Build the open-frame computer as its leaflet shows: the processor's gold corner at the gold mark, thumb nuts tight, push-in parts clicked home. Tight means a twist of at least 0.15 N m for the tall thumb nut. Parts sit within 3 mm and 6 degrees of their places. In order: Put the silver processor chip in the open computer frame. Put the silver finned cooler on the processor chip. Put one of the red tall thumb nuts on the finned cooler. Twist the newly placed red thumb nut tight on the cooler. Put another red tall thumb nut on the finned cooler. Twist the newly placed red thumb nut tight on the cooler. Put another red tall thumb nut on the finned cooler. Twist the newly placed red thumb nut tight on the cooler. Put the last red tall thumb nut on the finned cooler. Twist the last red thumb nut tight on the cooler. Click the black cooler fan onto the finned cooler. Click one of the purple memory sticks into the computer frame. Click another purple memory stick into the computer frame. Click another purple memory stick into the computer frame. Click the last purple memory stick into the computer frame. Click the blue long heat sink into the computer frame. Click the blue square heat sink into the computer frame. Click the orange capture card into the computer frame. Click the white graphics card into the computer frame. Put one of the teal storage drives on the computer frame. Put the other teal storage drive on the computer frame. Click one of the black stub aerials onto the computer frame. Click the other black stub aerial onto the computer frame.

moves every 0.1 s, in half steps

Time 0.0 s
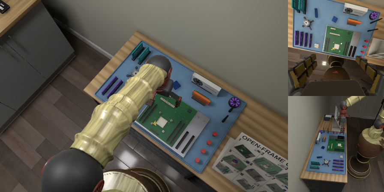C568 R494727335500600500592500461132e454609251

R502498496
B503504500
B510515500
B519528500
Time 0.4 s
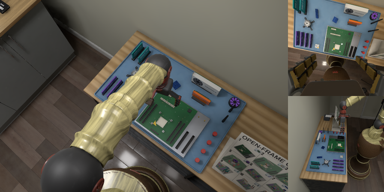C568 R493726338500600501592500461132e453609254

R491498509 B526538500
B528542500
B526539500
B520530500
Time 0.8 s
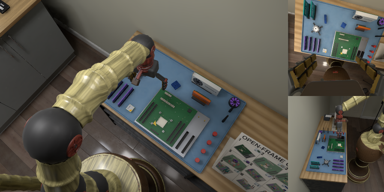C568 R480727357501600500592499461132e442609270

B511516500
hold
hold
hold
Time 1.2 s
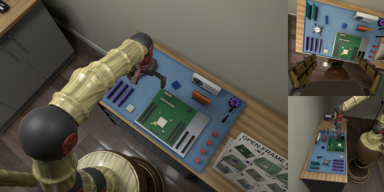C568 R480726357500600501592500461132e439608273

hold
hold
hold
hold
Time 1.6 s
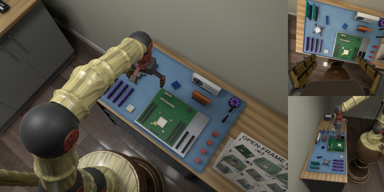C568 R479727358500600500592500461132e439609274

hold
hold
R502498496
R496506498500500500460
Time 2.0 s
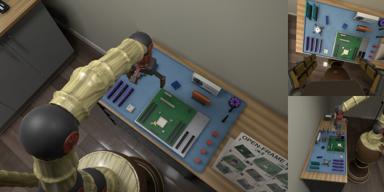C568 R479727358500600500592500461132e439609274

R486528497500502500460
R474554493500504500460
R462578490500508500500
R456590489502510501500
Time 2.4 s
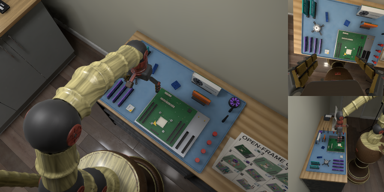C568 R473740357501600500590499457125e440610277

R451598489502512501460
R453598490503514499460
R453598490503514499460
R453598490502514501460
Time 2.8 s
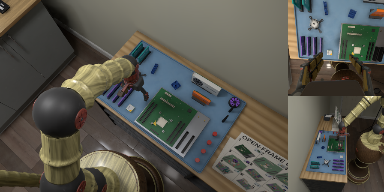C568 R463761356501600500586499448090e440615286

R451600489502514501460
R453600490502512501467
R456598489502512501500
R460588490502510501500
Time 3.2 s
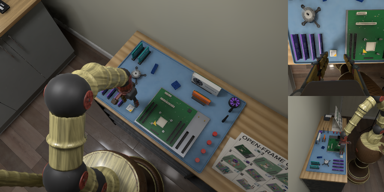C568 R453782354501600500580499441054e440623298

R470572493
R482550495504504500500
R493528496
R499512497502500501500
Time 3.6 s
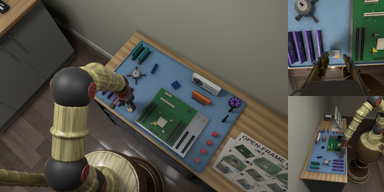C568 R450792354501600501579500439052e439629306

R501504498
R501502498
hold
hold
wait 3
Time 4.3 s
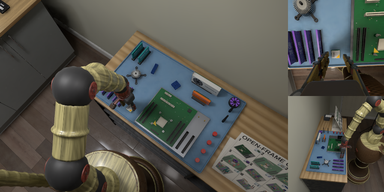C568 R450793354501600501579500439052e440630307

R502494496
R503494495
hold
hold
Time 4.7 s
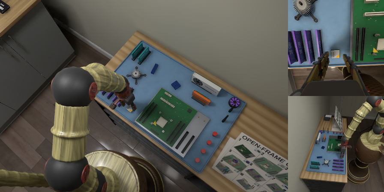C568 R450792354501600501579500439052e440630307

hold
R498512499
R498528499
R499536497
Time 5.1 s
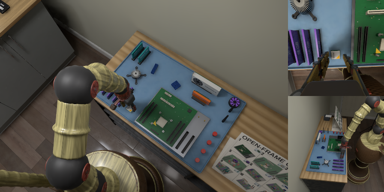C568 R449797354501600500579500439052e440632309

R498530499
R499516497
R500504496
hold
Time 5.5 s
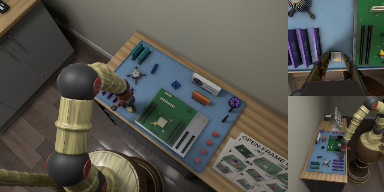C568 R449800354501600501579500439052e441635312

R501496498500500500477
R501498498
hold
hold
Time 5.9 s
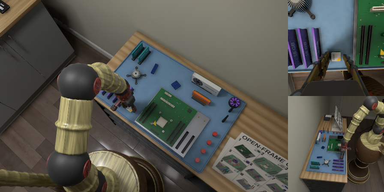C568 R449800354501600500579500439050e441635312

hold
hold
hold
hold
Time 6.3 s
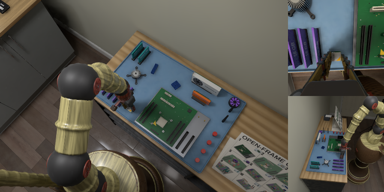C568 R449800354501600500579500439035e441635312

hold
hold
R501498498500500500490
hold
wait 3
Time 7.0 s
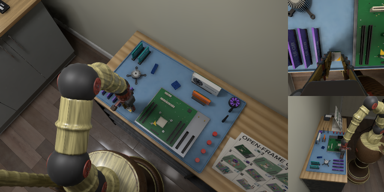C568 R449800354501600500579500439035e441635312

hold
R502472496
R506448494500504500500
R529432484502524501500
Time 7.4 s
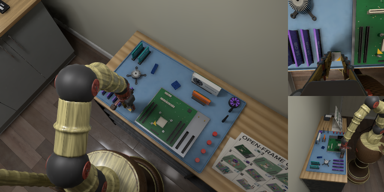C568 R450795354501600500579500438035e440632309

R556436469500548500500
R577454460500570500500
R585474458500584500500
R582488458498590499500
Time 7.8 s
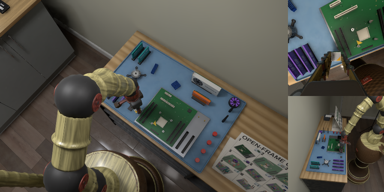C568 R463786346500600501544501410035e446625298

R578488461498592499500
R578488458498594499500
R580488457499592497500
R584494455499588497500
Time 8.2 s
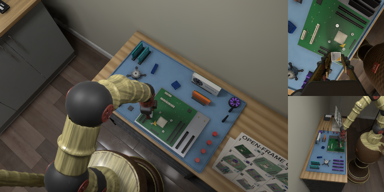C568 R480784338500600501480501402035e454624293

R586502456498582499500
R567518466498558499500
R540532481499534497500
R514530492499514497500
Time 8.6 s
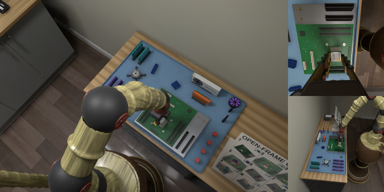C568 R493788332500600500440500420035e462627292

R502518496
R499508497
R499504497
R499502497
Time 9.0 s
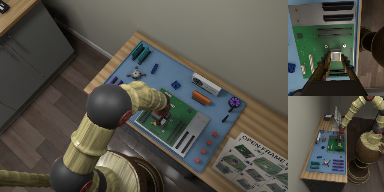C568 R494791331501600500439500421035e464629293

hold
hold
R500498500
hold
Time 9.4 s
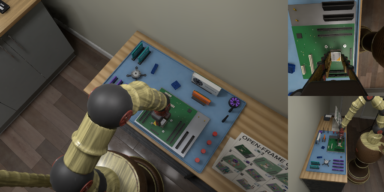C568 R494791331501600500439500421035e464629294

hold
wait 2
R496496498
hold
hold
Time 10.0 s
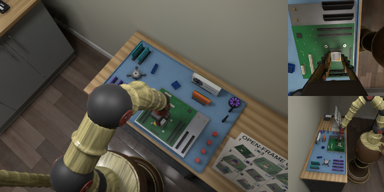C568 R493791331501600500439500421035e464629294

hold
R501506498
R501514498
R501518498
R501514498
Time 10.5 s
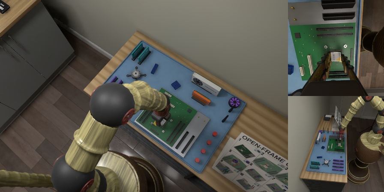C568 R494794332500600500439500421035e465631295

R499510497503500499500
R497506496
R497502496
hold
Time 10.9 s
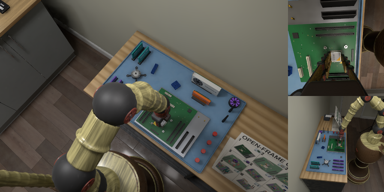C568 R494796331501600501439501421035e466632296

hold
R501498498500500500511
R499498497
R499496497
hold
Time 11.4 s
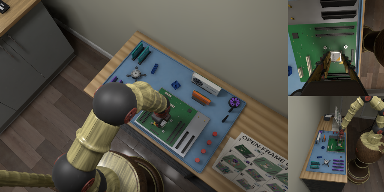C568 R494796331501600501439501421041e466632296

hold
hold
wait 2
R498472499500500500532
R495448504500498500500
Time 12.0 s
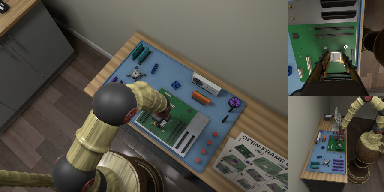C568 R494795331501600501439501421046e465631295

R484438530500488500500
R468448558500474500500
R459468587500462500500
R452488599499452502500
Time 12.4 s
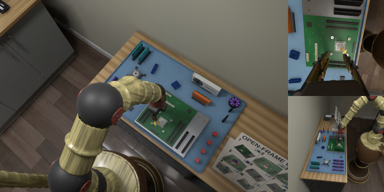C568 R488784342501600501453502412057e458627295

R451500601499444502500
R450502600500438500500
R451500598502436501500
R451498598502434501500
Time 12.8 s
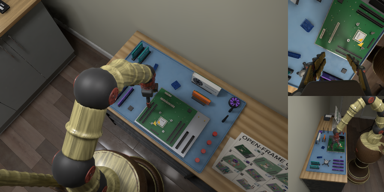C568 R478785363501600500493500400078e453631307

R452500599502434501500
R452500599502434501500
R451500598502436501500
R452500599502440501500
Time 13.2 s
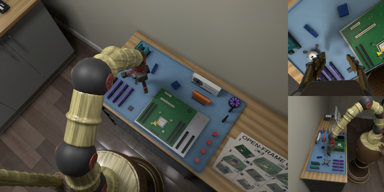C568 R468785384501600500539499408078e448637318

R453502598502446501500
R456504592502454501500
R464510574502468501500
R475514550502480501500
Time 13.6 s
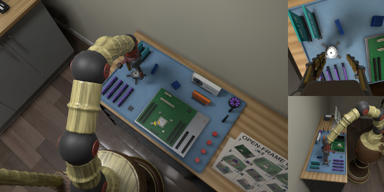C568 R459787403501600499567499426078e443645328

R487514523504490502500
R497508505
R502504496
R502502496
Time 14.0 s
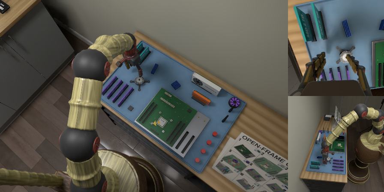C568 R457790407501600501570500429078e443648331

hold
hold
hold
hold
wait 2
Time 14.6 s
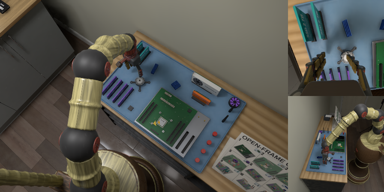C568 R457790407500600501570500429078e443648331

R502496496
hold
R502496496
R502496496
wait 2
R505484487500502500500
R512476474
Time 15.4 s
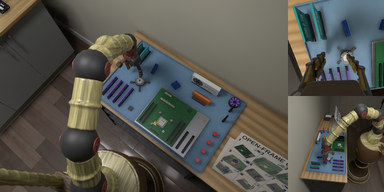C568 R458789406501600501570500428078e443647330

R520476459500504500500
R525488445500506500500
R524502452
R517510464
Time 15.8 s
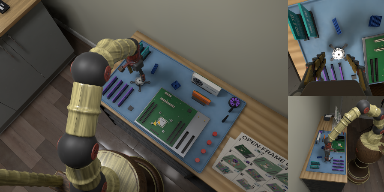C568 R462787397501600501568501426078e445642325

R509514480497502501500
R503508495
R501504498500500500500
R501502498
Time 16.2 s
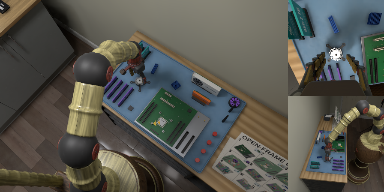C568 R463790395500600500567500426078e446643325

hold
hold
hold
R501508498
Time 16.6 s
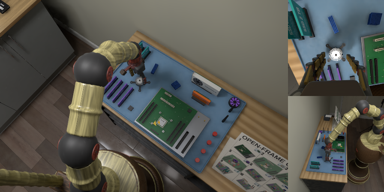C568 R463790395500600501567500426078e446643325

R502520496
R502530496
R501532498
R499528497
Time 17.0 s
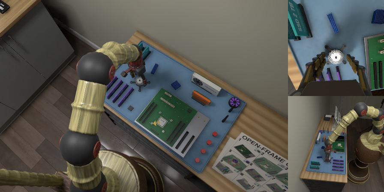C568 R463797395500600500567500426078e447647328

R500522496
R502510496
hold
hold
R499496497500500500472
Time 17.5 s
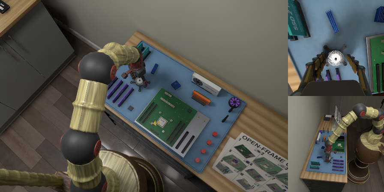C568 R463800395500600500567500426078e447649329

hold
R501498498
hold
hold
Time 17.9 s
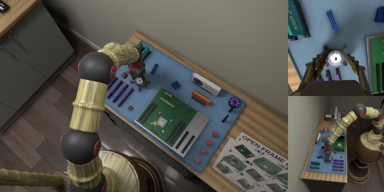C568 R463800395500600500567500426078e447649329

hold
hold
hold
hold
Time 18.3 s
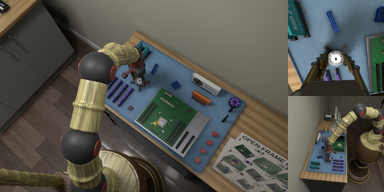C568 R463800395500600500567500426059e447649329

hold
hold
hold
R501470498
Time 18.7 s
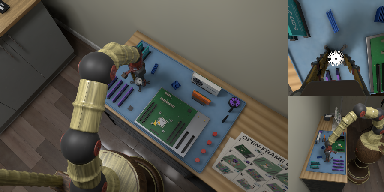C568 R463800395500600500567500426058e447649329

R503442495
R512418479
R520420452500498500500
R536442426500494500500
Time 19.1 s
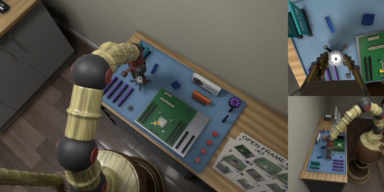C568 R466785389501600502568501427058e447639321

R546470404498492499500
R551488395497492501500
R552490396498492499500
R551490395498490499500
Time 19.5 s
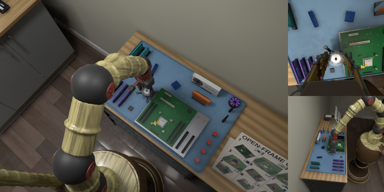C568 R476783368500600501572500431058e451632309

R550492393498490499500
R551490394498490499500
R551492394498492499500
R551492395498492499500
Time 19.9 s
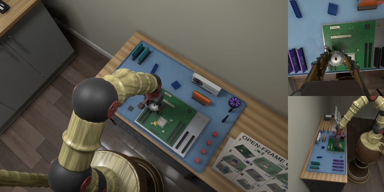C568 R486781346500600501577501436058e455626296

R548498401498492499500
R539508421
R526518444498498499500
R513520473
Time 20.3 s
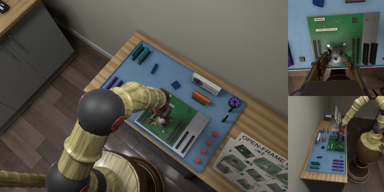C568 R494784331500600501579501439058e460625289

R505514491
R500506500
R498504499
hold
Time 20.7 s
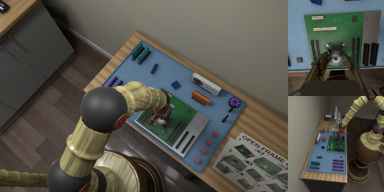C568 R494787331501600500579500439058e461626290

R499500497
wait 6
R498496499
hold
hold
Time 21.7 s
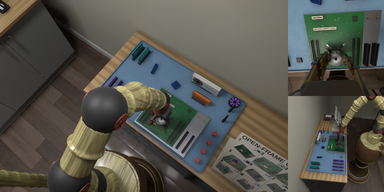C568 R494787332501600500579500439058e461627291

hold
R499502497
R501506498
R501510498
R501508498
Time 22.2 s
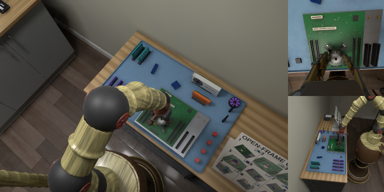C568 R494788332501600500579500439058e462628292

R499510497
R499510497
R497514496
R497514496
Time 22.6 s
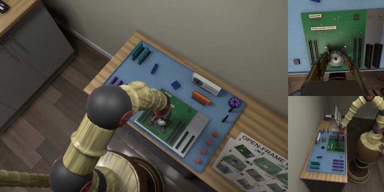C568 R494791331501600500579500439058e464630293

R498510499
hold
hold
R499498497
R499498497500498500512
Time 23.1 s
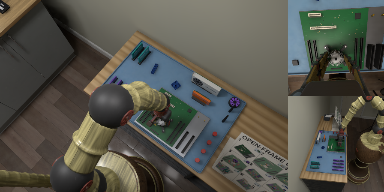C568 R494793332501600500579500439058e464630294

hold
hold
hold
hold
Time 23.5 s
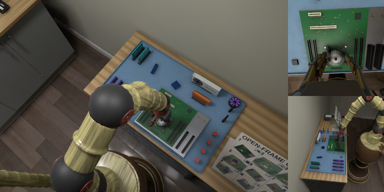C568 R494793331501600500579500439071e464631294

hold
hold
R500496500
hold
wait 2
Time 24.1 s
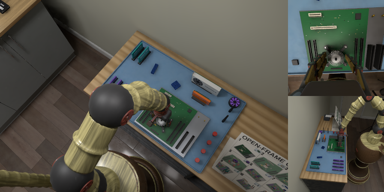C568 R494793332501600500579500439070e464631294

R499472497
R500448496502500501468
R515428485
R532432472500500500500
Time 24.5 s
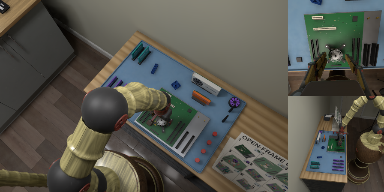C568 R495785331500600501579500439070e461625289

R559454455
R577486439
R587506433
R588510432
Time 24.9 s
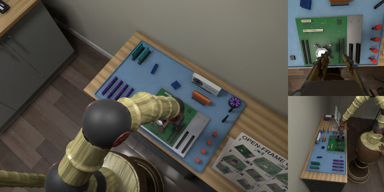C568 R509780320500600501580501439049e466623281

R586510431
R584510430
R585510433
R585510433
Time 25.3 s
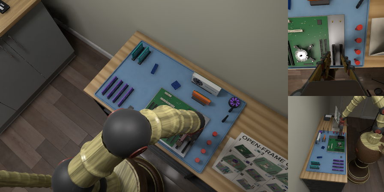C568 R527782306500600501580501439038e476627276

R582512433
R578514438
R559520450
R539524467
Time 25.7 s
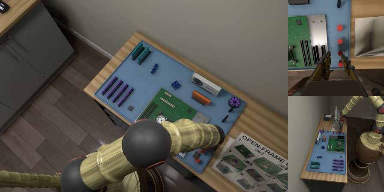C568 R543786294500600501580501439038e486631271

R519520483
R506510494
R496506498
R496504500500500500500
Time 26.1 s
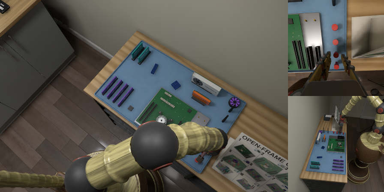C568 R545789292500600501579500439038e489634271

R498500499
hold
hold
hold
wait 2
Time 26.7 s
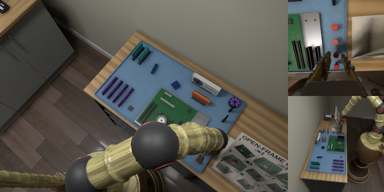C568 R546790292500600501579500439038e490634271

hold
R496496500
hold
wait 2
R497512496
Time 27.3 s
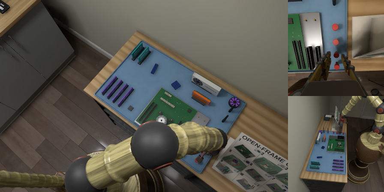C568 R545790292500600501579500439038e490634271

R499526497
R499532497
R498526499
R496514498
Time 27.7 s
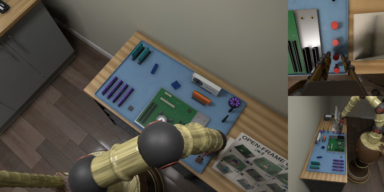C568 R546796292500600501579501439038e493638272

hold
R498496499
R498496499501500498474
R498498499
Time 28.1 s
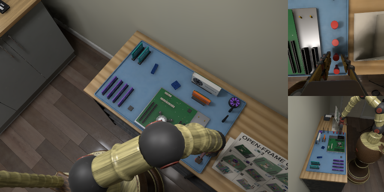C568 R545797292500600501579500439038e494638272

hold
hold
hold
hold
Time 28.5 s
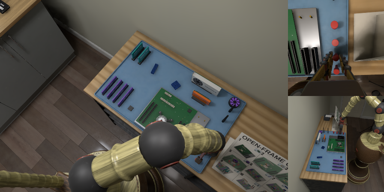C568 R545797292501600501579500439023e494638272

hold
hold
hold
hold
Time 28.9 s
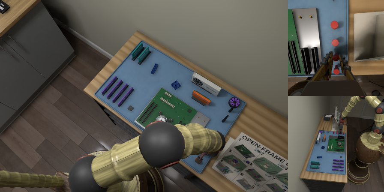C568 R545797292501600501579500439022e494638272

R498480499
R498462499
R497438501500498500500
R491430504500490500500
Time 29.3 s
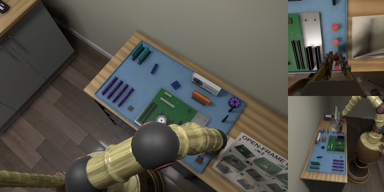C568 R545788292501600501580500440022e490634271

R476436523500464500500
R456452542499434502500
R449472552497416501500
R452486551500412500500
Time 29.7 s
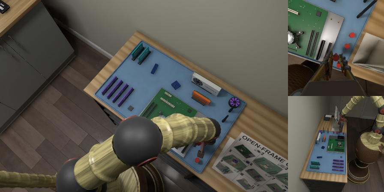C568 R537780300501600500599499484022e481628273

R455494544502412501500
R460494540502412501500
R461494538502412501500
R461494538502412501500
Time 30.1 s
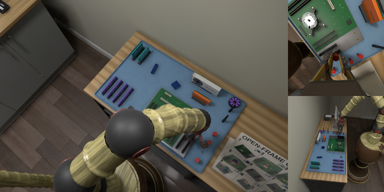C568 R529780309500600500589500546022e476627277

R461494538502412501500
R459496537502410501500e488496521
R459496537502410501500
R460494540501412498500
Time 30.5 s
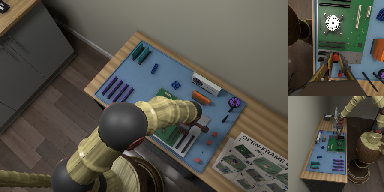C568 R521779317500600500544500590022e473625280

R459494541501412498500
R456494542502412501500
R452498547501412503500
R452500549502414501500
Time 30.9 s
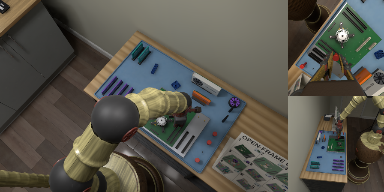C568 R512779327500600500482500598022e468625285

R456510542502430501500
R467518532502452501500
R481518517502476501500
R494512506
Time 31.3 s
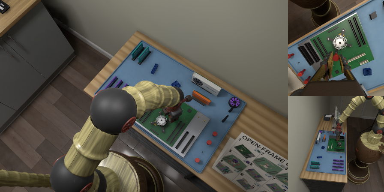C568 R507783333500600500453500588022e467627290

R499506497
R497504496
R499502497
hold
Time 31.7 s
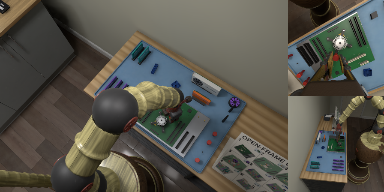C568 R507784333500600501454499589022e467628290

hold
R498498499
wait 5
R499498497
hold
hold
R499496497
hold
R498498499500498500500
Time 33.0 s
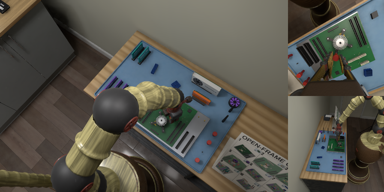C568 R507784333500600501454499589022e468628290

R498500499
R496502498
R496502498
R498506499
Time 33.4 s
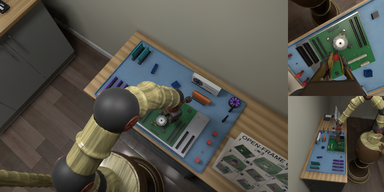C568 R507785333500600500453499588022e468628291

R498510499
R499510497
R499504497
hold
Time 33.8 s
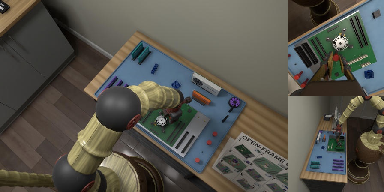C568 R507787333500600500453499588022e469630292

hold
R499498497501516498500
R499498497501536498500
R499498497500568500500
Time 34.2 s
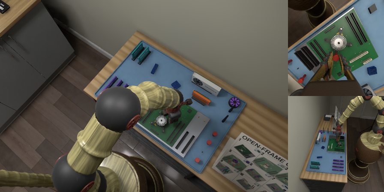C568 R507787333500600501469499595022e469630292

R499498497500596500500
R499498497500610500500
R499498497500612500500
R499498497499614502500
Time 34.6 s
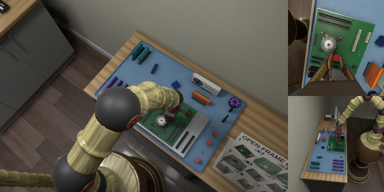C568 R507787333500600501545499589022e469630292

R499498497499614502500
R499498497499614502500
R497498496497614501500
R497498496497614501500
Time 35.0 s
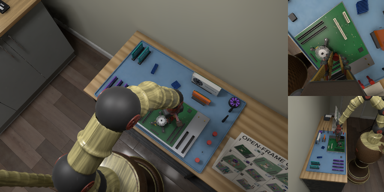C568 R507787333500600501596499528022e469630292

R497498496499614502500
R497498496500614500500
R497498496499614502500
R497498496499614502500
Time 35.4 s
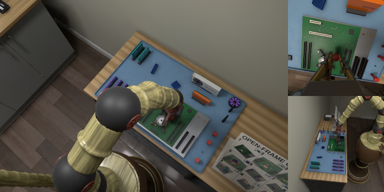C568 R507787333500600501586500449022e469630292

R496498498499614502500
R496498498500612500500
R496498498500614500500
R496498498500614500500
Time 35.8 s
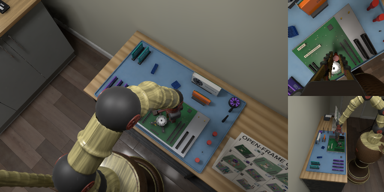C568 R507787333501600500522500403022e469630292

R496498498499614502500
R498498499500614500500
R498498499500614500500
R498496499500614500500
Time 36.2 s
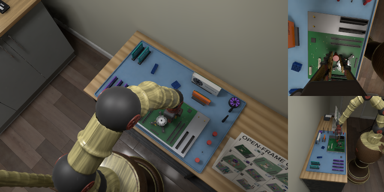C568 R507788333500600500453500412022e469630292

R498496499500614500500
R498496499500614500500
R498496499500614500500
R498496499500614500500
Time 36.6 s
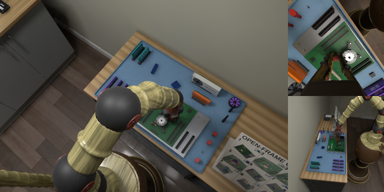C568 R507788333500600500401500484022e469630292

R498496499500610500510
R498496499500594500506
R498496499500574500500
R498496499500544500500
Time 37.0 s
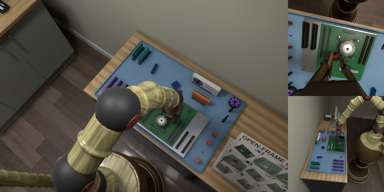C568 R507788333500600500410500544022e469630292

hold
hold
hold
R499498497
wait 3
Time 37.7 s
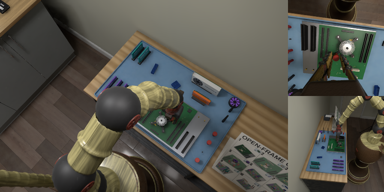C568 R507788333500600500412500547028e469630292

R498496499500454500500
R498496499500406500500
R498496499500384500500
R498498499500384500500
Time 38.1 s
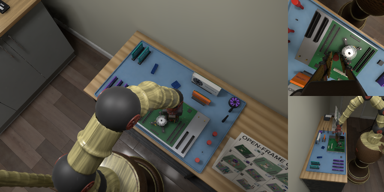C568 R507787333500600500400500496028e469630292

R499498497502384501500
R499498497502384501500
R499496497500384500500
R498496499500382500500
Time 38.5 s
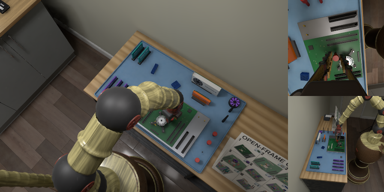C568 R507788333500600500436500423028e469630292

R498496499500382500500
R498498499500384500500
R499498497500384500500
R499496497502384501500
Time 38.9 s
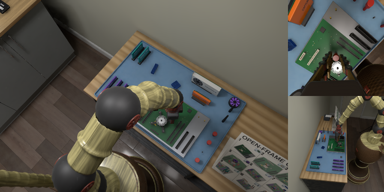C568 R507788333500600500514500401028e469630292

R498496499502384501500
R498496499500384500500
R498498499501382498500
R500498500500382500500
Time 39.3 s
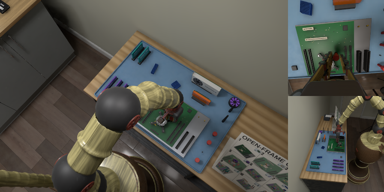C568 R507788333500600500583500444028e468630292

R499498497500384500500
R499496497500384500500
R499496497502384501500
R498496499502384501500
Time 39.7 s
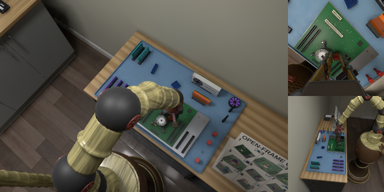C568 R507787333500600500597500524028e469630292

R498498499501384498500
R498498499501382498500
R498496499500382500500
R498496499500384500500
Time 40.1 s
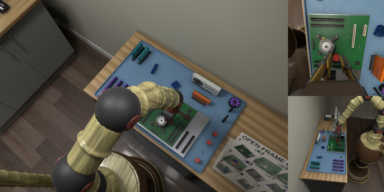C568 R507788333500600500546500589028e468630292

R498496499500384500500
R499498497502386501484
R499498497502402501500
R499498497500426500500
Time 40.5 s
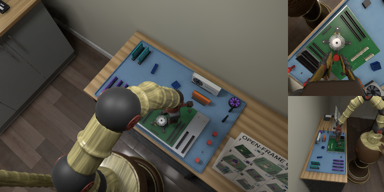C568 R507788333500600500470500595028e469630292

R498496499501458498500
hold
R498496499500498500500
hold
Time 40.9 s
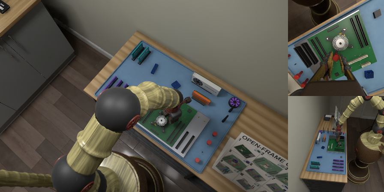C568 R507788333500600500453500588022e468630292

hold
hold
R499496497500546500500
R499496497500592500500
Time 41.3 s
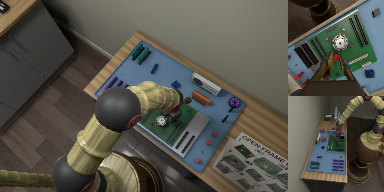C568 R507788333500600500463500593022e468630292

R499496497500616500500
R499496497500616500500
R499496497500616500500
R499496497500616500500
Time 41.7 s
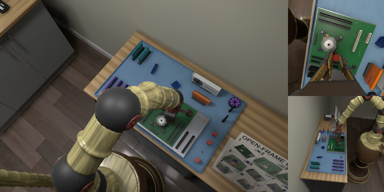C568 R507788333500600501543499590022e468630292

R499496497500618500500
R497496496500618500500
R497496496500616500500
R497496496499616502500
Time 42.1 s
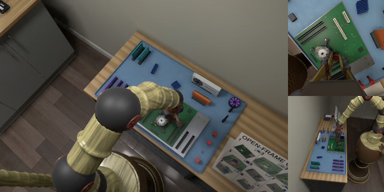C568 R507788333500600501596499528022e468630292

R497496496499618502500
R496496498499618502500
R496496498499616502500
R496496498499616502500
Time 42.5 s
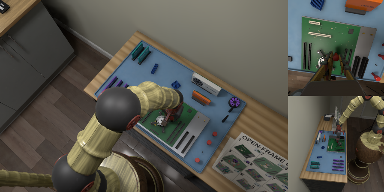C568 R507788333500600501585500447022e468630292

R496496498499616502500
R496496498499616502500
R496496498500618500500
R498496499500618500500
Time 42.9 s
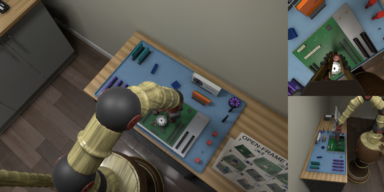C568 R507788333500600500518500402022e468630292

R498496499500616500500
R498496499500616500500
R498496499500616500500
R498496499500618500500
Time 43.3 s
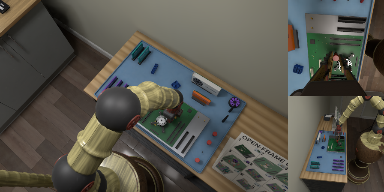C568 R507788333500600500439501421022e469630292

R498496499500618500500
R498494499500616500500
R498494499500616500500
R498494499500614500510
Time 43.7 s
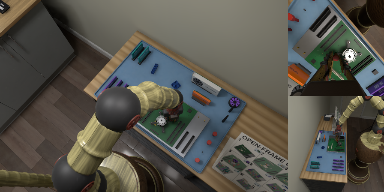C568 R507788333500600500402500482022e468630292

R498494499500598500506
R499494497500576500500
R499494497500542500500
R499498497500516500500
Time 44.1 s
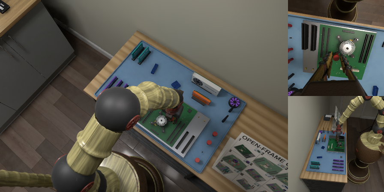C568 R507787333501600500411500546028e468630292

R498498499
hold
hold
hold
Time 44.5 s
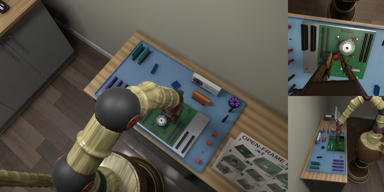C568 R507787333500600500412500547028e468630292

R498498499500452500500
R498498499500406500500
R498498499500384500500
R499496497502384501500
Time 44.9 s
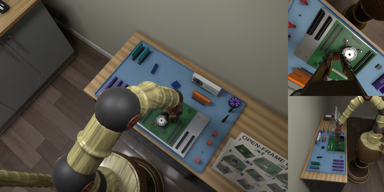C568 R507788333500600500401500486028e468630292

R499496497502384501500
R499496497500384500500
R498498499500384500500
R498498499500384500500
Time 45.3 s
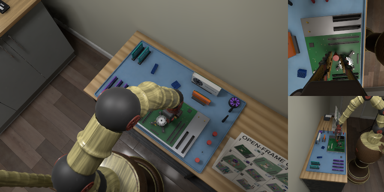C568 R507788333500600500444500417028e468630292

R499498497500382500500
R499496497500382500500
R498496499500384500500
R498496499500384500500
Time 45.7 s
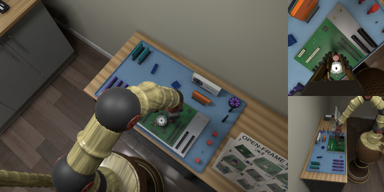C568 R507787333500600500524500403028e468630292

R498498499500384500500
R499498497502384501500
R499498497502384501500
R499496497500382500500
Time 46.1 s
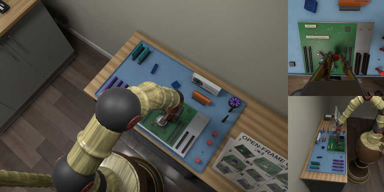C568 R507788333500600500588500453028e469630292

R498496499501382498500
R498496499500384500500
R496498498500384500500
R498498499500384500500
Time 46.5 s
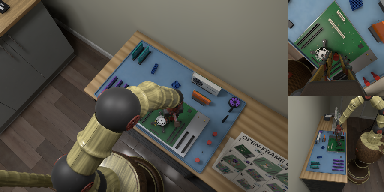C568 R507788333500600500594500535028e468630292

R498498499500384500500
R499496497502384501500
R499496497502382501500
R499496497501382498500
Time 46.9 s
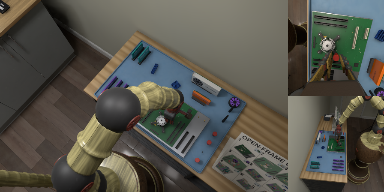C568 R507787333500600500537500593028e469630292

R498498499501384498500
R498498499500388500484
R498498499500402500500
R498496499500424500500
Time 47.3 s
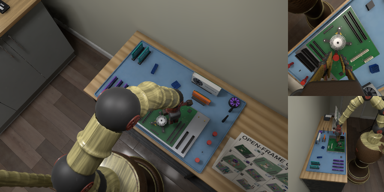C568 R507788333500600500470500595027e468630292

R496496498502458501500
R499496497
R499496497500498500500
hold
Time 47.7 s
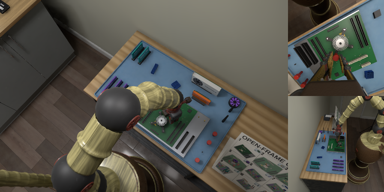C568 R507788333500600500453500588022e468630292

hold
hold
R499496497500546500500
R499496497500594500500
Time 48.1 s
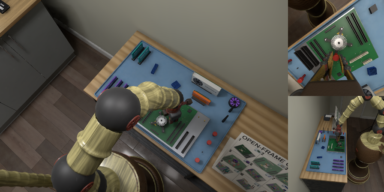C568 R507788333500600501472499596022e468630292

R499496497500616500500
R499496497500616500500
R499496497500616500500
R497496496500616500500
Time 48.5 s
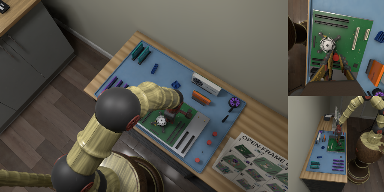C568 R507788333500600501553499585022e468630291

R497496496499616502500
R497496496499618502500
R496496498499618502500
R496496498499616502500
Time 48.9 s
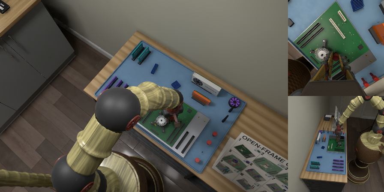C568 R507788333501600501598499517022e468630291

R496496498499616502500
R496496498499616502500
R498496499499618502500
R498496499499618502500
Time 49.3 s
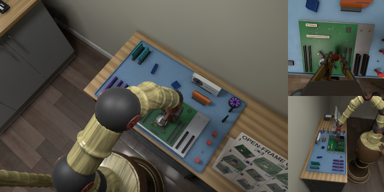C568 R507788333500600500579500438022e468630292

R498496499499616502500
R498496499500616500500
R498494499500618500500
R498494499500618500500
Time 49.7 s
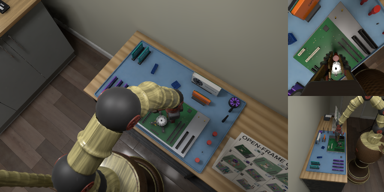C568 R507788333500600500507500400022e469630292

R498494499500616500500
R498494499500616500500
R498494499500616500500
R498494499500616500500
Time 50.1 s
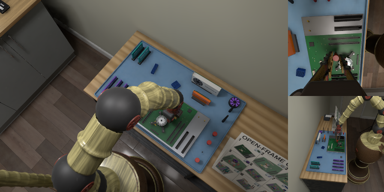C568 R507788333500600501431500428022e469630292

R498494499500616500500
R498494499500618500500
R498494499500618500500
R498494499499614502510
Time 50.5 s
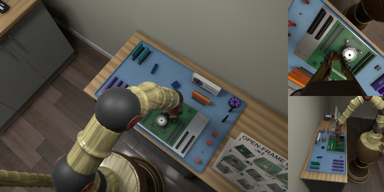C568 R507788333500600501400500503022e468630292

R499494497499596502506
R499494497500574500500
R499494497500544500500
hold
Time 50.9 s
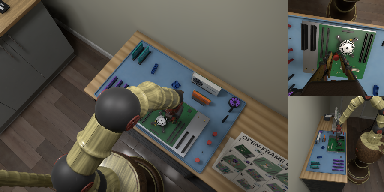C568 R507787333500600501412500547031e468630291

hold
hold
hold
hold
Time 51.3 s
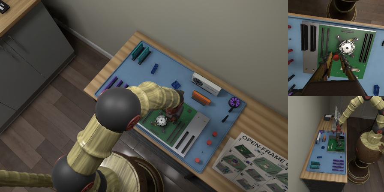C568 R507788333500600501412500547028e469630292

R498496499500454500500
R498496499500406500500
R498498499500384500500
R496498498500384500500
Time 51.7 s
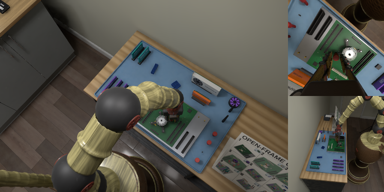C568 R507787333500600500400500496028e469630292

R498498499500384500500
R499496497502384501500
R499496497502384501500
R499496497500382500500
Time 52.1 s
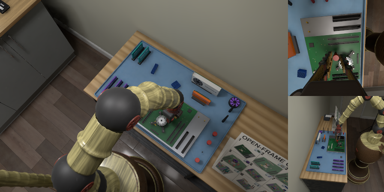C568 R507787333500600500444500417028e469630292

R498498499501382498500
R498498499500384500500
R496498498500384500500
R498496499500384500500
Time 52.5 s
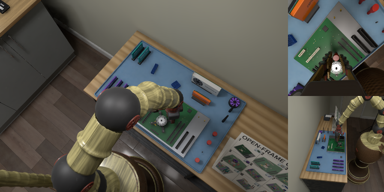C568 R507788333500600500525500403028e468630292

R499496497502384501500
R499496497502384501500
R499498497500382500500
R498498499500382500500
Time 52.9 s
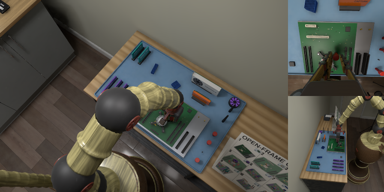C568 R507788333500600500589500454028e468630292

R498498499500384500500
R498496499501384498500
R499496497501384498500
R499496497500384500500
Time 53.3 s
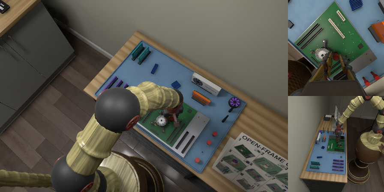C568 R507787333500600500594500534028e468630292

R498498499500384500500
R498498499502382501500
R498498499500382500500
R499496497500384500500
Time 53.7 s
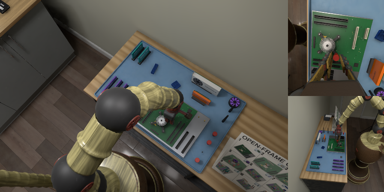C568 R507788333500600500537500593028e468630292

R498496499500384500500
R498496499502386501484
R498498499502402501500
R499498497500426500500
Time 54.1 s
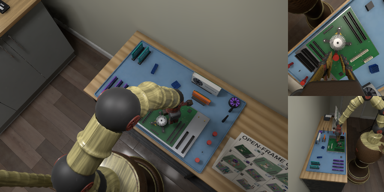C568 R507788333500600500464500593028e468630292

R499498497501458498500
hold
R496496498500498500500
hold
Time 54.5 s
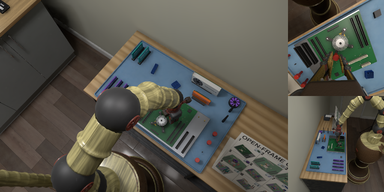C568 R507788333500600500453500588022e468630292

hold
hold
R497496496500546500500
R497496496500594500500
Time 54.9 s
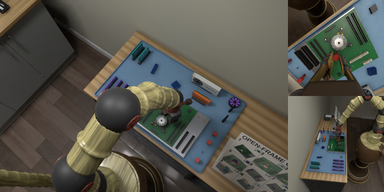C568 R507788333500600500472500596022e468630292

R497496496500616500500
R497496496500618500500
R496496498500618500500
R496496498500618500500
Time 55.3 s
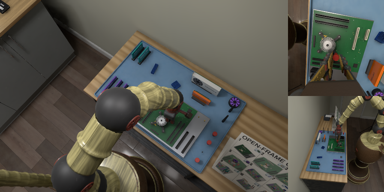C568 R507788333500600501543499590022e468630291

R496496498500618500500
R496496498499620502500
R496496498499620502500
R496496498500618500500
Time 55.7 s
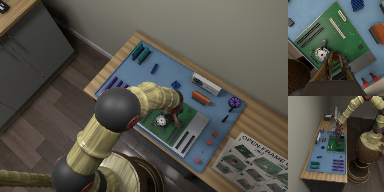C568 R507788333500600501598499518022e468630291

R498496499499616502500
R498496499499618502500
R498496499500618500500
R498496499500618500500
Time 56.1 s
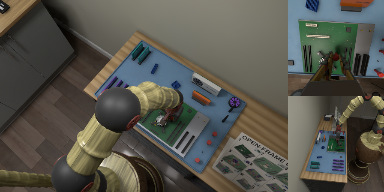C568 R507788333500600500579500439022e468630292

R498496499500616500500
R498496499500616500500
R498494499500616500500
R498494499500618500500
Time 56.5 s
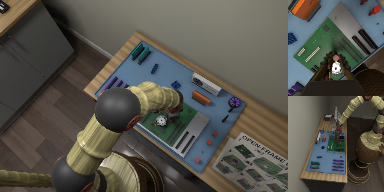C568 R507788333500600500507500400022e468630292

R498494499500618500500
R498494499500616500500
R498494499500616500500
R499494497500616500500
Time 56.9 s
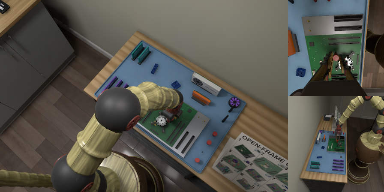C568 R507788333500600501431501428022e468630292

R499494497499618502500
R499494497499618502500
R499494497500616500500
R499494497500612500510
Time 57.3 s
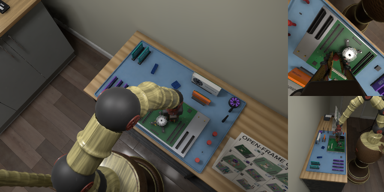C568 R507788333500600501400500503022e468630291

R499494497499598502506
R499494497499576502500
R499494497500544500500
hold
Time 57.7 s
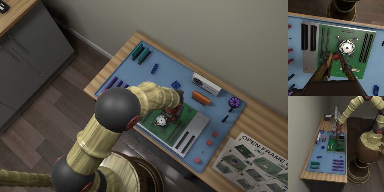C568 R507787333500600501412500547028e468630291

hold
hold
hold
hold
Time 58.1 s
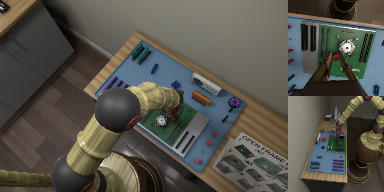C568 R507788333500600501412500547028e468630291

hold
R496498498500456500500
R498498499500410500500
R498496499500388500500
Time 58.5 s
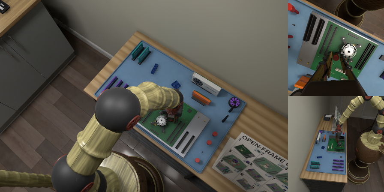C568 R507788333500600500400500508028e468630292

R499496497500388500500
R499496497500388500500
R499498497500388500500
R498498499500388500500
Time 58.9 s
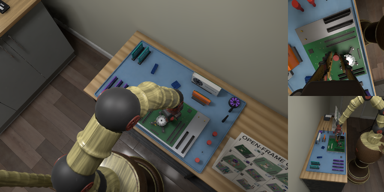C568 R507788333500600500425500434028e468630292

R496498498500388500500
R498496499502388501500
R498496499502388501500
R499496497500388500500
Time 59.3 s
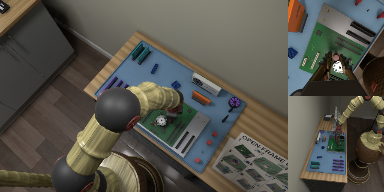C568 R507787333500600501496501400028e468630292

R499498497500388500500
R498498499500388500500
R498498499500388500500
R498496499500388500500
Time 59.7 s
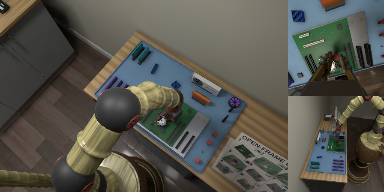C568 R507788333500600500569500428028e468630292

R499496497500388500500
R499496497502388501500
R499498497502388501500
R498498499501388498500
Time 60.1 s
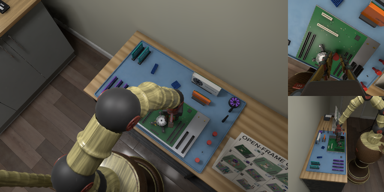C568 R507788333500600500600500500028e468630292

R498496499501388498500
R498496499500388500500
R498496499500390500484
R498498499500404500500
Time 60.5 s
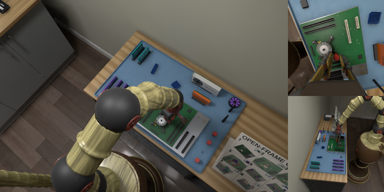C568 R507788333500600500570500571028e468630292

R499498497500426500500
R499496497500458500500
hold
hold
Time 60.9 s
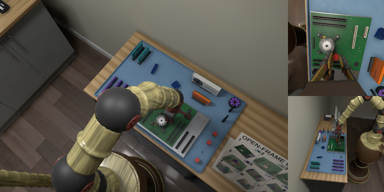C568 R507788333500600500550500587023e468630292

hold
hold
hold
R496496498500546500500
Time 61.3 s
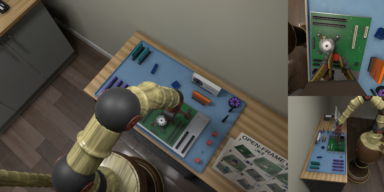C568 R507788333500600500552500585022e468630292

R496496498500592500500
R496496498500616500500
R496496498500618500500
R496496498500618500500
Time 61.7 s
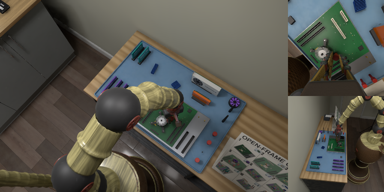C568 R507788333500600500595500532022e468630292

R496496498500618500500
R498496499500618500500
R498496499500620500500
R498496499500618500500
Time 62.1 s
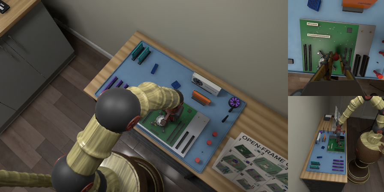C568 R507788333500600501581500441022e468630291

R498496499500618500500
R498496499500616500500
R498496499500616500500
R498496499500616500500
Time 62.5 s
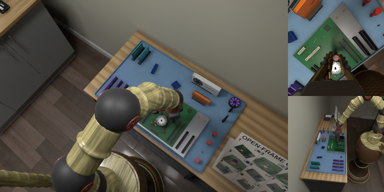C568 R507788333500600501511501401022e468630291

R498496499499618502500
R498496499499618502500
R498496499497618501500
R498496499498616499500
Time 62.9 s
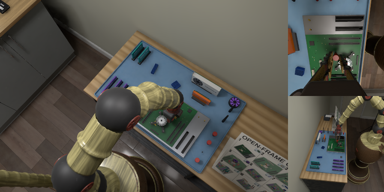C568 R507788333500600500434500425022e468630292

R498496499500618500500
R498496499500620500500
R499496497500620500500
R498496499500618500500
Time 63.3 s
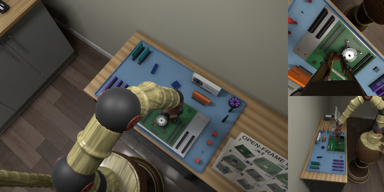C568 R507788333500600500400500499023e469630292

R499496497500612500500
R499496497500580500500
R499496497500544500500
R498496499498518499500
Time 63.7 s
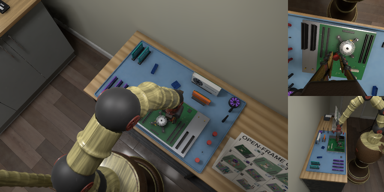C568 R507788333500600501411500545022e468630291

hold
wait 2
R499496497500502500510
hold
hold
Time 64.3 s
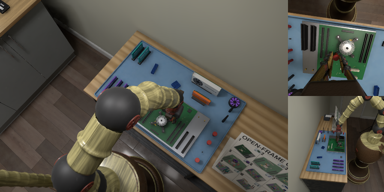C568 R507788333500600500411500546022e468630292

hold
R498498499
hold
R498498499
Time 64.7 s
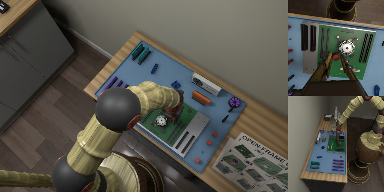C568 R507788333500600500412500547032e469630292

hold
hold
R499472497
R502450496500496500506
R518438487503474499500
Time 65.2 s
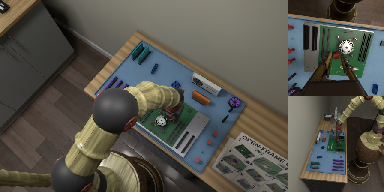C568 R507783333500600500411500546032e466628289

R535448474502446501500
R549472465500426500500
R553494465498416499500
R550506468500412500500
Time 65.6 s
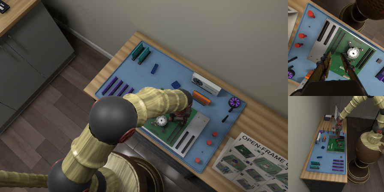C568 R516777327500600501400500500038e468625284

R546506470500410500500
R542506468500410500500
R540506469499410497500
R538506473501410498500
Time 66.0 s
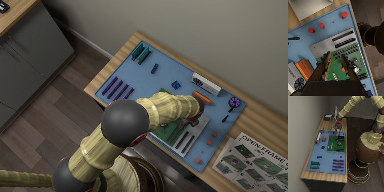C568 R526779321500600501420500440038e474627282

R537506475501410498500
R538506473501412498500
R539506474499412497500
R539506471498410499500
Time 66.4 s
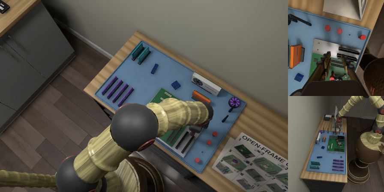C568 R533781316500600501464501407038e479630280

R539506471500410500500
R541506470501410498500
R542508468501412498500
R548510467501412498500
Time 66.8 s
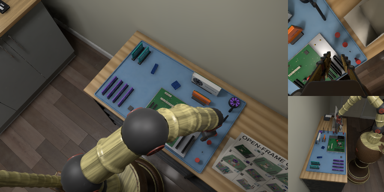C568 R542783310499600501527501404038e485632278

R551512466501414498500
R545520468499428497500
R534522475499446497500
R518518485498470499500
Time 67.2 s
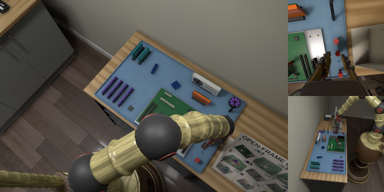C568 R553787303500600501577501436038e492637276

R504510493
R498504499
R496502500
hold
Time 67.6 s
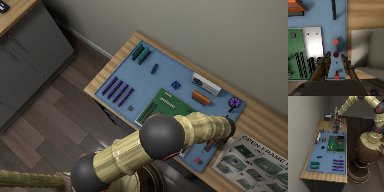C568 R554790302500600500580500439038e494639277

hold
Re510496503
hold
hold
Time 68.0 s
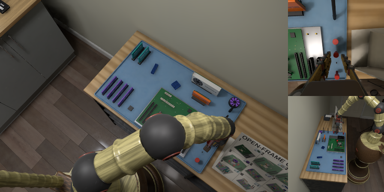C568 R554790302500600500579500439038e494638277

R498510499501500498500
R498524499
R498532499
R500526500
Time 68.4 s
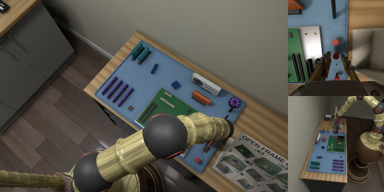C568 R554794303500600500579500439038e496641278

R498516499
hold
hold
R496496498502500501474
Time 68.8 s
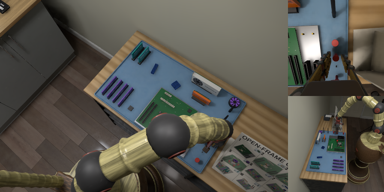C568 R554797303500600500579500439038e497642278

hold
hold
hold
hold
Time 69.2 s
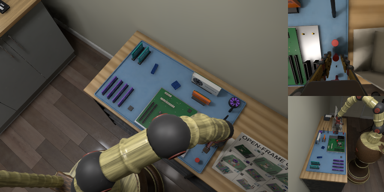C568 R554797302500600501580501439031e498643278

hold
hold
hold
hold
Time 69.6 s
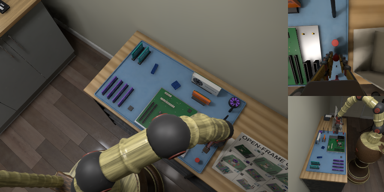C568 R554797302500600501580501439022e498643278

hold
hold
hold
R496480498
R496460498
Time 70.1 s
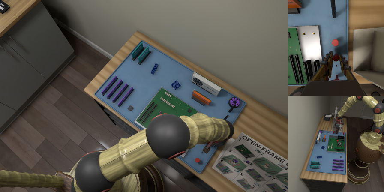C568 R554795302500600501580501439022e497642278

R496438500500498500500
R487428502500490500500
R458434514500464500500
R427450526500438500500
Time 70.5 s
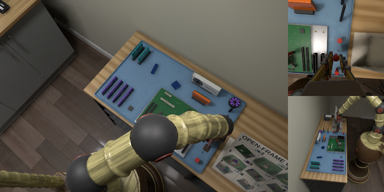C568 R549782304500600501589500454022e489633275

R409470532498420499500
R412480532500412500500
R419488526501410503500
R427488524501410503500
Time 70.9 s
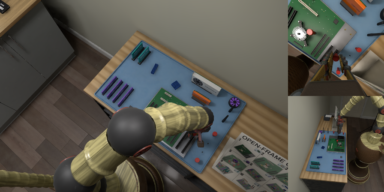C568 R531779311500600501599500514022e477627277

R430490523502410501500
R430490523502410501500
R430490523500410500500
R430488523500410500500
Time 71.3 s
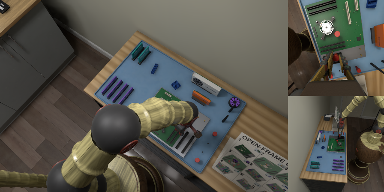C568 R517777316501600500570499571022e469624279

R430490523502410501500
R432490524502410501500
R430490523502410501500
R426488523499410502500
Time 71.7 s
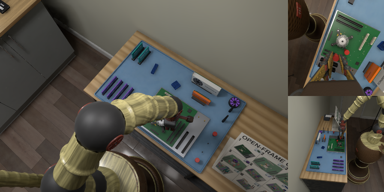C568 R503776321501600500512499599022e461621279

R422488526499410502500
R417490527501412503500
R413500530502418501500
R417514527502428501500
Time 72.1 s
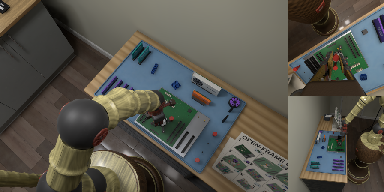C568 R486775327501600500453501588022e452619280

R444532519502452501500
R476542507501478503500
R496536500501494503500
R502520496
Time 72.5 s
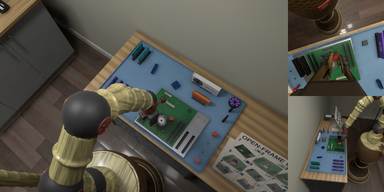C568 R480783330500600500439500579022e452622286

R502506496
R500504496
hold
R500502500
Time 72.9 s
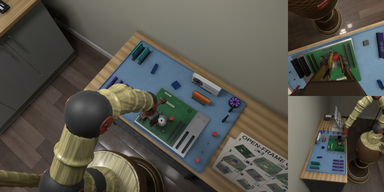C568 R481784329500600500439500579022e453623287

hold
hold
hold
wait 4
R502498496
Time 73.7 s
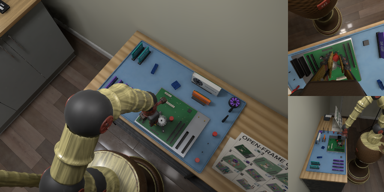C568 R481784329500600500439500580022e453623288

hold
hold
hold
R498498499
R496500500
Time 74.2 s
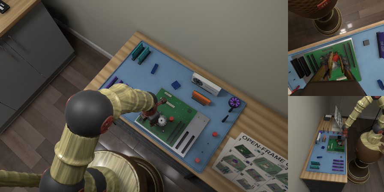C568 R481785329500600500439500580022e453624288

R497502501
R498504499
R501508498
R499512497
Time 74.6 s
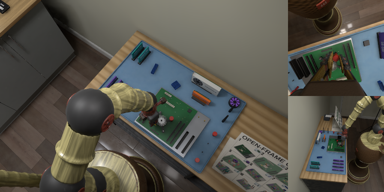C568 R480786330500600500439500579022e454624289

R499508497
hold
hold
R501498498503514499500
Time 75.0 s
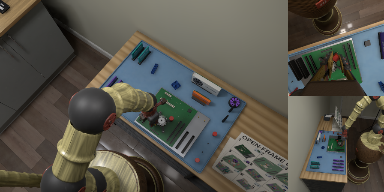C568 R480787330500600500439500580022e454625290

R501498498503534499500
R501498498500568500500
R501498498500596500500
R501498498500610500500
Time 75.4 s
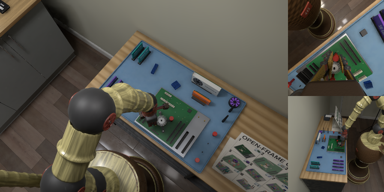C568 R480788330500600500470500595022e454625290

R501498498500612500500
R501496498500614500500
R501496498500614500500
R502496496500614500500
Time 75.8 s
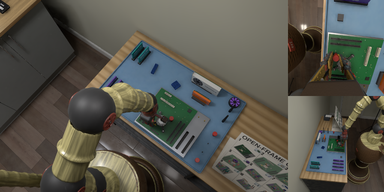C568 R480788330500600501557499582022e454625290

R502496496500614500500
R502496496500614500500
R500496496500614500500
R500496496500614500500
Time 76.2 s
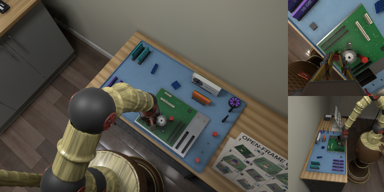C568 R481788330500600501599500515022e455625290

R499496497500612500500
R499496497500612500500
R499496497500614500500
R499496497500614500500
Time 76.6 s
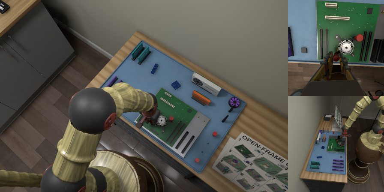C568 R481788330501600500579500438022e455625290

R499496497500614500500
R499496497500614500500
R499496497500614500500
R498496499500614500500
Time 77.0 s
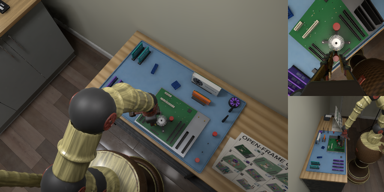C568 R481788330500600500509500400022e455625290

R498496499500614500500
R498496499500612500500
R498496499500612500500
R498496499500614500500
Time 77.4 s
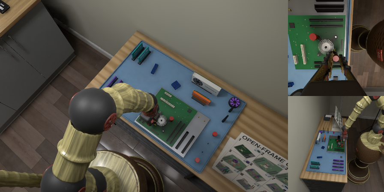C568 R481788329500600500434500425022e455625290

R498496499500614500500
R498496499500614500500
R500496500500610500510
R500496500500596500506
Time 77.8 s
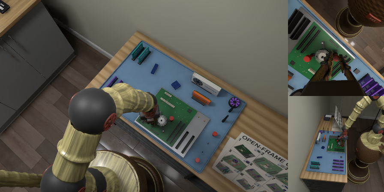C568 R480788329500600500400500496022e455625290

R500496500500574500500
R500496500500542500500
R500496500500516500500
hold
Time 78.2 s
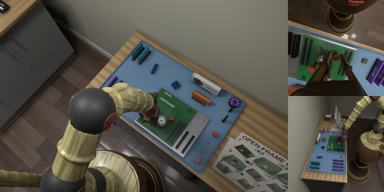C568 R480788330500600500405500531028e455625290

hold
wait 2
R499496497500454500500
R499496497500408500500
R501498498500384500500
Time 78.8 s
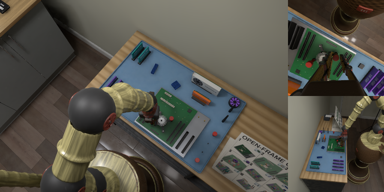C568 R480787330500600500400500500028e454625290

R501498498500384500500
R501498498500384500500
R499496497500384500500
R499496497500382500500
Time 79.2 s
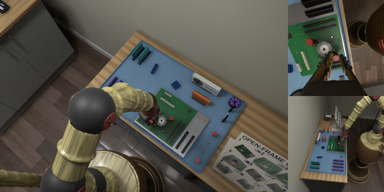C568 R480788330501600500433501426028e454625290

R499496497500382500500
R501498498499384502500
R501498498499384502500
R501498498500384500500
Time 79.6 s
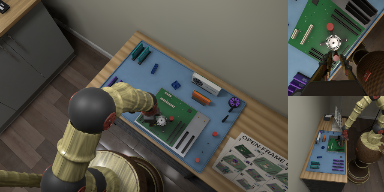C568 R480787330501600500500500400028e455625290

R499498497500384500500
R499496497500384500500
R501496498500384500500
R501498498500384500500
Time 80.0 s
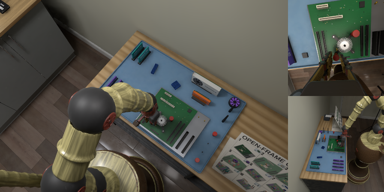C568 R480787330501600500581499441028e454625290

R501498498500384500500
R501498498500382500500
R501496498500382500500
R499498497500384500500
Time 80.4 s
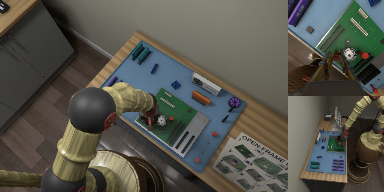C568 R481787330501600500598499521028e455625290

R499498497500384500500
R499498497500384500500
R501496498500384500500
R499496497500384500500
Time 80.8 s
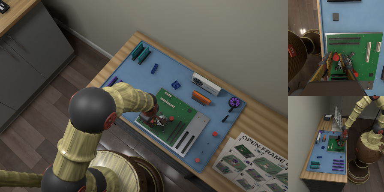C568 R481787330501600501550499586028e455625290

R499498497500384500500
R498498499500384500500
R500498500500386500484
R501496498500402500500
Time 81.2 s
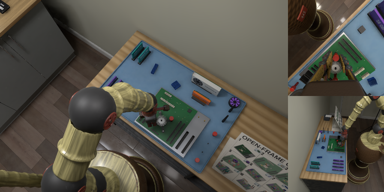C568 R480788330500600500480500598028e455625290

R499496497500426500500
R499496497500458500500
hold
R501498498
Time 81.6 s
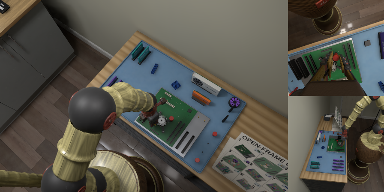C568 R480787330500600500439500579023e455625290

R501498498502500501500
hold
R501498498500500500500
hold
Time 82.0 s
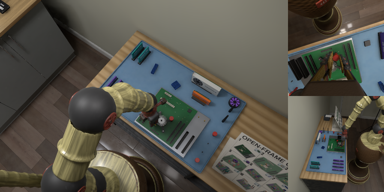C568 R480787330500600500439500579022e455625290

hold
R501498498500546500500
R501498498500594500500
R501498498500616500500
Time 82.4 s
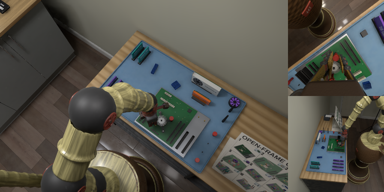C568 R480787330500600500477500597022e455625290

R501498498500616500500
R501498498500616500500
R501498498500616500500
R501498498500616500500
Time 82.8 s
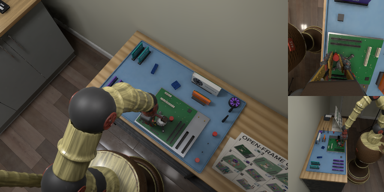C568 R480787330500600501556499583022e455625290

R499498497500616500500
R499498497500616500500
R499498497500616500500
R499498497500618500500
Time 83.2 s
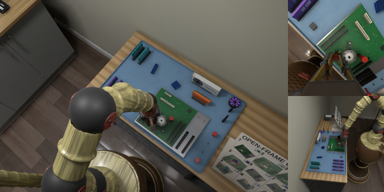C568 R481788330501600501599499514022e455625290

R499498497500618500500
R499498497500616500500
R499498497500616500500
R499496497500616500500
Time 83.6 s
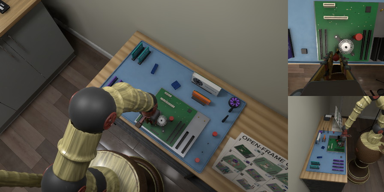C568 R481788330501600500576500436022e455625290

R499496497500616500500
R499496497500616500500
R499496497500618500500
R498496499500618500500
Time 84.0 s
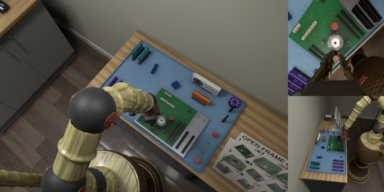C568 R481788330500600500503500400022e455625290

R498496499500616500500
R498496499500616500500
R498496499500616500500
R498496499500616500500
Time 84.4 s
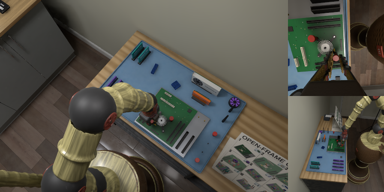C568 R481788330500600500428500430022e455625290

R500496500500616500500
R500496500500618500500
R500496500500614500510
R500496500500598500506
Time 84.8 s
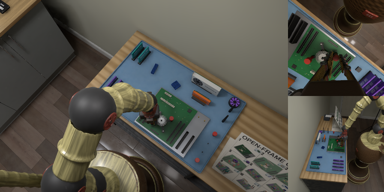C568 R480788330500600500400500505022e455625290

R500496500500576500500
R501496498500542500500
R499498497500516500500
hold
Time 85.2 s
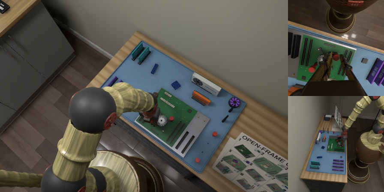C568 R480788330500600500405500531028e455625290

hold
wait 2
R499496497500452500500
R499496497500406500500
R501498498500384500500
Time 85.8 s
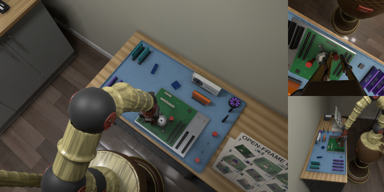C568 R480787330500600500400500500028e455625290

R501498498500384500500
R501498498500384500500
R499496497500384500500
R499496497500384500500
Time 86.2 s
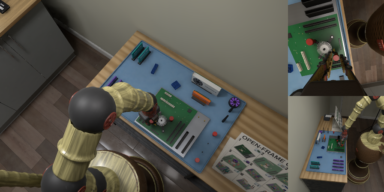C568 R481788330501600500426501433028e455625290

R499496497500384500500
R501498498500384500500
R501498498499382502500
R501498498499382502500
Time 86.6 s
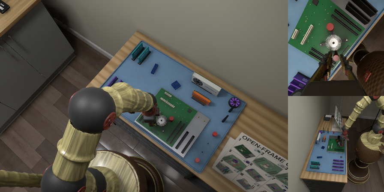C568 R480787330501600500511500401028e455625290

R501498498500384500500
R499498497500384500500
R499496497500384500500
R499496497500384500500
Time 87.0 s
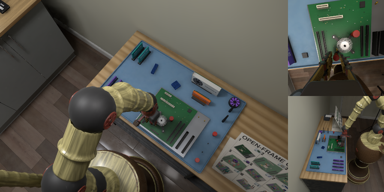C568 R480787330501600500581500441028e455625290

R501498498500384500500
R501498498500384500500
R501498498500384500500
R499496497500384500500
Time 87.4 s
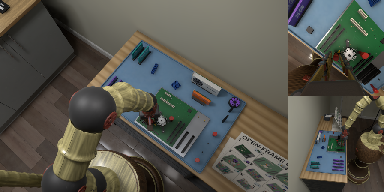C568 R481788330501600500598499520028e455625290

R499498497500384500500
R499498497500382500500
R499498497500382500500
R501496498500384500500
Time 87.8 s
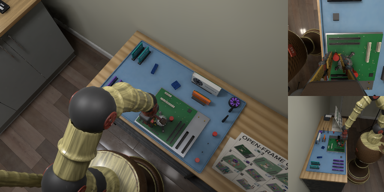C568 R480788330501600500550499587028e455625290

R501496498500384500500
R499498497500384500500
R499498497500388500484
R499498497500404500500
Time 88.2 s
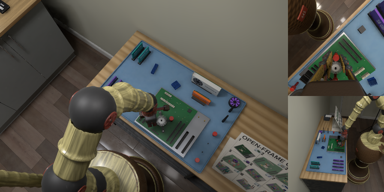C568 R480788330501600500480500598028e455625290

R501496498500424500500
R501496498500456500500
R499496497
hold
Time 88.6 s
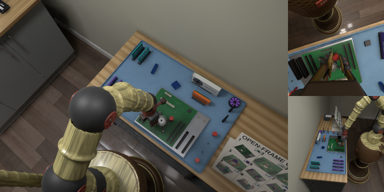C568 R481788330500600500439500579023e455625290

hold
hold
hold
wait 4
R499496497500546500500
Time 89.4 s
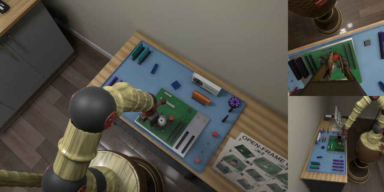C568 R481788330501600500439500579022e455625290

R499494497502592501500
R499494497502614501500
R499494497500616500500
R499494497500618500500
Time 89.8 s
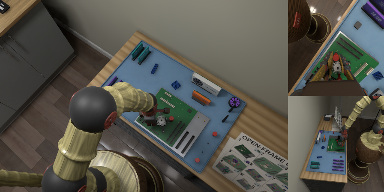C568 R481788330501600500507500600022e455625290

R499494497500618500500
R499494497500616500500
R499494497500616500500
R499494497500616500500
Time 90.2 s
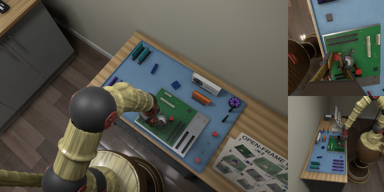C568 R481788330500600500579499561022e455625290

R499494497500616500500
R499494497500616500500
R498494499501618498500
R498494499501618498500
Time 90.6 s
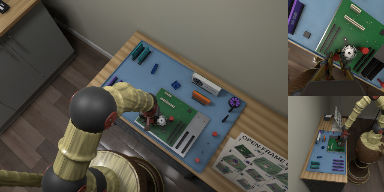C568 R481788330500600500598500482022e455625290

R498494499500616500500
R498494499500616500500
R499494497500616500500
R499494497500616500500
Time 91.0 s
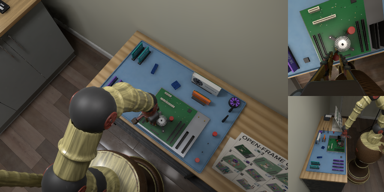C568 R480788330500600500561500421022e455625290

R499494497500616500500
R499494497500618500500
R499494497500618500500
R499494497500616500500
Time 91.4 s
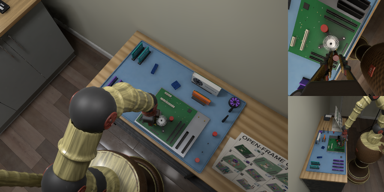C568 R480788330500600500472500404022e455625290

R499494497500616500500
R499494497500616500500
R499494497500616500500
R499494497500616500500
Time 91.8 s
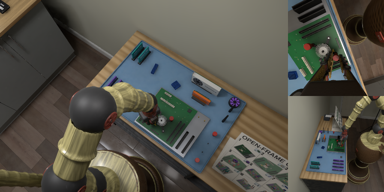C568 R480788330500600501410500456022e455625290

R499494497500614500510
R499494497500598500506
R499494497500576500500
R499494497500542500500
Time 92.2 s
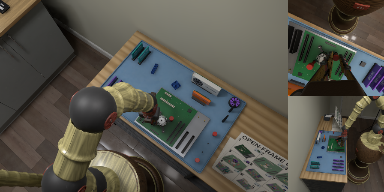C568 R480788330500600501403500524024e455625290

R499494497500516500500
hold
hold
hold
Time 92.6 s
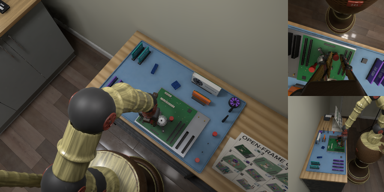C568 R480787330500600501405500531028e455625290

hold
R499498497500454500500
R499498497500406500500
R501498498500384500500
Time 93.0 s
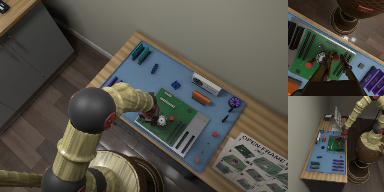C568 R480787330500600500400500500028e455625290

R501498498500384500500
R501496498500384500500
R499496497500384500500
R499496497500384500500
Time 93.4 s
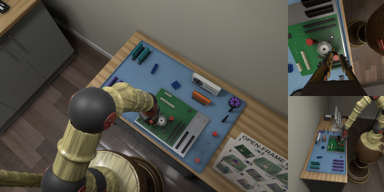C568 R480787330500600500433500426028e455625290

R499498497500384500500
R501498498500384500500
R501498498500382500500
R501496498500382500500
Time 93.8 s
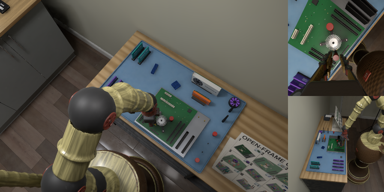C568 R480787330501600500511500401028e455625290

R499496497500384500500
R499498497500384500500
R499498497500384500500
R501498498500384500500
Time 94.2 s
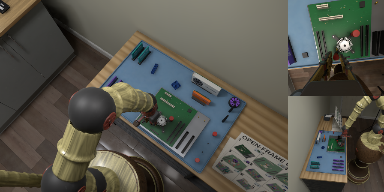C568 R480787330501600500581500441028e455625290

R501496498500384500500
R501498498500384500500
R499498497500384500500
R499498497500384500500
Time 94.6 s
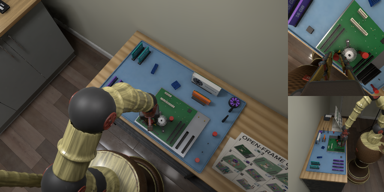C568 R480787330500600501598499520028e455625290

R499496497500384500500
R501496498500384500500
R500496500500382500500
R500498500500382500500
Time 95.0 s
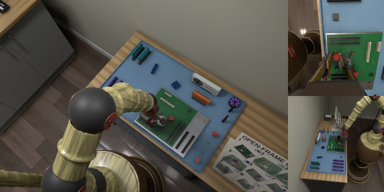C568 R480787330500600500550500586028e455625290

R499498497500384500500
R499498497500384500500
R499496497502386501484
R501496498502402501500
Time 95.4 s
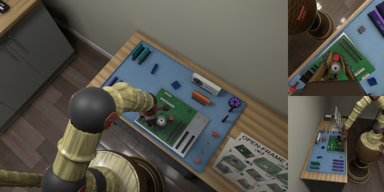C568 R480787330500600500470500595028e455625290

R501498498500426500500
R499498497500458500500
hold
hold
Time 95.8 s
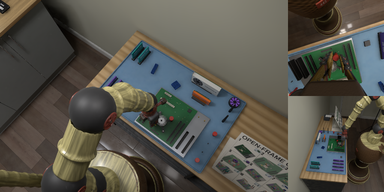C568 R480787330500600500439500579023e455625290

hold
hold
hold
R501496498501546498500
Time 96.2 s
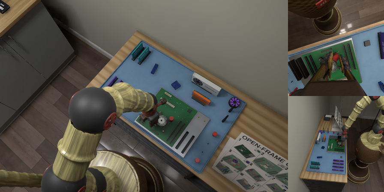C568 R480787330500600500439500579022e455625290

R501496498501592498500
R501496498500614500500
R501496498500616500500
R501496498500616500500
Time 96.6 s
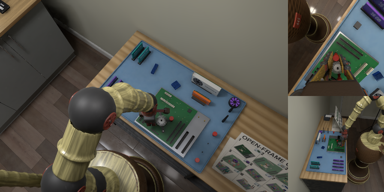C568 R480787330500600501507499600022e455625290

R501496498500616500500
R499496497500616500500
R500496496500618500500
R500496496500618500500
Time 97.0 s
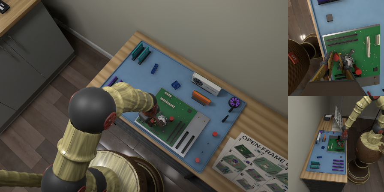C568 R480787330501600501579499561022e455625290

R500496496500616500500
R500496496500616500500
R499496497500616500500
R497496496500618500500
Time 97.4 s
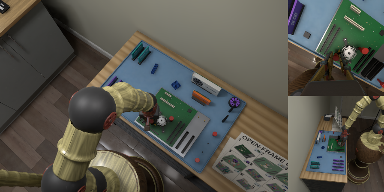C568 R481788330501600500598499483022e455625290

R497496496500618500500
R497496496500616500500
R497496496500616500500
R497496496500616500500
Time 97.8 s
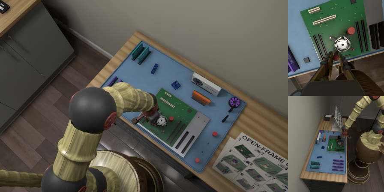C568 R481788330501600500553500415022e455625290

R497496496500618500500
R497496496500618500500
R496496498500616500500
R496496498500616500500
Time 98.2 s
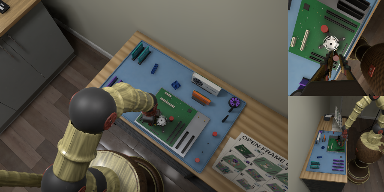C568 R481788330500600500472500404022e455625290

R498496499500616500500
R498496499500616500500
R498496499500618500500
R498496499500618500500
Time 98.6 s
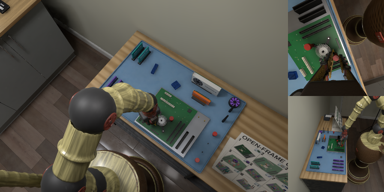C568 R481788329500600500410500456022e455625290

R498494499500614500510
R498494499500596500506
R498494499500574500500
R500494500500544500500
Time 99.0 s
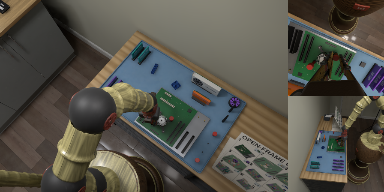C568 R480788330500600500403500524022e455625290

hold
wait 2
R499498497
hold
hold
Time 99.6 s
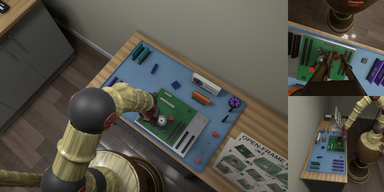C568 R480787330500600500405500531028e454625290

R499498497500454500500
R499498497500410500500
R501498498500388500500
R501496498500388500500
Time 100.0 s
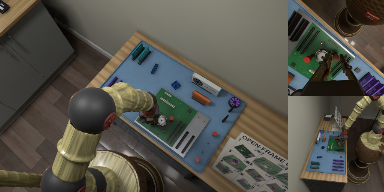C568 R480787330500600500400500491028e454625290

R501496498502388501500
R499498497502386501500
R499498497500386500500
R499498497500386500500
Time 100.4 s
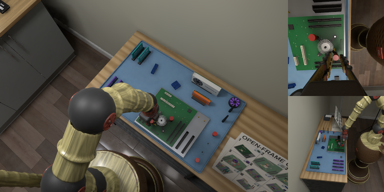C568 R480787330500600500447500415028e454625290

R501496498500388500500
R501496498500388500500
R501496498500388500500
R499498497500386500500
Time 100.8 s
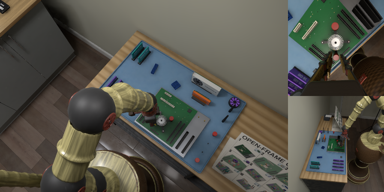C568 R480787330501600500525500403028e454625290

R499498497500386500500
R501498498500386500500
R501496498500388500500
R501496498500388500500
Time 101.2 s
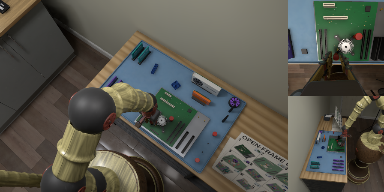C568 R480787330501600500587500451028e454625290

R499498497500388500500
R499498497500386500500
R499498497500386500500
R501496498500386500500
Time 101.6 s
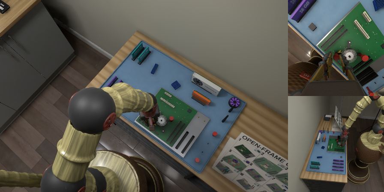C568 R480787330500600500595499530028e454625290

R501498498500388500500
R500498500500390500484
R499498497500406500500
R499496497500426500500
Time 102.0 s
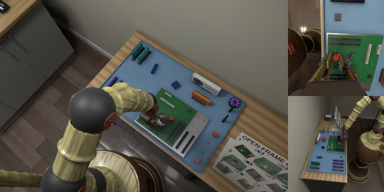C568 R480787330500600500548500588028e455625290

R499496497502458501500
R499496497500484500500
R499496497500498500500
hold
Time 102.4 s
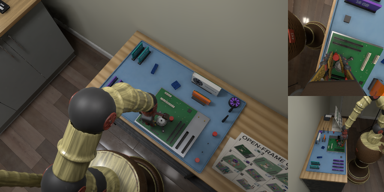C568 R481787330500600500530499595022e455625290

hold
hold
R499496497500544500500
R499496497500586500500
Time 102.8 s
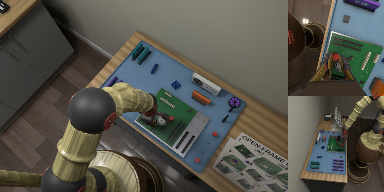C568 R481787330500600501541499591022e455625290

R499496497500606500500
R499496497500606500500
R499496497500608500500
R499496497500608500500
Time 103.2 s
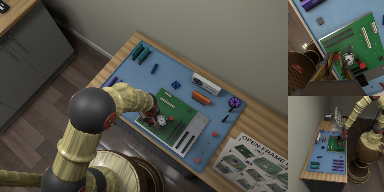C568 R481787330501600500593499538022e455625290

R499496497500608500500
R499496497500608500500
R499496497500608500500
R499496497500608500500
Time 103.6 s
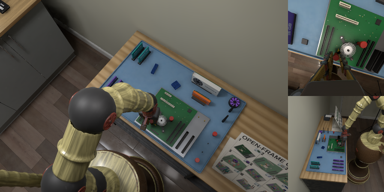C568 R481787330500600500596500471022e455625290

R499496497500608500500
R499496497500608500500
R499496497500608500500
R499496497500608500500
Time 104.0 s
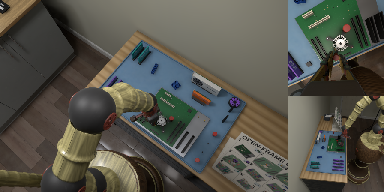C568 R481787330500600500540500408022e455625290

R499496497500608500500
R499496497500608500500
R499496497500608500500
R499496497500608500500
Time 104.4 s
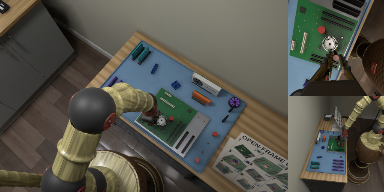C568 R480787330500600500464500407022e455625290

R499496497500608500500
R499496497500608500500
R499496497500610500500
R499496497500610500500
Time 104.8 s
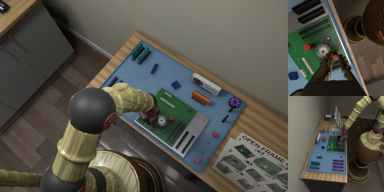C568 R480787330500600500410500457023e455625290

R499496497500610500500
R499496497500604500500
R499496497500576500500
R499496497500542500500
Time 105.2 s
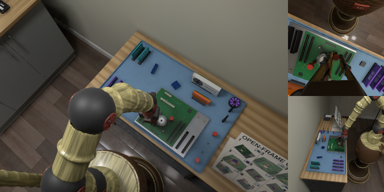C568 R480787330500600501403500523022e454625290

R499496497500518500500
hold
hold
R499496497500502500510
hold
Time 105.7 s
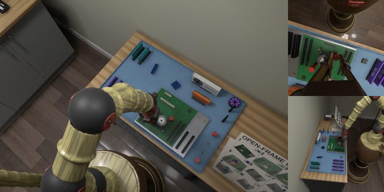C568 R480787330500600501405500530022e454625290

hold
hold
hold
R500496500
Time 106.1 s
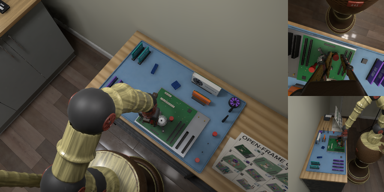C568 R480787329500600500405500531032e454625289

hold
hold
hold
hold
R499470497500500500506
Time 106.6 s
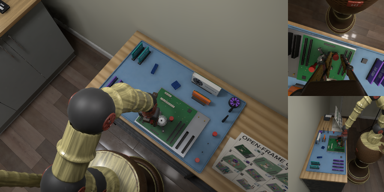C568 R480787330500600500405500531032e454625289

R506446494500494500500
R531440473500468500500
R554458447499440502500
R569482437499420502500
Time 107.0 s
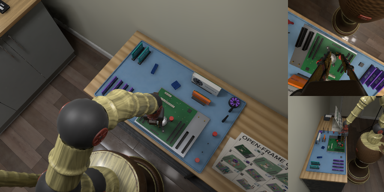C568 R487777323500600501400500503038e452619281

R570500438500408500500
R567510443498404499500
R562508445498404499500
R557508447498404499500
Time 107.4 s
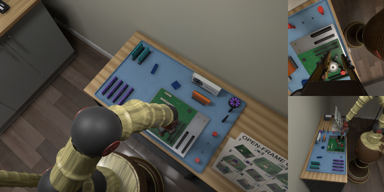C568 R500778313499600501415500447038e459620276

R554508447499402497500
R553508449499402497500
R555508450499404497500
R555508450499404497500
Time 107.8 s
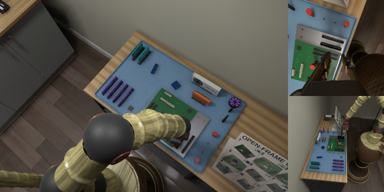C568 R513781302500600501477501403038e466622273

R556508448498404499500
R557508447498404499500
R562508445499404497500
R565512440499404497500
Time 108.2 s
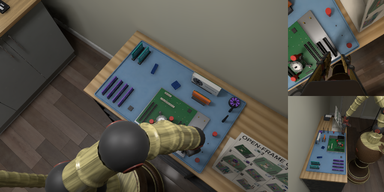C568 R524782292500600501536501407038e474624269

R569514437499410497500
R557522447498432499500
R540526460498454499500
R520520481499476497500
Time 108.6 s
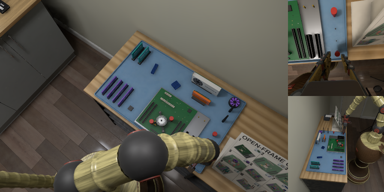C568 R537788281499600501579501438038e483629265

R506510494
R496504498
R495504497
R496502498
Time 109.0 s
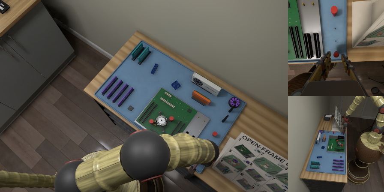C568 R537789281501600501579500439038e485630265

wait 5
R497496501
hold
hold
R496498500
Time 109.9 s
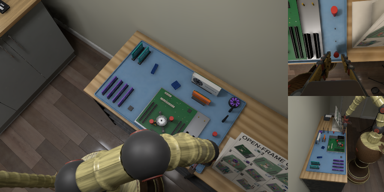C568 R537789281501600501579500439038e485631265

hold
hold
R499510497
R499524497
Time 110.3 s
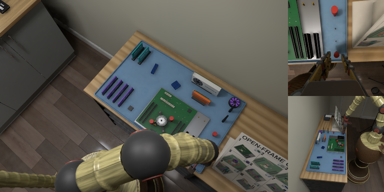C568 R537790281501600501579500439038e485631265

R499532497
R501528498
R498516499
hold
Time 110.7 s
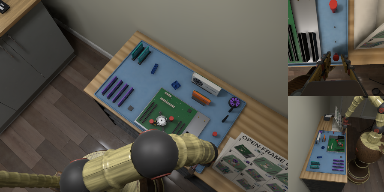C568 R537796281500600501579500439038e490635266

hold
R496496498500500500474
hold
R498498499
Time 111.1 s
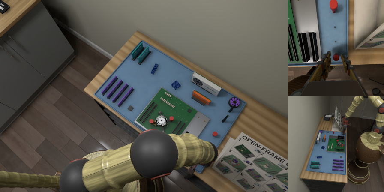C568 R537796281501600501579500439038e490635266

hold
hold
hold
hold
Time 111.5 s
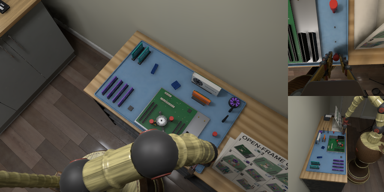C568 R537797281500600501579500439023e490635266

hold
hold
hold
hold
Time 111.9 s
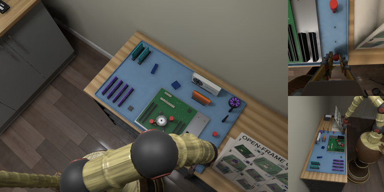C568 R537797281500600501579500439022e490635266

hold
R496480498
R496462498
R498440499500498500500
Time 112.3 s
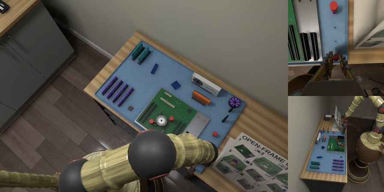C568 R537793281501600501579500439022e487633266

R494430503500490500500
R475434521500464500500
R454450539497436501500
R446470548497418501500
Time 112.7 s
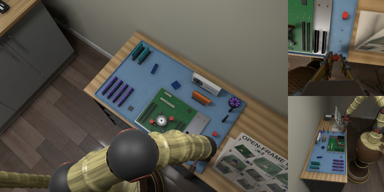C568 R532781284501600500592499460022e477625266

R449486547500412500500
R453496540502410501500
R456496535502412501500
R457494533502412501500
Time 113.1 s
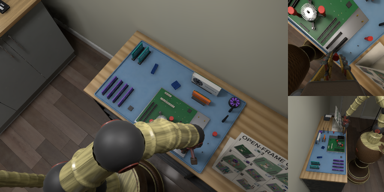C568 R524780293501600500599499515022e471623269

R457494533502412501500
R458494534502412501500
R458496534502412501500
R458496534500412500500
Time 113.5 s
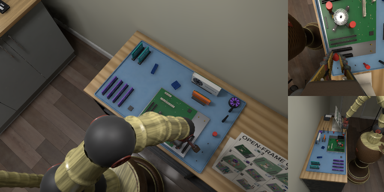C568 R515779300501600500571499570022e466622272

R456496535500412500500
R455494537502412501500
R454494539501412503500
R450496541501412503500
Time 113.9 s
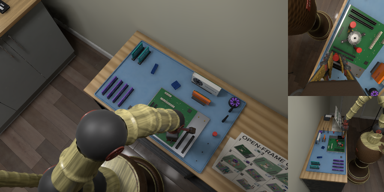C568 R505779309501600500507500600022e462621275

R448502545502414501500
R454512539502430501500
R463518530502452501500
R478518515502474501500
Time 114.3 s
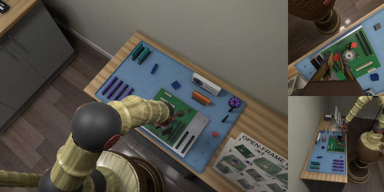C568 R496781317501600500458500591022e459622280

R494512503
R499508497
R500504496
R499502497
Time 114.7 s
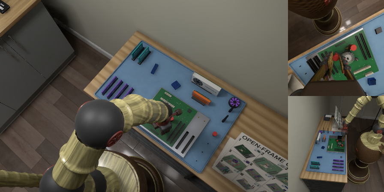C568 R495784318500600501454500589022e460623281

hold
R500500500
hold
hold
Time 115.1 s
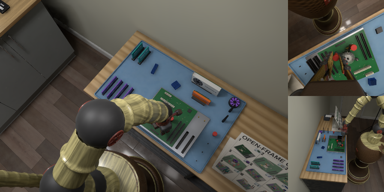C568 R495784318500600501454500589022e460623282

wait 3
R499496497
hold
hold
R499498497
hold
hold
R500500500
R500502500
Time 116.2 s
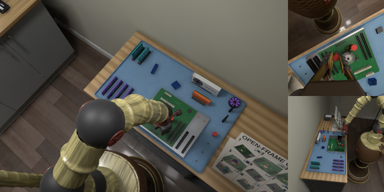C568 R496785318500600501454500589022e460623282

R498504499
R498504499
R498508499
R499510497
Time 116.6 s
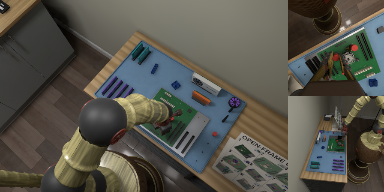C568 R495787318500600500454500589022e461625283

R499508497
hold
hold
R498500499500516500500
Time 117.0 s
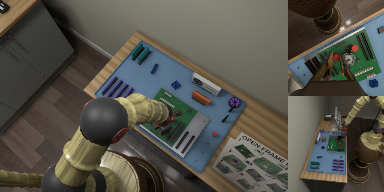C568 R495787318500600500455500589022e462625284

R498500499500536500500
R498500499500568500500
R498500499500596500500
R498500499500612500500
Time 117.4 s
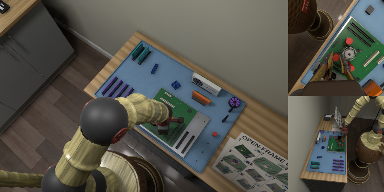C568 R495787318500600500507500600022e462625284

R498500499500614500500
R498500499500614500500
R498498499500616500500
R498498499500616500500
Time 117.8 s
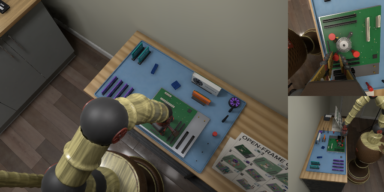C568 R495787318500600500577499563022e462625284

R498498499500616500500
R498498499500616500500
R498498499500614500500
R498498499500614500500
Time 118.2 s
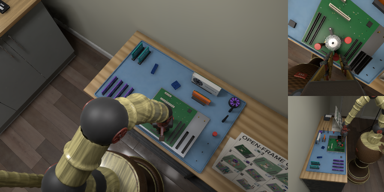C568 R496787318501600500600499497022e462625284

R498498499500614500500
R498498499500616500500
R498498499500616500500
R498498499500614500500
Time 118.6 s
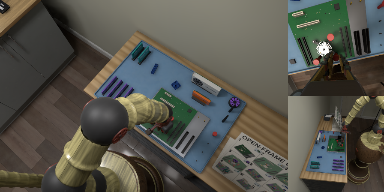C568 R496787318500600500558500419022e462625284

R498498499500614500500
R498498499500614500500
R498498499500614500500
R498498499500614500500
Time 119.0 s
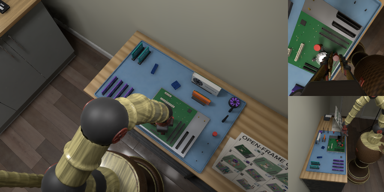C568 R496787318500600500481500402022e462625284

R498498499500616500500
R498498499500614500500
R498498499500614500500
R498498499500614500500
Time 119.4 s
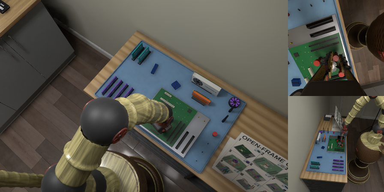C568 R495787318500600500415500447022e462625284

R498498499500614500500
R498498499500614500500
R498498499500610500510
R498498499500596500506
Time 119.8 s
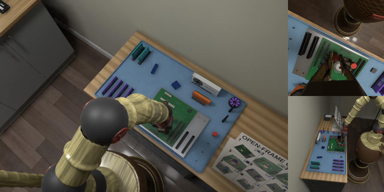C568 R495787318500600500403500524022e462625284

R498498499500574500500
R498498499500542500500
R498498499500516500500
hold
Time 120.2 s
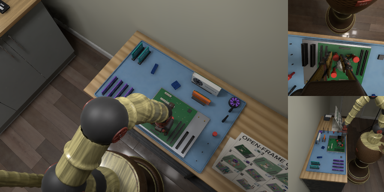C568 R495788318501600500413500548028e462625284

hold
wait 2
R499496497500454500500
R499496497500406500500
R501496498500384500500
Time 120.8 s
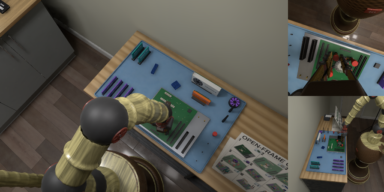C568 R495787318501600500402500518028e462625284

R500498500500384500500
R498498499500384500500
R498498499500384500500
R499496497500384500500
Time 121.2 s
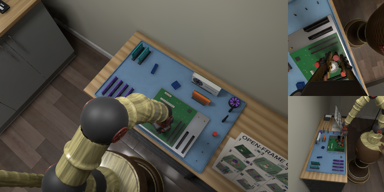C568 R495788318501600500420501440028e462625284

R499496497500382500500
R499498497500382500500
R499498497500384500500
R498498499500384500500
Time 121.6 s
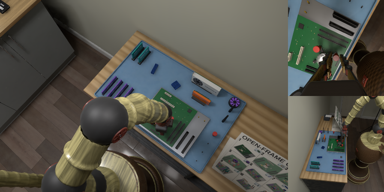C568 R495788318501600500492500400028e462625284

R498496499500384500500
R498496499500384500500
R501498498500384500500
R501498498500382500500
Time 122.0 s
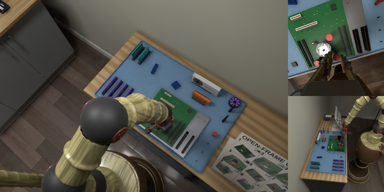C568 R495787318501600501568500427028e462625284

R499498497500382500500
R498496499500384500500
R498496499500384500500
R498498499500384500500
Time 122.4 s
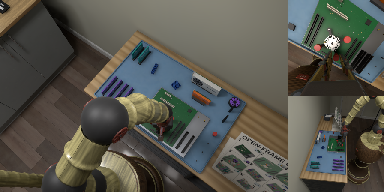C568 R495787318500600500600500502028e462625284

R499498497500384500500
R499498497500384500500
R499496497500382500500
R498498499500382500500
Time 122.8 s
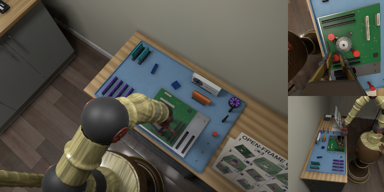C568 R495787318500600500565500576028e462625284

R498498499501384498500
R498498499503384499500
R499496497502386501484
R499496497500402500500
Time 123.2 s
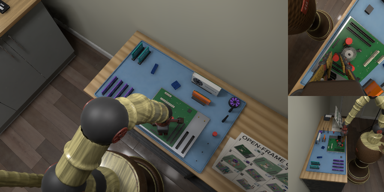C568 R495788318500600501488499599028e462625284

R501496498500426500500
R498498499500458500500
R498498499500484500500
hold
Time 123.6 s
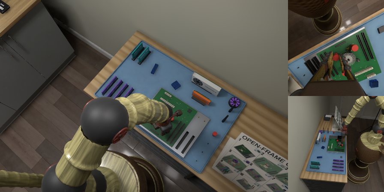C568 R496787318500600500454500589023e462625284

hold
hold
hold
R498498499500546500500
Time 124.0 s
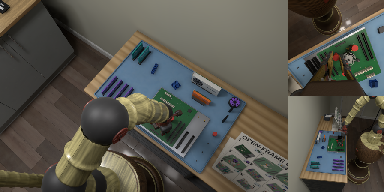C568 R496787318500600500454500589022e462625284

R498498499500594500500
R498498499500616500500
R498498499500616500500
R498498499500616500500
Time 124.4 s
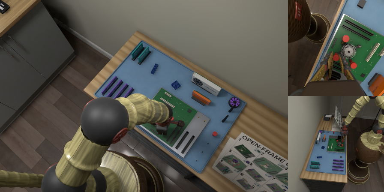C568 R496787318500600501525499597022e462625284

R498498499500618500500
R498498499500618500500
R498498499500616500500
R498498499500616500500
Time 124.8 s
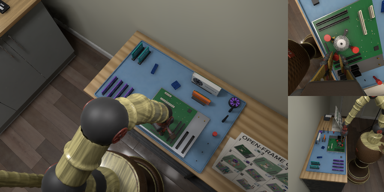C568 R496787318501600501589499546022e462625284

R498498499500618500500
R498498499500618500500
R498496499500616500500
R498496499502616501500
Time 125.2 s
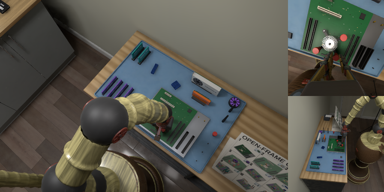C568 R495788318501600500593499464022e462625284

R498496499502616501500
R498496499500618500500
R498496499500618500500
R498496499502616501500
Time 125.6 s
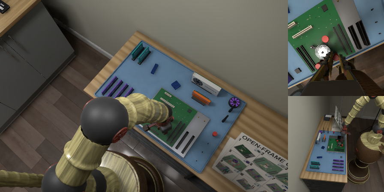C568 R495788318501600500545500411022e462625284

R498496499502616501500
R498496499500618500500
R498496499500618500500
R498496499500616500500
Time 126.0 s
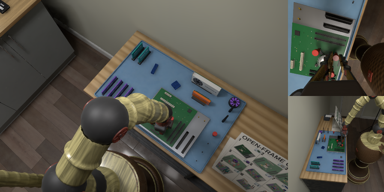C568 R495788318500600500455500411022e462625284

R498496499500616500500
R498496499500616500500
R498496499500618500500
R498496499500618500500
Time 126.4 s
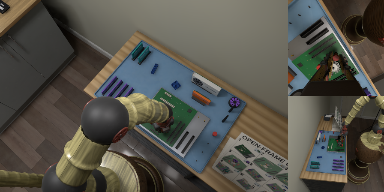C568 R495788318500600500403500474022e462625284

R498496499500614500510
R499496497500596500506
R499496497500574500500
R498496499500542500500
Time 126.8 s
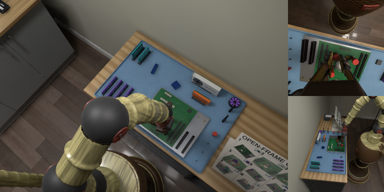C568 R495788318500600501409500542022e462625284

R498496499500516500500
hold
hold
hold
hold
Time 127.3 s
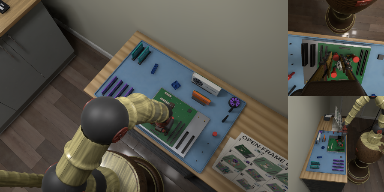C568 R495787318500600500412500548028e462625284

R499498497500454500500
R499496497500408500500
R499496497500384500500
R498496499500382500500
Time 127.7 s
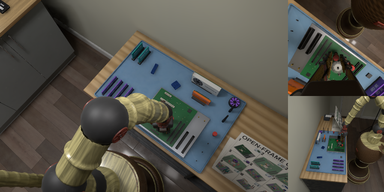C568 R495787318500600500401500487028e462625284

R498498499500384500500
R499498497500384500500
R499498497502384501500
R499498497502384501500
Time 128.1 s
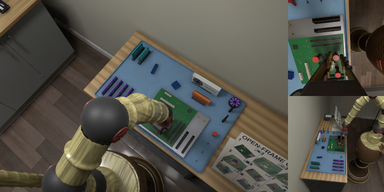C568 R495788318500600501443500418028e462625284

R499496497500384500500
R498496499500382500500
R498496499500382500500
R499498497500384500500
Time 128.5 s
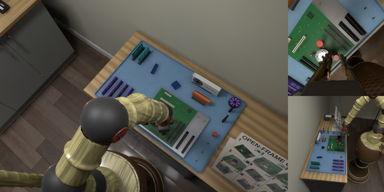C568 R495787318500600500523500403028e462625284

R499498497500384500500
R498498499500384500500
R500498500500384500500
R501498498500382500500
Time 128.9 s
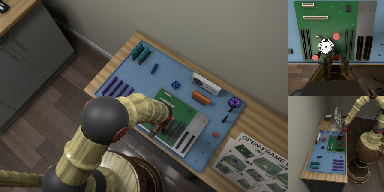C568 R495788318500600500588500452028e462625284

R499496497502382501500
R499496497502384501500
R498496499501384498500
R498498499501384498500
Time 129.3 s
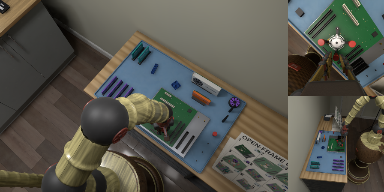C568 R495787318500600500594499533028e462625284

R498498499500384500500
R499498497500384500500
R499496497500382500500
R499496497500382500500
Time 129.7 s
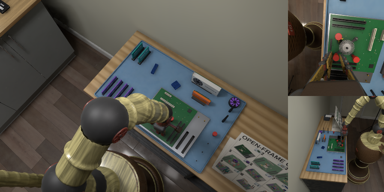C568 R495787318500600500538500592028e462625284

R498496499500384500500
R498498499500388500484
R498498499502402501500
R499498497502424501500
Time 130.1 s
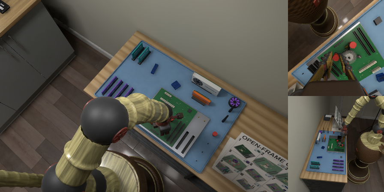C568 R495787318500600500466500594025e462625284

R499496497501458498500
R498496499501484498500
hold
Re511500508
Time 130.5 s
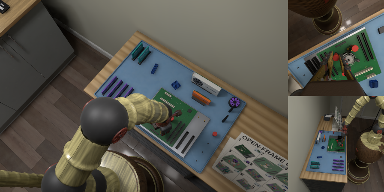C568 R495788318501600500454500589022e462625284

hold
hold
R500496500500546500500
R500496500500594500500
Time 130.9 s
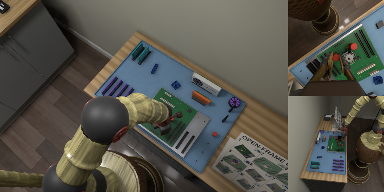C568 R495788318500600500474500597022e462625284

R498496499500616500500
R499496497500616500500
R499496497500616500500
R499496497500616500500
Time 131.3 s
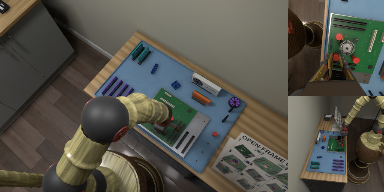C568 R495788318500600500554499584022e462625284

R499496497500618500500
R499496497500618500500
R499496497500616500500
R498496499500616500500
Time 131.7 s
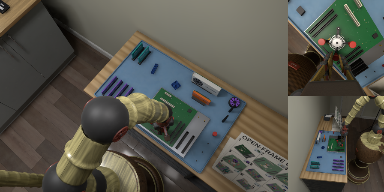C568 R496788318500600500599500516022e462625284

R498496499500616500500
R498496499500618500500
R498496499500618500500
R496496498500616500500
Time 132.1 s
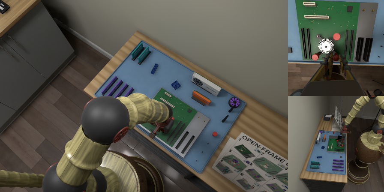C568 R496788318500600500578500437022e462625284

R496496498500616500500
R496496498500616500500
R498496499500618500500
R498496499500618500500
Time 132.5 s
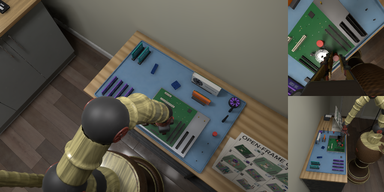C568 R496788318500600500505500400022e463625284

R498496499500616500500
R498496499500616500500
R498496499500616500500
R497496501500616500500
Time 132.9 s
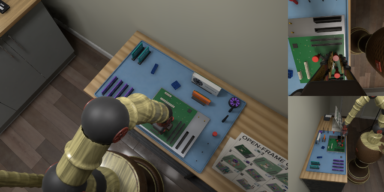C568 R496788318500600500430501429022e463625284

R497496501500618500500
R498496499500618500500
R498496499500616500500
R498496499500614500510
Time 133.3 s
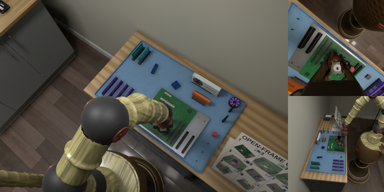C568 R495788318501600500400501505022e462625284

R498494499500598500506
R500494500500576500500
R500494500500542500500
hold
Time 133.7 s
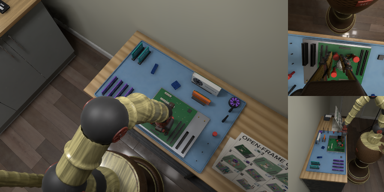C568 R496787318501600500412500548028e462625284

R497498496500502500500
hold
hold
hold
R498498499500454500500
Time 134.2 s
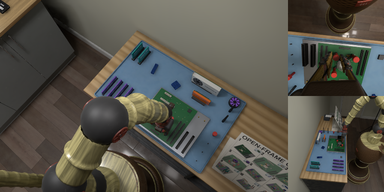C568 R495787318501600500412500548028e462625284

R498498499500406500500
R498498499500384500500
R499496497500384500500
R499496497500384500500
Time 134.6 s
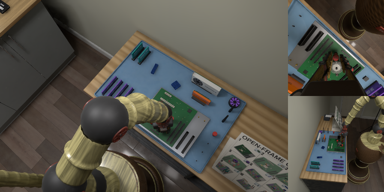C568 R495788318501600500403501477028e462625284

R501496498500384500500
R500498500500382500500
R498498499500382500500
R499498497500384500500
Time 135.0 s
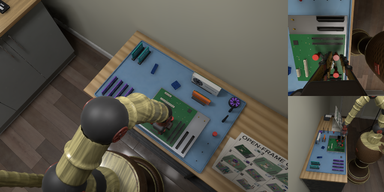C568 R495787318501600500452501412028e462625284

R499496497500384500500
R499496497500384500500
R498498499500384500500
R498498499500384500500
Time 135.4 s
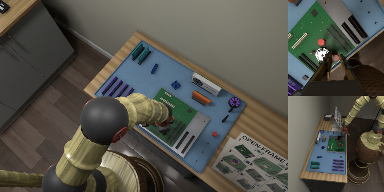C568 R495787318501600501533500405028e462625284

R498498499500382500500
R499496497500382500500
R499496497500384500500
R501498498500384500500
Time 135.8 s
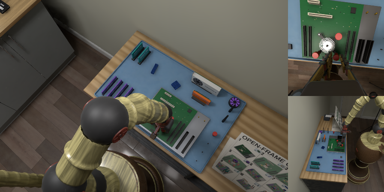C568 R495787318500600501592500461028e462625284

R500498500500384500500
R498498499500384500500
R498496499500382500500
R499496497500382500500
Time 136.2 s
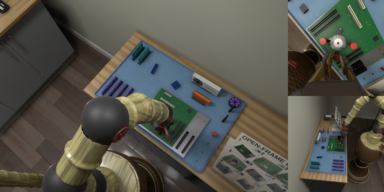C568 R495787318500600500590500543028e462625284

R499498497501384498500
R499498497501384498500
R496498498500384500500
R498496499500384500500
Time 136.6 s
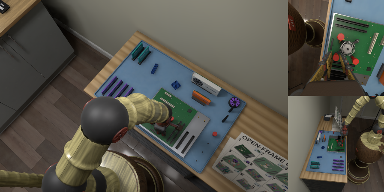C568 R495788318500600500529500596028e462625284

R498496499500386500484
R501496498500402500500
R499498497500424500500
R499498497502458501500
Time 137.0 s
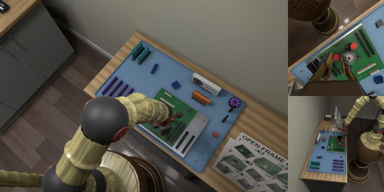C568 R495787318500600500466500594028e462625284

hold
R498496499500498500500
hold
hold
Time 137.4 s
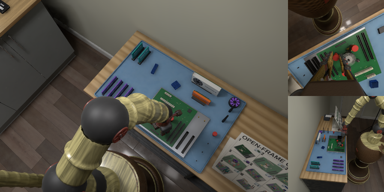C568 R495788318500600500454500589022e462625284

hold
R498496499500546500500
R498496499500594500500
R498496499500616500500
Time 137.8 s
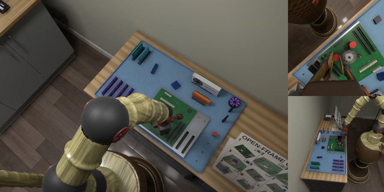C568 R495788318500600500484500599022e462625284

R498496499500616500500
R499496497500616500500
R499496497500616500500
R498496499500616500500
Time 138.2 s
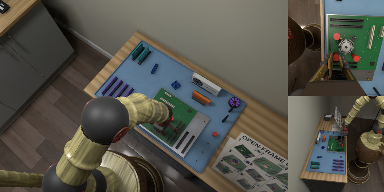C568 R495788318500600501563499578022e462625284

R498496499500618500500
R498496499500618500500
R498496499500616500500
R498496499500616500500
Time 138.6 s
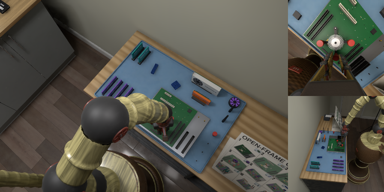C568 R496788318501600501600499506022e462625284

R498496499500618500500
R498496499500618500500
R498496499500616500500
R498496499500616500500
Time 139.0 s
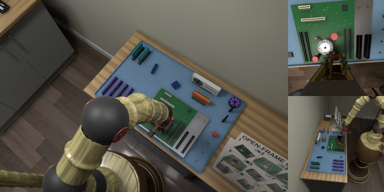C568 R496788318501600500578500437022e462625284

R498496499500616500500
R498496499500618500500
R498496499500618500500
R498496499500616500500
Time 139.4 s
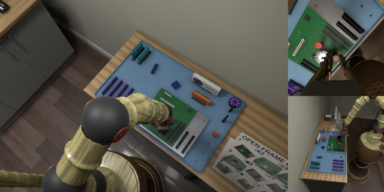C568 R496788318500600500495500400022e462625284

R498496499500616500500
R498496499500616500500
R498496499500618500500
R498496499500618500500
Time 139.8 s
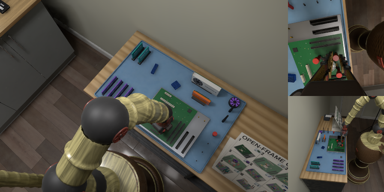C568 R495788318500600500422500437022e462625284

R498496499500616500500
R498496499500616500500
R498496499500614500510
R498496499500598500506
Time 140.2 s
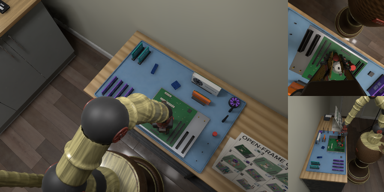C568 R495788318500600500401500515022e462625284

R498494499500574500500
R498494499500542500500
R498494499500516500500
hold
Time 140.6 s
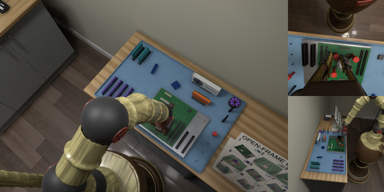C568 R495787318500600500412500548028e462625284

hold
hold
hold
R499498497500456500500
R499498497500410500500
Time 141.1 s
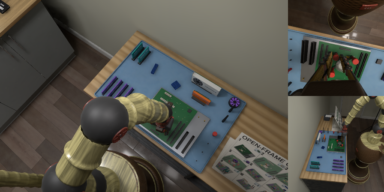C568 R495787318500600500408500539028e462625284

R498498499500388500500
R498498499502388501500
R499498497502388501500
R499496497500388500500
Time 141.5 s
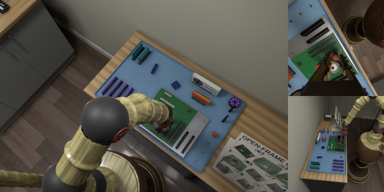C568 R495788318500600500413500452028e462625284

R501496498500388500500
R500496500500388500500
R498498499500388500500
R498498499500388500500
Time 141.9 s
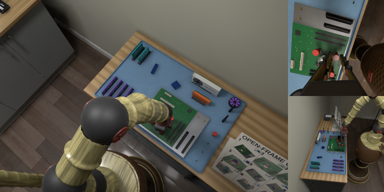C568 R495787318500600500474500403028e462625284

R499498497500388500500
R499496497502388501500
R499496497502388501500
R499498497500388500500
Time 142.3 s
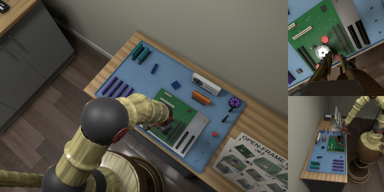C568 R495787318500600501552501414028e462625284

R498498499501388498500
R498498499500388500500
R499496497500388500500
R501496498500388500500
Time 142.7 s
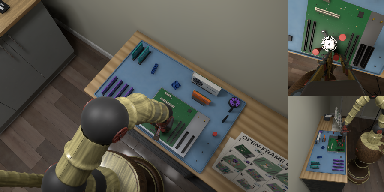C568 R495787318500600500595500469028e462625284

R498498499500388500500
R498498499500388500500
R498498499501388498500
R499496497503390499484
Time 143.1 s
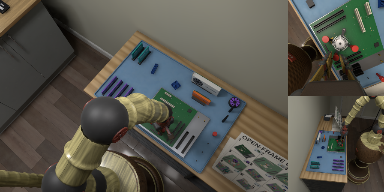C568 R495788318501600500583499555028e462625284

R499496497500404500500
R499496497500426500500
R500498500500458500500
hold
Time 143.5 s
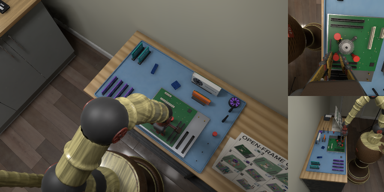C568 R495788318500600500551500586024e462625284

R498498499500498500500
hold
hold
hold
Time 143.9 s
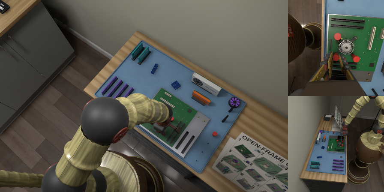C568 R495788318500600500551500586022e462625284

R499496497500546500500
R499496497500594500500
R499496497500616500500
R498496499500616500500
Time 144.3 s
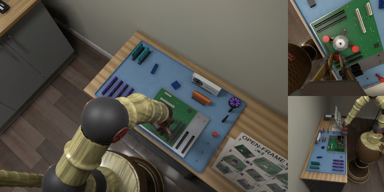C568 R495788318500600500592500539022e462625284

R498496499500616500500
R498496499500616500500
R498496499500616500500
R498496499500618500500
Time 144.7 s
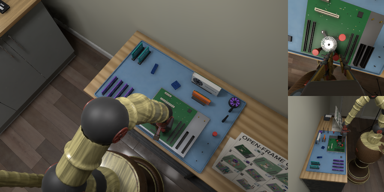C568 R496788318500600500591500458022e462625284

R498496499500618500500
R498496499500616500500
R498496499500616500500
R498496499500616500500
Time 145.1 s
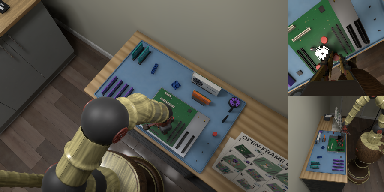C568 R496788318500600500530500404022e462625284

R498496499500618500500
R498496499500618500500
R498496499500616500500
R498496499500616500500
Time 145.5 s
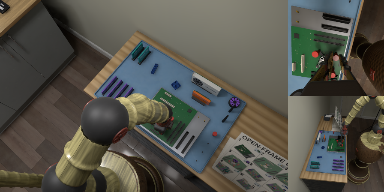C568 R496788318500600500449501414022e462625284

R498496499500618500500
R498496499500618500500
R498496499500618500500
R498496499500620500500
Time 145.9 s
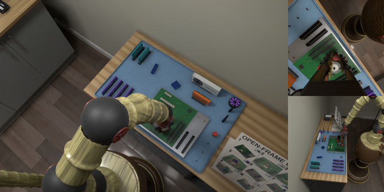C568 R495788318500600500402500479023e462625284

R498496499500620500500
R498496499500612500500
R498496499500580500500
R498496499500544500500
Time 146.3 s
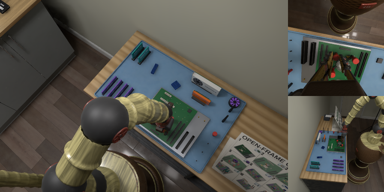C568 R495788318500600500410500544022e462625284

R498496499500518500500
hold
hold
R498496499500502500510
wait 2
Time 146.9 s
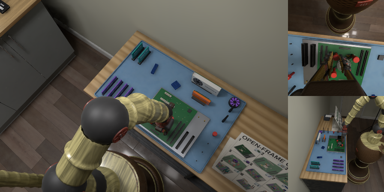C568 R495788318500600500412500548022e462625284

hold
R499498497
hold
hold
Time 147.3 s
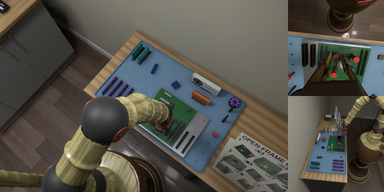C568 R495787318500600500412500548032e462625284

hold
R498472499
R503450499500496500506
R527440497503472499500
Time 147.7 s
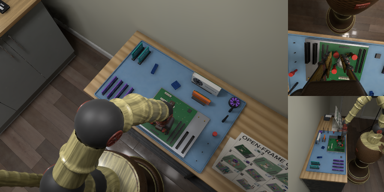C568 R496781318500600500411500546032e460623281

R554450493500446500500
R574472495500426500500
R575496496500416500500
R572508494500410500500
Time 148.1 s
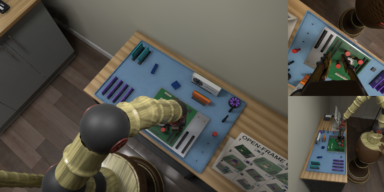C568 R511777317500600501400500494038e464622279

R566508493500408500500
R559506492499408497500
R556506494499410497500
R555506496501410498500
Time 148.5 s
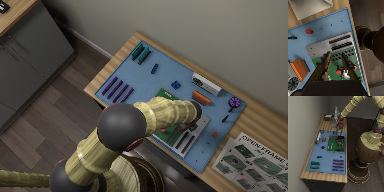C568 R524779316500600500425500434038e472626280

R556506494501410498500
R557506495501408498500
R557506495501408498500
R555506496501410498500
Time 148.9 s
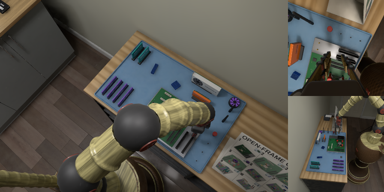C568 R536781315499600501481501402038e480630281

R556506494499410497500
R560506494499410497500
R565506494501410498500
R569510495501410498500
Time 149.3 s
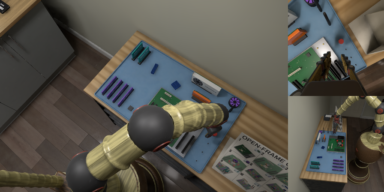C568 R549783314500600501544501410038e488635281

R572514494501414498500
R563520493501430498500
R549520495501452498500
R524516497499476497500
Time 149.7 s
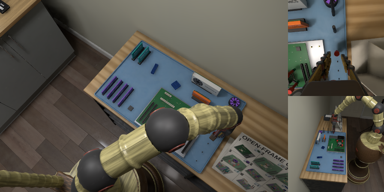C568 R562788313499600501578501438038e497642282

R505508498499492497500
R496504500
hold
hold
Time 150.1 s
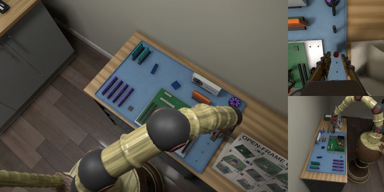C568 R562789313500600500579500439038e498643282

R498498499
R498498499
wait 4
R496494500
hold
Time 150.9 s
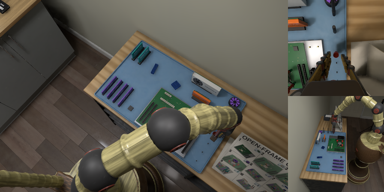C568 R562790313500600500579500439038e498643282

hold
hold
R498512499
R501526498500498500500
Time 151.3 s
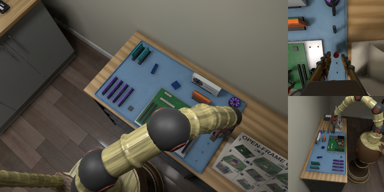C568 R562791313500600500579500439038e498643282

R498532499
R500526500
R496514498
hold
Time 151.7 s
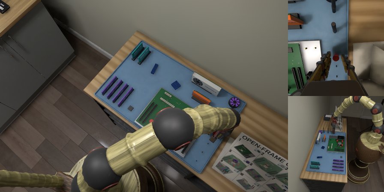C568 R562797313500600500580500439038e501648284

hold
R496496498501500498474
hold
hold
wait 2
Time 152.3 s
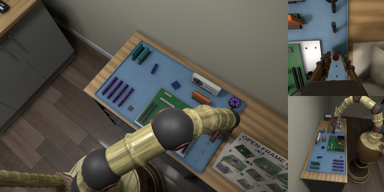C568 R562796313501600501580500439038e500647283

hold
hold
hold
hold
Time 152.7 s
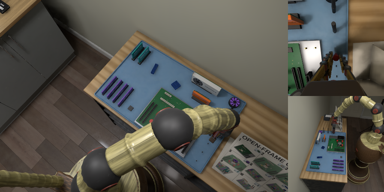C568 R562796313501600501580500439023e500647283

hold
hold
hold
hold
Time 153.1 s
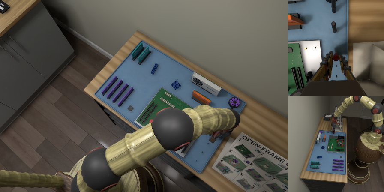C568 R562796313501600501580500439022e500647283

hold
R497480501
R497460501
R498436499
R493422501500496500500
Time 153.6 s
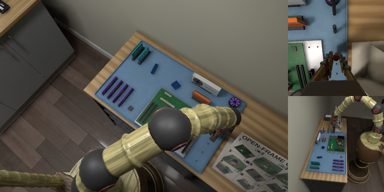C568 R562790313501600501580500439022e498643282

R468418512499474502500
R440428526499448502500
R420450534500424500500
R414472537500410500500
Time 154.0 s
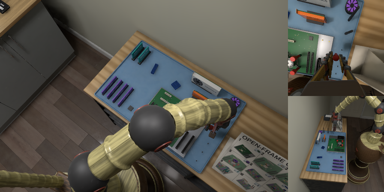C568 R554777317501600500592499461022e486633281

R415486535499404502500
R423488533501404503500
R427486529501404503500
R428486527502404501500
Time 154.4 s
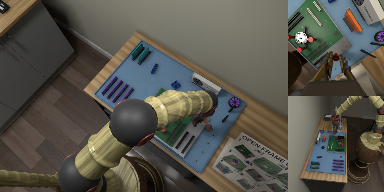C568 R536774325500600500593499536022e477628283

R427488529500404500500
R429488530500404500500
R429488530502404501500
R430488528501404503500
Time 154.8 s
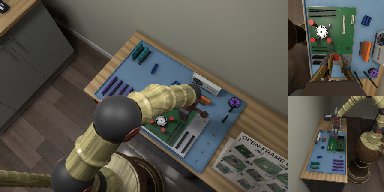C568 R521772331501600500548499588022e468625285

R427488529501406503500
R425486532500406500500
R417486534500404500500
R413492534502406501500
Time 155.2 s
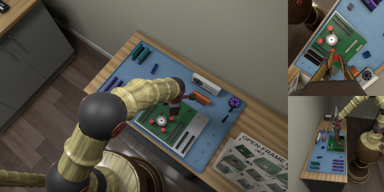C568 R506770338501600500482500598022e460622286

R418516533501420503500
R433542527501438503500
R460560515501466503500
R486558504502488501500
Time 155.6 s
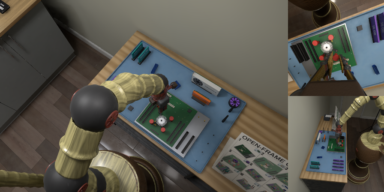C568 R492777344501600500441501580022e457625292

R499540497
R502520496
R501506498
R499504497
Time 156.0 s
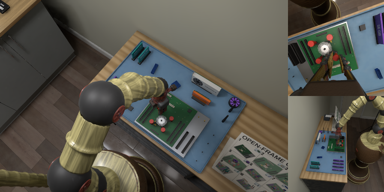C568 R492783344500600500440500580022e459628295

R499502497
R499502497
hold
hold
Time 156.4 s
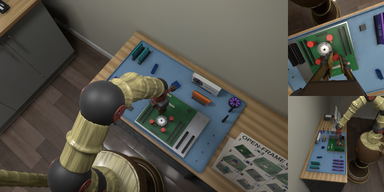C568 R492784344500600500440500580022e459628295

hold
hold
hold
R501498498
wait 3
R499498497
R498502499
R498504499
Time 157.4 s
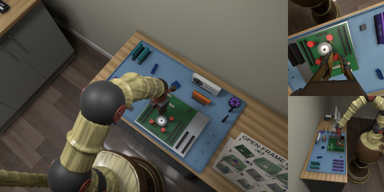C568 R492785344500600500440500580022e459628296

R498504499
R501508498
R499510497
R499508497
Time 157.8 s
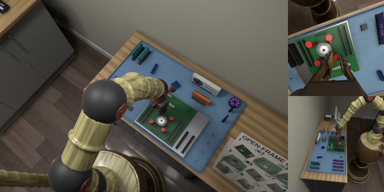C568 R492787344500600500440500580022e460630297

hold
hold
R501500498500514500500
R501500498500536500500
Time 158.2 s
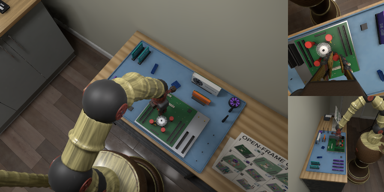C568 R492787344500600500443500582022e460630297

R501500498500568500500
R501500498500596500500
R501500498500612500500
R501500498500614500500
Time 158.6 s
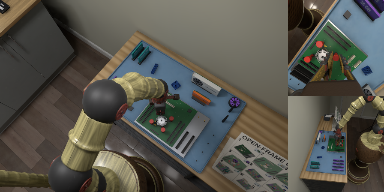C568 R492787344500600500500500600022e460630297

R501500498500614500500
R499500497500614500500
R499500497500616500500
R499500497500616500500
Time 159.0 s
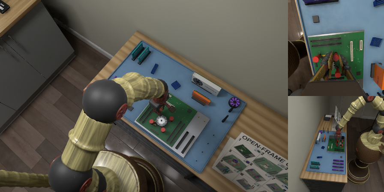C568 R492787344500600500565499576022e460630297

R499500497500616500500
R499500497500614500500
R499500497500614500500
R499500497500614500500
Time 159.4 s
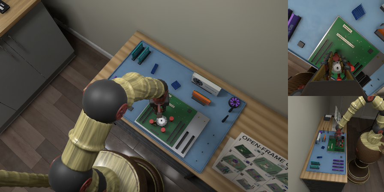C568 R492787344500600500600500494022e460630297

R499500497500616500500
R499500497500616500500
R499500497500614500500
R499500497500614500500
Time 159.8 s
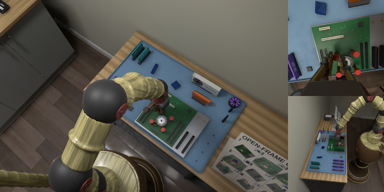C568 R492787344500600500564500423022e460630297

R499500497500616500500
R501500498500616500500
R501500498500614500500
R501498498500614500500
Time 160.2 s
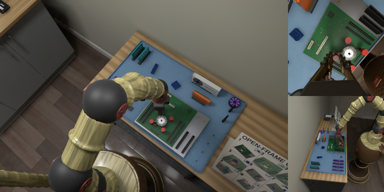C568 R492787344500600500488500401022e460630297

R501498498500616500500
R501498498500616500500
R501498498500614500500
R501498498500614500500
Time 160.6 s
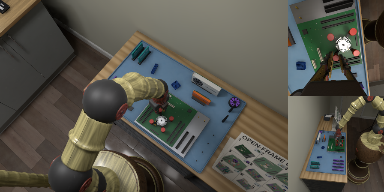C568 R492787344500600500419500441022e460630297

R501498498500614500500
R501498498500610500510
R501498498500594500506
R501498498500574500500
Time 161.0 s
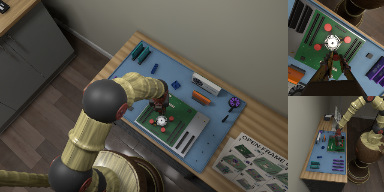C568 R492787344500600500401500514022e460630297

R501498498500544500500
hold
hold
hold
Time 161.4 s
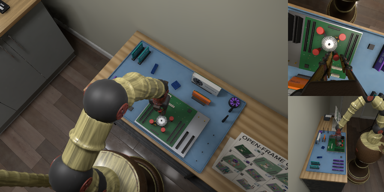C568 R492787344500600500405500533028e461630297

hold
hold
R499498497500454500500
R499498497500408500500
R499498497500384500500
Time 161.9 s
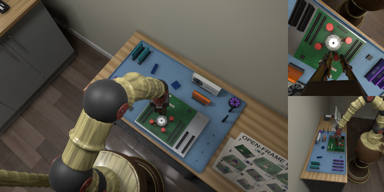C568 R492788344500600500400500491028e461630297

R498496499500382500500
R498496499500384500500
R501496498500384500500
R501498498500384500500
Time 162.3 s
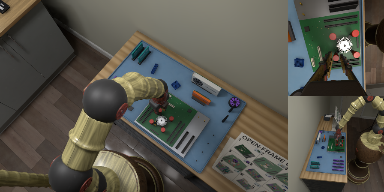C568 R492787344501600500440500420028e460630297

R501498498500384500500
R499498497500384500500
R499496497500382500500
R499496497500382500500
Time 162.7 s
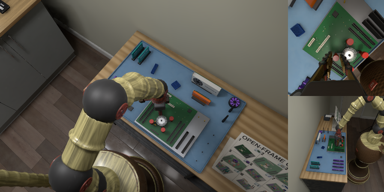C568 R492787344501600500509500400028e460630297

R501496498500384500500
R501498498499384502500
R501498498499384502500
R499498497500384500500
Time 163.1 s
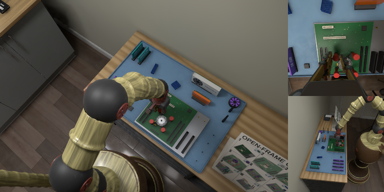C568 R492787344500600500580500440028e461630297

R499498497502384501500
R499496497500384500500
R500496500500384500500
R498496499500382500500
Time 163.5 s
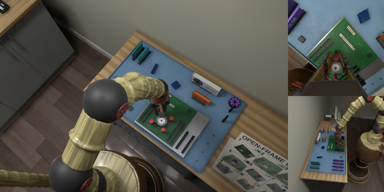C568 R492787344500600500596500529028e461630297

R499498497500382500500
R499498497500384500500
R499498497502384501500
R499496497502384501500
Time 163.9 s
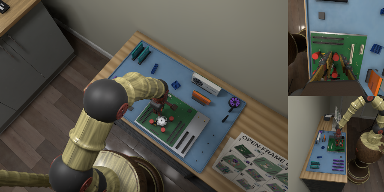C568 R492787344500600500542500591028e461630297

R499496497500384500500
R501496498501384498500
R500498500500386500484
R499498497500402500500
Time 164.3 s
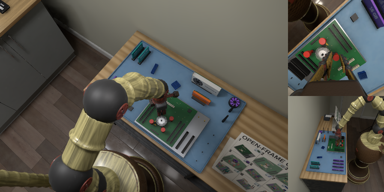C568 R492787344500600500463500593028e461630297

R498498499500424500500
R499496497500458500500
R499496497500484500500
hold
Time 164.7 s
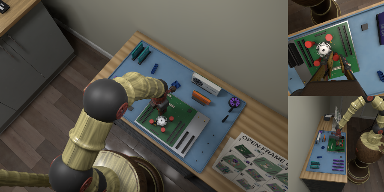C568 R492787344500600500440500580023e460630297

hold
hold
hold
R501496498500548500500
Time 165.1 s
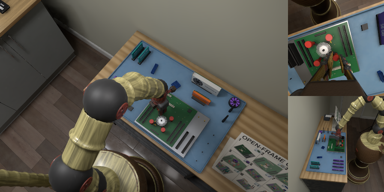C568 R492788344500600500442500581022e460630297

R501496498500594500500
R501496498500616500500
R501496498500616500500
R499496497500616500500
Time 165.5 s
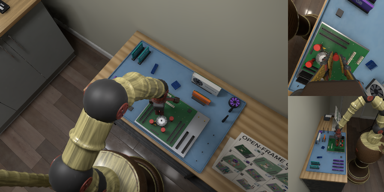C568 R492788344500600500520500598022e461630297

R499496497500616500500
R499496497500616500500
R499496497500616500500
R499496497500616500500
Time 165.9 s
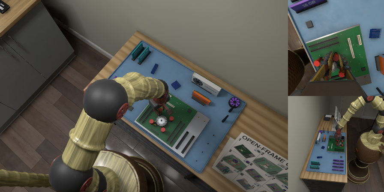C568 R492788344500600500586500552022e461630297

R499496497500618500500
R499496497500618500500
R499496497500616500500
R499496497500616500500
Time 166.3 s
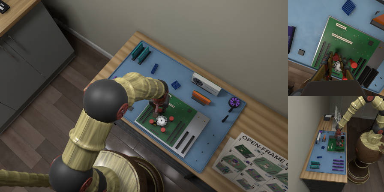C568 R492788344500600501596500471022e461630297

R501496498500616500500
R501496498500616500500
R501496498500616500500
R501496498500618500500
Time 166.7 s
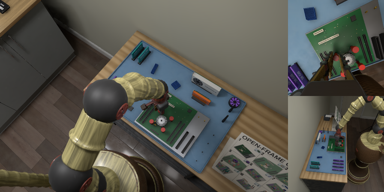C568 R492788344500600501543501409022e461630297

R501496498500618500500
R501496498500616500500
R501496498500616500500
R501496498500616500500
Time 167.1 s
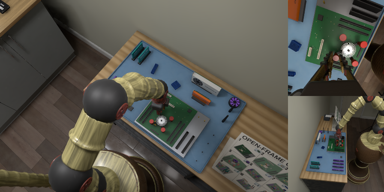C568 R492788344501600501461501408022e461630297

R501496498500618500500
R501496498500618500500
R501494498500616500500
R501494498500616500500
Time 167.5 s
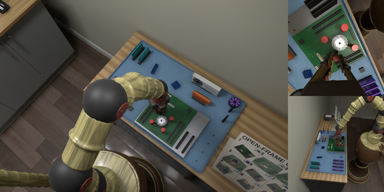C568 R492788344501600500406501467022e460630297

R501494498500614500510
R501494498500598500506
R501494498500576500500
R501494498500542500500
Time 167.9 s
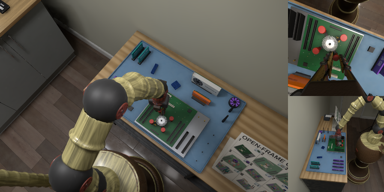C568 R492788344501600500403501526023e460630297

R501494498500516500500
hold
hold
hold
hold
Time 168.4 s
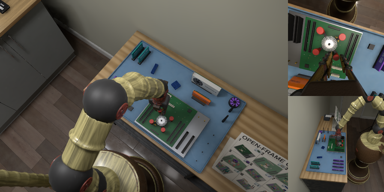C568 R492787345501600500406501533028e460630297

R499498497500452500500
R499498497500406500500
R499498497500384500500
R499498497500384500500
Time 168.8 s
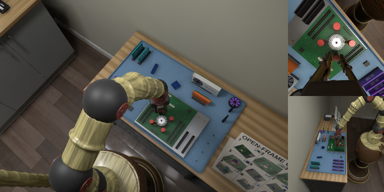C568 R492787344501600500404501470028e460630297

R499496497499384502500
R499496497499384502500
R501496498502384501500
R499498497502384501500
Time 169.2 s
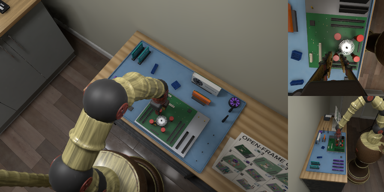C568 R492787344500600501458501409028e460630297

R499498497500384500500
R501498498500382500500
R501496498500382500500
R499496497500384500500
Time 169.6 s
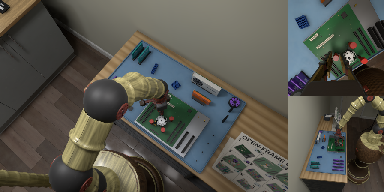C568 R492787344500600500539500408028e461630297

R499496497500384500500
R498498499500384500500
R500498500500384500500
R501498498500384500500
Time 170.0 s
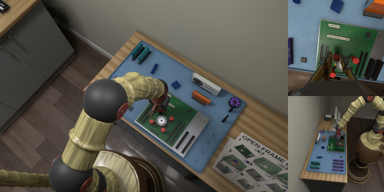C568 R492787345500600500595500467028e460630297

R499496497500384500500
R499496497500384500500
R499496497500382500500
R501498498502382501500
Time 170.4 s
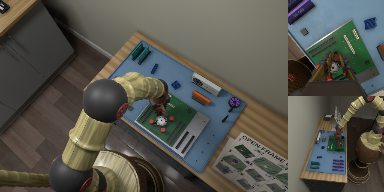C568 R492787344500600500587500549028e460630297

R499498497502384501500
R499498497500384500500
R499496497501384498500
R500496500500384500500
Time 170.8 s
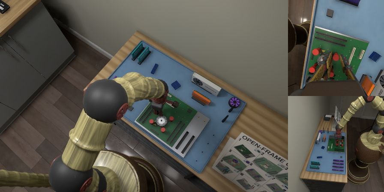C568 R492787344500600501523499597028e461630297

R498496499500384500500
R500498500500386500484
R499498497500402500500
R499498497500424500500
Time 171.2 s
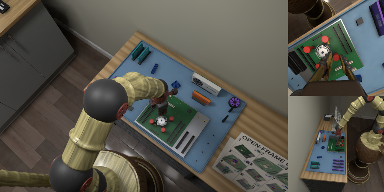C568 R492787344500600500450500587028e461630297

R499496497502458501500
R499496497502484501500
hold
hold
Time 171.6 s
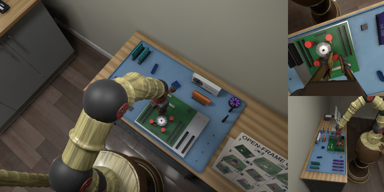C568 R492787344500600501440499580022e461630297

hold
hold
R501496498500548500500
R501496498500594500500
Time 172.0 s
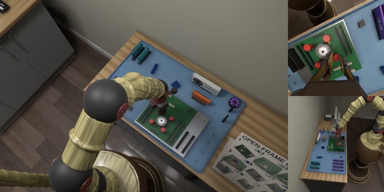C568 R492787344500600501459499591022e461630297

R501496498500614500500
R499496497500616500500
R499496497500616500500
R499496497500616500500
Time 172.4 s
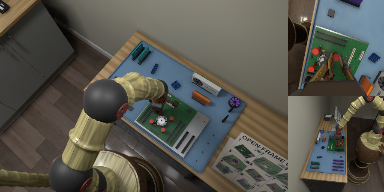C568 R492788344500600501539499592022e460630297

R499496497500616500500
R499496497500618500500
R499496497499618502500
R499496497499616502500
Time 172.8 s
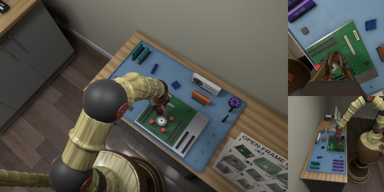C568 R492788344501600501595499532022e460630297

R499496497500616500500
R499496497500618500500
R501496498499618502500
R501496498500616500500
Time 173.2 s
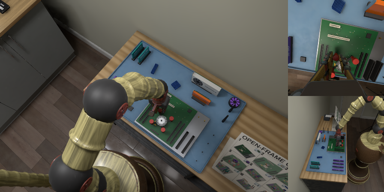C568 R492788344500600500587500451022e460630297

R501496498500616500500
R501496498500616500500
R501496498500616500500
R501496498500616500500
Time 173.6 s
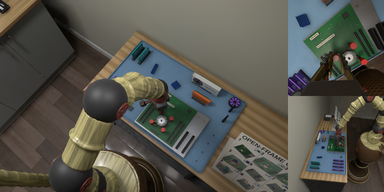C568 R492788344500600500533500406022e461630297

R501496498500618500500
R501496498500618500500
R501496498500616500500
R501496498500616500500
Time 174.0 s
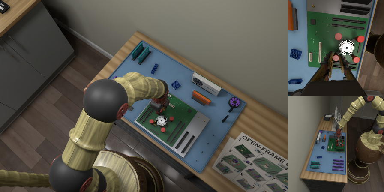C568 R492788344500600500443500418022e461630297

R501496498500616500500
R501496498500616500500
R501496498500618500500
R501496498500614500510
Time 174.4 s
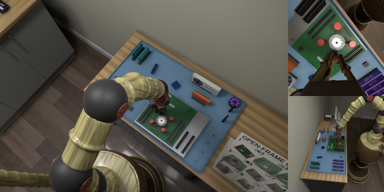C568 R492788344500600501401500488022e461630297

R501496498500598500506
R501496498500574500500
R501494498500542500500
R501494498500516500500
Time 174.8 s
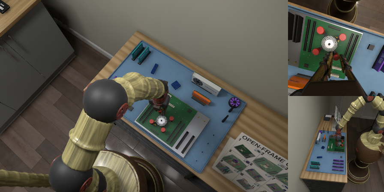C568 R492787345500600501405500531025e461630297

hold
hold
Re507502515
R499498497
hold
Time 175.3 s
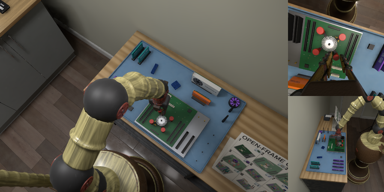C568 R492787344500600501405500533028e461630298

hold
hold
R499498497500454500500
R499498497500406500500
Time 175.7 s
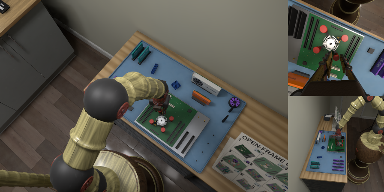C568 R492788344500600501401500512028e461630298

R499498497500384500500
R498496499500384500500
R498496499500384500500
R501496498500384500500
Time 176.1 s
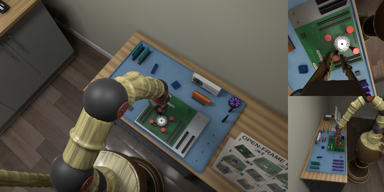C568 R492787344500600500425500434028e461630298

R501496498500384500500
R501498498500384500500
R499498497500384500500
R499498497500384500500
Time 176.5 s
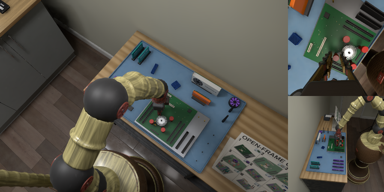C568 R492788344501600500498500400028e461630298

R499496497500382500500
R499496497500382500500
R499496497500384500500
R501498498500384500500
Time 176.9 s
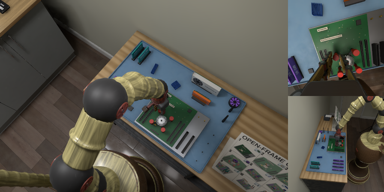C568 R492787344501600500573500432028e461630298

R501498498500384500500
R500498500500384500500
R498496499500384500500
R499496497500382500500
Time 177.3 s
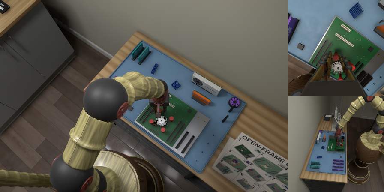C568 R492787344501600500600499509028e461630298

R499496497500382500500
R499498497500384500500
R499498497500384500500
R499498497500384500500
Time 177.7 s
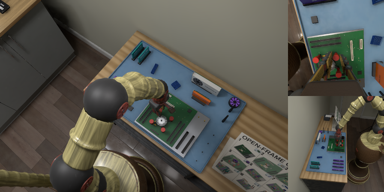C568 R492787344500600500560499580028e461630298

R500496500500384500500
R500496500500384500500
R499496497500384500500
R499498497500386500484
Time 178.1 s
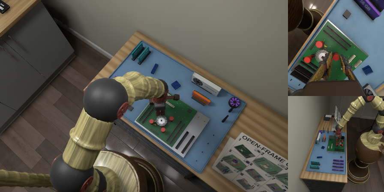C568 R492787344500600500492500600028e461630298

R499498497500402500500
R501498498500424500500
R501496498502458501500
hold
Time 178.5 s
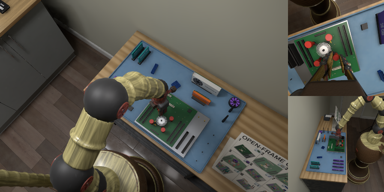C568 R492788345500600501440500580023e461630298

R499496497500498500500
hold
hold
hold
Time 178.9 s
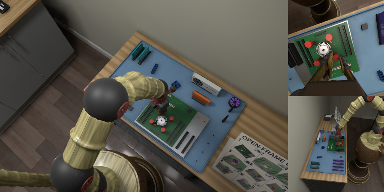C568 R492788345500600500440500580022e461630298

R499496497500546500500
R499496497500594500500
R499496497500616500500
R499496497500616500500
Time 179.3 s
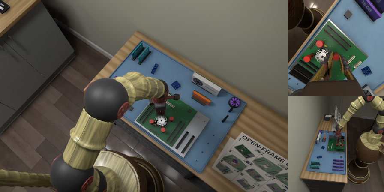C568 R492788344500600501499499600022e461630298

R499496497500616500500
R499496497500616500500
R499496497500616500500
R499496497500618500500
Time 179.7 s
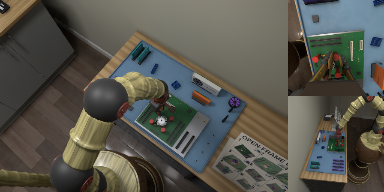C568 R492788344500600501573499568022e461630298

R498496499500618500500
R498496499500616500500
R498496499500616500500
R500496500500616500500
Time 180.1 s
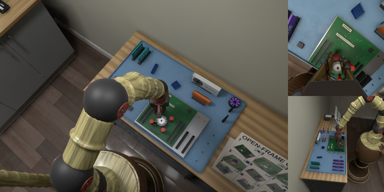C568 R492788344501600500600499491022e461630298

R500496500500618500500
R500496500500618500500
R500496500500616500500
R501496498500616500500
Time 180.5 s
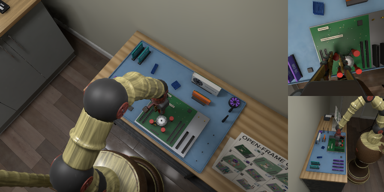C568 R492788344500600500560500420022e461630298

R501496498500616500500
R501496498500616500500
R501496498500618500500
R501494498500618500500
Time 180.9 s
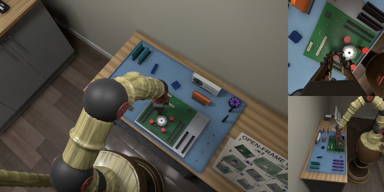C568 R492788344500600500481500402022e461630298

R501494498500616500500
R501494498500616500500
R501494498500616500500
R501494498500616500500
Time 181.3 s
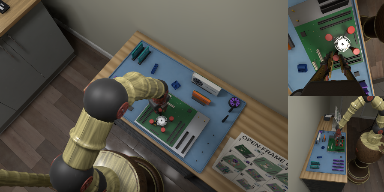C568 R492788345500600501414500448022e461630298

R502494496498616499500
R502494496498614499510
R502494496500598500506
R500494496500576500500
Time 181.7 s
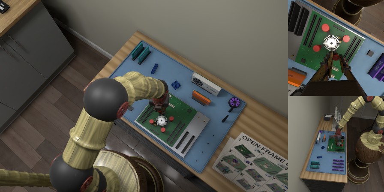C568 R492788345500600501402500520022e461630298

R500494496500544500500
hold
hold
hold
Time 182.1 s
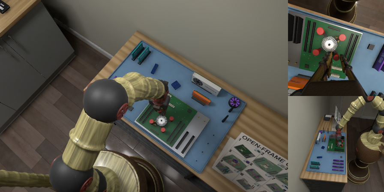C568 R492787344500600501406500533028e461630297

hold
hold
hold
R499498497500454500500
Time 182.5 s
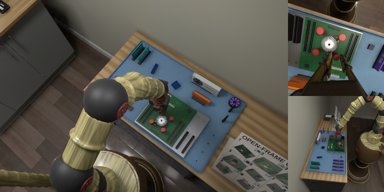C568 R492787344500600501405500530028e461630297

R499498497500410500500
R500498500500390500500
R500496500500388500500
R499496497500386500500
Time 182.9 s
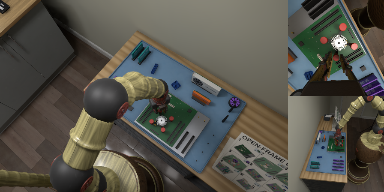C568 R492787344500600500411500454028e461630298

R499496497500388500500
R499498497500388500500
R501498498500388500500
R501498498500388500500
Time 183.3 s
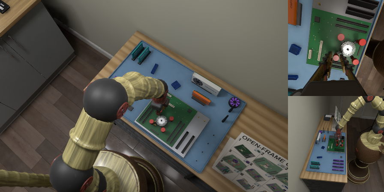C568 R492788344501600500472500404028e461630298

R499496497500388500500
R499496497500388500500
R499496497500386500500
R501498498500386500500
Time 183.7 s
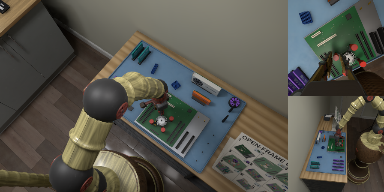C568 R492787344501600500550500414028e461630298

R500498500500388500500
R498498499500388500500
R499496497500388500500
R499496497500388500500
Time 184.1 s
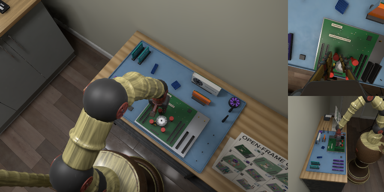C568 R492787344501600501597499476028e461630298

R499496497500388500500
R499498497500388500500
R501498498500388500500
R501498498500386500500
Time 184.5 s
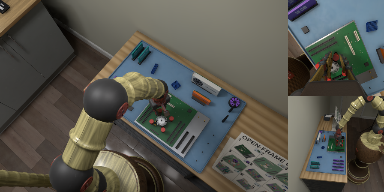C568 R492787344500600501584499554028e461630298

R499496497500390500484
R499496497500406500500
R498496499500426500500
R500498500500456500500
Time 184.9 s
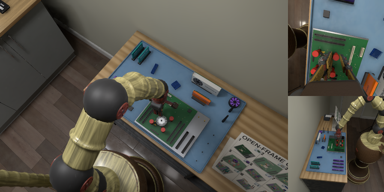C568 R492787344500600500537500593028e461630298

hold
hold
R499496497
hold
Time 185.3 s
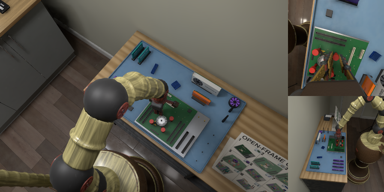C568 R492788344500600500534500594022e461630298

hold
R499496497500544500500
R499496497500586500500
R499496497500606500500
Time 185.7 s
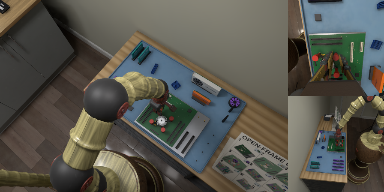C568 R492788344500600500567500574022e461630298

R499496497500606500500
R499496497500606500500
R499496497500608500500
R499496497500608500500
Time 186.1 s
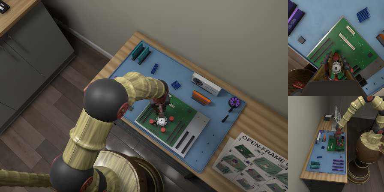C568 R492788344500600500600500506022e461630298

R499496497500608500500
R500496500500606500500
R500496500500606500500
R500496500500608500500
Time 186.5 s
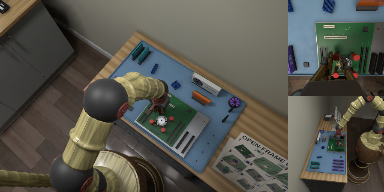C568 R492788344500600501576500435022e461630298

R501496498500608500500
R501496498500608500500
R501496498500606500500
R501496498500606500500
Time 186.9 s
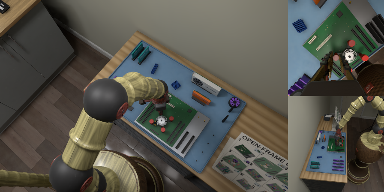C568 R492788344500600501510501400022e461630298

R501496498500608500500
R501496498500608500500
R501496498500608500500
R501496498500610500500
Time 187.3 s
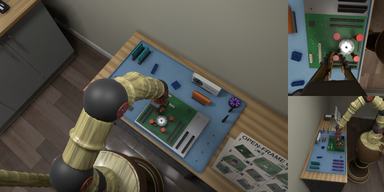C568 R492788344500600500438500421023e461630298

R501496498500610500500
R501496498500610500500
R501496498500610500500
R501496498500610500500
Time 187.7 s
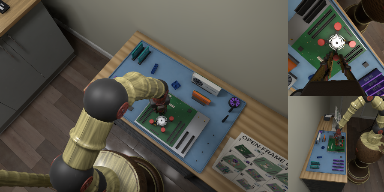C568 R492788344500600500401500487023e461630298

R501496498500604500500
R501496498501574498500
R501496498501542498500
R501496498500518500500
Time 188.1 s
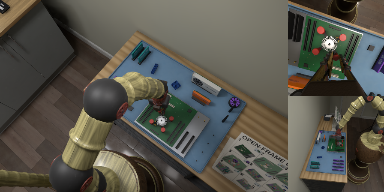C568 R492788344500600501405500531022e461630298

hold
hold
R501496498500502500510
hold
R501498498
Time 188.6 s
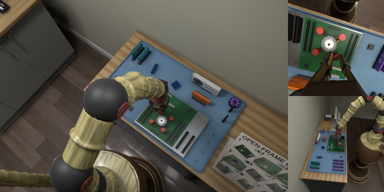C568 R492788344500600500405500532022e461630298

hold
hold
hold
hold
hold
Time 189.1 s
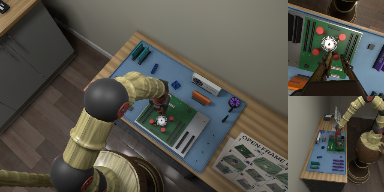C568 R492788344500600500406500533032e461630298

R499472497500498500537
R507448499500494500500
R538436505501476498500
R571446507500458500500
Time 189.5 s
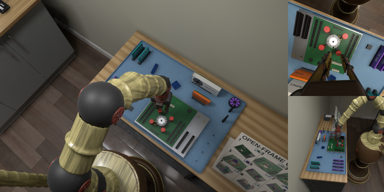C568 R497778345501600501402501522036e459626294

R599464511499440502500
R609480514499426502500
R610486515500416500500
R607486513501410498500
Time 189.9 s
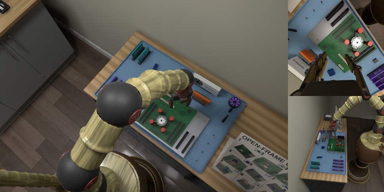C568 R519774348499600500405499468069e469629294

R602484510501408498500
R597486510501408498500
R595486513502408496500
R594488513501406498500
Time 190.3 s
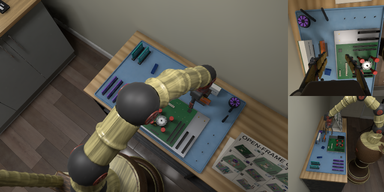C568 R540772351499600500445500417069e480634296

R592486512501406498500
R592486512501408498500
R594486512502408496500
R595486513501408498500
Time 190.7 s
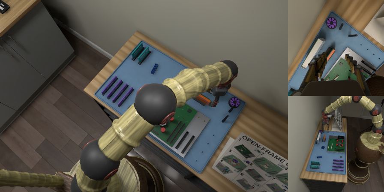C568 R560770354500600500509501400069e490641298

R600486514501408498500
R604486514501410498500
R607488513502416496500
R604494514502426496500
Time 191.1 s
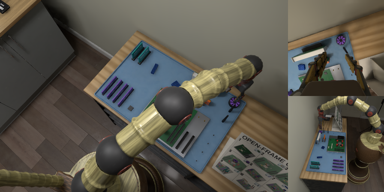C568 R582768357499600500565501424069e502653301

R587520511501442498500
R566550509501460498500
R534582505502478496500
R509594500
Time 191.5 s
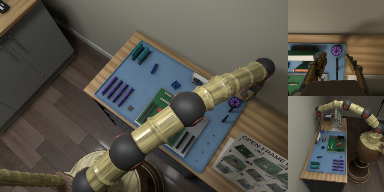C568 R595777358499600500582501443069e513670304

R495584497
R494562499
R494536499
R495518497
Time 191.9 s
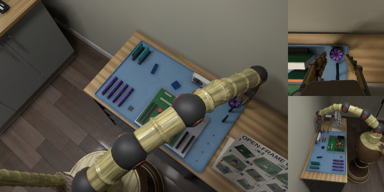C568 R595792358500600501582500443069e515677305

R496504498
hold
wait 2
R498496499
hold
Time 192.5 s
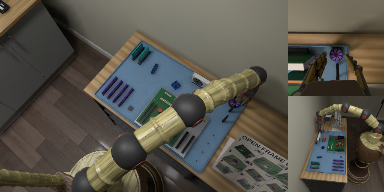C568 R595793358500600501582500443069e515678305

R496504498
R495518497498502499500
R494530499
R496534500
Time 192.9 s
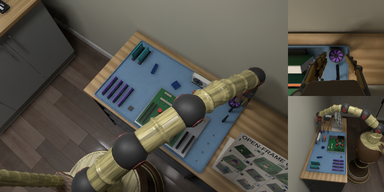C568 R594796358501600500582500443069e515680306

R496524498500502500500
hold
R496496498
hold
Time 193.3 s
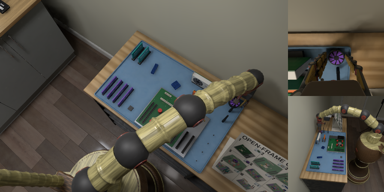C568 R594801358500600500581500442069e516682306

R496496498500500500481
hold
R498498499
hold
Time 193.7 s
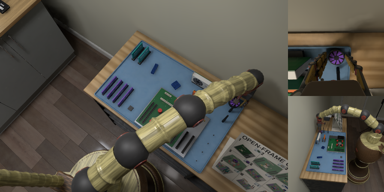C568 R594801358500600500581500442069e516683306

hold
hold
hold
hold
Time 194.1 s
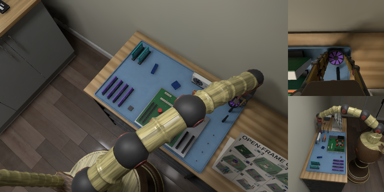C568 R594801358500600500581500442058e516683306

hold
hold
R496496498500500500490
hold
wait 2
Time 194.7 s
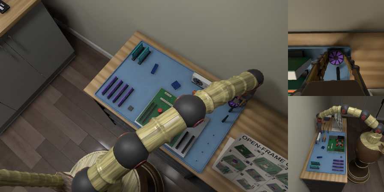C568 R594801358500600500581500442058e516683307

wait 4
R494494499
hold
hold
hold
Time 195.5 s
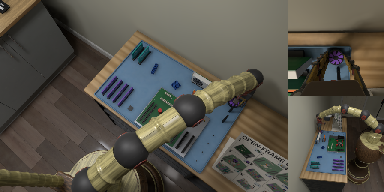C568 R594800358500600500581500442058e515682307

R496470498
R496442498
R498410499
R496396498
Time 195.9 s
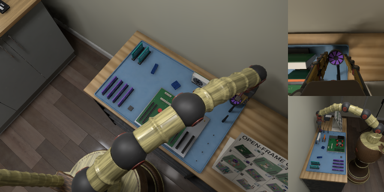C568 R594788358501600500581500442058e514676305

R498386499
R492388498
R468406492
R441428483
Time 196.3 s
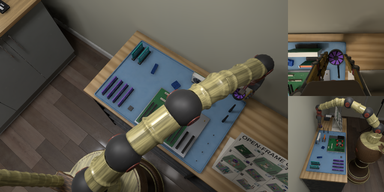C568 R590768357501600500581500442058e509663303

R411462474
R396488473
R388506471
R391508470
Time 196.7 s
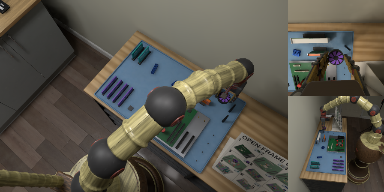C568 R569767352501600500581499442058e497646298

R392508468499502502500
R391508470
R391506470
R391506470501502503500
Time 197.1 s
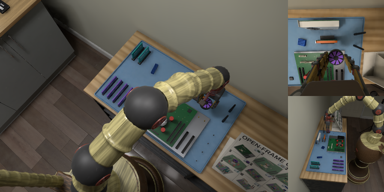C568 R547769346501600500581499441058e484635294

R391508470
R391508470
R391508470
R391508470499502502500
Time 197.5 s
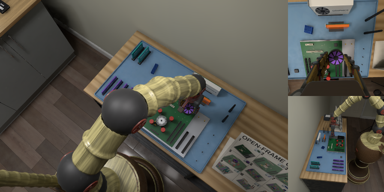C568 R525772340501600501580500440058e473628290

R392508468
R392508468
R394508469
R399512472
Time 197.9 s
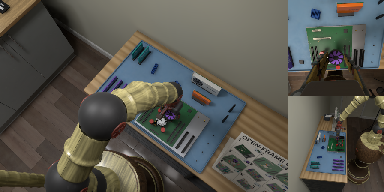C568 R503774334501600500580499439058e461623286

R421516477
R445522484499502502500
R473518492
R490512497
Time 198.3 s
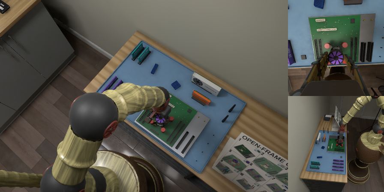C568 R493779331501600500579499439058e457623285

R499508497
R500504496
R500502496
R499500497
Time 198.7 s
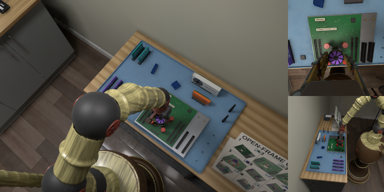C568 R493780331500600500579500439058e458623286

hold
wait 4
R501498498
hold
R501498498
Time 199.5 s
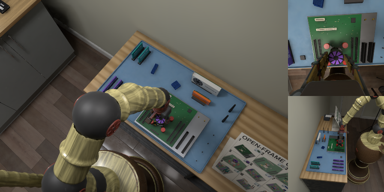C568 R493780331500600500579500439058e458624287

hold
hold
R503504499
R504512497
R503518499
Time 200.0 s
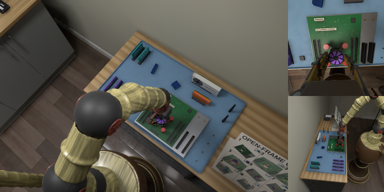C568 R494782331500600500579500439058e459625288

R503516499
R500514500
R499512497503500499500
R497512496
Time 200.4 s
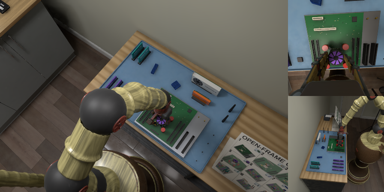C568 R494786331500600500579500439058e461626289

R499514497
R501516498
R501520498
hold
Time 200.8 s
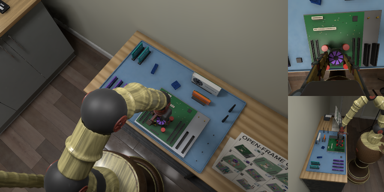C568 R494787331501600500579500439058e461628291

R501518498500500500500
hold
hold
R499506497
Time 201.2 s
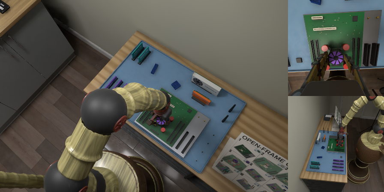C568 R494787331500600500579500439058e462628291

R499494497
R499492497
hold
hold
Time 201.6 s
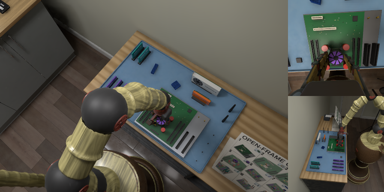C568 R494787331500600500579500439058e461627290

R499494497500500500510
R499496497
hold
hold
hold
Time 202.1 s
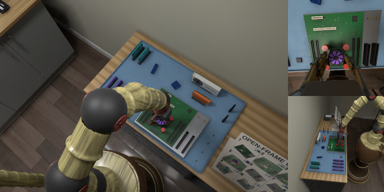C568 R494787331500600500579500439066e461627290

hold
hold
hold
R499474497
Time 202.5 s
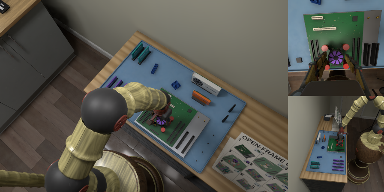C568 R494787331500600500579500439068e461627290

R495452502500500500460
R477440517500500500460
R452448533500500500460
R432472549
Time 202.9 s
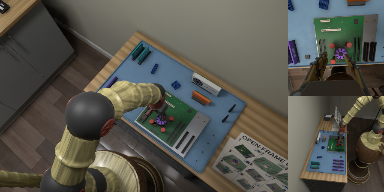C568 R488776336501600500579499438060e454622286

R419498560502500501460
R415514563502500501464
R415514563
R415514563501498503500
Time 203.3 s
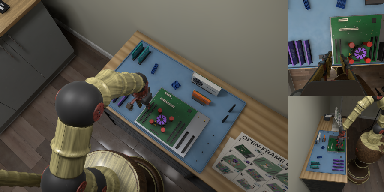C568 R470778350502600500579499438025e447623293

R414514562
R414514562
R416514561
R419520560
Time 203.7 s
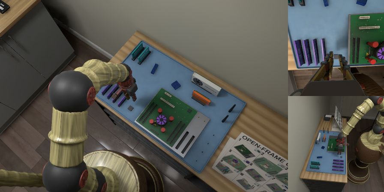C568 R453782363501600500579499439020e440627302

R426526555
R447534539502500501500
R470538522
R487528507
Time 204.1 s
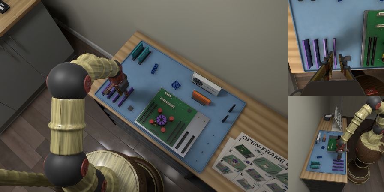C568 R442789371501600500579499439020e435633311

R497514501
R501506498
hold
hold
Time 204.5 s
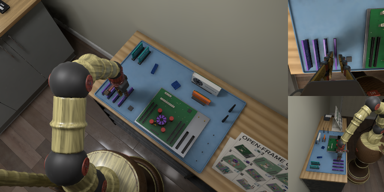C568 R442791371501600500579500439020e435634313

R501498498
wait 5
R502496496
hold
hold
hold
R501508498
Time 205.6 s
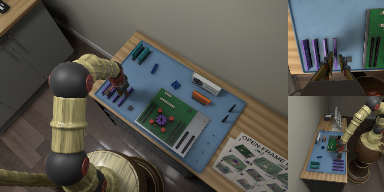C568 R443791371501600501579500439020e435634313

R500518500
R498522499
R500516500
R499508497
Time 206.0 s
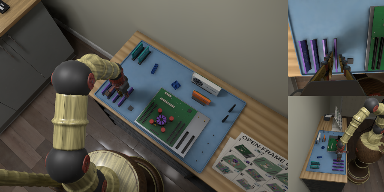C568 R442795371501600500579499439020e435637316

R502500496
hold
R502496496499500502480
hold
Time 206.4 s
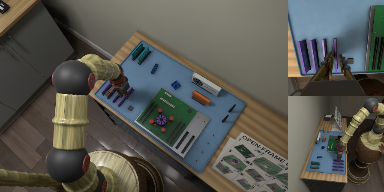C568 R442796371500600500579500439020e436637316

R501498498
hold
hold
hold
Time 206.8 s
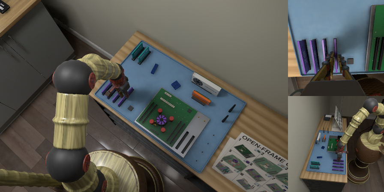C568 R442796371500600500579500439014e436638316

hold
hold
hold
hold
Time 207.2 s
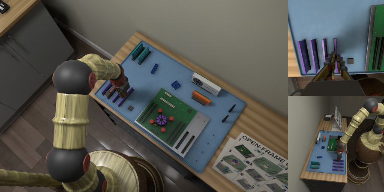C568 R442796371500600500579500439006e436638316

hold
hold
R501486498
R501470498
R501444498
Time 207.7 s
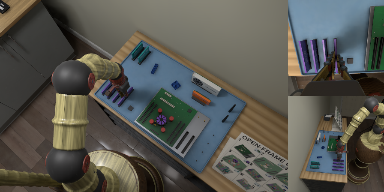C568 R442794371500600500579500439006e436636315

R500424496
R506404494
R517400486500500500500
R544422465
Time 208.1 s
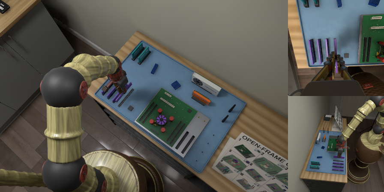C568 R443776370500600501579500439006e435626303

R572456444
R590484431
R594494428
R593498426
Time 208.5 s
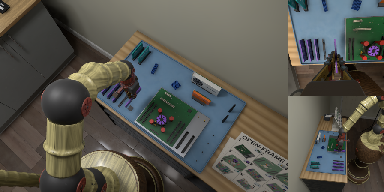C568 R460771358499600501579501439006e441621293

R591496426
R592496427
R593496426
R593496426
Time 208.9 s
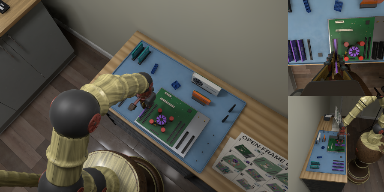C568 R479770343499600501579501439006e448619285

R593498426
R592498427
R592498427
R592498427
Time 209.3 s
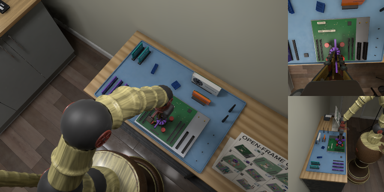C568 R498770328499600501579501439006e455619279

R590506428
R574530440
R555556455498500499500
R528568474
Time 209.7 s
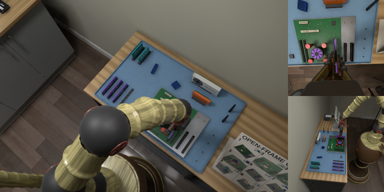C568 R512774317499600501579501439006e465622278

R509560491
R499538497
R496518498
R496508498
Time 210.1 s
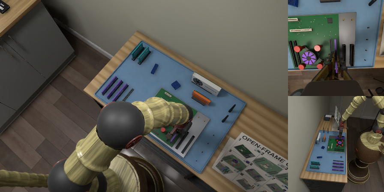C568 R515785315500600500579500439006e471627281

R496506498
R498504499
hold
hold
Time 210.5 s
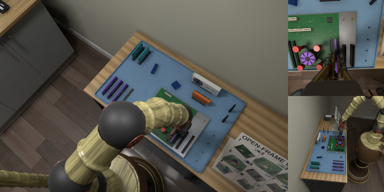C568 R515787315500600500579500439006e472628282

hold
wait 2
R496498498
R494498499
hold
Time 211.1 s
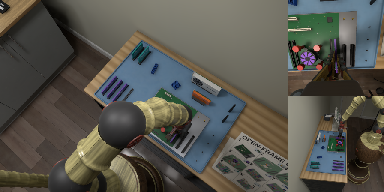C568 R514787315500600500579500439006e472628282

hold
R498496499
hold
R501498498
R501502498501500498500
R501506498
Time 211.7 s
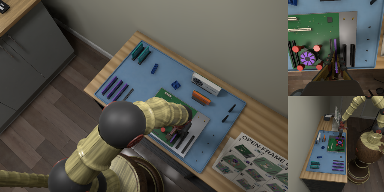C568 R514787315500600500579500439006e472628282

R499508497
R499508497
R498508499
R498512499
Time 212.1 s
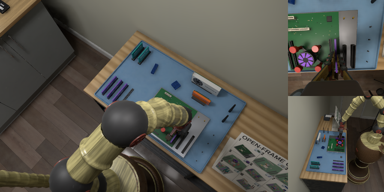C568 R515790315500600501579500439006e473630283

R496518500
R496518500
hold
hold
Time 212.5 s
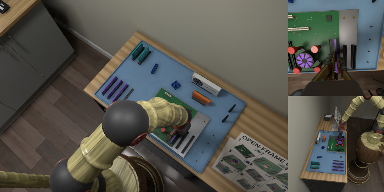C568 R515791315501600500579500439006e474631284

hold
R498506499
R498496499
R498494499
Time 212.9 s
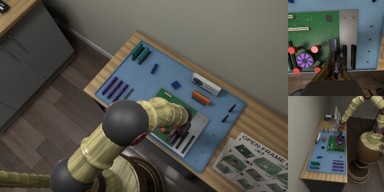C568 R514791315500600500579500439006e474631284

hold
hold
R498496499501500498510
hold
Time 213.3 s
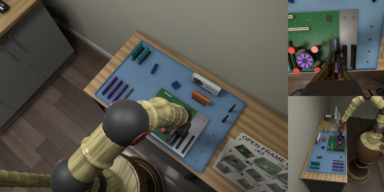C568 R514791315501600500579500439006e473630284

hold
hold
hold
Re511500508
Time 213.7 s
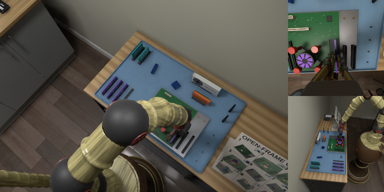C568 R515791315501600500579499439013e473630284

hold
hold
R498498499
hold
hold
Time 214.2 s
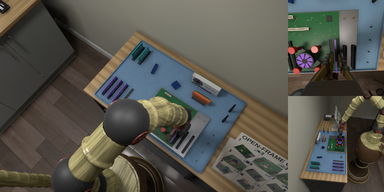C568 R515791315501600501579499439016e474630284

R498470499
R495444502500500500504
R475428516
R449434534
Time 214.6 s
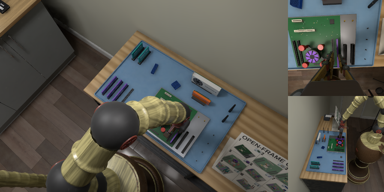C568 R511780317501600501579499439016e468625281

R425458554
R411482567
R404498571
R407498570
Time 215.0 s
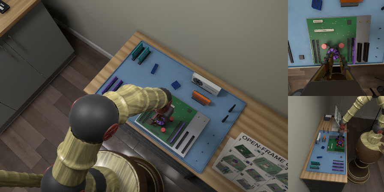C568 R494777331502600500579498439020e457621284

R406498567
R405498569
R406500572
R406500572
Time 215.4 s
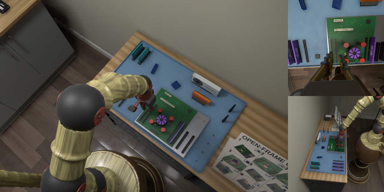C568 R477777344502600500579498439020e449622291

R405500569
R406500567
R407500570
R407500570
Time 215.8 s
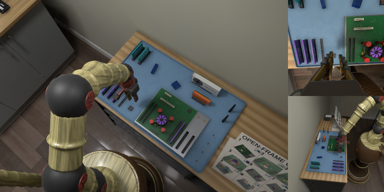C568 R455777361502600500579498439020e441624299

R407498570
R411504567
R419522560
R432544549
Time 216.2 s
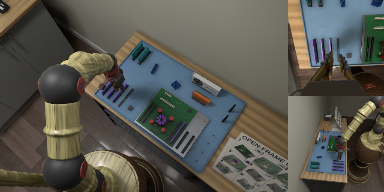C568 R437780375502600500579499439020e433628308

R459558530
R485558510
R502540496
R503518495
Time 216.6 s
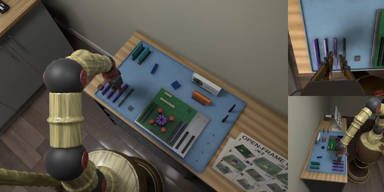C568 R434790377501600500579499439020e431635316

R502504496
R499502497
hold
hold
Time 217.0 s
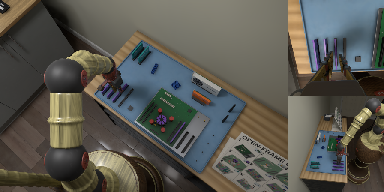C568 R434791377501600501579500439020e431636317

R502498496
hold
hold
hold
R504496497
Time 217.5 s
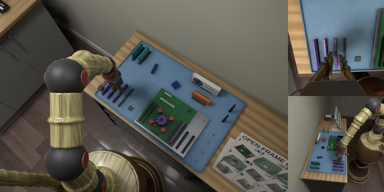C568 R434791377501600501579500439020e431636317

hold
hold
hold
R501506498
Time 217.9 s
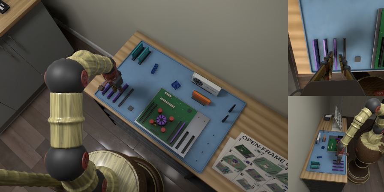C568 R434791377501600501579500439020e431636317

R501516498
R499522497
R498518499
hold
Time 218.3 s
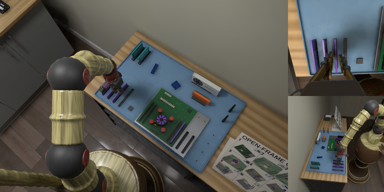C568 R434796378501600500579500439020e431639319

R501500498
hold
R502496496500500500480
hold
R501498498
hold
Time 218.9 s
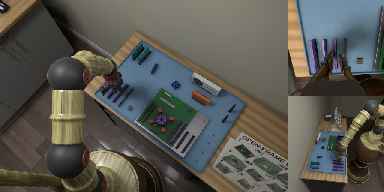C568 R434796378501600500579500439020e431639320

hold
hold
hold
hold
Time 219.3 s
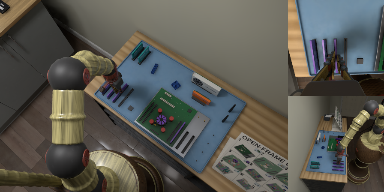C568 R434796378501600500579500439007e431639320

hold
hold
hold
hold
R501484498
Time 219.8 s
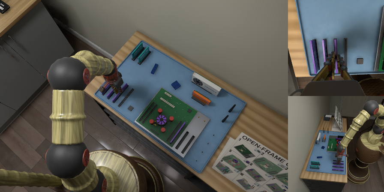C568 R434796378501600500579500439006e431639320

R501470498
R501448498
R500428496
R506408494
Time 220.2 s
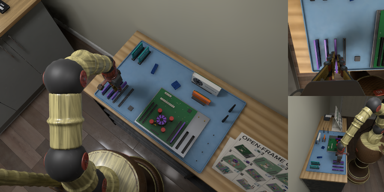C568 R434787377501600501579500439006e431634314

R513402489
R541424468
R567454448
R584480434
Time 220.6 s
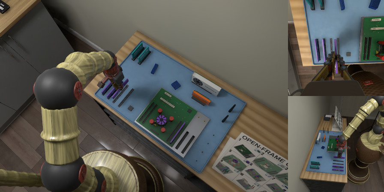C568 R441772372501600501579500439006e434624302

R588490432
R588496432498500499500
R588496432
R588496432
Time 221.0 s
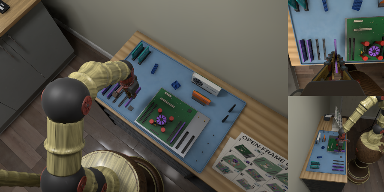C568 R459771358500600501579501439006e441621294

R586494431
R587496429
R589496430
R589496430498500499500
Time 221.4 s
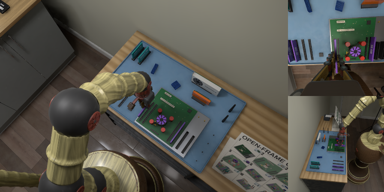C568 R477771344500600501579501439006e447619286

R588496432
R588496432
R588496432
R588498432
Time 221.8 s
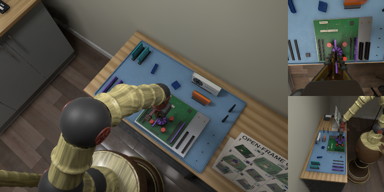C568 R495770330499600501579501439006e454619280

R584506434
R567532448
R545558463
R522568480
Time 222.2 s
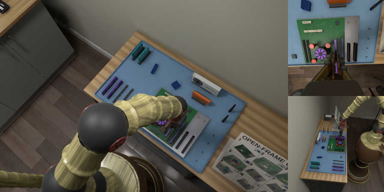C568 R509777320499600500579501439006e464622280

R507558492
R498536499
R495518497
R496506498
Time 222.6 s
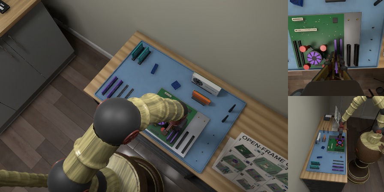C568 R510786319500600500579500439006e469627283

R496504498
R498502499
R500502500
hold
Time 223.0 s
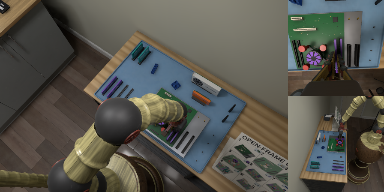C568 R510787319500600500579500439006e469628284

hold
hold
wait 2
R496496498
R496496500
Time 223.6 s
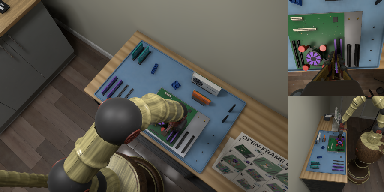C568 R510787319500600500579500439006e470628284

hold
hold
hold
R501500498
R502504496503500499500
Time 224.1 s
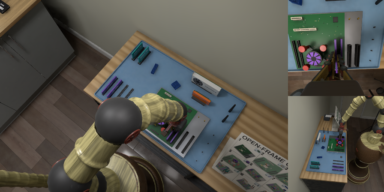C568 R510787319500600500579500439006e470628284

R502508496
R499508497
R496508498
R496510500
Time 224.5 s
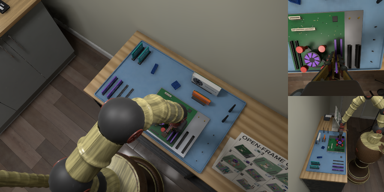C568 R510790319500600501579500439006e471629285

R498516499
R498520499
R498518499
hold
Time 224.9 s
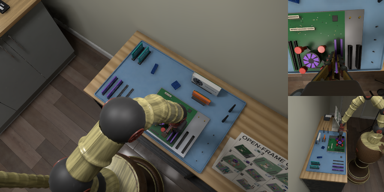C568 R510791319501600501579500439006e472630286

hold
R498506499
R499496497
R499494497
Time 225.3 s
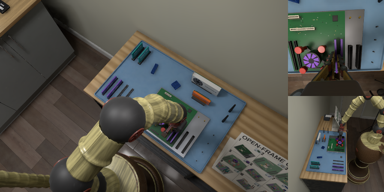C568 R510791319501600501579500439006e472630286

hold
hold
R498496499500500500510
R498496499500500500504
hold
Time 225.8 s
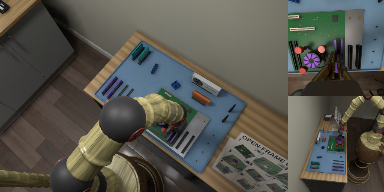C568 R510791319501600501579500439006e472630286

hold
hold
hold
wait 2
R498488499
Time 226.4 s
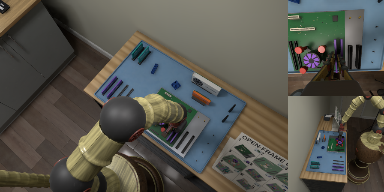C568 R510791319500600501579500439010e472630286

R498474499500500500510
R497448501
R488430505
R461436526
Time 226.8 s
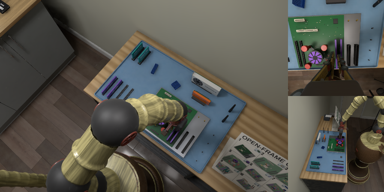C568 R510784319501600501579500439010e466625282

R429456550
R411480567
R406494572
R405500569
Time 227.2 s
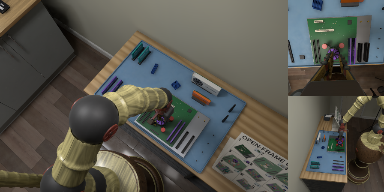C568 R494777332501600500579499439020e456622285

R405500569
R405500569502500501500
R405500569
R405502569
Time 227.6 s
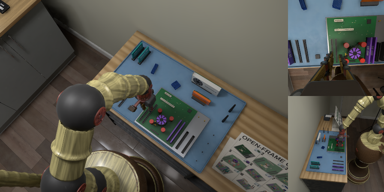C568 R474777346502600500579498439020e448622292

R407502570
R407502570
R407500570
R406502567
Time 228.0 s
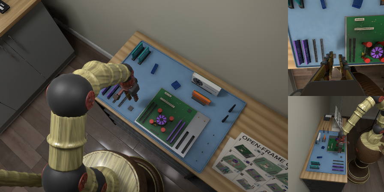C568 R455778361502600500579498439020e440625300

R406502567
R408502568
R408504568
R414520565
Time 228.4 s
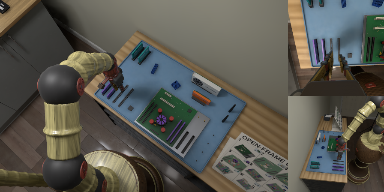C568 R438778374502600500579499439020e431629308

R425536554
R455550532
R483554511
R499540497
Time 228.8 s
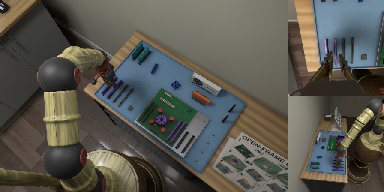C568 R425788384501600500579499439020e426637318

R503518495502500501500
R502504496
R501502498
hold
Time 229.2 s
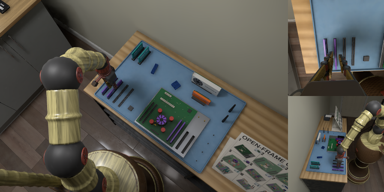C568 R426791384501600501579499439020e426638320

R501500498
hold
hold
hold
hold
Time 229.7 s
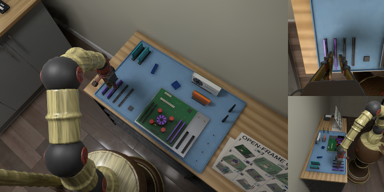C568 R426792384501600501579500439020e426638320

R502496496
hold
R503496495
R502496496
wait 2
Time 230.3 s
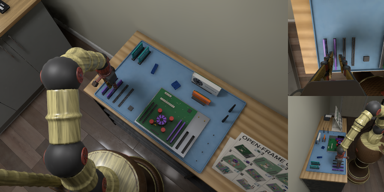C568 R426791383501600501579500439020e426638320

R501506498
R500514500
R500520500
R499516502
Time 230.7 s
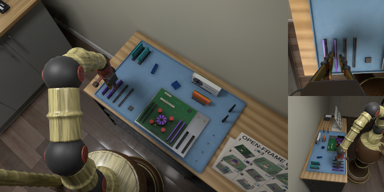C568 R426794384501600500579499439020e426640322

R499510497501500503500
hold
hold
R501496498500500500480
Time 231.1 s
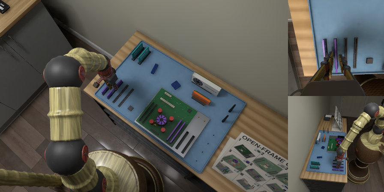C568 R426796384500600501579500439020e427641322

hold
hold
hold
hold
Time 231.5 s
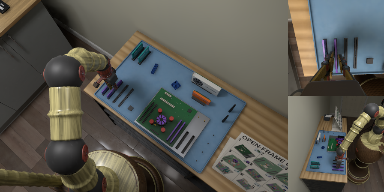C568 R426796384500600500579500439014e427642323

hold
hold
hold
hold
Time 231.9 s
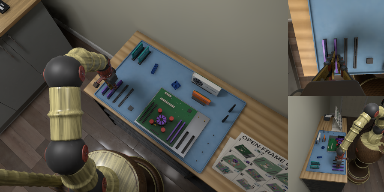C568 R426796384500600500579500439006e427641323

hold
hold
hold
R501484498
R502472496
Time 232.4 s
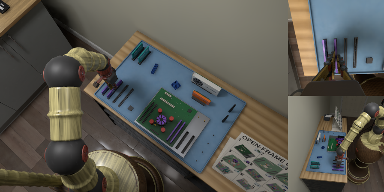C568 R426795384500600501579500439006e427641322

R510452490
R526442478
R552448460
R574468440
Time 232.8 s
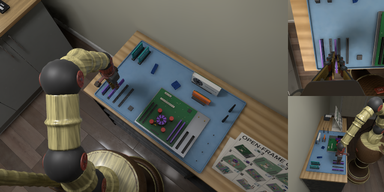C568 R431786380500600501579501439006e429634315

R586484431
R589488430
R589490430
R589492430
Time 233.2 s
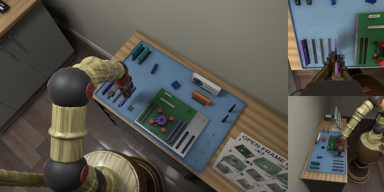C568 R451783364499600501579501439006e438629306

R589490430
R589490430
R588492432
R583496436
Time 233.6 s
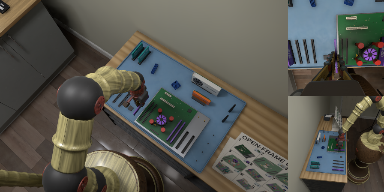C568 R469782351499600501579501439006e447625297

R566506447
R546516461
R523518479
R507514492
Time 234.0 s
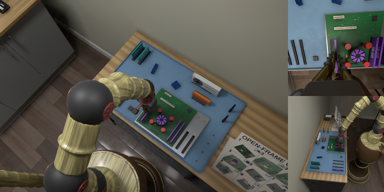C568 R477785344500600501579500439006e452626295

R501508498
R499504497
R499502497
hold
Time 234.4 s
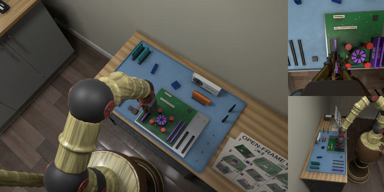C568 R477787344500600500579500439006e453627296

hold
hold
R503502499
R504506497
R504508497
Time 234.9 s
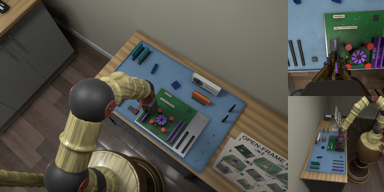C568 R478788344500600500579500439006e453628297

R501508498503500499500
R499508497
R499510497
R501516498
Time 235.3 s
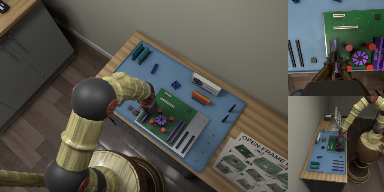C568 R478790344501600501579500439006e454629298

R501520498
R501518498
hold
hold
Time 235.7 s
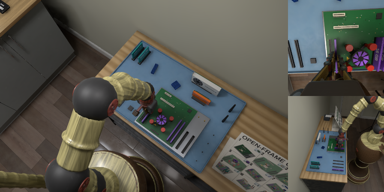C568 R477791344500600501579500439006e455630300

R501506498
R501496498
R501494498
hold
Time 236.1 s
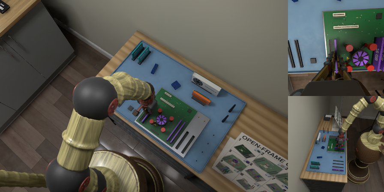C568 R478791344500600501579500439006e454630299

hold
R501496498500500500510
hold
hold
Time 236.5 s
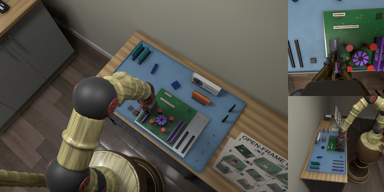C568 R478791344500600501579500439008e454630299

hold
hold
hold
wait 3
R498472499500500500504
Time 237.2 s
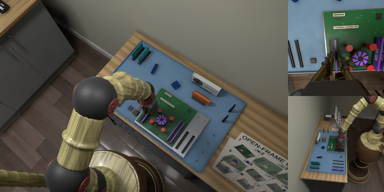C568 R478791344500600501579500439016e454630299

R491450504
R465446526
R434466546500500500500
R414486565
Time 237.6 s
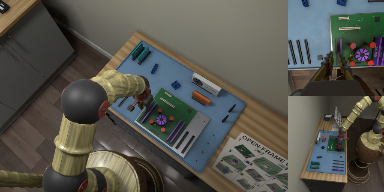C568 R471782349501600501579500439020e448625296

R408500568
R408506568
R409506566
R409506566
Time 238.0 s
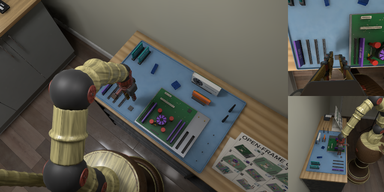C568 R452783364501600500579499439020e439628305

R409506566
R411506567
R411508567
R411508567
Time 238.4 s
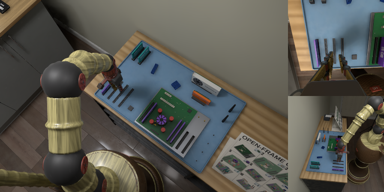C568 R433785378501600500579499439020e430633313

R414510565
R432518549
R453524531
R479520514
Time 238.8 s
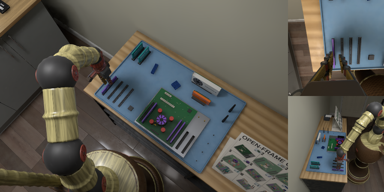C568 R418789389501600500579499439020e423639321

R495510504
R502504496
R502502496
hold
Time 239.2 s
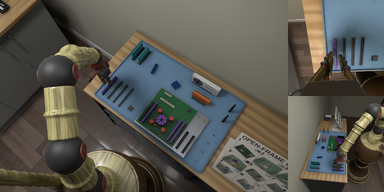C568 R418791390500600501579500439020e422641323

hold
hold
hold
R499508497
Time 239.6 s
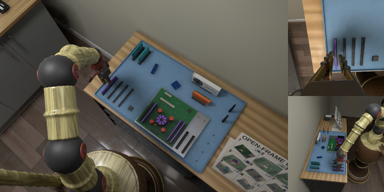C568 R417791390500600501579500439020e422641323

R499518497
R499522497
R500516500
R501508498
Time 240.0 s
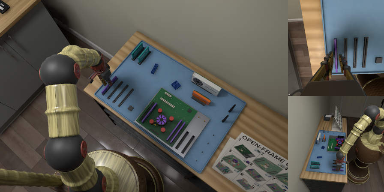C568 R417796390500600501579500439020e422644325

hold
hold
R501496498500502500480
hold
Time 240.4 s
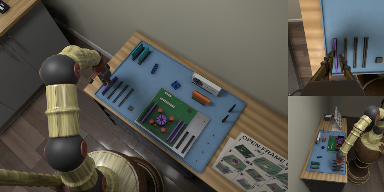C568 R417796390500600501579500439020e422644325

R501498498500500500500
hold
hold
hold
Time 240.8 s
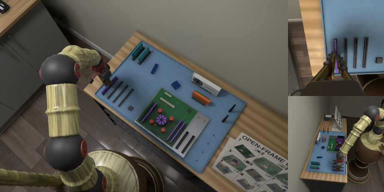C568 R417796390500600501579500439007e422644325

hold
hold
hold
hold
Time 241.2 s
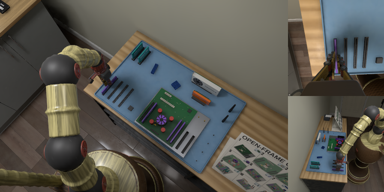C568 R417796390500600501579500439006e422644325

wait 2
R499486497
R502472496
R513450489
R530440475
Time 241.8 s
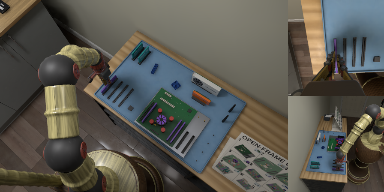C568 R417793390500600501579500439006e423641323

R557448454
R580468437
R592484427
R595490427
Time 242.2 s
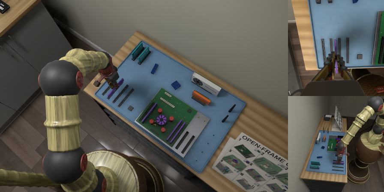C568 R433784378500600501579501439006e430632313

R595492427
R593490426
R593490426
R593490426
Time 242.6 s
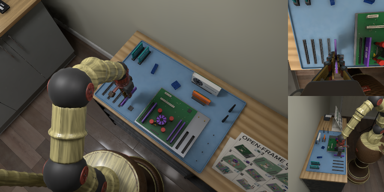C568 R452783364500600501579501439006e440628304

R593492426
R589496430
R572506444
R552516460
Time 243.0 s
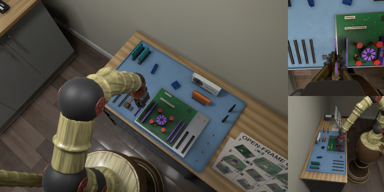C568 R468782351499600501579501439006e448626297

R528518479
R511512492
R501506498
R498504499
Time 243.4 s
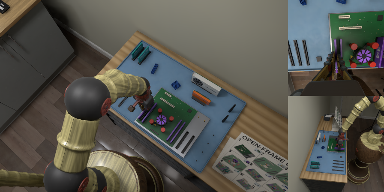C568 R473786348500600500579500439006e450627298

R499504497
hold
hold
hold
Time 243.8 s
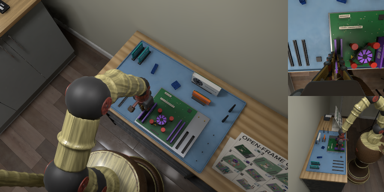C568 R473787347501600500579500439006e450628298

R502502496
R504506497502498501500
R504508497
R501506498
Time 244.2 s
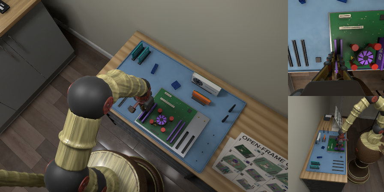C568 R473789347500600501580501439006e451629299

R499508497
R499510497
R499516497
R501520498
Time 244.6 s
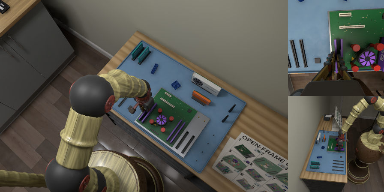C568 R473791347500600501580500439006e452630301

R501518498
hold
hold
R501506498
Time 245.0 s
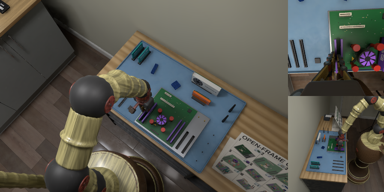C568 R473791347500600501580500439006e452631301

R501496498
R501494498
hold
hold
R501496498500500500510
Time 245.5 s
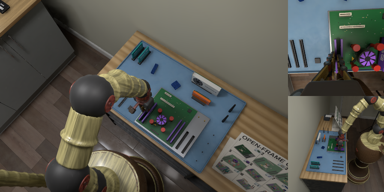C568 R473791347500600501580500439006e452630301

R501498498500500500504
hold
hold
hold
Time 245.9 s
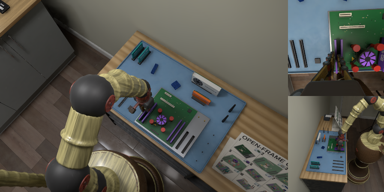C568 R473791348500600501580500439010e452630301

hold
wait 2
R501488498
R501474498500500500524
R503452504
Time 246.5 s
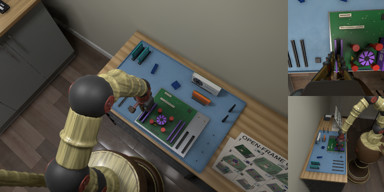C568 R473790348500600501580500439010e451629299

R503440515
R509452550500496500500
R515474586500494500500
R518498604500492500500
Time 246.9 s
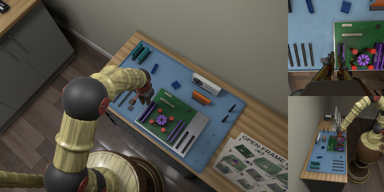C568 R475780357500600501581500441010e450627300

R518508608500492500500
R518510604502492501500
R517506603503490499500
R518508601503490499500
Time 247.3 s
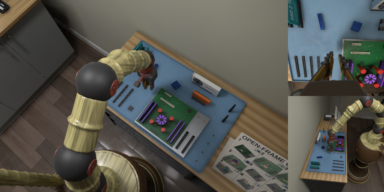C568 R479782380500600500584500446023e453635313

R517510603503490499500
R518510604502490501500
R518510604502492501500
R519516599503492499500
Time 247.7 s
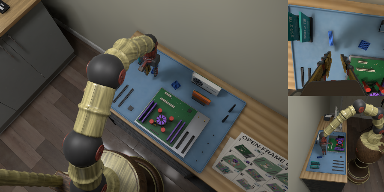C568 R482785402500600500588500452034e455647327

R517524589503494499500
R512534561503496499500
R506540531
R502530508
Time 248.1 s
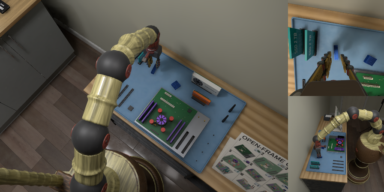C568 R484792416500600500589500455034e457659336

R501514498
R502502496
R500502496
R501500498
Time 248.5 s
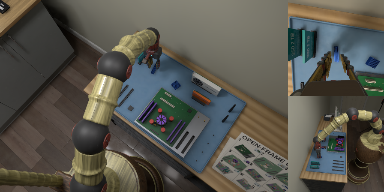C568 R485795416500600501589500455034e458661337

hold
hold
hold
R502508496
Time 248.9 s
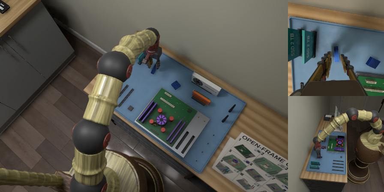C568 R485795417500600501589500455034e458661337

R505520496502498501500
R503528495
R502522496
R501512498
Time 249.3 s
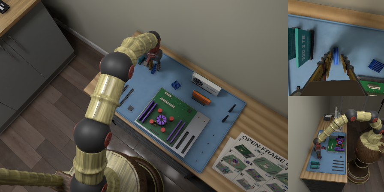C568 R485800416500600501590501456034e458664338

hold
hold
R500496496500500500475
hold
hold
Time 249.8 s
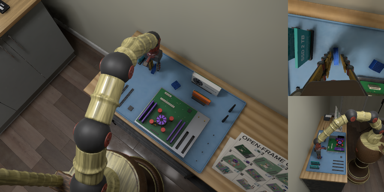C568 R485801416500600501590500456034e459664338

hold
hold
hold
hold
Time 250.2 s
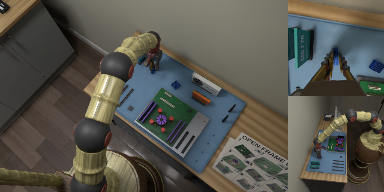C568 R485801416500600501590500456018e459664338

hold
hold
hold
R502470496
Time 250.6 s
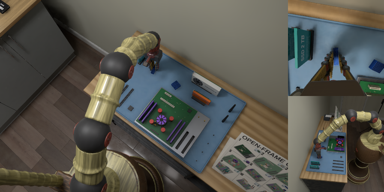C568 R485801416500600501590500456017e458664338

R501442498
R501408498
R500398491
R501402469500492500500
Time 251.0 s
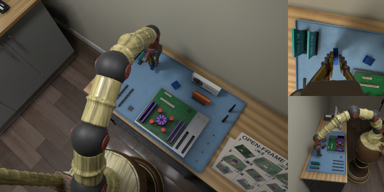C568 R485786416500600502590500456017e457654333

R501424436498482499500
R501456407498472499500
R501478391497464501500
R498496383497456501500
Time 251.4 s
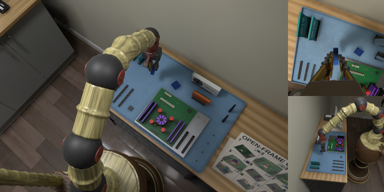C568 R485775399501600502596500473017e455641321

R500496384499452502500
R500498384497448501500
R500496384498446499500
R500498384498446499500
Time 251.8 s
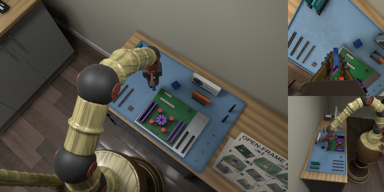C568 R484776376500600502600500509017e454631307

R500496384498446499500
R500496384497444501500
R500496384497446501500
R500496384498448499500
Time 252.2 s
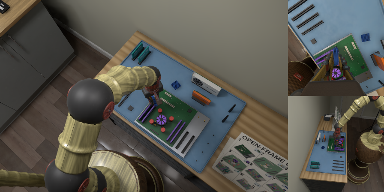C568 R484775355500600502590499543017e453624293

R498498383498452499500
R497498384498456499500
R500504388498460499500
R500528404498468499500
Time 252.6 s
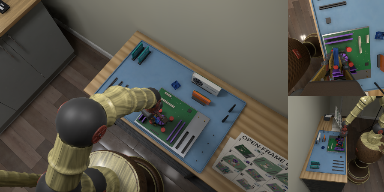C568 R484776328500600502569498573017e451619280

R499552427497478501500
R500564459
R501558485498496499500
R499538497
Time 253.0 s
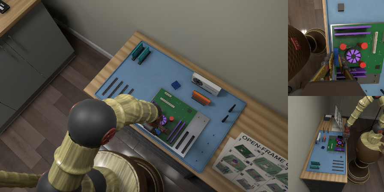C568 R484788318499600501561500579017e456625283

R496518498
R499504497
R499502497
R499502497
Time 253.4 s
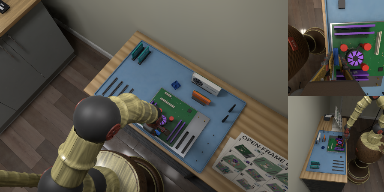C568 R484791318500600501561499580017e458626285

R498502499
hold
hold
hold
hold
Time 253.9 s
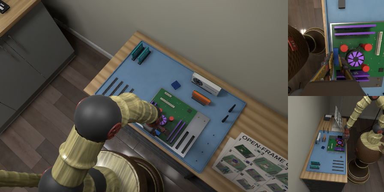C568 R484792318500600501561499580017e458627286

hold
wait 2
R498506499
R498512499501500498500
R499516497
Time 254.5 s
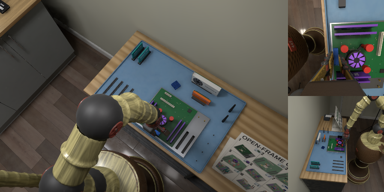C568 R484794319501600501561499580017e459628287

R499514497
R499512497
R500512500
R498516499
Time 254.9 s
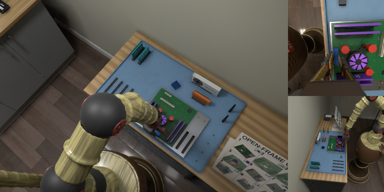C568 R484796318500600501561499580017e460630289

R498522499
R498522499
R498522499
hold
hold
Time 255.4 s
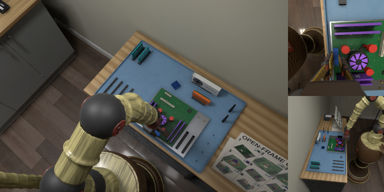C568 R484796318501600501561499580017e460630289

R498508499
R499496497
R499494497
hold
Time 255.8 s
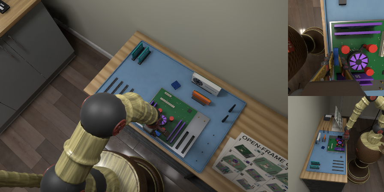C568 R484796318501600501561499580017e460630289

hold
R498496499500500500510
R498498499500500500505
hold
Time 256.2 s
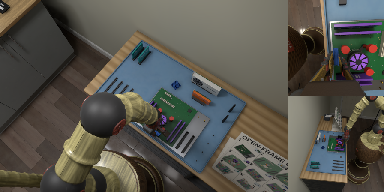C568 R484796318501600501561499580017e460630289

hold
hold
hold
hold
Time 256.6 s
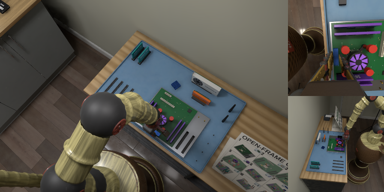C568 R484796319501600501561499580022e460630289

R501472498
R501444498500500500532
R504414505
R506406515500502500500
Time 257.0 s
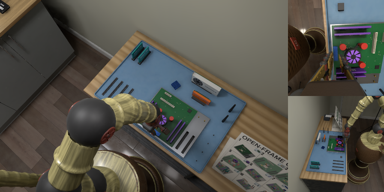C568 R484784319501600501561498579023e455624282

R523426549500506500500
R538460580499508502500
R547488601499510502500
R549498607499512502500
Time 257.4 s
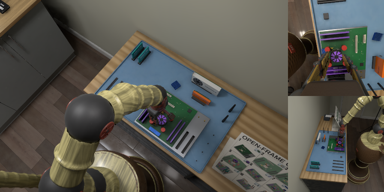C568 R492777336501600500566499575054e455622285

R547498601500512500500
R545496597501512498500
R544494599503514499500
R545496600503514499500
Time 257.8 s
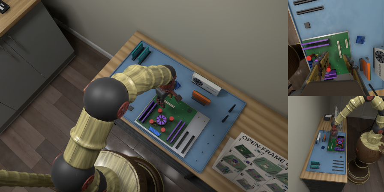C568 R502777357500600500573500569054e461629298

R549498602503514499500
R547500601503512499500
R545502600503512499500
R543510597503510499500
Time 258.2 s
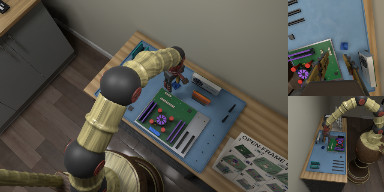C568 R511777379500600500579500562054e468638310

R533540573501508498500
R521568546
R508574518
R503558504
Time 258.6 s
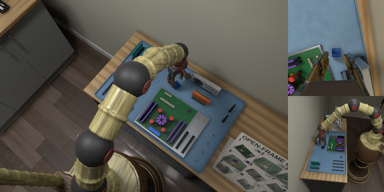C568 R516789388500600499580501560054e473651321

R498534495
R498516495503500499500
R499506497
hold
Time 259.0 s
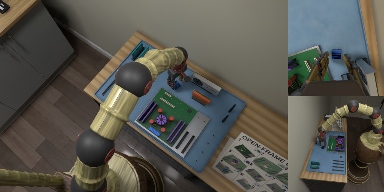C568 R516795387501600500580499560054e474653322

hold
R498498499
hold
hold
R501510498500502500500
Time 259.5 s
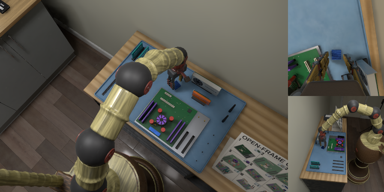C568 R515795388501600500580499560054e474654322

R503522499502506501500
R501528498
R501524498
R499512497
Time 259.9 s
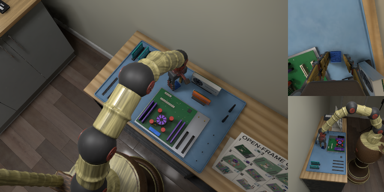C568 R516800388500600501582500558054e476657324

hold
hold
R499496497500502500477
hold
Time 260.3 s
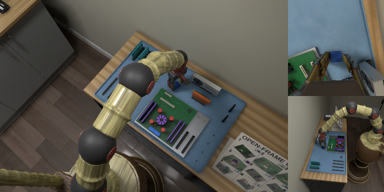C568 R516801388500600501582499557054e476658324

R500498500500500500500
hold
hold
hold
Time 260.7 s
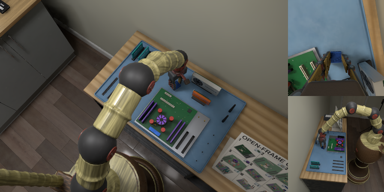C568 R516801388500600501582500557040e476658324

hold
hold
hold
hold
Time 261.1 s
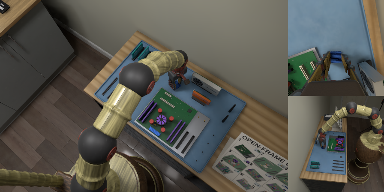C568 R516801388500600501582500557039e476658324

R499472497
R499448493500504500500
R511432467500524500500
R523440437500546500500
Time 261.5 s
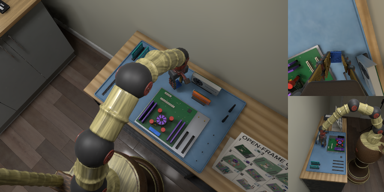C568 R517792384500600501588499548039e474652320

R534460416500568500500
R536480410499582502500
R536492410499590502500
R535492412497590501500
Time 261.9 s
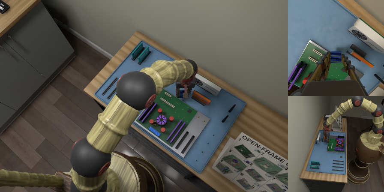C568 R525788366500600502600500491039e477644309

R534492409497588501500
R534494409498582499500
R529500422498562499500
R520506443498538499500
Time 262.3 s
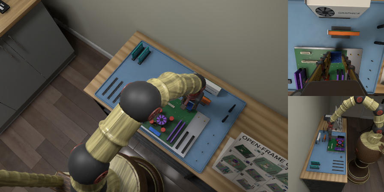C568 R532788349500600501582500443039e481640300

R509512471498518499500
R500510491
R496506500
R496504500
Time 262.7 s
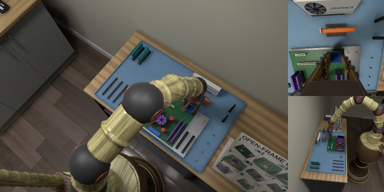C568 R532791347501600500579500439039e482641299

R496502498
hold
hold
hold
R498498499
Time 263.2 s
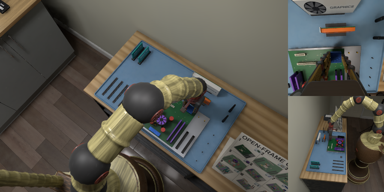C568 R532791347501600501579500439039e482642300

hold
R498504499
R498510499
R498514499
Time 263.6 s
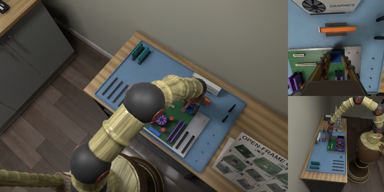C568 R533793347501600500579500439039e483643300

R498512499501500498500
R498512499
R496512498
R496516498
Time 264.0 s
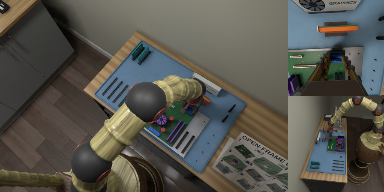C568 R533796347501600501579500439039e484645301

R498520499
R498522499
hold
hold
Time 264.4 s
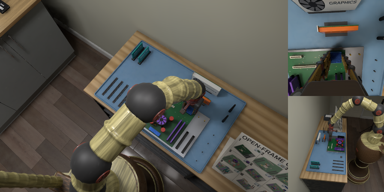C568 R532797347501600501579499439039e485646302

R498504499
R498494499
R498490499
hold
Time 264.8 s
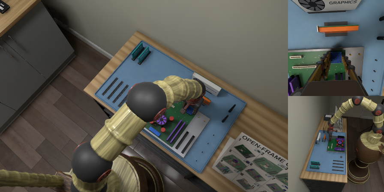C568 R533797347501600501579499439039e484645301

hold
R498494499500500500510
R498496499500500500509
hold
hold
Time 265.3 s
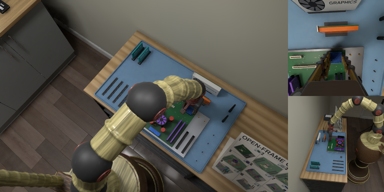C568 R533797347501600501579500439039e484645301

hold
hold
hold
hold
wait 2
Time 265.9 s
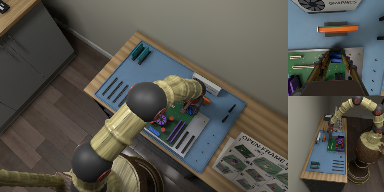C568 R533797347501600501579500439048e484645301

R496496498
hold
R496496500
hold
R496498498
R496494498
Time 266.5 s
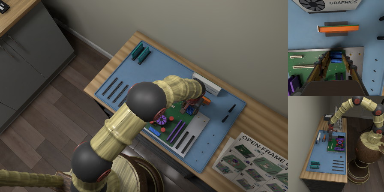C568 R532797347501600501579500439048e484645302

R498472499
R500446500500502500482
R501422503500508500500
R502414505500520500500
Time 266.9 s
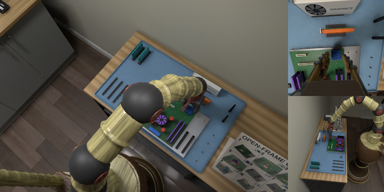C568 R533788347501600501578500437048e481640299

R513432518500546500500
R525460530499572502500
R530484537501586503500
R531492535502590501500
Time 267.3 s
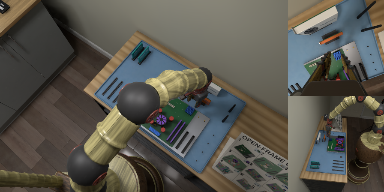C568 R537778352501600501543500410032e481638299

R527494531500590500500
R523496529500590500500
R524498531501590498500
R526502532501588498500
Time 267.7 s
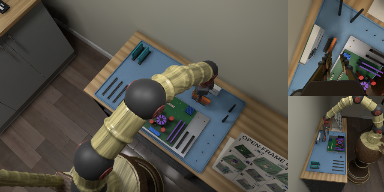C568 R543778359501600500479500402030e484642303

R526510532503576499500
R521518528503562499500
R513518514500536500500
R503508504
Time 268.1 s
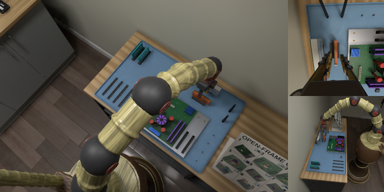C568 R548782365501600500439500420030e488648307

R498502499501502498500
R496500498
hold
hold
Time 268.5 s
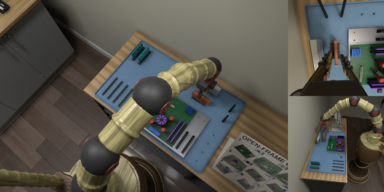C568 R548782365501600500439501421030e488648307

hold
hold
R496508498
R497520496502500501500
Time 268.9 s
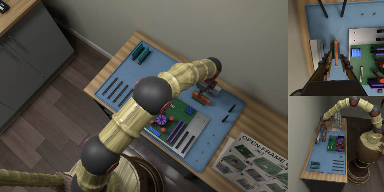C568 R548783365501600501439501421030e488648307

R497534496
R498538499
R496536498
R496524498
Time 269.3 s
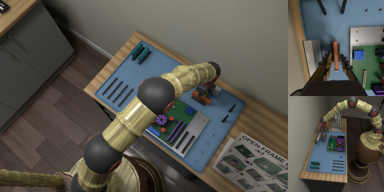C568 R548791365500600501439501421030e490653309

R498510499
hold
hold
R496496498500498500477
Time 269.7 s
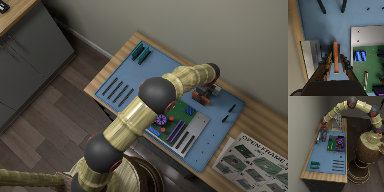C568 R548793365501600501439501421030e491654309

hold
hold
hold
hold
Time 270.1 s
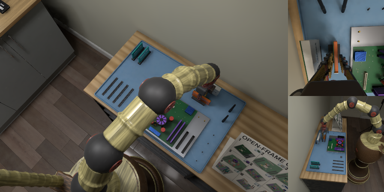C568 R548793365500600501439501420018e491654309

hold
hold
hold
hold
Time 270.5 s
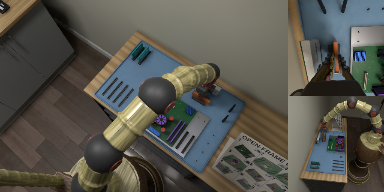C568 R548793365500600501439501420013e491654309

hold
R498482499
R496466500
R481444501
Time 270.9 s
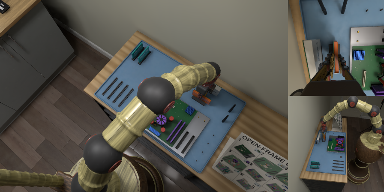C568 R548789365500600501439501420013e490652308

R460436503
R428444506
R399464509
R382478511
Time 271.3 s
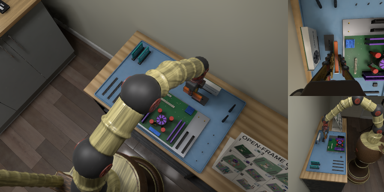C568 R532780366501600501439502420013e480642306

R381482512
R384484512
R390488510
R411502508
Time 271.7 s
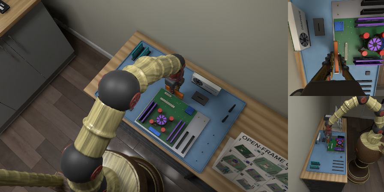C568 R508778369501600501439502420013e467635306

R438514505
R470520502
R491514500
R501506498500500500500
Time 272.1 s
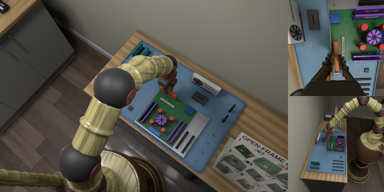C568 R503782370500600501439501420013e464636308

R502502496
R499500497
R499500497
hold
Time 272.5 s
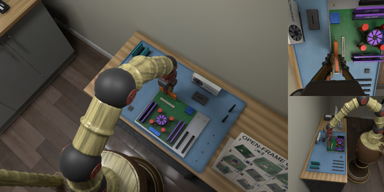C568 R503783370501600501439501420013e465637308

hold
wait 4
R501496498
R502496496
hold
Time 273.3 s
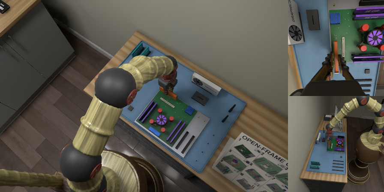C568 R503783370501600501439501420013e465637308

hold
hold
R498500499499500502500
R497506501498500504500
R500510500498500504500
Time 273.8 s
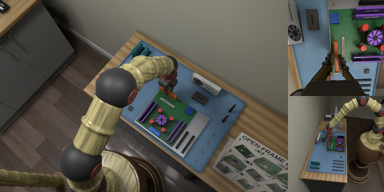C568 R503784370500600500439500420013e465638309

R500508500
R499508497
R499510497
R499506497
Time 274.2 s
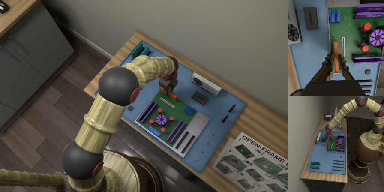C568 R503786370499600499439499420013e466639310

hold
hold
R499502497
R499510497
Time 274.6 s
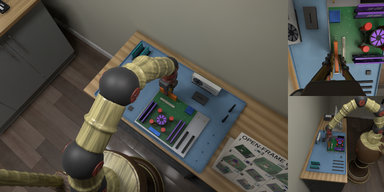C568 R503787370499600499439499420013e467640311

R499514497
R498516499
R498516499
hold
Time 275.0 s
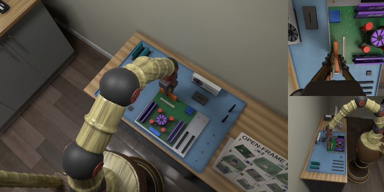C568 R503788370499600500439499420013e467641312

hold
R499504497
R499494497
R499492497
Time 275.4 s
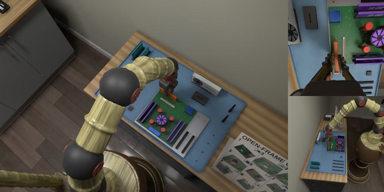C568 R503788370499600500439499420013e467640311

hold
hold
R499494497500500500511
R499496497
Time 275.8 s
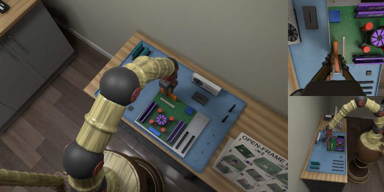C568 R503788370499600500439499420013e467640311

hold
hold
hold
hold
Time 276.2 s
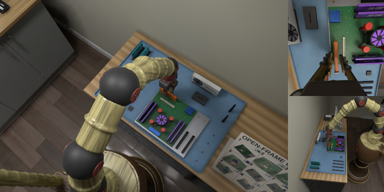C568 R503788370499600500439499420024e467640311

hold
hold
R499474497
R501448498500500500518
R516426504
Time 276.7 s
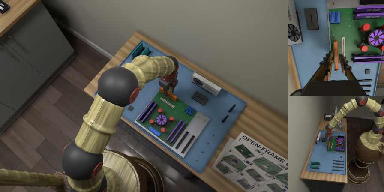C568 R503783370499600500439499420024e465637309

R536426509
R566446520
R590474527
R603494529500502500500
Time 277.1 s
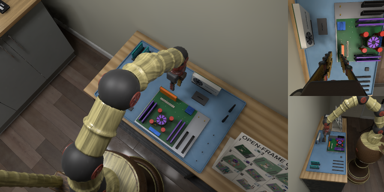C568 R515772374499600500439499420032e469636308

R607496529
R604494527
R600494525502500496500
R597498526
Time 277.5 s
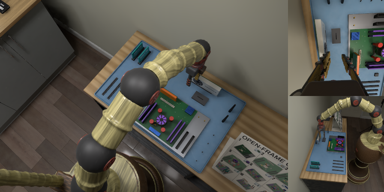C568 R537772380499600500439499421042e481645312

R592502528
R574512523
R549518515
R522514505
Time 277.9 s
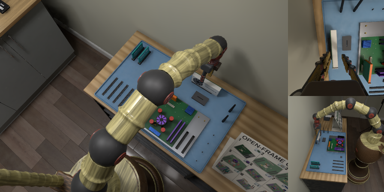C568 R553775385499600500439499421042e490656316

R504506500
R496502498
R494502499
R496502500
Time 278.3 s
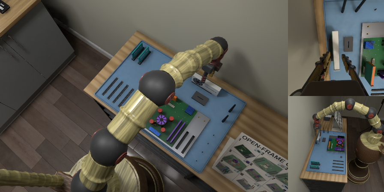C568 R554776385500600500439500421042e491657316

hold
hold
hold
hold
hold
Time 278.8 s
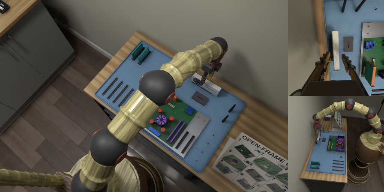C568 R554777385500600500439500421042e491657316

hold
R494496499
hold
hold
hold
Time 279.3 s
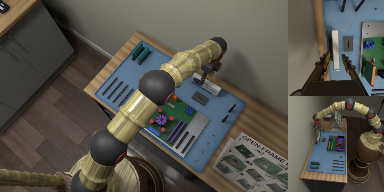C568 R554777385500600500439500421042e491657316

R499510497
R501524498501500498500
R499538497
R498540499
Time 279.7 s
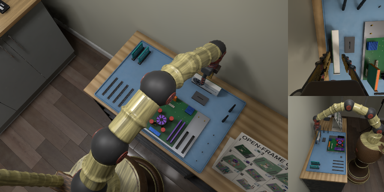C568 R554783385501600500439501421042e492659317

R496536498
R496528498
R498512499
hold
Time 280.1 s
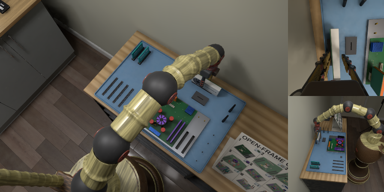C568 R554788385501600501439501421042e493663319

hold
R496496498500500500474
hold
hold
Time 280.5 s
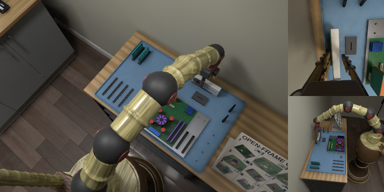C568 R554788385501600501439501421040e493663319

hold
hold
hold
hold
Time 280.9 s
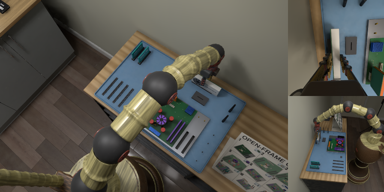C568 R554788385501600501439501421026e493663319

hold
hold
hold
R496482498
R496464498
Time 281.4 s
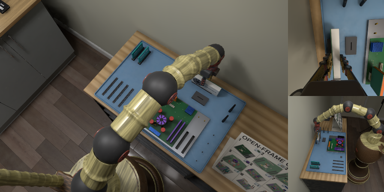C568 R554788385501600501439501421025e493663318

R498436499
R498414499
R496394500
R489388496
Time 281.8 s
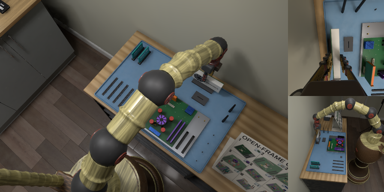C568 R554773385501600501439501421025e490654315

R460410481
R428440461
R405466448
R398478444
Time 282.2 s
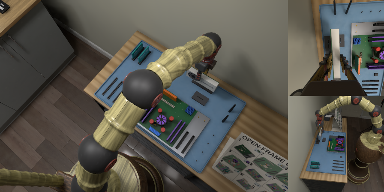C568 R542760378501600501439502421025e480640307

R396488445
R397492446
R399492447
R398492444
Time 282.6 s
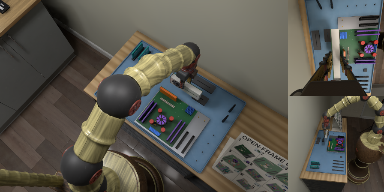C568 R521759367501600501439502421025e467628299

R398496444
R404508447
R430542462
R462572477
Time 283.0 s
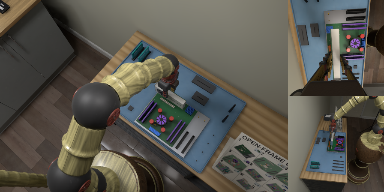C568 R503760358502600501439502421025e457623292

R487580491
R497564496
R499534497
R498514495
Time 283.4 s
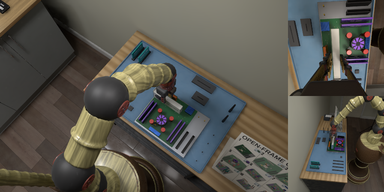C568 R500776357500600500439500421025e461629298

R497502496
R499500497
R500500500
hold
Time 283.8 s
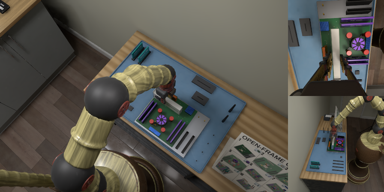C568 R500778356501600501439501421025e461630299

hold
R499496497
hold
hold
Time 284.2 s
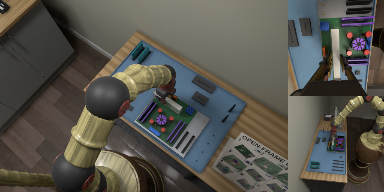C568 R500778356501600501439501421025e462630299

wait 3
R501496498
hold
hold
Re505496507
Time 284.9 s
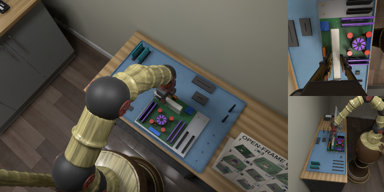C568 R501779356501600501439501421025e462630299

R499494497
R501496498
R501500498
R501502498
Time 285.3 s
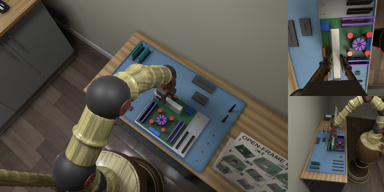C568 R501779356501600501439501421025e462630299

R501504498
R501504498
R499508497
R499506497
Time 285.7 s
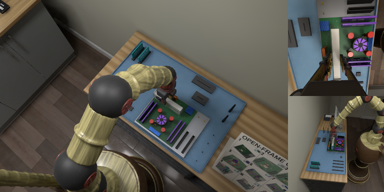C568 R501781356500600501439501421025e463631300

R498502499
hold
hold
hold
R499502497
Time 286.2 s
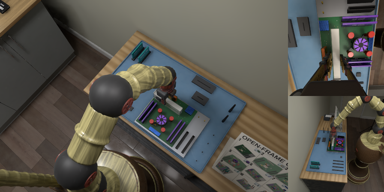C568 R501782356500600500439501421025e463632301

R499508497
R499512497
R499516497
R499516497
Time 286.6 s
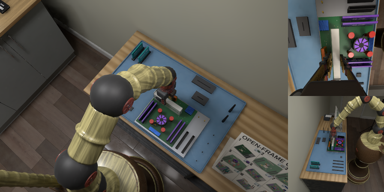C568 R501783356500600500439500421025e464632302

hold
hold
R499502497
R499492497
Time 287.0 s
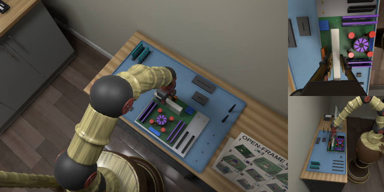C568 R501783356500600500439501421025e464633302

R499490497
hold
hold
R499494497500500500510
R499496497500500500508
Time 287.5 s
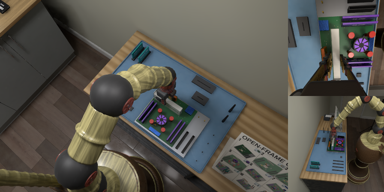C568 R501783356500600500439501421025e463632301

hold
hold
hold
hold
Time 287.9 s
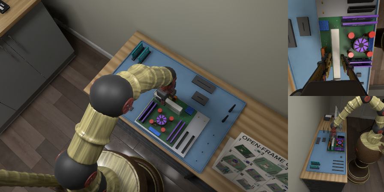C568 R501783356501600500439501421034e463632301

hold
hold
R499472497
R500444500500498500488
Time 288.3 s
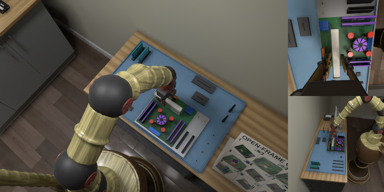C568 R501780356501600500439501421034e463631301

R498414508501496498500
R489410519500492500500
R477434554500478500500
R467474585497462501500
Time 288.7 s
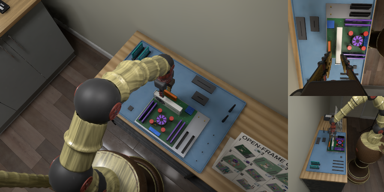C568 R498765364501600501448501414030e457625296

R459504603497450501500
R457512607499442502500
R457510604502436501500
R459508600502432501500
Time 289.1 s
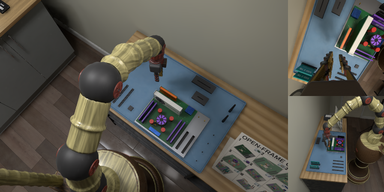C568 R490767384501600499482499402022e456631310

R459510600502430501500
R459510603504430502500
R459512603504430502500
R459512603504430502500
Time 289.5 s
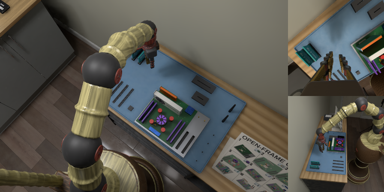C568 R481770408500600500538499407022e453641323

R460512601502434501500
R460512601503440499500
R461516600504448500500
R463524592504456502500
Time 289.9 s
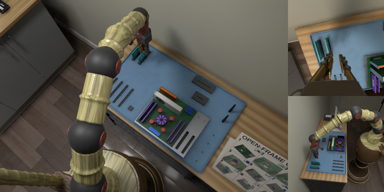C568 R472774430500600500572500430022e450654337

R474534563502470501500
R486540533503482499500
R497530510
R501512498
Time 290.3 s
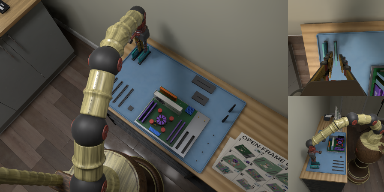C568 R469781437501600500579500439022e449664344

R502502496
R502502496
hold
hold
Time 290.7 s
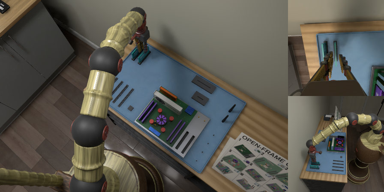C568 R469782437501600501579500439022e449665344

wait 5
R502496496
hold
hold
hold
R499512497
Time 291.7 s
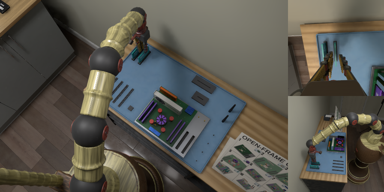C568 R470782437501600501579500439022e449665344

R496528498
R497538496
R499534497
R502518496
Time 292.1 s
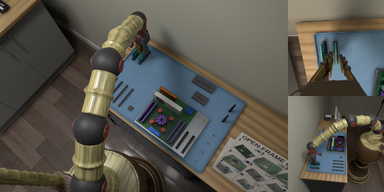C568 R469789437501600500579500439022e449669346

R502502496
hold
R500496496502500501478
hold
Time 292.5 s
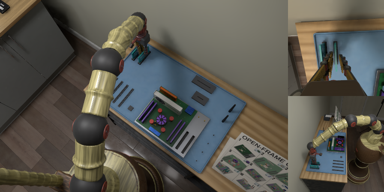C568 R469790437500600501579501439022e449669346

hold
hold
hold
hold
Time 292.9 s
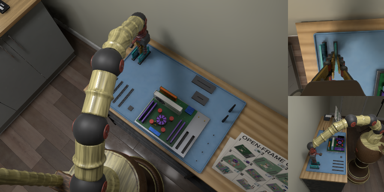C568 R469790437500600501579501439007e449669346

hold
hold
hold
hold
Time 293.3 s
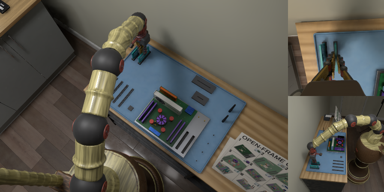C568 R469790437500600501579501439006e449669346

R500480496
R500460496
R501434498
R501418498
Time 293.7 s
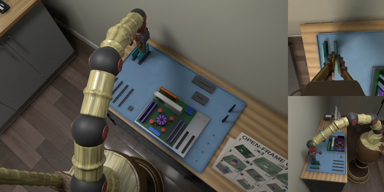C568 R469782437500600502579501439006e449665344

R501398498
R503388495
R507388483
R516402463497500501500
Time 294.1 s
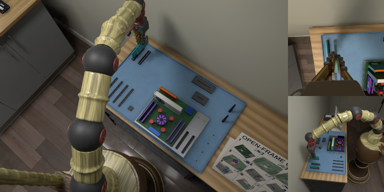C568 R470760435500600502579501439006e448654338

R529436431
R542468407
R548492392
R548494392
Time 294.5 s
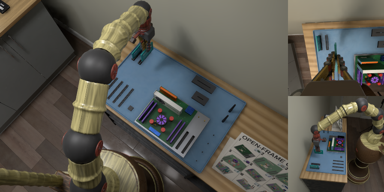C568 R477754419500600502579501439006e450640326

R546496391
R546498391
R546498391
R546496391
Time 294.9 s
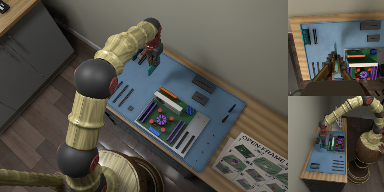C568 R487755394500600502579501439006e453631312

R546496391
R545496393
R545498393
R546496391
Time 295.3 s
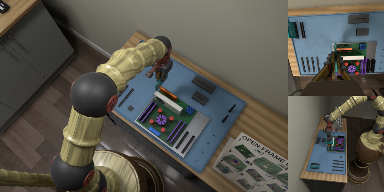C568 R497755372500600502579501439006e455624299

R546498391
R546496391
R545498393
R545498393
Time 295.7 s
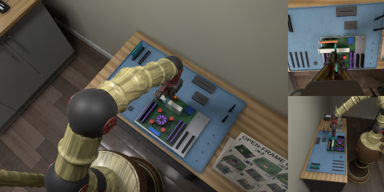C568 R506755350500600502579501439006e456619286

R545498393
R545496393
R545496393
R545498393
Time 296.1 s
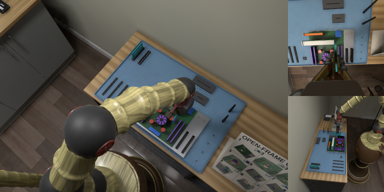C568 R515755327500600502579501439006e457616276

R545498393
R544500394498500499500
R543510396
R539528405
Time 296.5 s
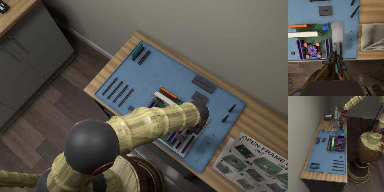C568 R525757306499600502579502439006e459615267

R524562440
R509590475
R501588498
R499568502
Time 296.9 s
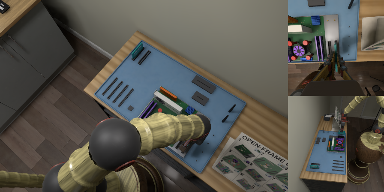C568 R527774301499600500579501439006e469622270

R497538501
R496518498
R496504498
R496504498
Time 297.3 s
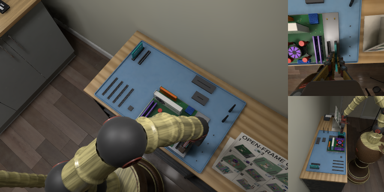C568 R527778300500600501579500439006e472624272

hold
R499502502
hold
hold
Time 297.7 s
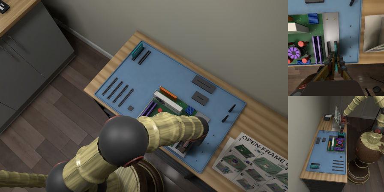C568 R527779301500600501579500439006e473625272

hold
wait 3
R496498500
hold
R496496500
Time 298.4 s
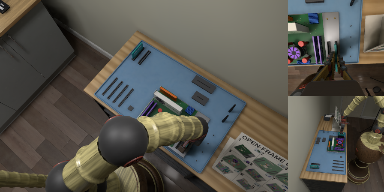C568 R527779301500600501579500439006e473625272

hold
hold
R499500497
R501504498
R501504498
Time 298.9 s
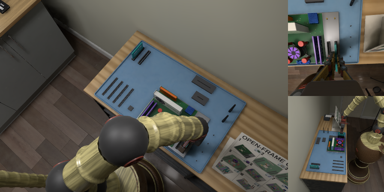C568 R527780301500600501579501439006e474625272

R498504499
R496506498
R496510498
R498514499
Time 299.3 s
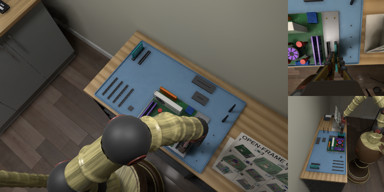C568 R527782301500600501579500439006e475627273

R498520499501500498500
R496524498
R496522498
R496512498
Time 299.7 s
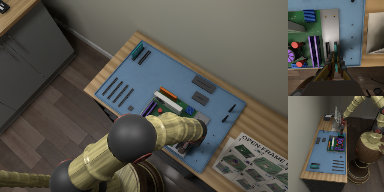C568 R527787301500600501579500439006e478629274

hold
hold
R496496498500498500510
hold
R498496499500500500500
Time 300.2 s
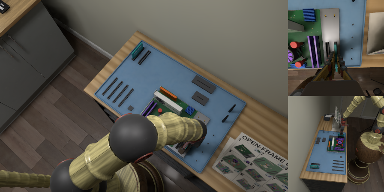C568 R527788301500600501580500440006e478630274

hold
hold
hold
hold
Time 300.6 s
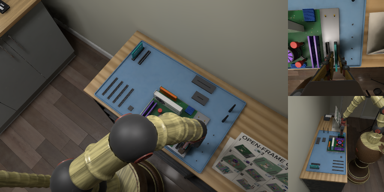C568 R527787301500600501579500439016e478630274

hold
R496472498
R496442498500500500506
R497412501
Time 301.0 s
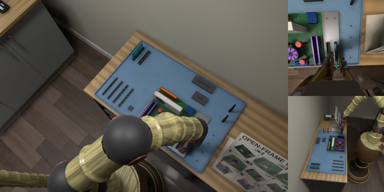C568 R527780301500600501579500439016e475626273

R491404509
R479420543
R463452576
R453480598
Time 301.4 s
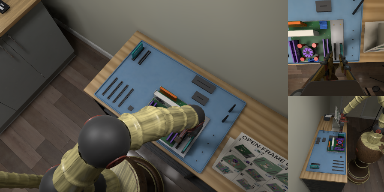C568 R522767311501600501579500439022e464620271

R450494603
R449498602
R447498601
R447496601
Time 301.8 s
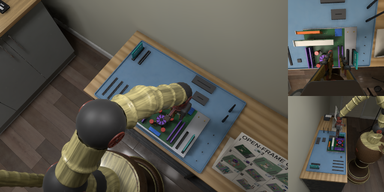C568 R512766332501600500580499439022e461621280

R447498601
R449498602
R449500602502500501500
R450498603
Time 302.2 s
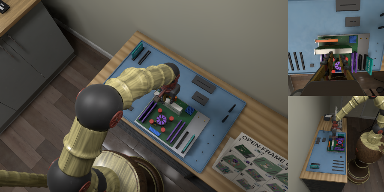C568 R502766354501600500579499439022e459623291

R450498600
R450498600
R449500602
R450500603
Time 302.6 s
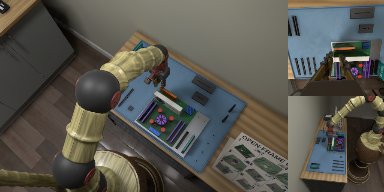C568 R493766372501600500579499439022e456628302

R451500601
R451498601
R450498600
R450498600
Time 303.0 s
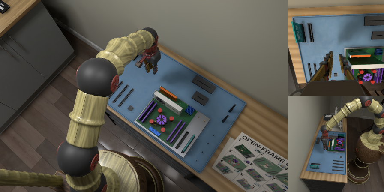C568 R482767396501600500580499439022e453634315

R451498598
R452498599
R452498599
R452498599
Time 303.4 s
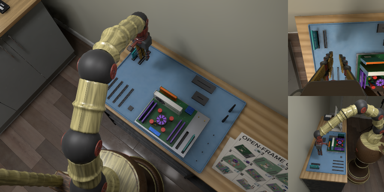C568 R472767418501600500580499439022e449643327

R453498598
R453498598
R454504596
R460528581
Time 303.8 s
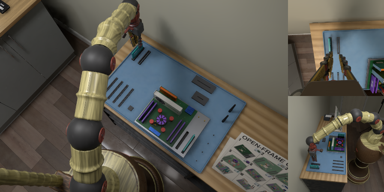C568 R462768438501600500579500439022e445656340

R472554560
R486564529
R497556505
R501534494
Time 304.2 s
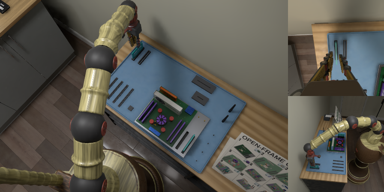C568 R459780445500600500579500439022e443669348

R501514494503500499500
R502504496
R501502498
hold
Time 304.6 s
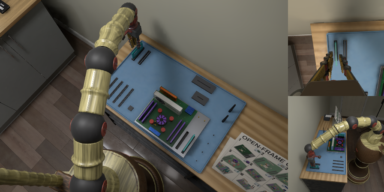C568 R459782444501600501579500439022e443670348

hold
hold
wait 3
R503496495
R504496493
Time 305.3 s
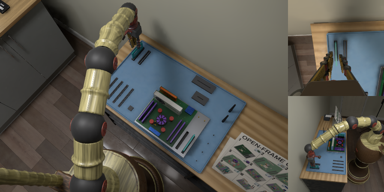C568 R459782444501600501580500439022e443670348

hold
hold
hold
R500512500
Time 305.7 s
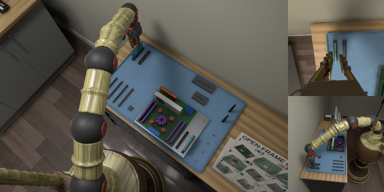C568 R459782444501600501579500439022e444670348

R499528502
R500538500
R501534498
R502518496
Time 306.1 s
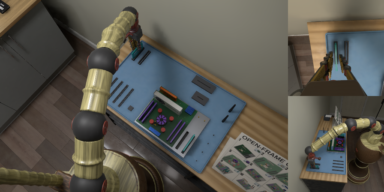C568 R459790445501600500579500439022e444674350

hold
hold
R500496496502500501478
hold
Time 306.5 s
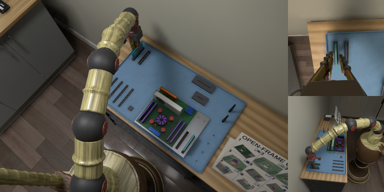C568 R459790445501600501580500439022e444675350

hold
hold
hold
hold
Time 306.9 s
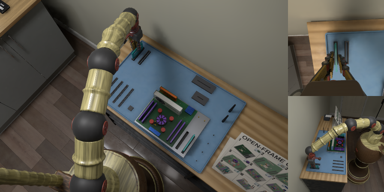C568 R459790445500600501580500439011e444675350

hold
hold
hold
hold
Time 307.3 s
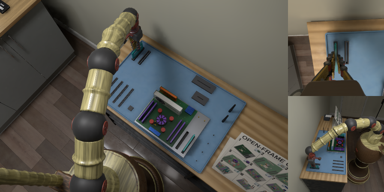C568 R459790445500600501579500439006e444675350

hold
hold
R500478496
R500458496
R502432496
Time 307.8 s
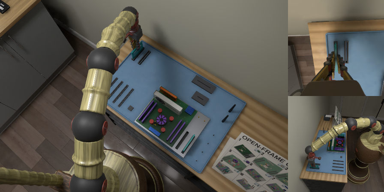C568 R459787445500600501579501439006e444672349

R502416496
R501396498
R502386496
R508390482
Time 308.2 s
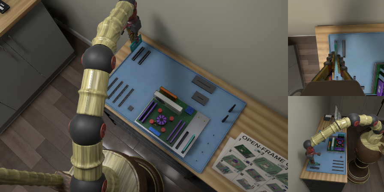C568 R459767445501600502580501439006e443662345

R518404459
R532438429
R542468402
R547492389
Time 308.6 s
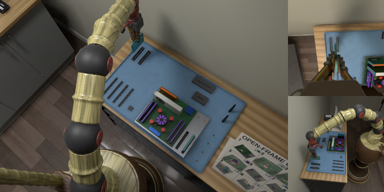C568 R464755435501600502580501439006e445647333

R549494390
R548498392
R548498392
R548496392
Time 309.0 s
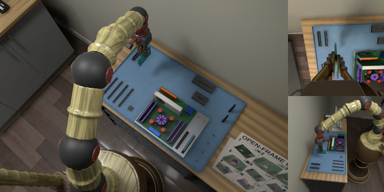C568 R475755410500600502580501439006e448635319

R549496390
R549496390
R549496390
R549496390
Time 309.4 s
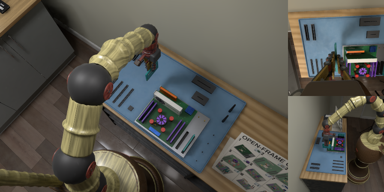C568 R484755387500600502579501439006e451626305

R549496390
R548498392
R548498392
R549498390
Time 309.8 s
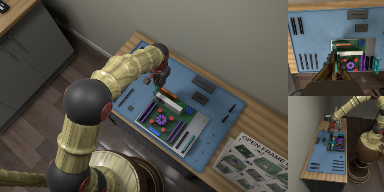C568 R494755365500600502580501439006e453621292

R549496390
R548496392
R546498391
R548498392
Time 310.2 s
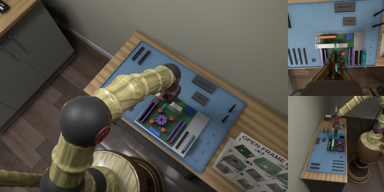C568 R504755342500600502580501439006e454617280

R548496392
R548496392
R546500391
R546512395
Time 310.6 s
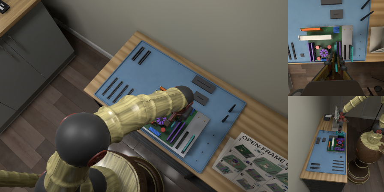C568 R514755320500600502580501439006e454615270

R543528405
R527562437
R510588474
R500588496
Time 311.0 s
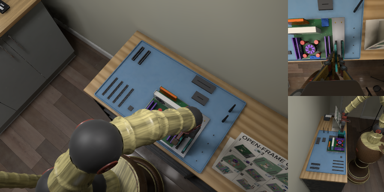C568 R520767306500600501579501439006e462619270

R499568502
R498540499
R496520498
R498506499
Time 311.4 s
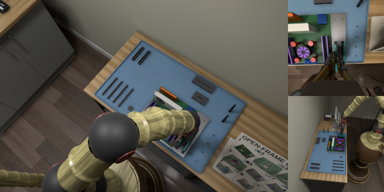C568 R520778306500600501580500439006e468623273

R498502499
R498502499
hold
hold
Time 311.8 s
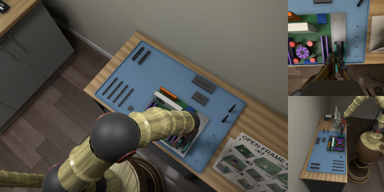C568 R520779306501600501580500439006e469624274

hold
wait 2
R496498500
R495498502
hold
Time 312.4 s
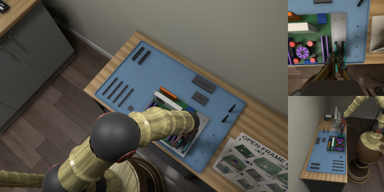C568 R520779307501600501579500439006e469624274

hold
hold
R499500497
R499502497
R497504496
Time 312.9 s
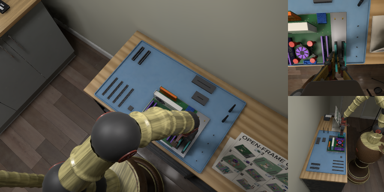C568 R520780307501600501580500439006e469624274

R496506498
R496508498
R498510499
R498516499
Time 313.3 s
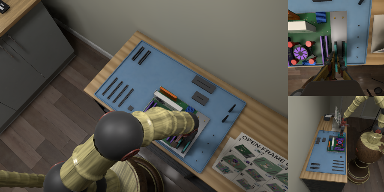C568 R520782306501600501580500439006e470625275

R498520499
R496522498
R496520498
R496512498
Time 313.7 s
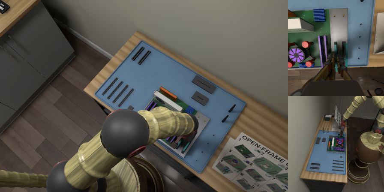C568 R520787306501600501579500439006e473628277

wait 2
R496498498500500500510
hold
R498496499
hold
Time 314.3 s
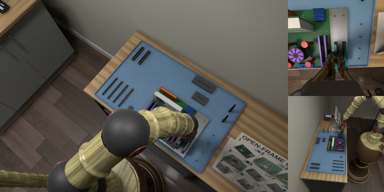C568 R520787306501600501579500439012e474629277

hold
hold
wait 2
R496474500
R500450500500504500514
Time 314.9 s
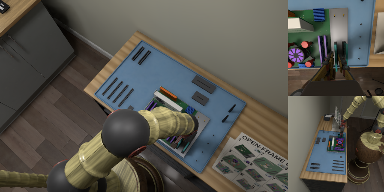C568 R520786307500600501579500439016e473628277

R518430508500518500500
R539430517500536500500
R565446531499558502500
R580468537499576502500
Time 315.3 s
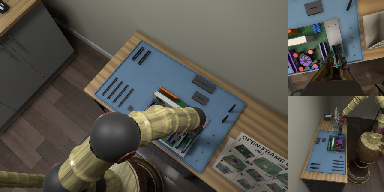C568 R527773310501600501563500422018e470624275

R582484538499586502500
R575488534500588500500
R570486531501588498500
R566484529501586498500
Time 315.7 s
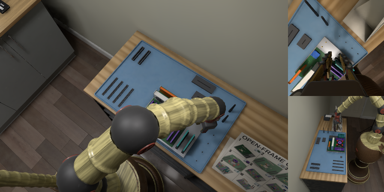C568 R544771318500600500505500400030e479628279

R566484529501586498500
R568488530501588498500
R571488532501588498500
R573488533500586500500
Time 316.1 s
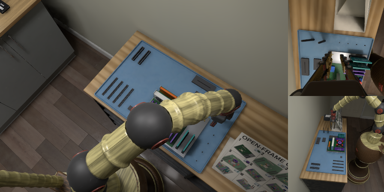C568 R559769324500600501445501416030e488633283

R578488536500584500500
R577496535501578498500
R560510528501558498500
R536522517501534498500
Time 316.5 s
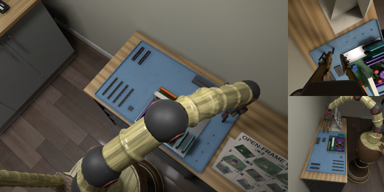C568 R574769331500600500410500456030e497642287

R514520508501516498500
R504510502
R496502498
R496502498
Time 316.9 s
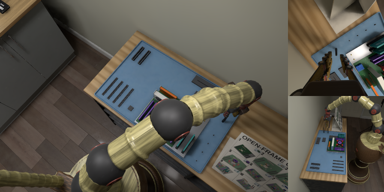C568 R577772332500600501407500462030e500645289

hold
hold
hold
hold
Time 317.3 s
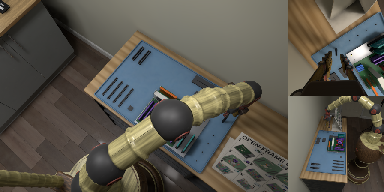C568 R577773332500600501407501462030e500645289

hold
hold
R496510498499500497500
R496526498
R495544497
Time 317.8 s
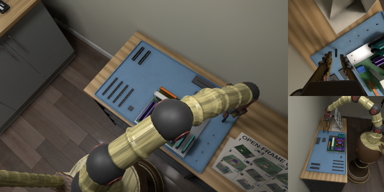C568 R577777332501600500407501462030e500646289

R496552498
R496564498
R496570498
R496566498
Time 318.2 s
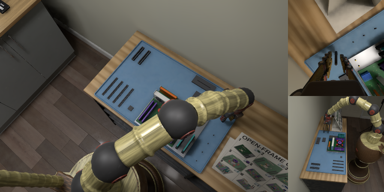C568 R577791332501600500407501462030e504654292

R496556498
R498542499
R496528498
R496514498
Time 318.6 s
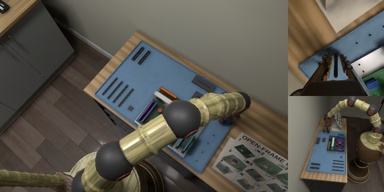C568 R577800332501600500407501462030e507660293

hold
hold
R497494501500500500476
hold
hold
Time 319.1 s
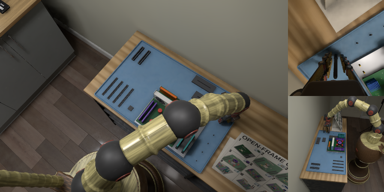C568 R576800332501600500407501462030e507660293

hold
hold
hold
hold
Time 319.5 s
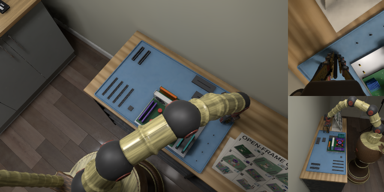C568 R576800332501600500407501462012e507660293

hold
hold
hold
hold
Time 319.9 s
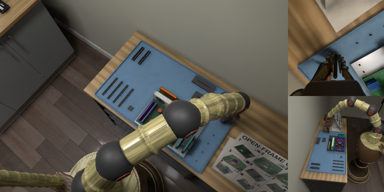C568 R577800332501600500407501462011e507660293

hold
R498480499
R496462500500498500500
R481446501500494500500
R459444505500490500500
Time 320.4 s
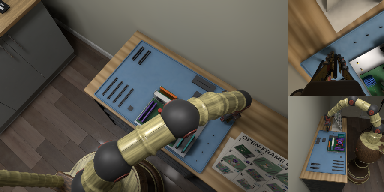C568 R576795332501600500408501461011e505656293

R428454511500480500500
R402472517500468500500
R387490518499464502500
R395494517499466502500
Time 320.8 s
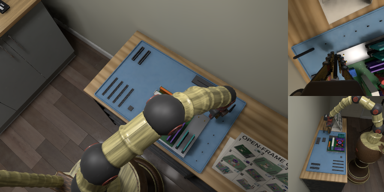C568 R557788336502600501418502443011e494645293

R415504513499474502500
R439510508501482503500
R467514502
R488510500502498501500
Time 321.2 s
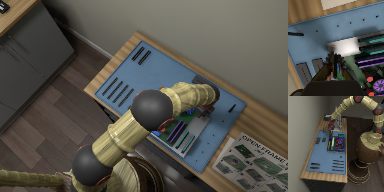C568 R544790338501600501426501433011e488643295

R498506499
R498504499
hold
R496500498
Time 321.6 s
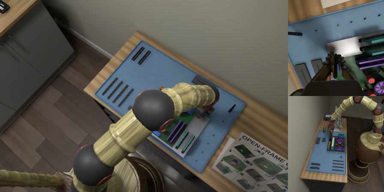C568 R544792338501600501426501433011e489644295

hold
hold
hold
R496500500
R496506500
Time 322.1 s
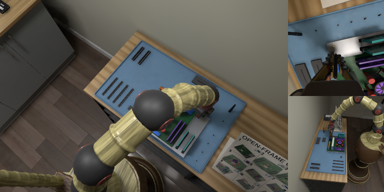C568 R544792338501600501426501433011e489644295

R496510500
R498508499500502500500
R498504499500510500500
R498502499500518500500
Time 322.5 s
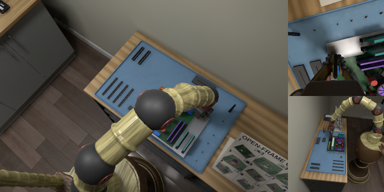C568 R544795338501600501424501435011e490645296

R498500499500524500500
R498500499501524498500
R498500499501524498500
R496502498501524498500
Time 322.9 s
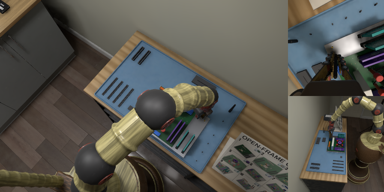C568 R544796338501600501416501447011e490646296

R498502499500524500500
R498502499500522500500
R498498499500514500500
hold
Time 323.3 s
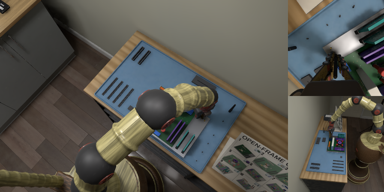C568 R544797338501600501408501462011e490647296

hold
hold
R496504498
R498510499
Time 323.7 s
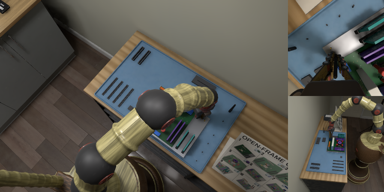C568 R544797338501600501408501462011e490647297

R496516498
R498516499
R496518498
hold
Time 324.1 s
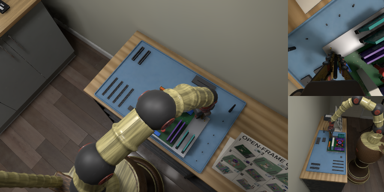C568 R544798338501600501408502462011e491648297

hold
R496506498
R496494498
R496492498
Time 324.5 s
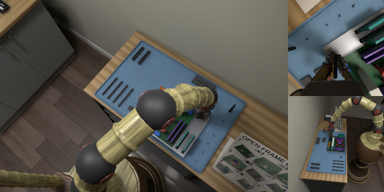C568 R544798338501600501408501462011e491647297

hold
hold
R496494498500500500515
R496496498
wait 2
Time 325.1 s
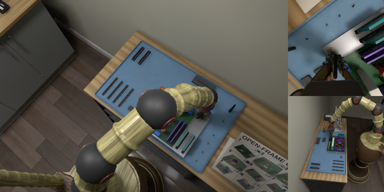C568 R544798338501600501408501462011e491647297

hold
hold
hold
hold
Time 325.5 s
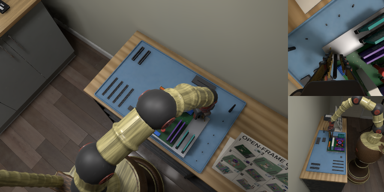C568 R544797338501600501408501462026e491647297

R498474499
R498448499
R500418500
R496404498
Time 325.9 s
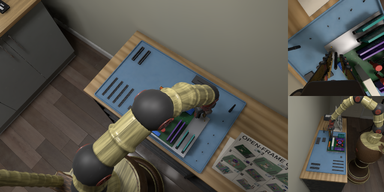C568 R544789338501600501408501462026e487642294

R497394501
R504396502500500500503
R531416506
R562442511499500502500
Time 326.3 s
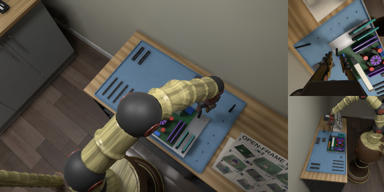C568 R546769338502600502408502462026e481632289

R587472516
R600494518
R602504517497500501500
R601504516
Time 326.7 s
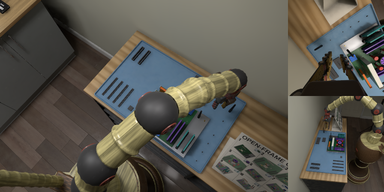C568 R566766342500600500408500462029e493640292

R596506516
R588510514
R567520511
R542526507
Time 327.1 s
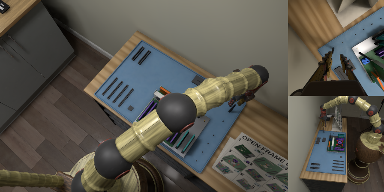C568 R583768345499600499408499462029e504653296

R517522502
R503510499
R496502498
R496502498
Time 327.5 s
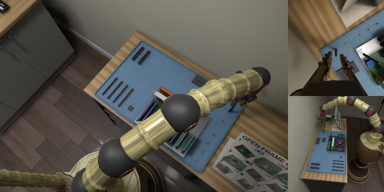C568 R587773346500600500408500462029e506656297

hold
hold
hold
hold
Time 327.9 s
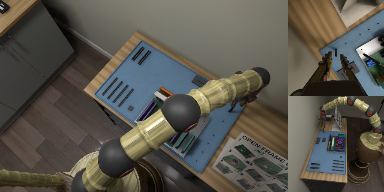C568 R587773346500600500408500462029e507657297

hold
hold
R496510498
R496526498
R496542498
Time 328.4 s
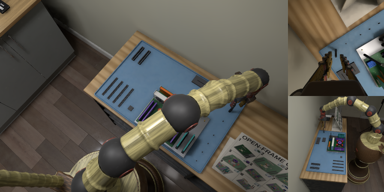C568 R587775346500600500408500462029e507658297

R497550501
R496562500
R495570497
R496564498
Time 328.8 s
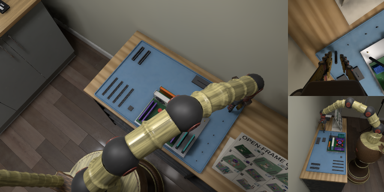C568 R587789346500600500408500462029e510665299

R496556498
R498540499
R496528498
R498512499
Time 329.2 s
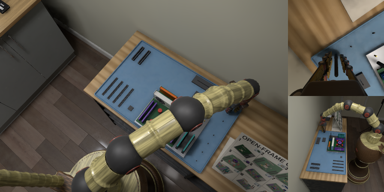C568 R587799346500600500408500462029e512671300

hold
R496496498
R496496498500502500477
hold
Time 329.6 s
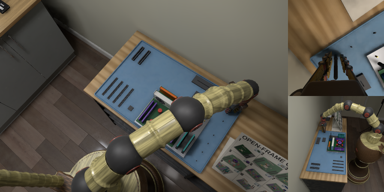C568 R587800346500600500407500462029e512672300

R498496499500500500500
hold
hold
hold
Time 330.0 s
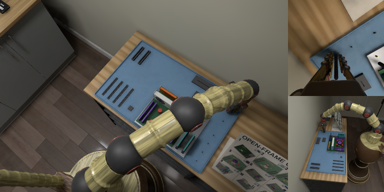C568 R587800346500600500407500462018e513672300

hold
hold
hold
hold
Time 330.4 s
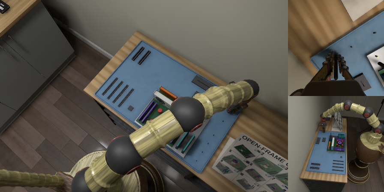C568 R587800346500600500407500462012e513672300

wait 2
R496480498
R495462497
R485446494500498500500
R470446488500492500500
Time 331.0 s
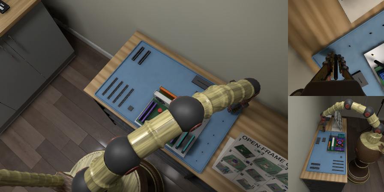C568 R587796346500600500407500462012e511667299

R444456478500484500500
R419472469500478500500
R406484464499474502500
R404490463499472502500
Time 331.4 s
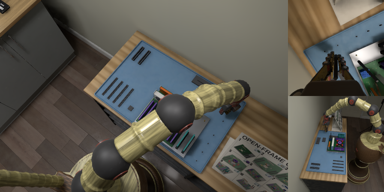C568 R572789340501600500414501449012e502653295

R407494465499472502500
R414498466499474502500
R430502473499482502500
R450508479499490502500
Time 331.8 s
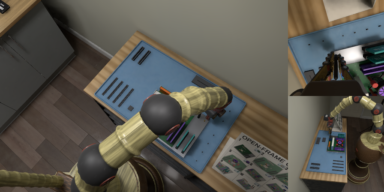C568 R556788334501600500424501435012e493645292

R474510490
R489512496499498502500
R498506499
R498504499
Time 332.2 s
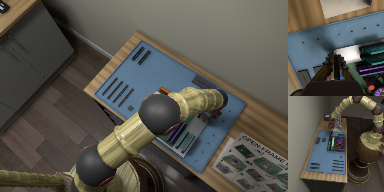C568 R552792332500600499426500433012e493645292

hold
R496500498
hold
hold
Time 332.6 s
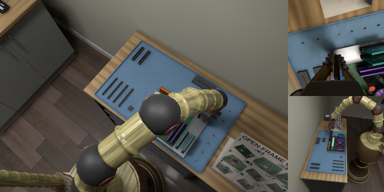C568 R551792332500600500426500433012e493645293

hold
hold
R497500501501500498500
R497504501
R496506500
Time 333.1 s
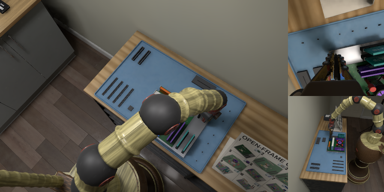C568 R552793332501600500426500433012e493646293

R496506498
R498504499501508498500
R498502499501518498500
R498500499500524500500
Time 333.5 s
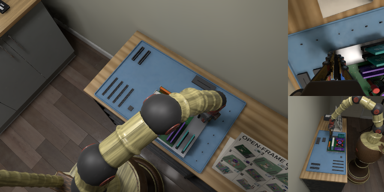C568 R552795332501600500422501437012e493647293

R496502498500524500500
R498502499500524500500
R498502499500524500500
R497500501500524500500
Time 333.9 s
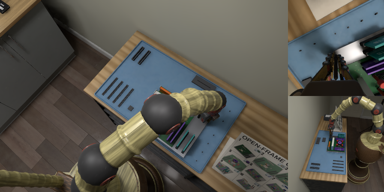C568 R552796332501600500412501452012e494647294

R496502500500522500500
R496502500500514500500
hold
hold
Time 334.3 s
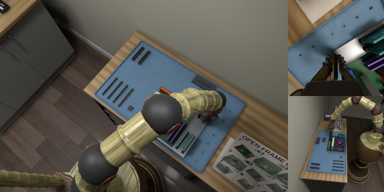C568 R552796332501600499408500462012e494648294

R498496499501500498500
hold
hold
R497504501
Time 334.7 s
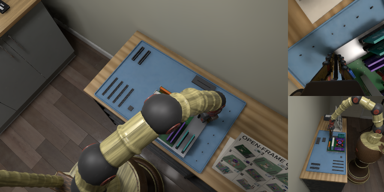C568 R552796332501600500408501462012e494648294

R497510501
R496514498
R496514498
R496516498
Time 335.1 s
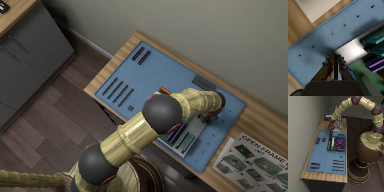C568 R552798332501600500408501462012e495649294

hold
hold
R498502499
R496494498
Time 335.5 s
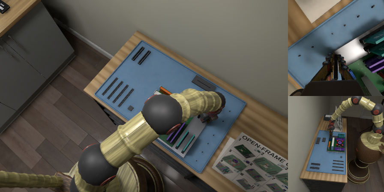C568 R551798332501600500408501462011e495649294

R496490498
hold
hold
R496494498500500500514
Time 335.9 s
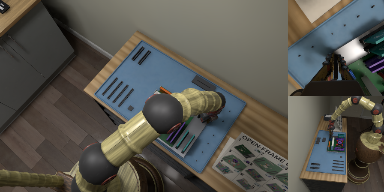C568 R551798332501600500408501462011e494648294

hold
R498496499
hold
hold
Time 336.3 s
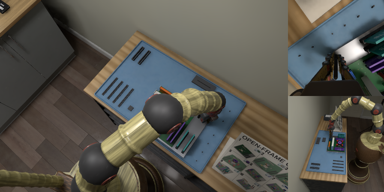C568 R552798332501600500408501462013e495649294

hold
hold
hold
hold
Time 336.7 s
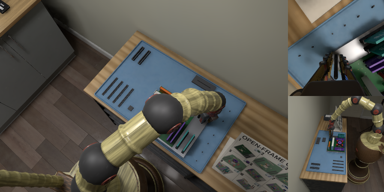C568 R552798332501600500408501462026e495649294

R496472498
R496444498
R497412501
R497396501500500500540
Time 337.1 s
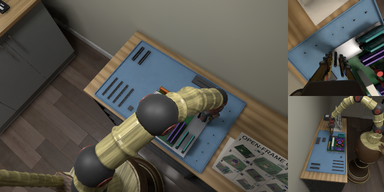C568 R551786332501600500408501462026e491643292

R497386501500498500540
R490388497499490502540
R466404488499464502540
R436424479499436502540
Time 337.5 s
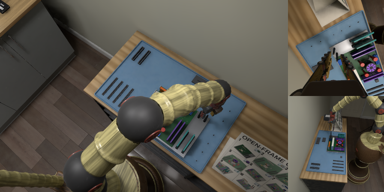C568 R547765331501600500415501447038e481631285

R420446475499418502540
R420460475499410502540
R427472476499408502540
R432476479499408502540
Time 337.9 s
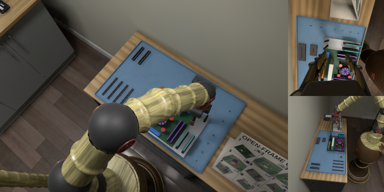C568 R533758327502600500456501410068e468621278

R435474478499406502540
R433474477499406502533
R431472476499408502500
R428472477497408501500
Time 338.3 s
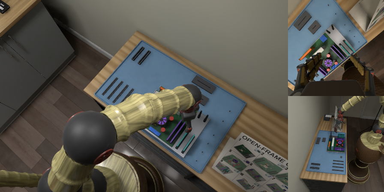C568 R518753322501600501529500404108e457616272

R424470477497410501500
R420474475499414502500
R429482475499430502500
R444492478499452502500
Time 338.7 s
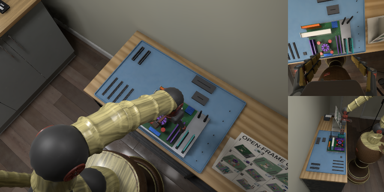C568 R503748317502600500575499434110e445611264

R467502489498476504500
R489506496
R500506500
R501504498500500500500
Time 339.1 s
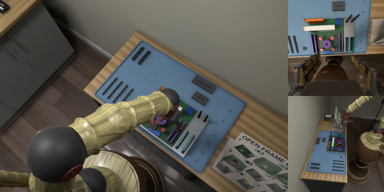C568 R501750317500600499579499439110e443611263

hold
hold
hold
hold
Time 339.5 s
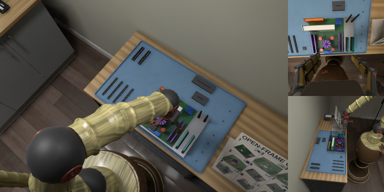C568 R500750316501600500579499439110e443611263

hold
hold
hold
R501498498
hold
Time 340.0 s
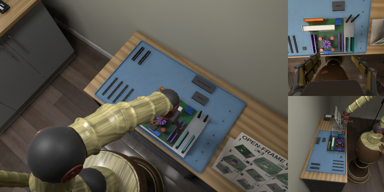C568 R501750316501600500579499439110e443611263

hold
hold
hold
hold
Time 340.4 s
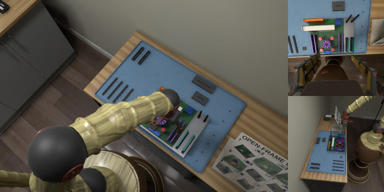C568 R501750316501600500579499439110e444611264

hold
hold
hold
hold
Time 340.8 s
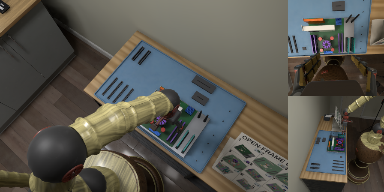C568 R501750316501600500579499439110e444611264

done
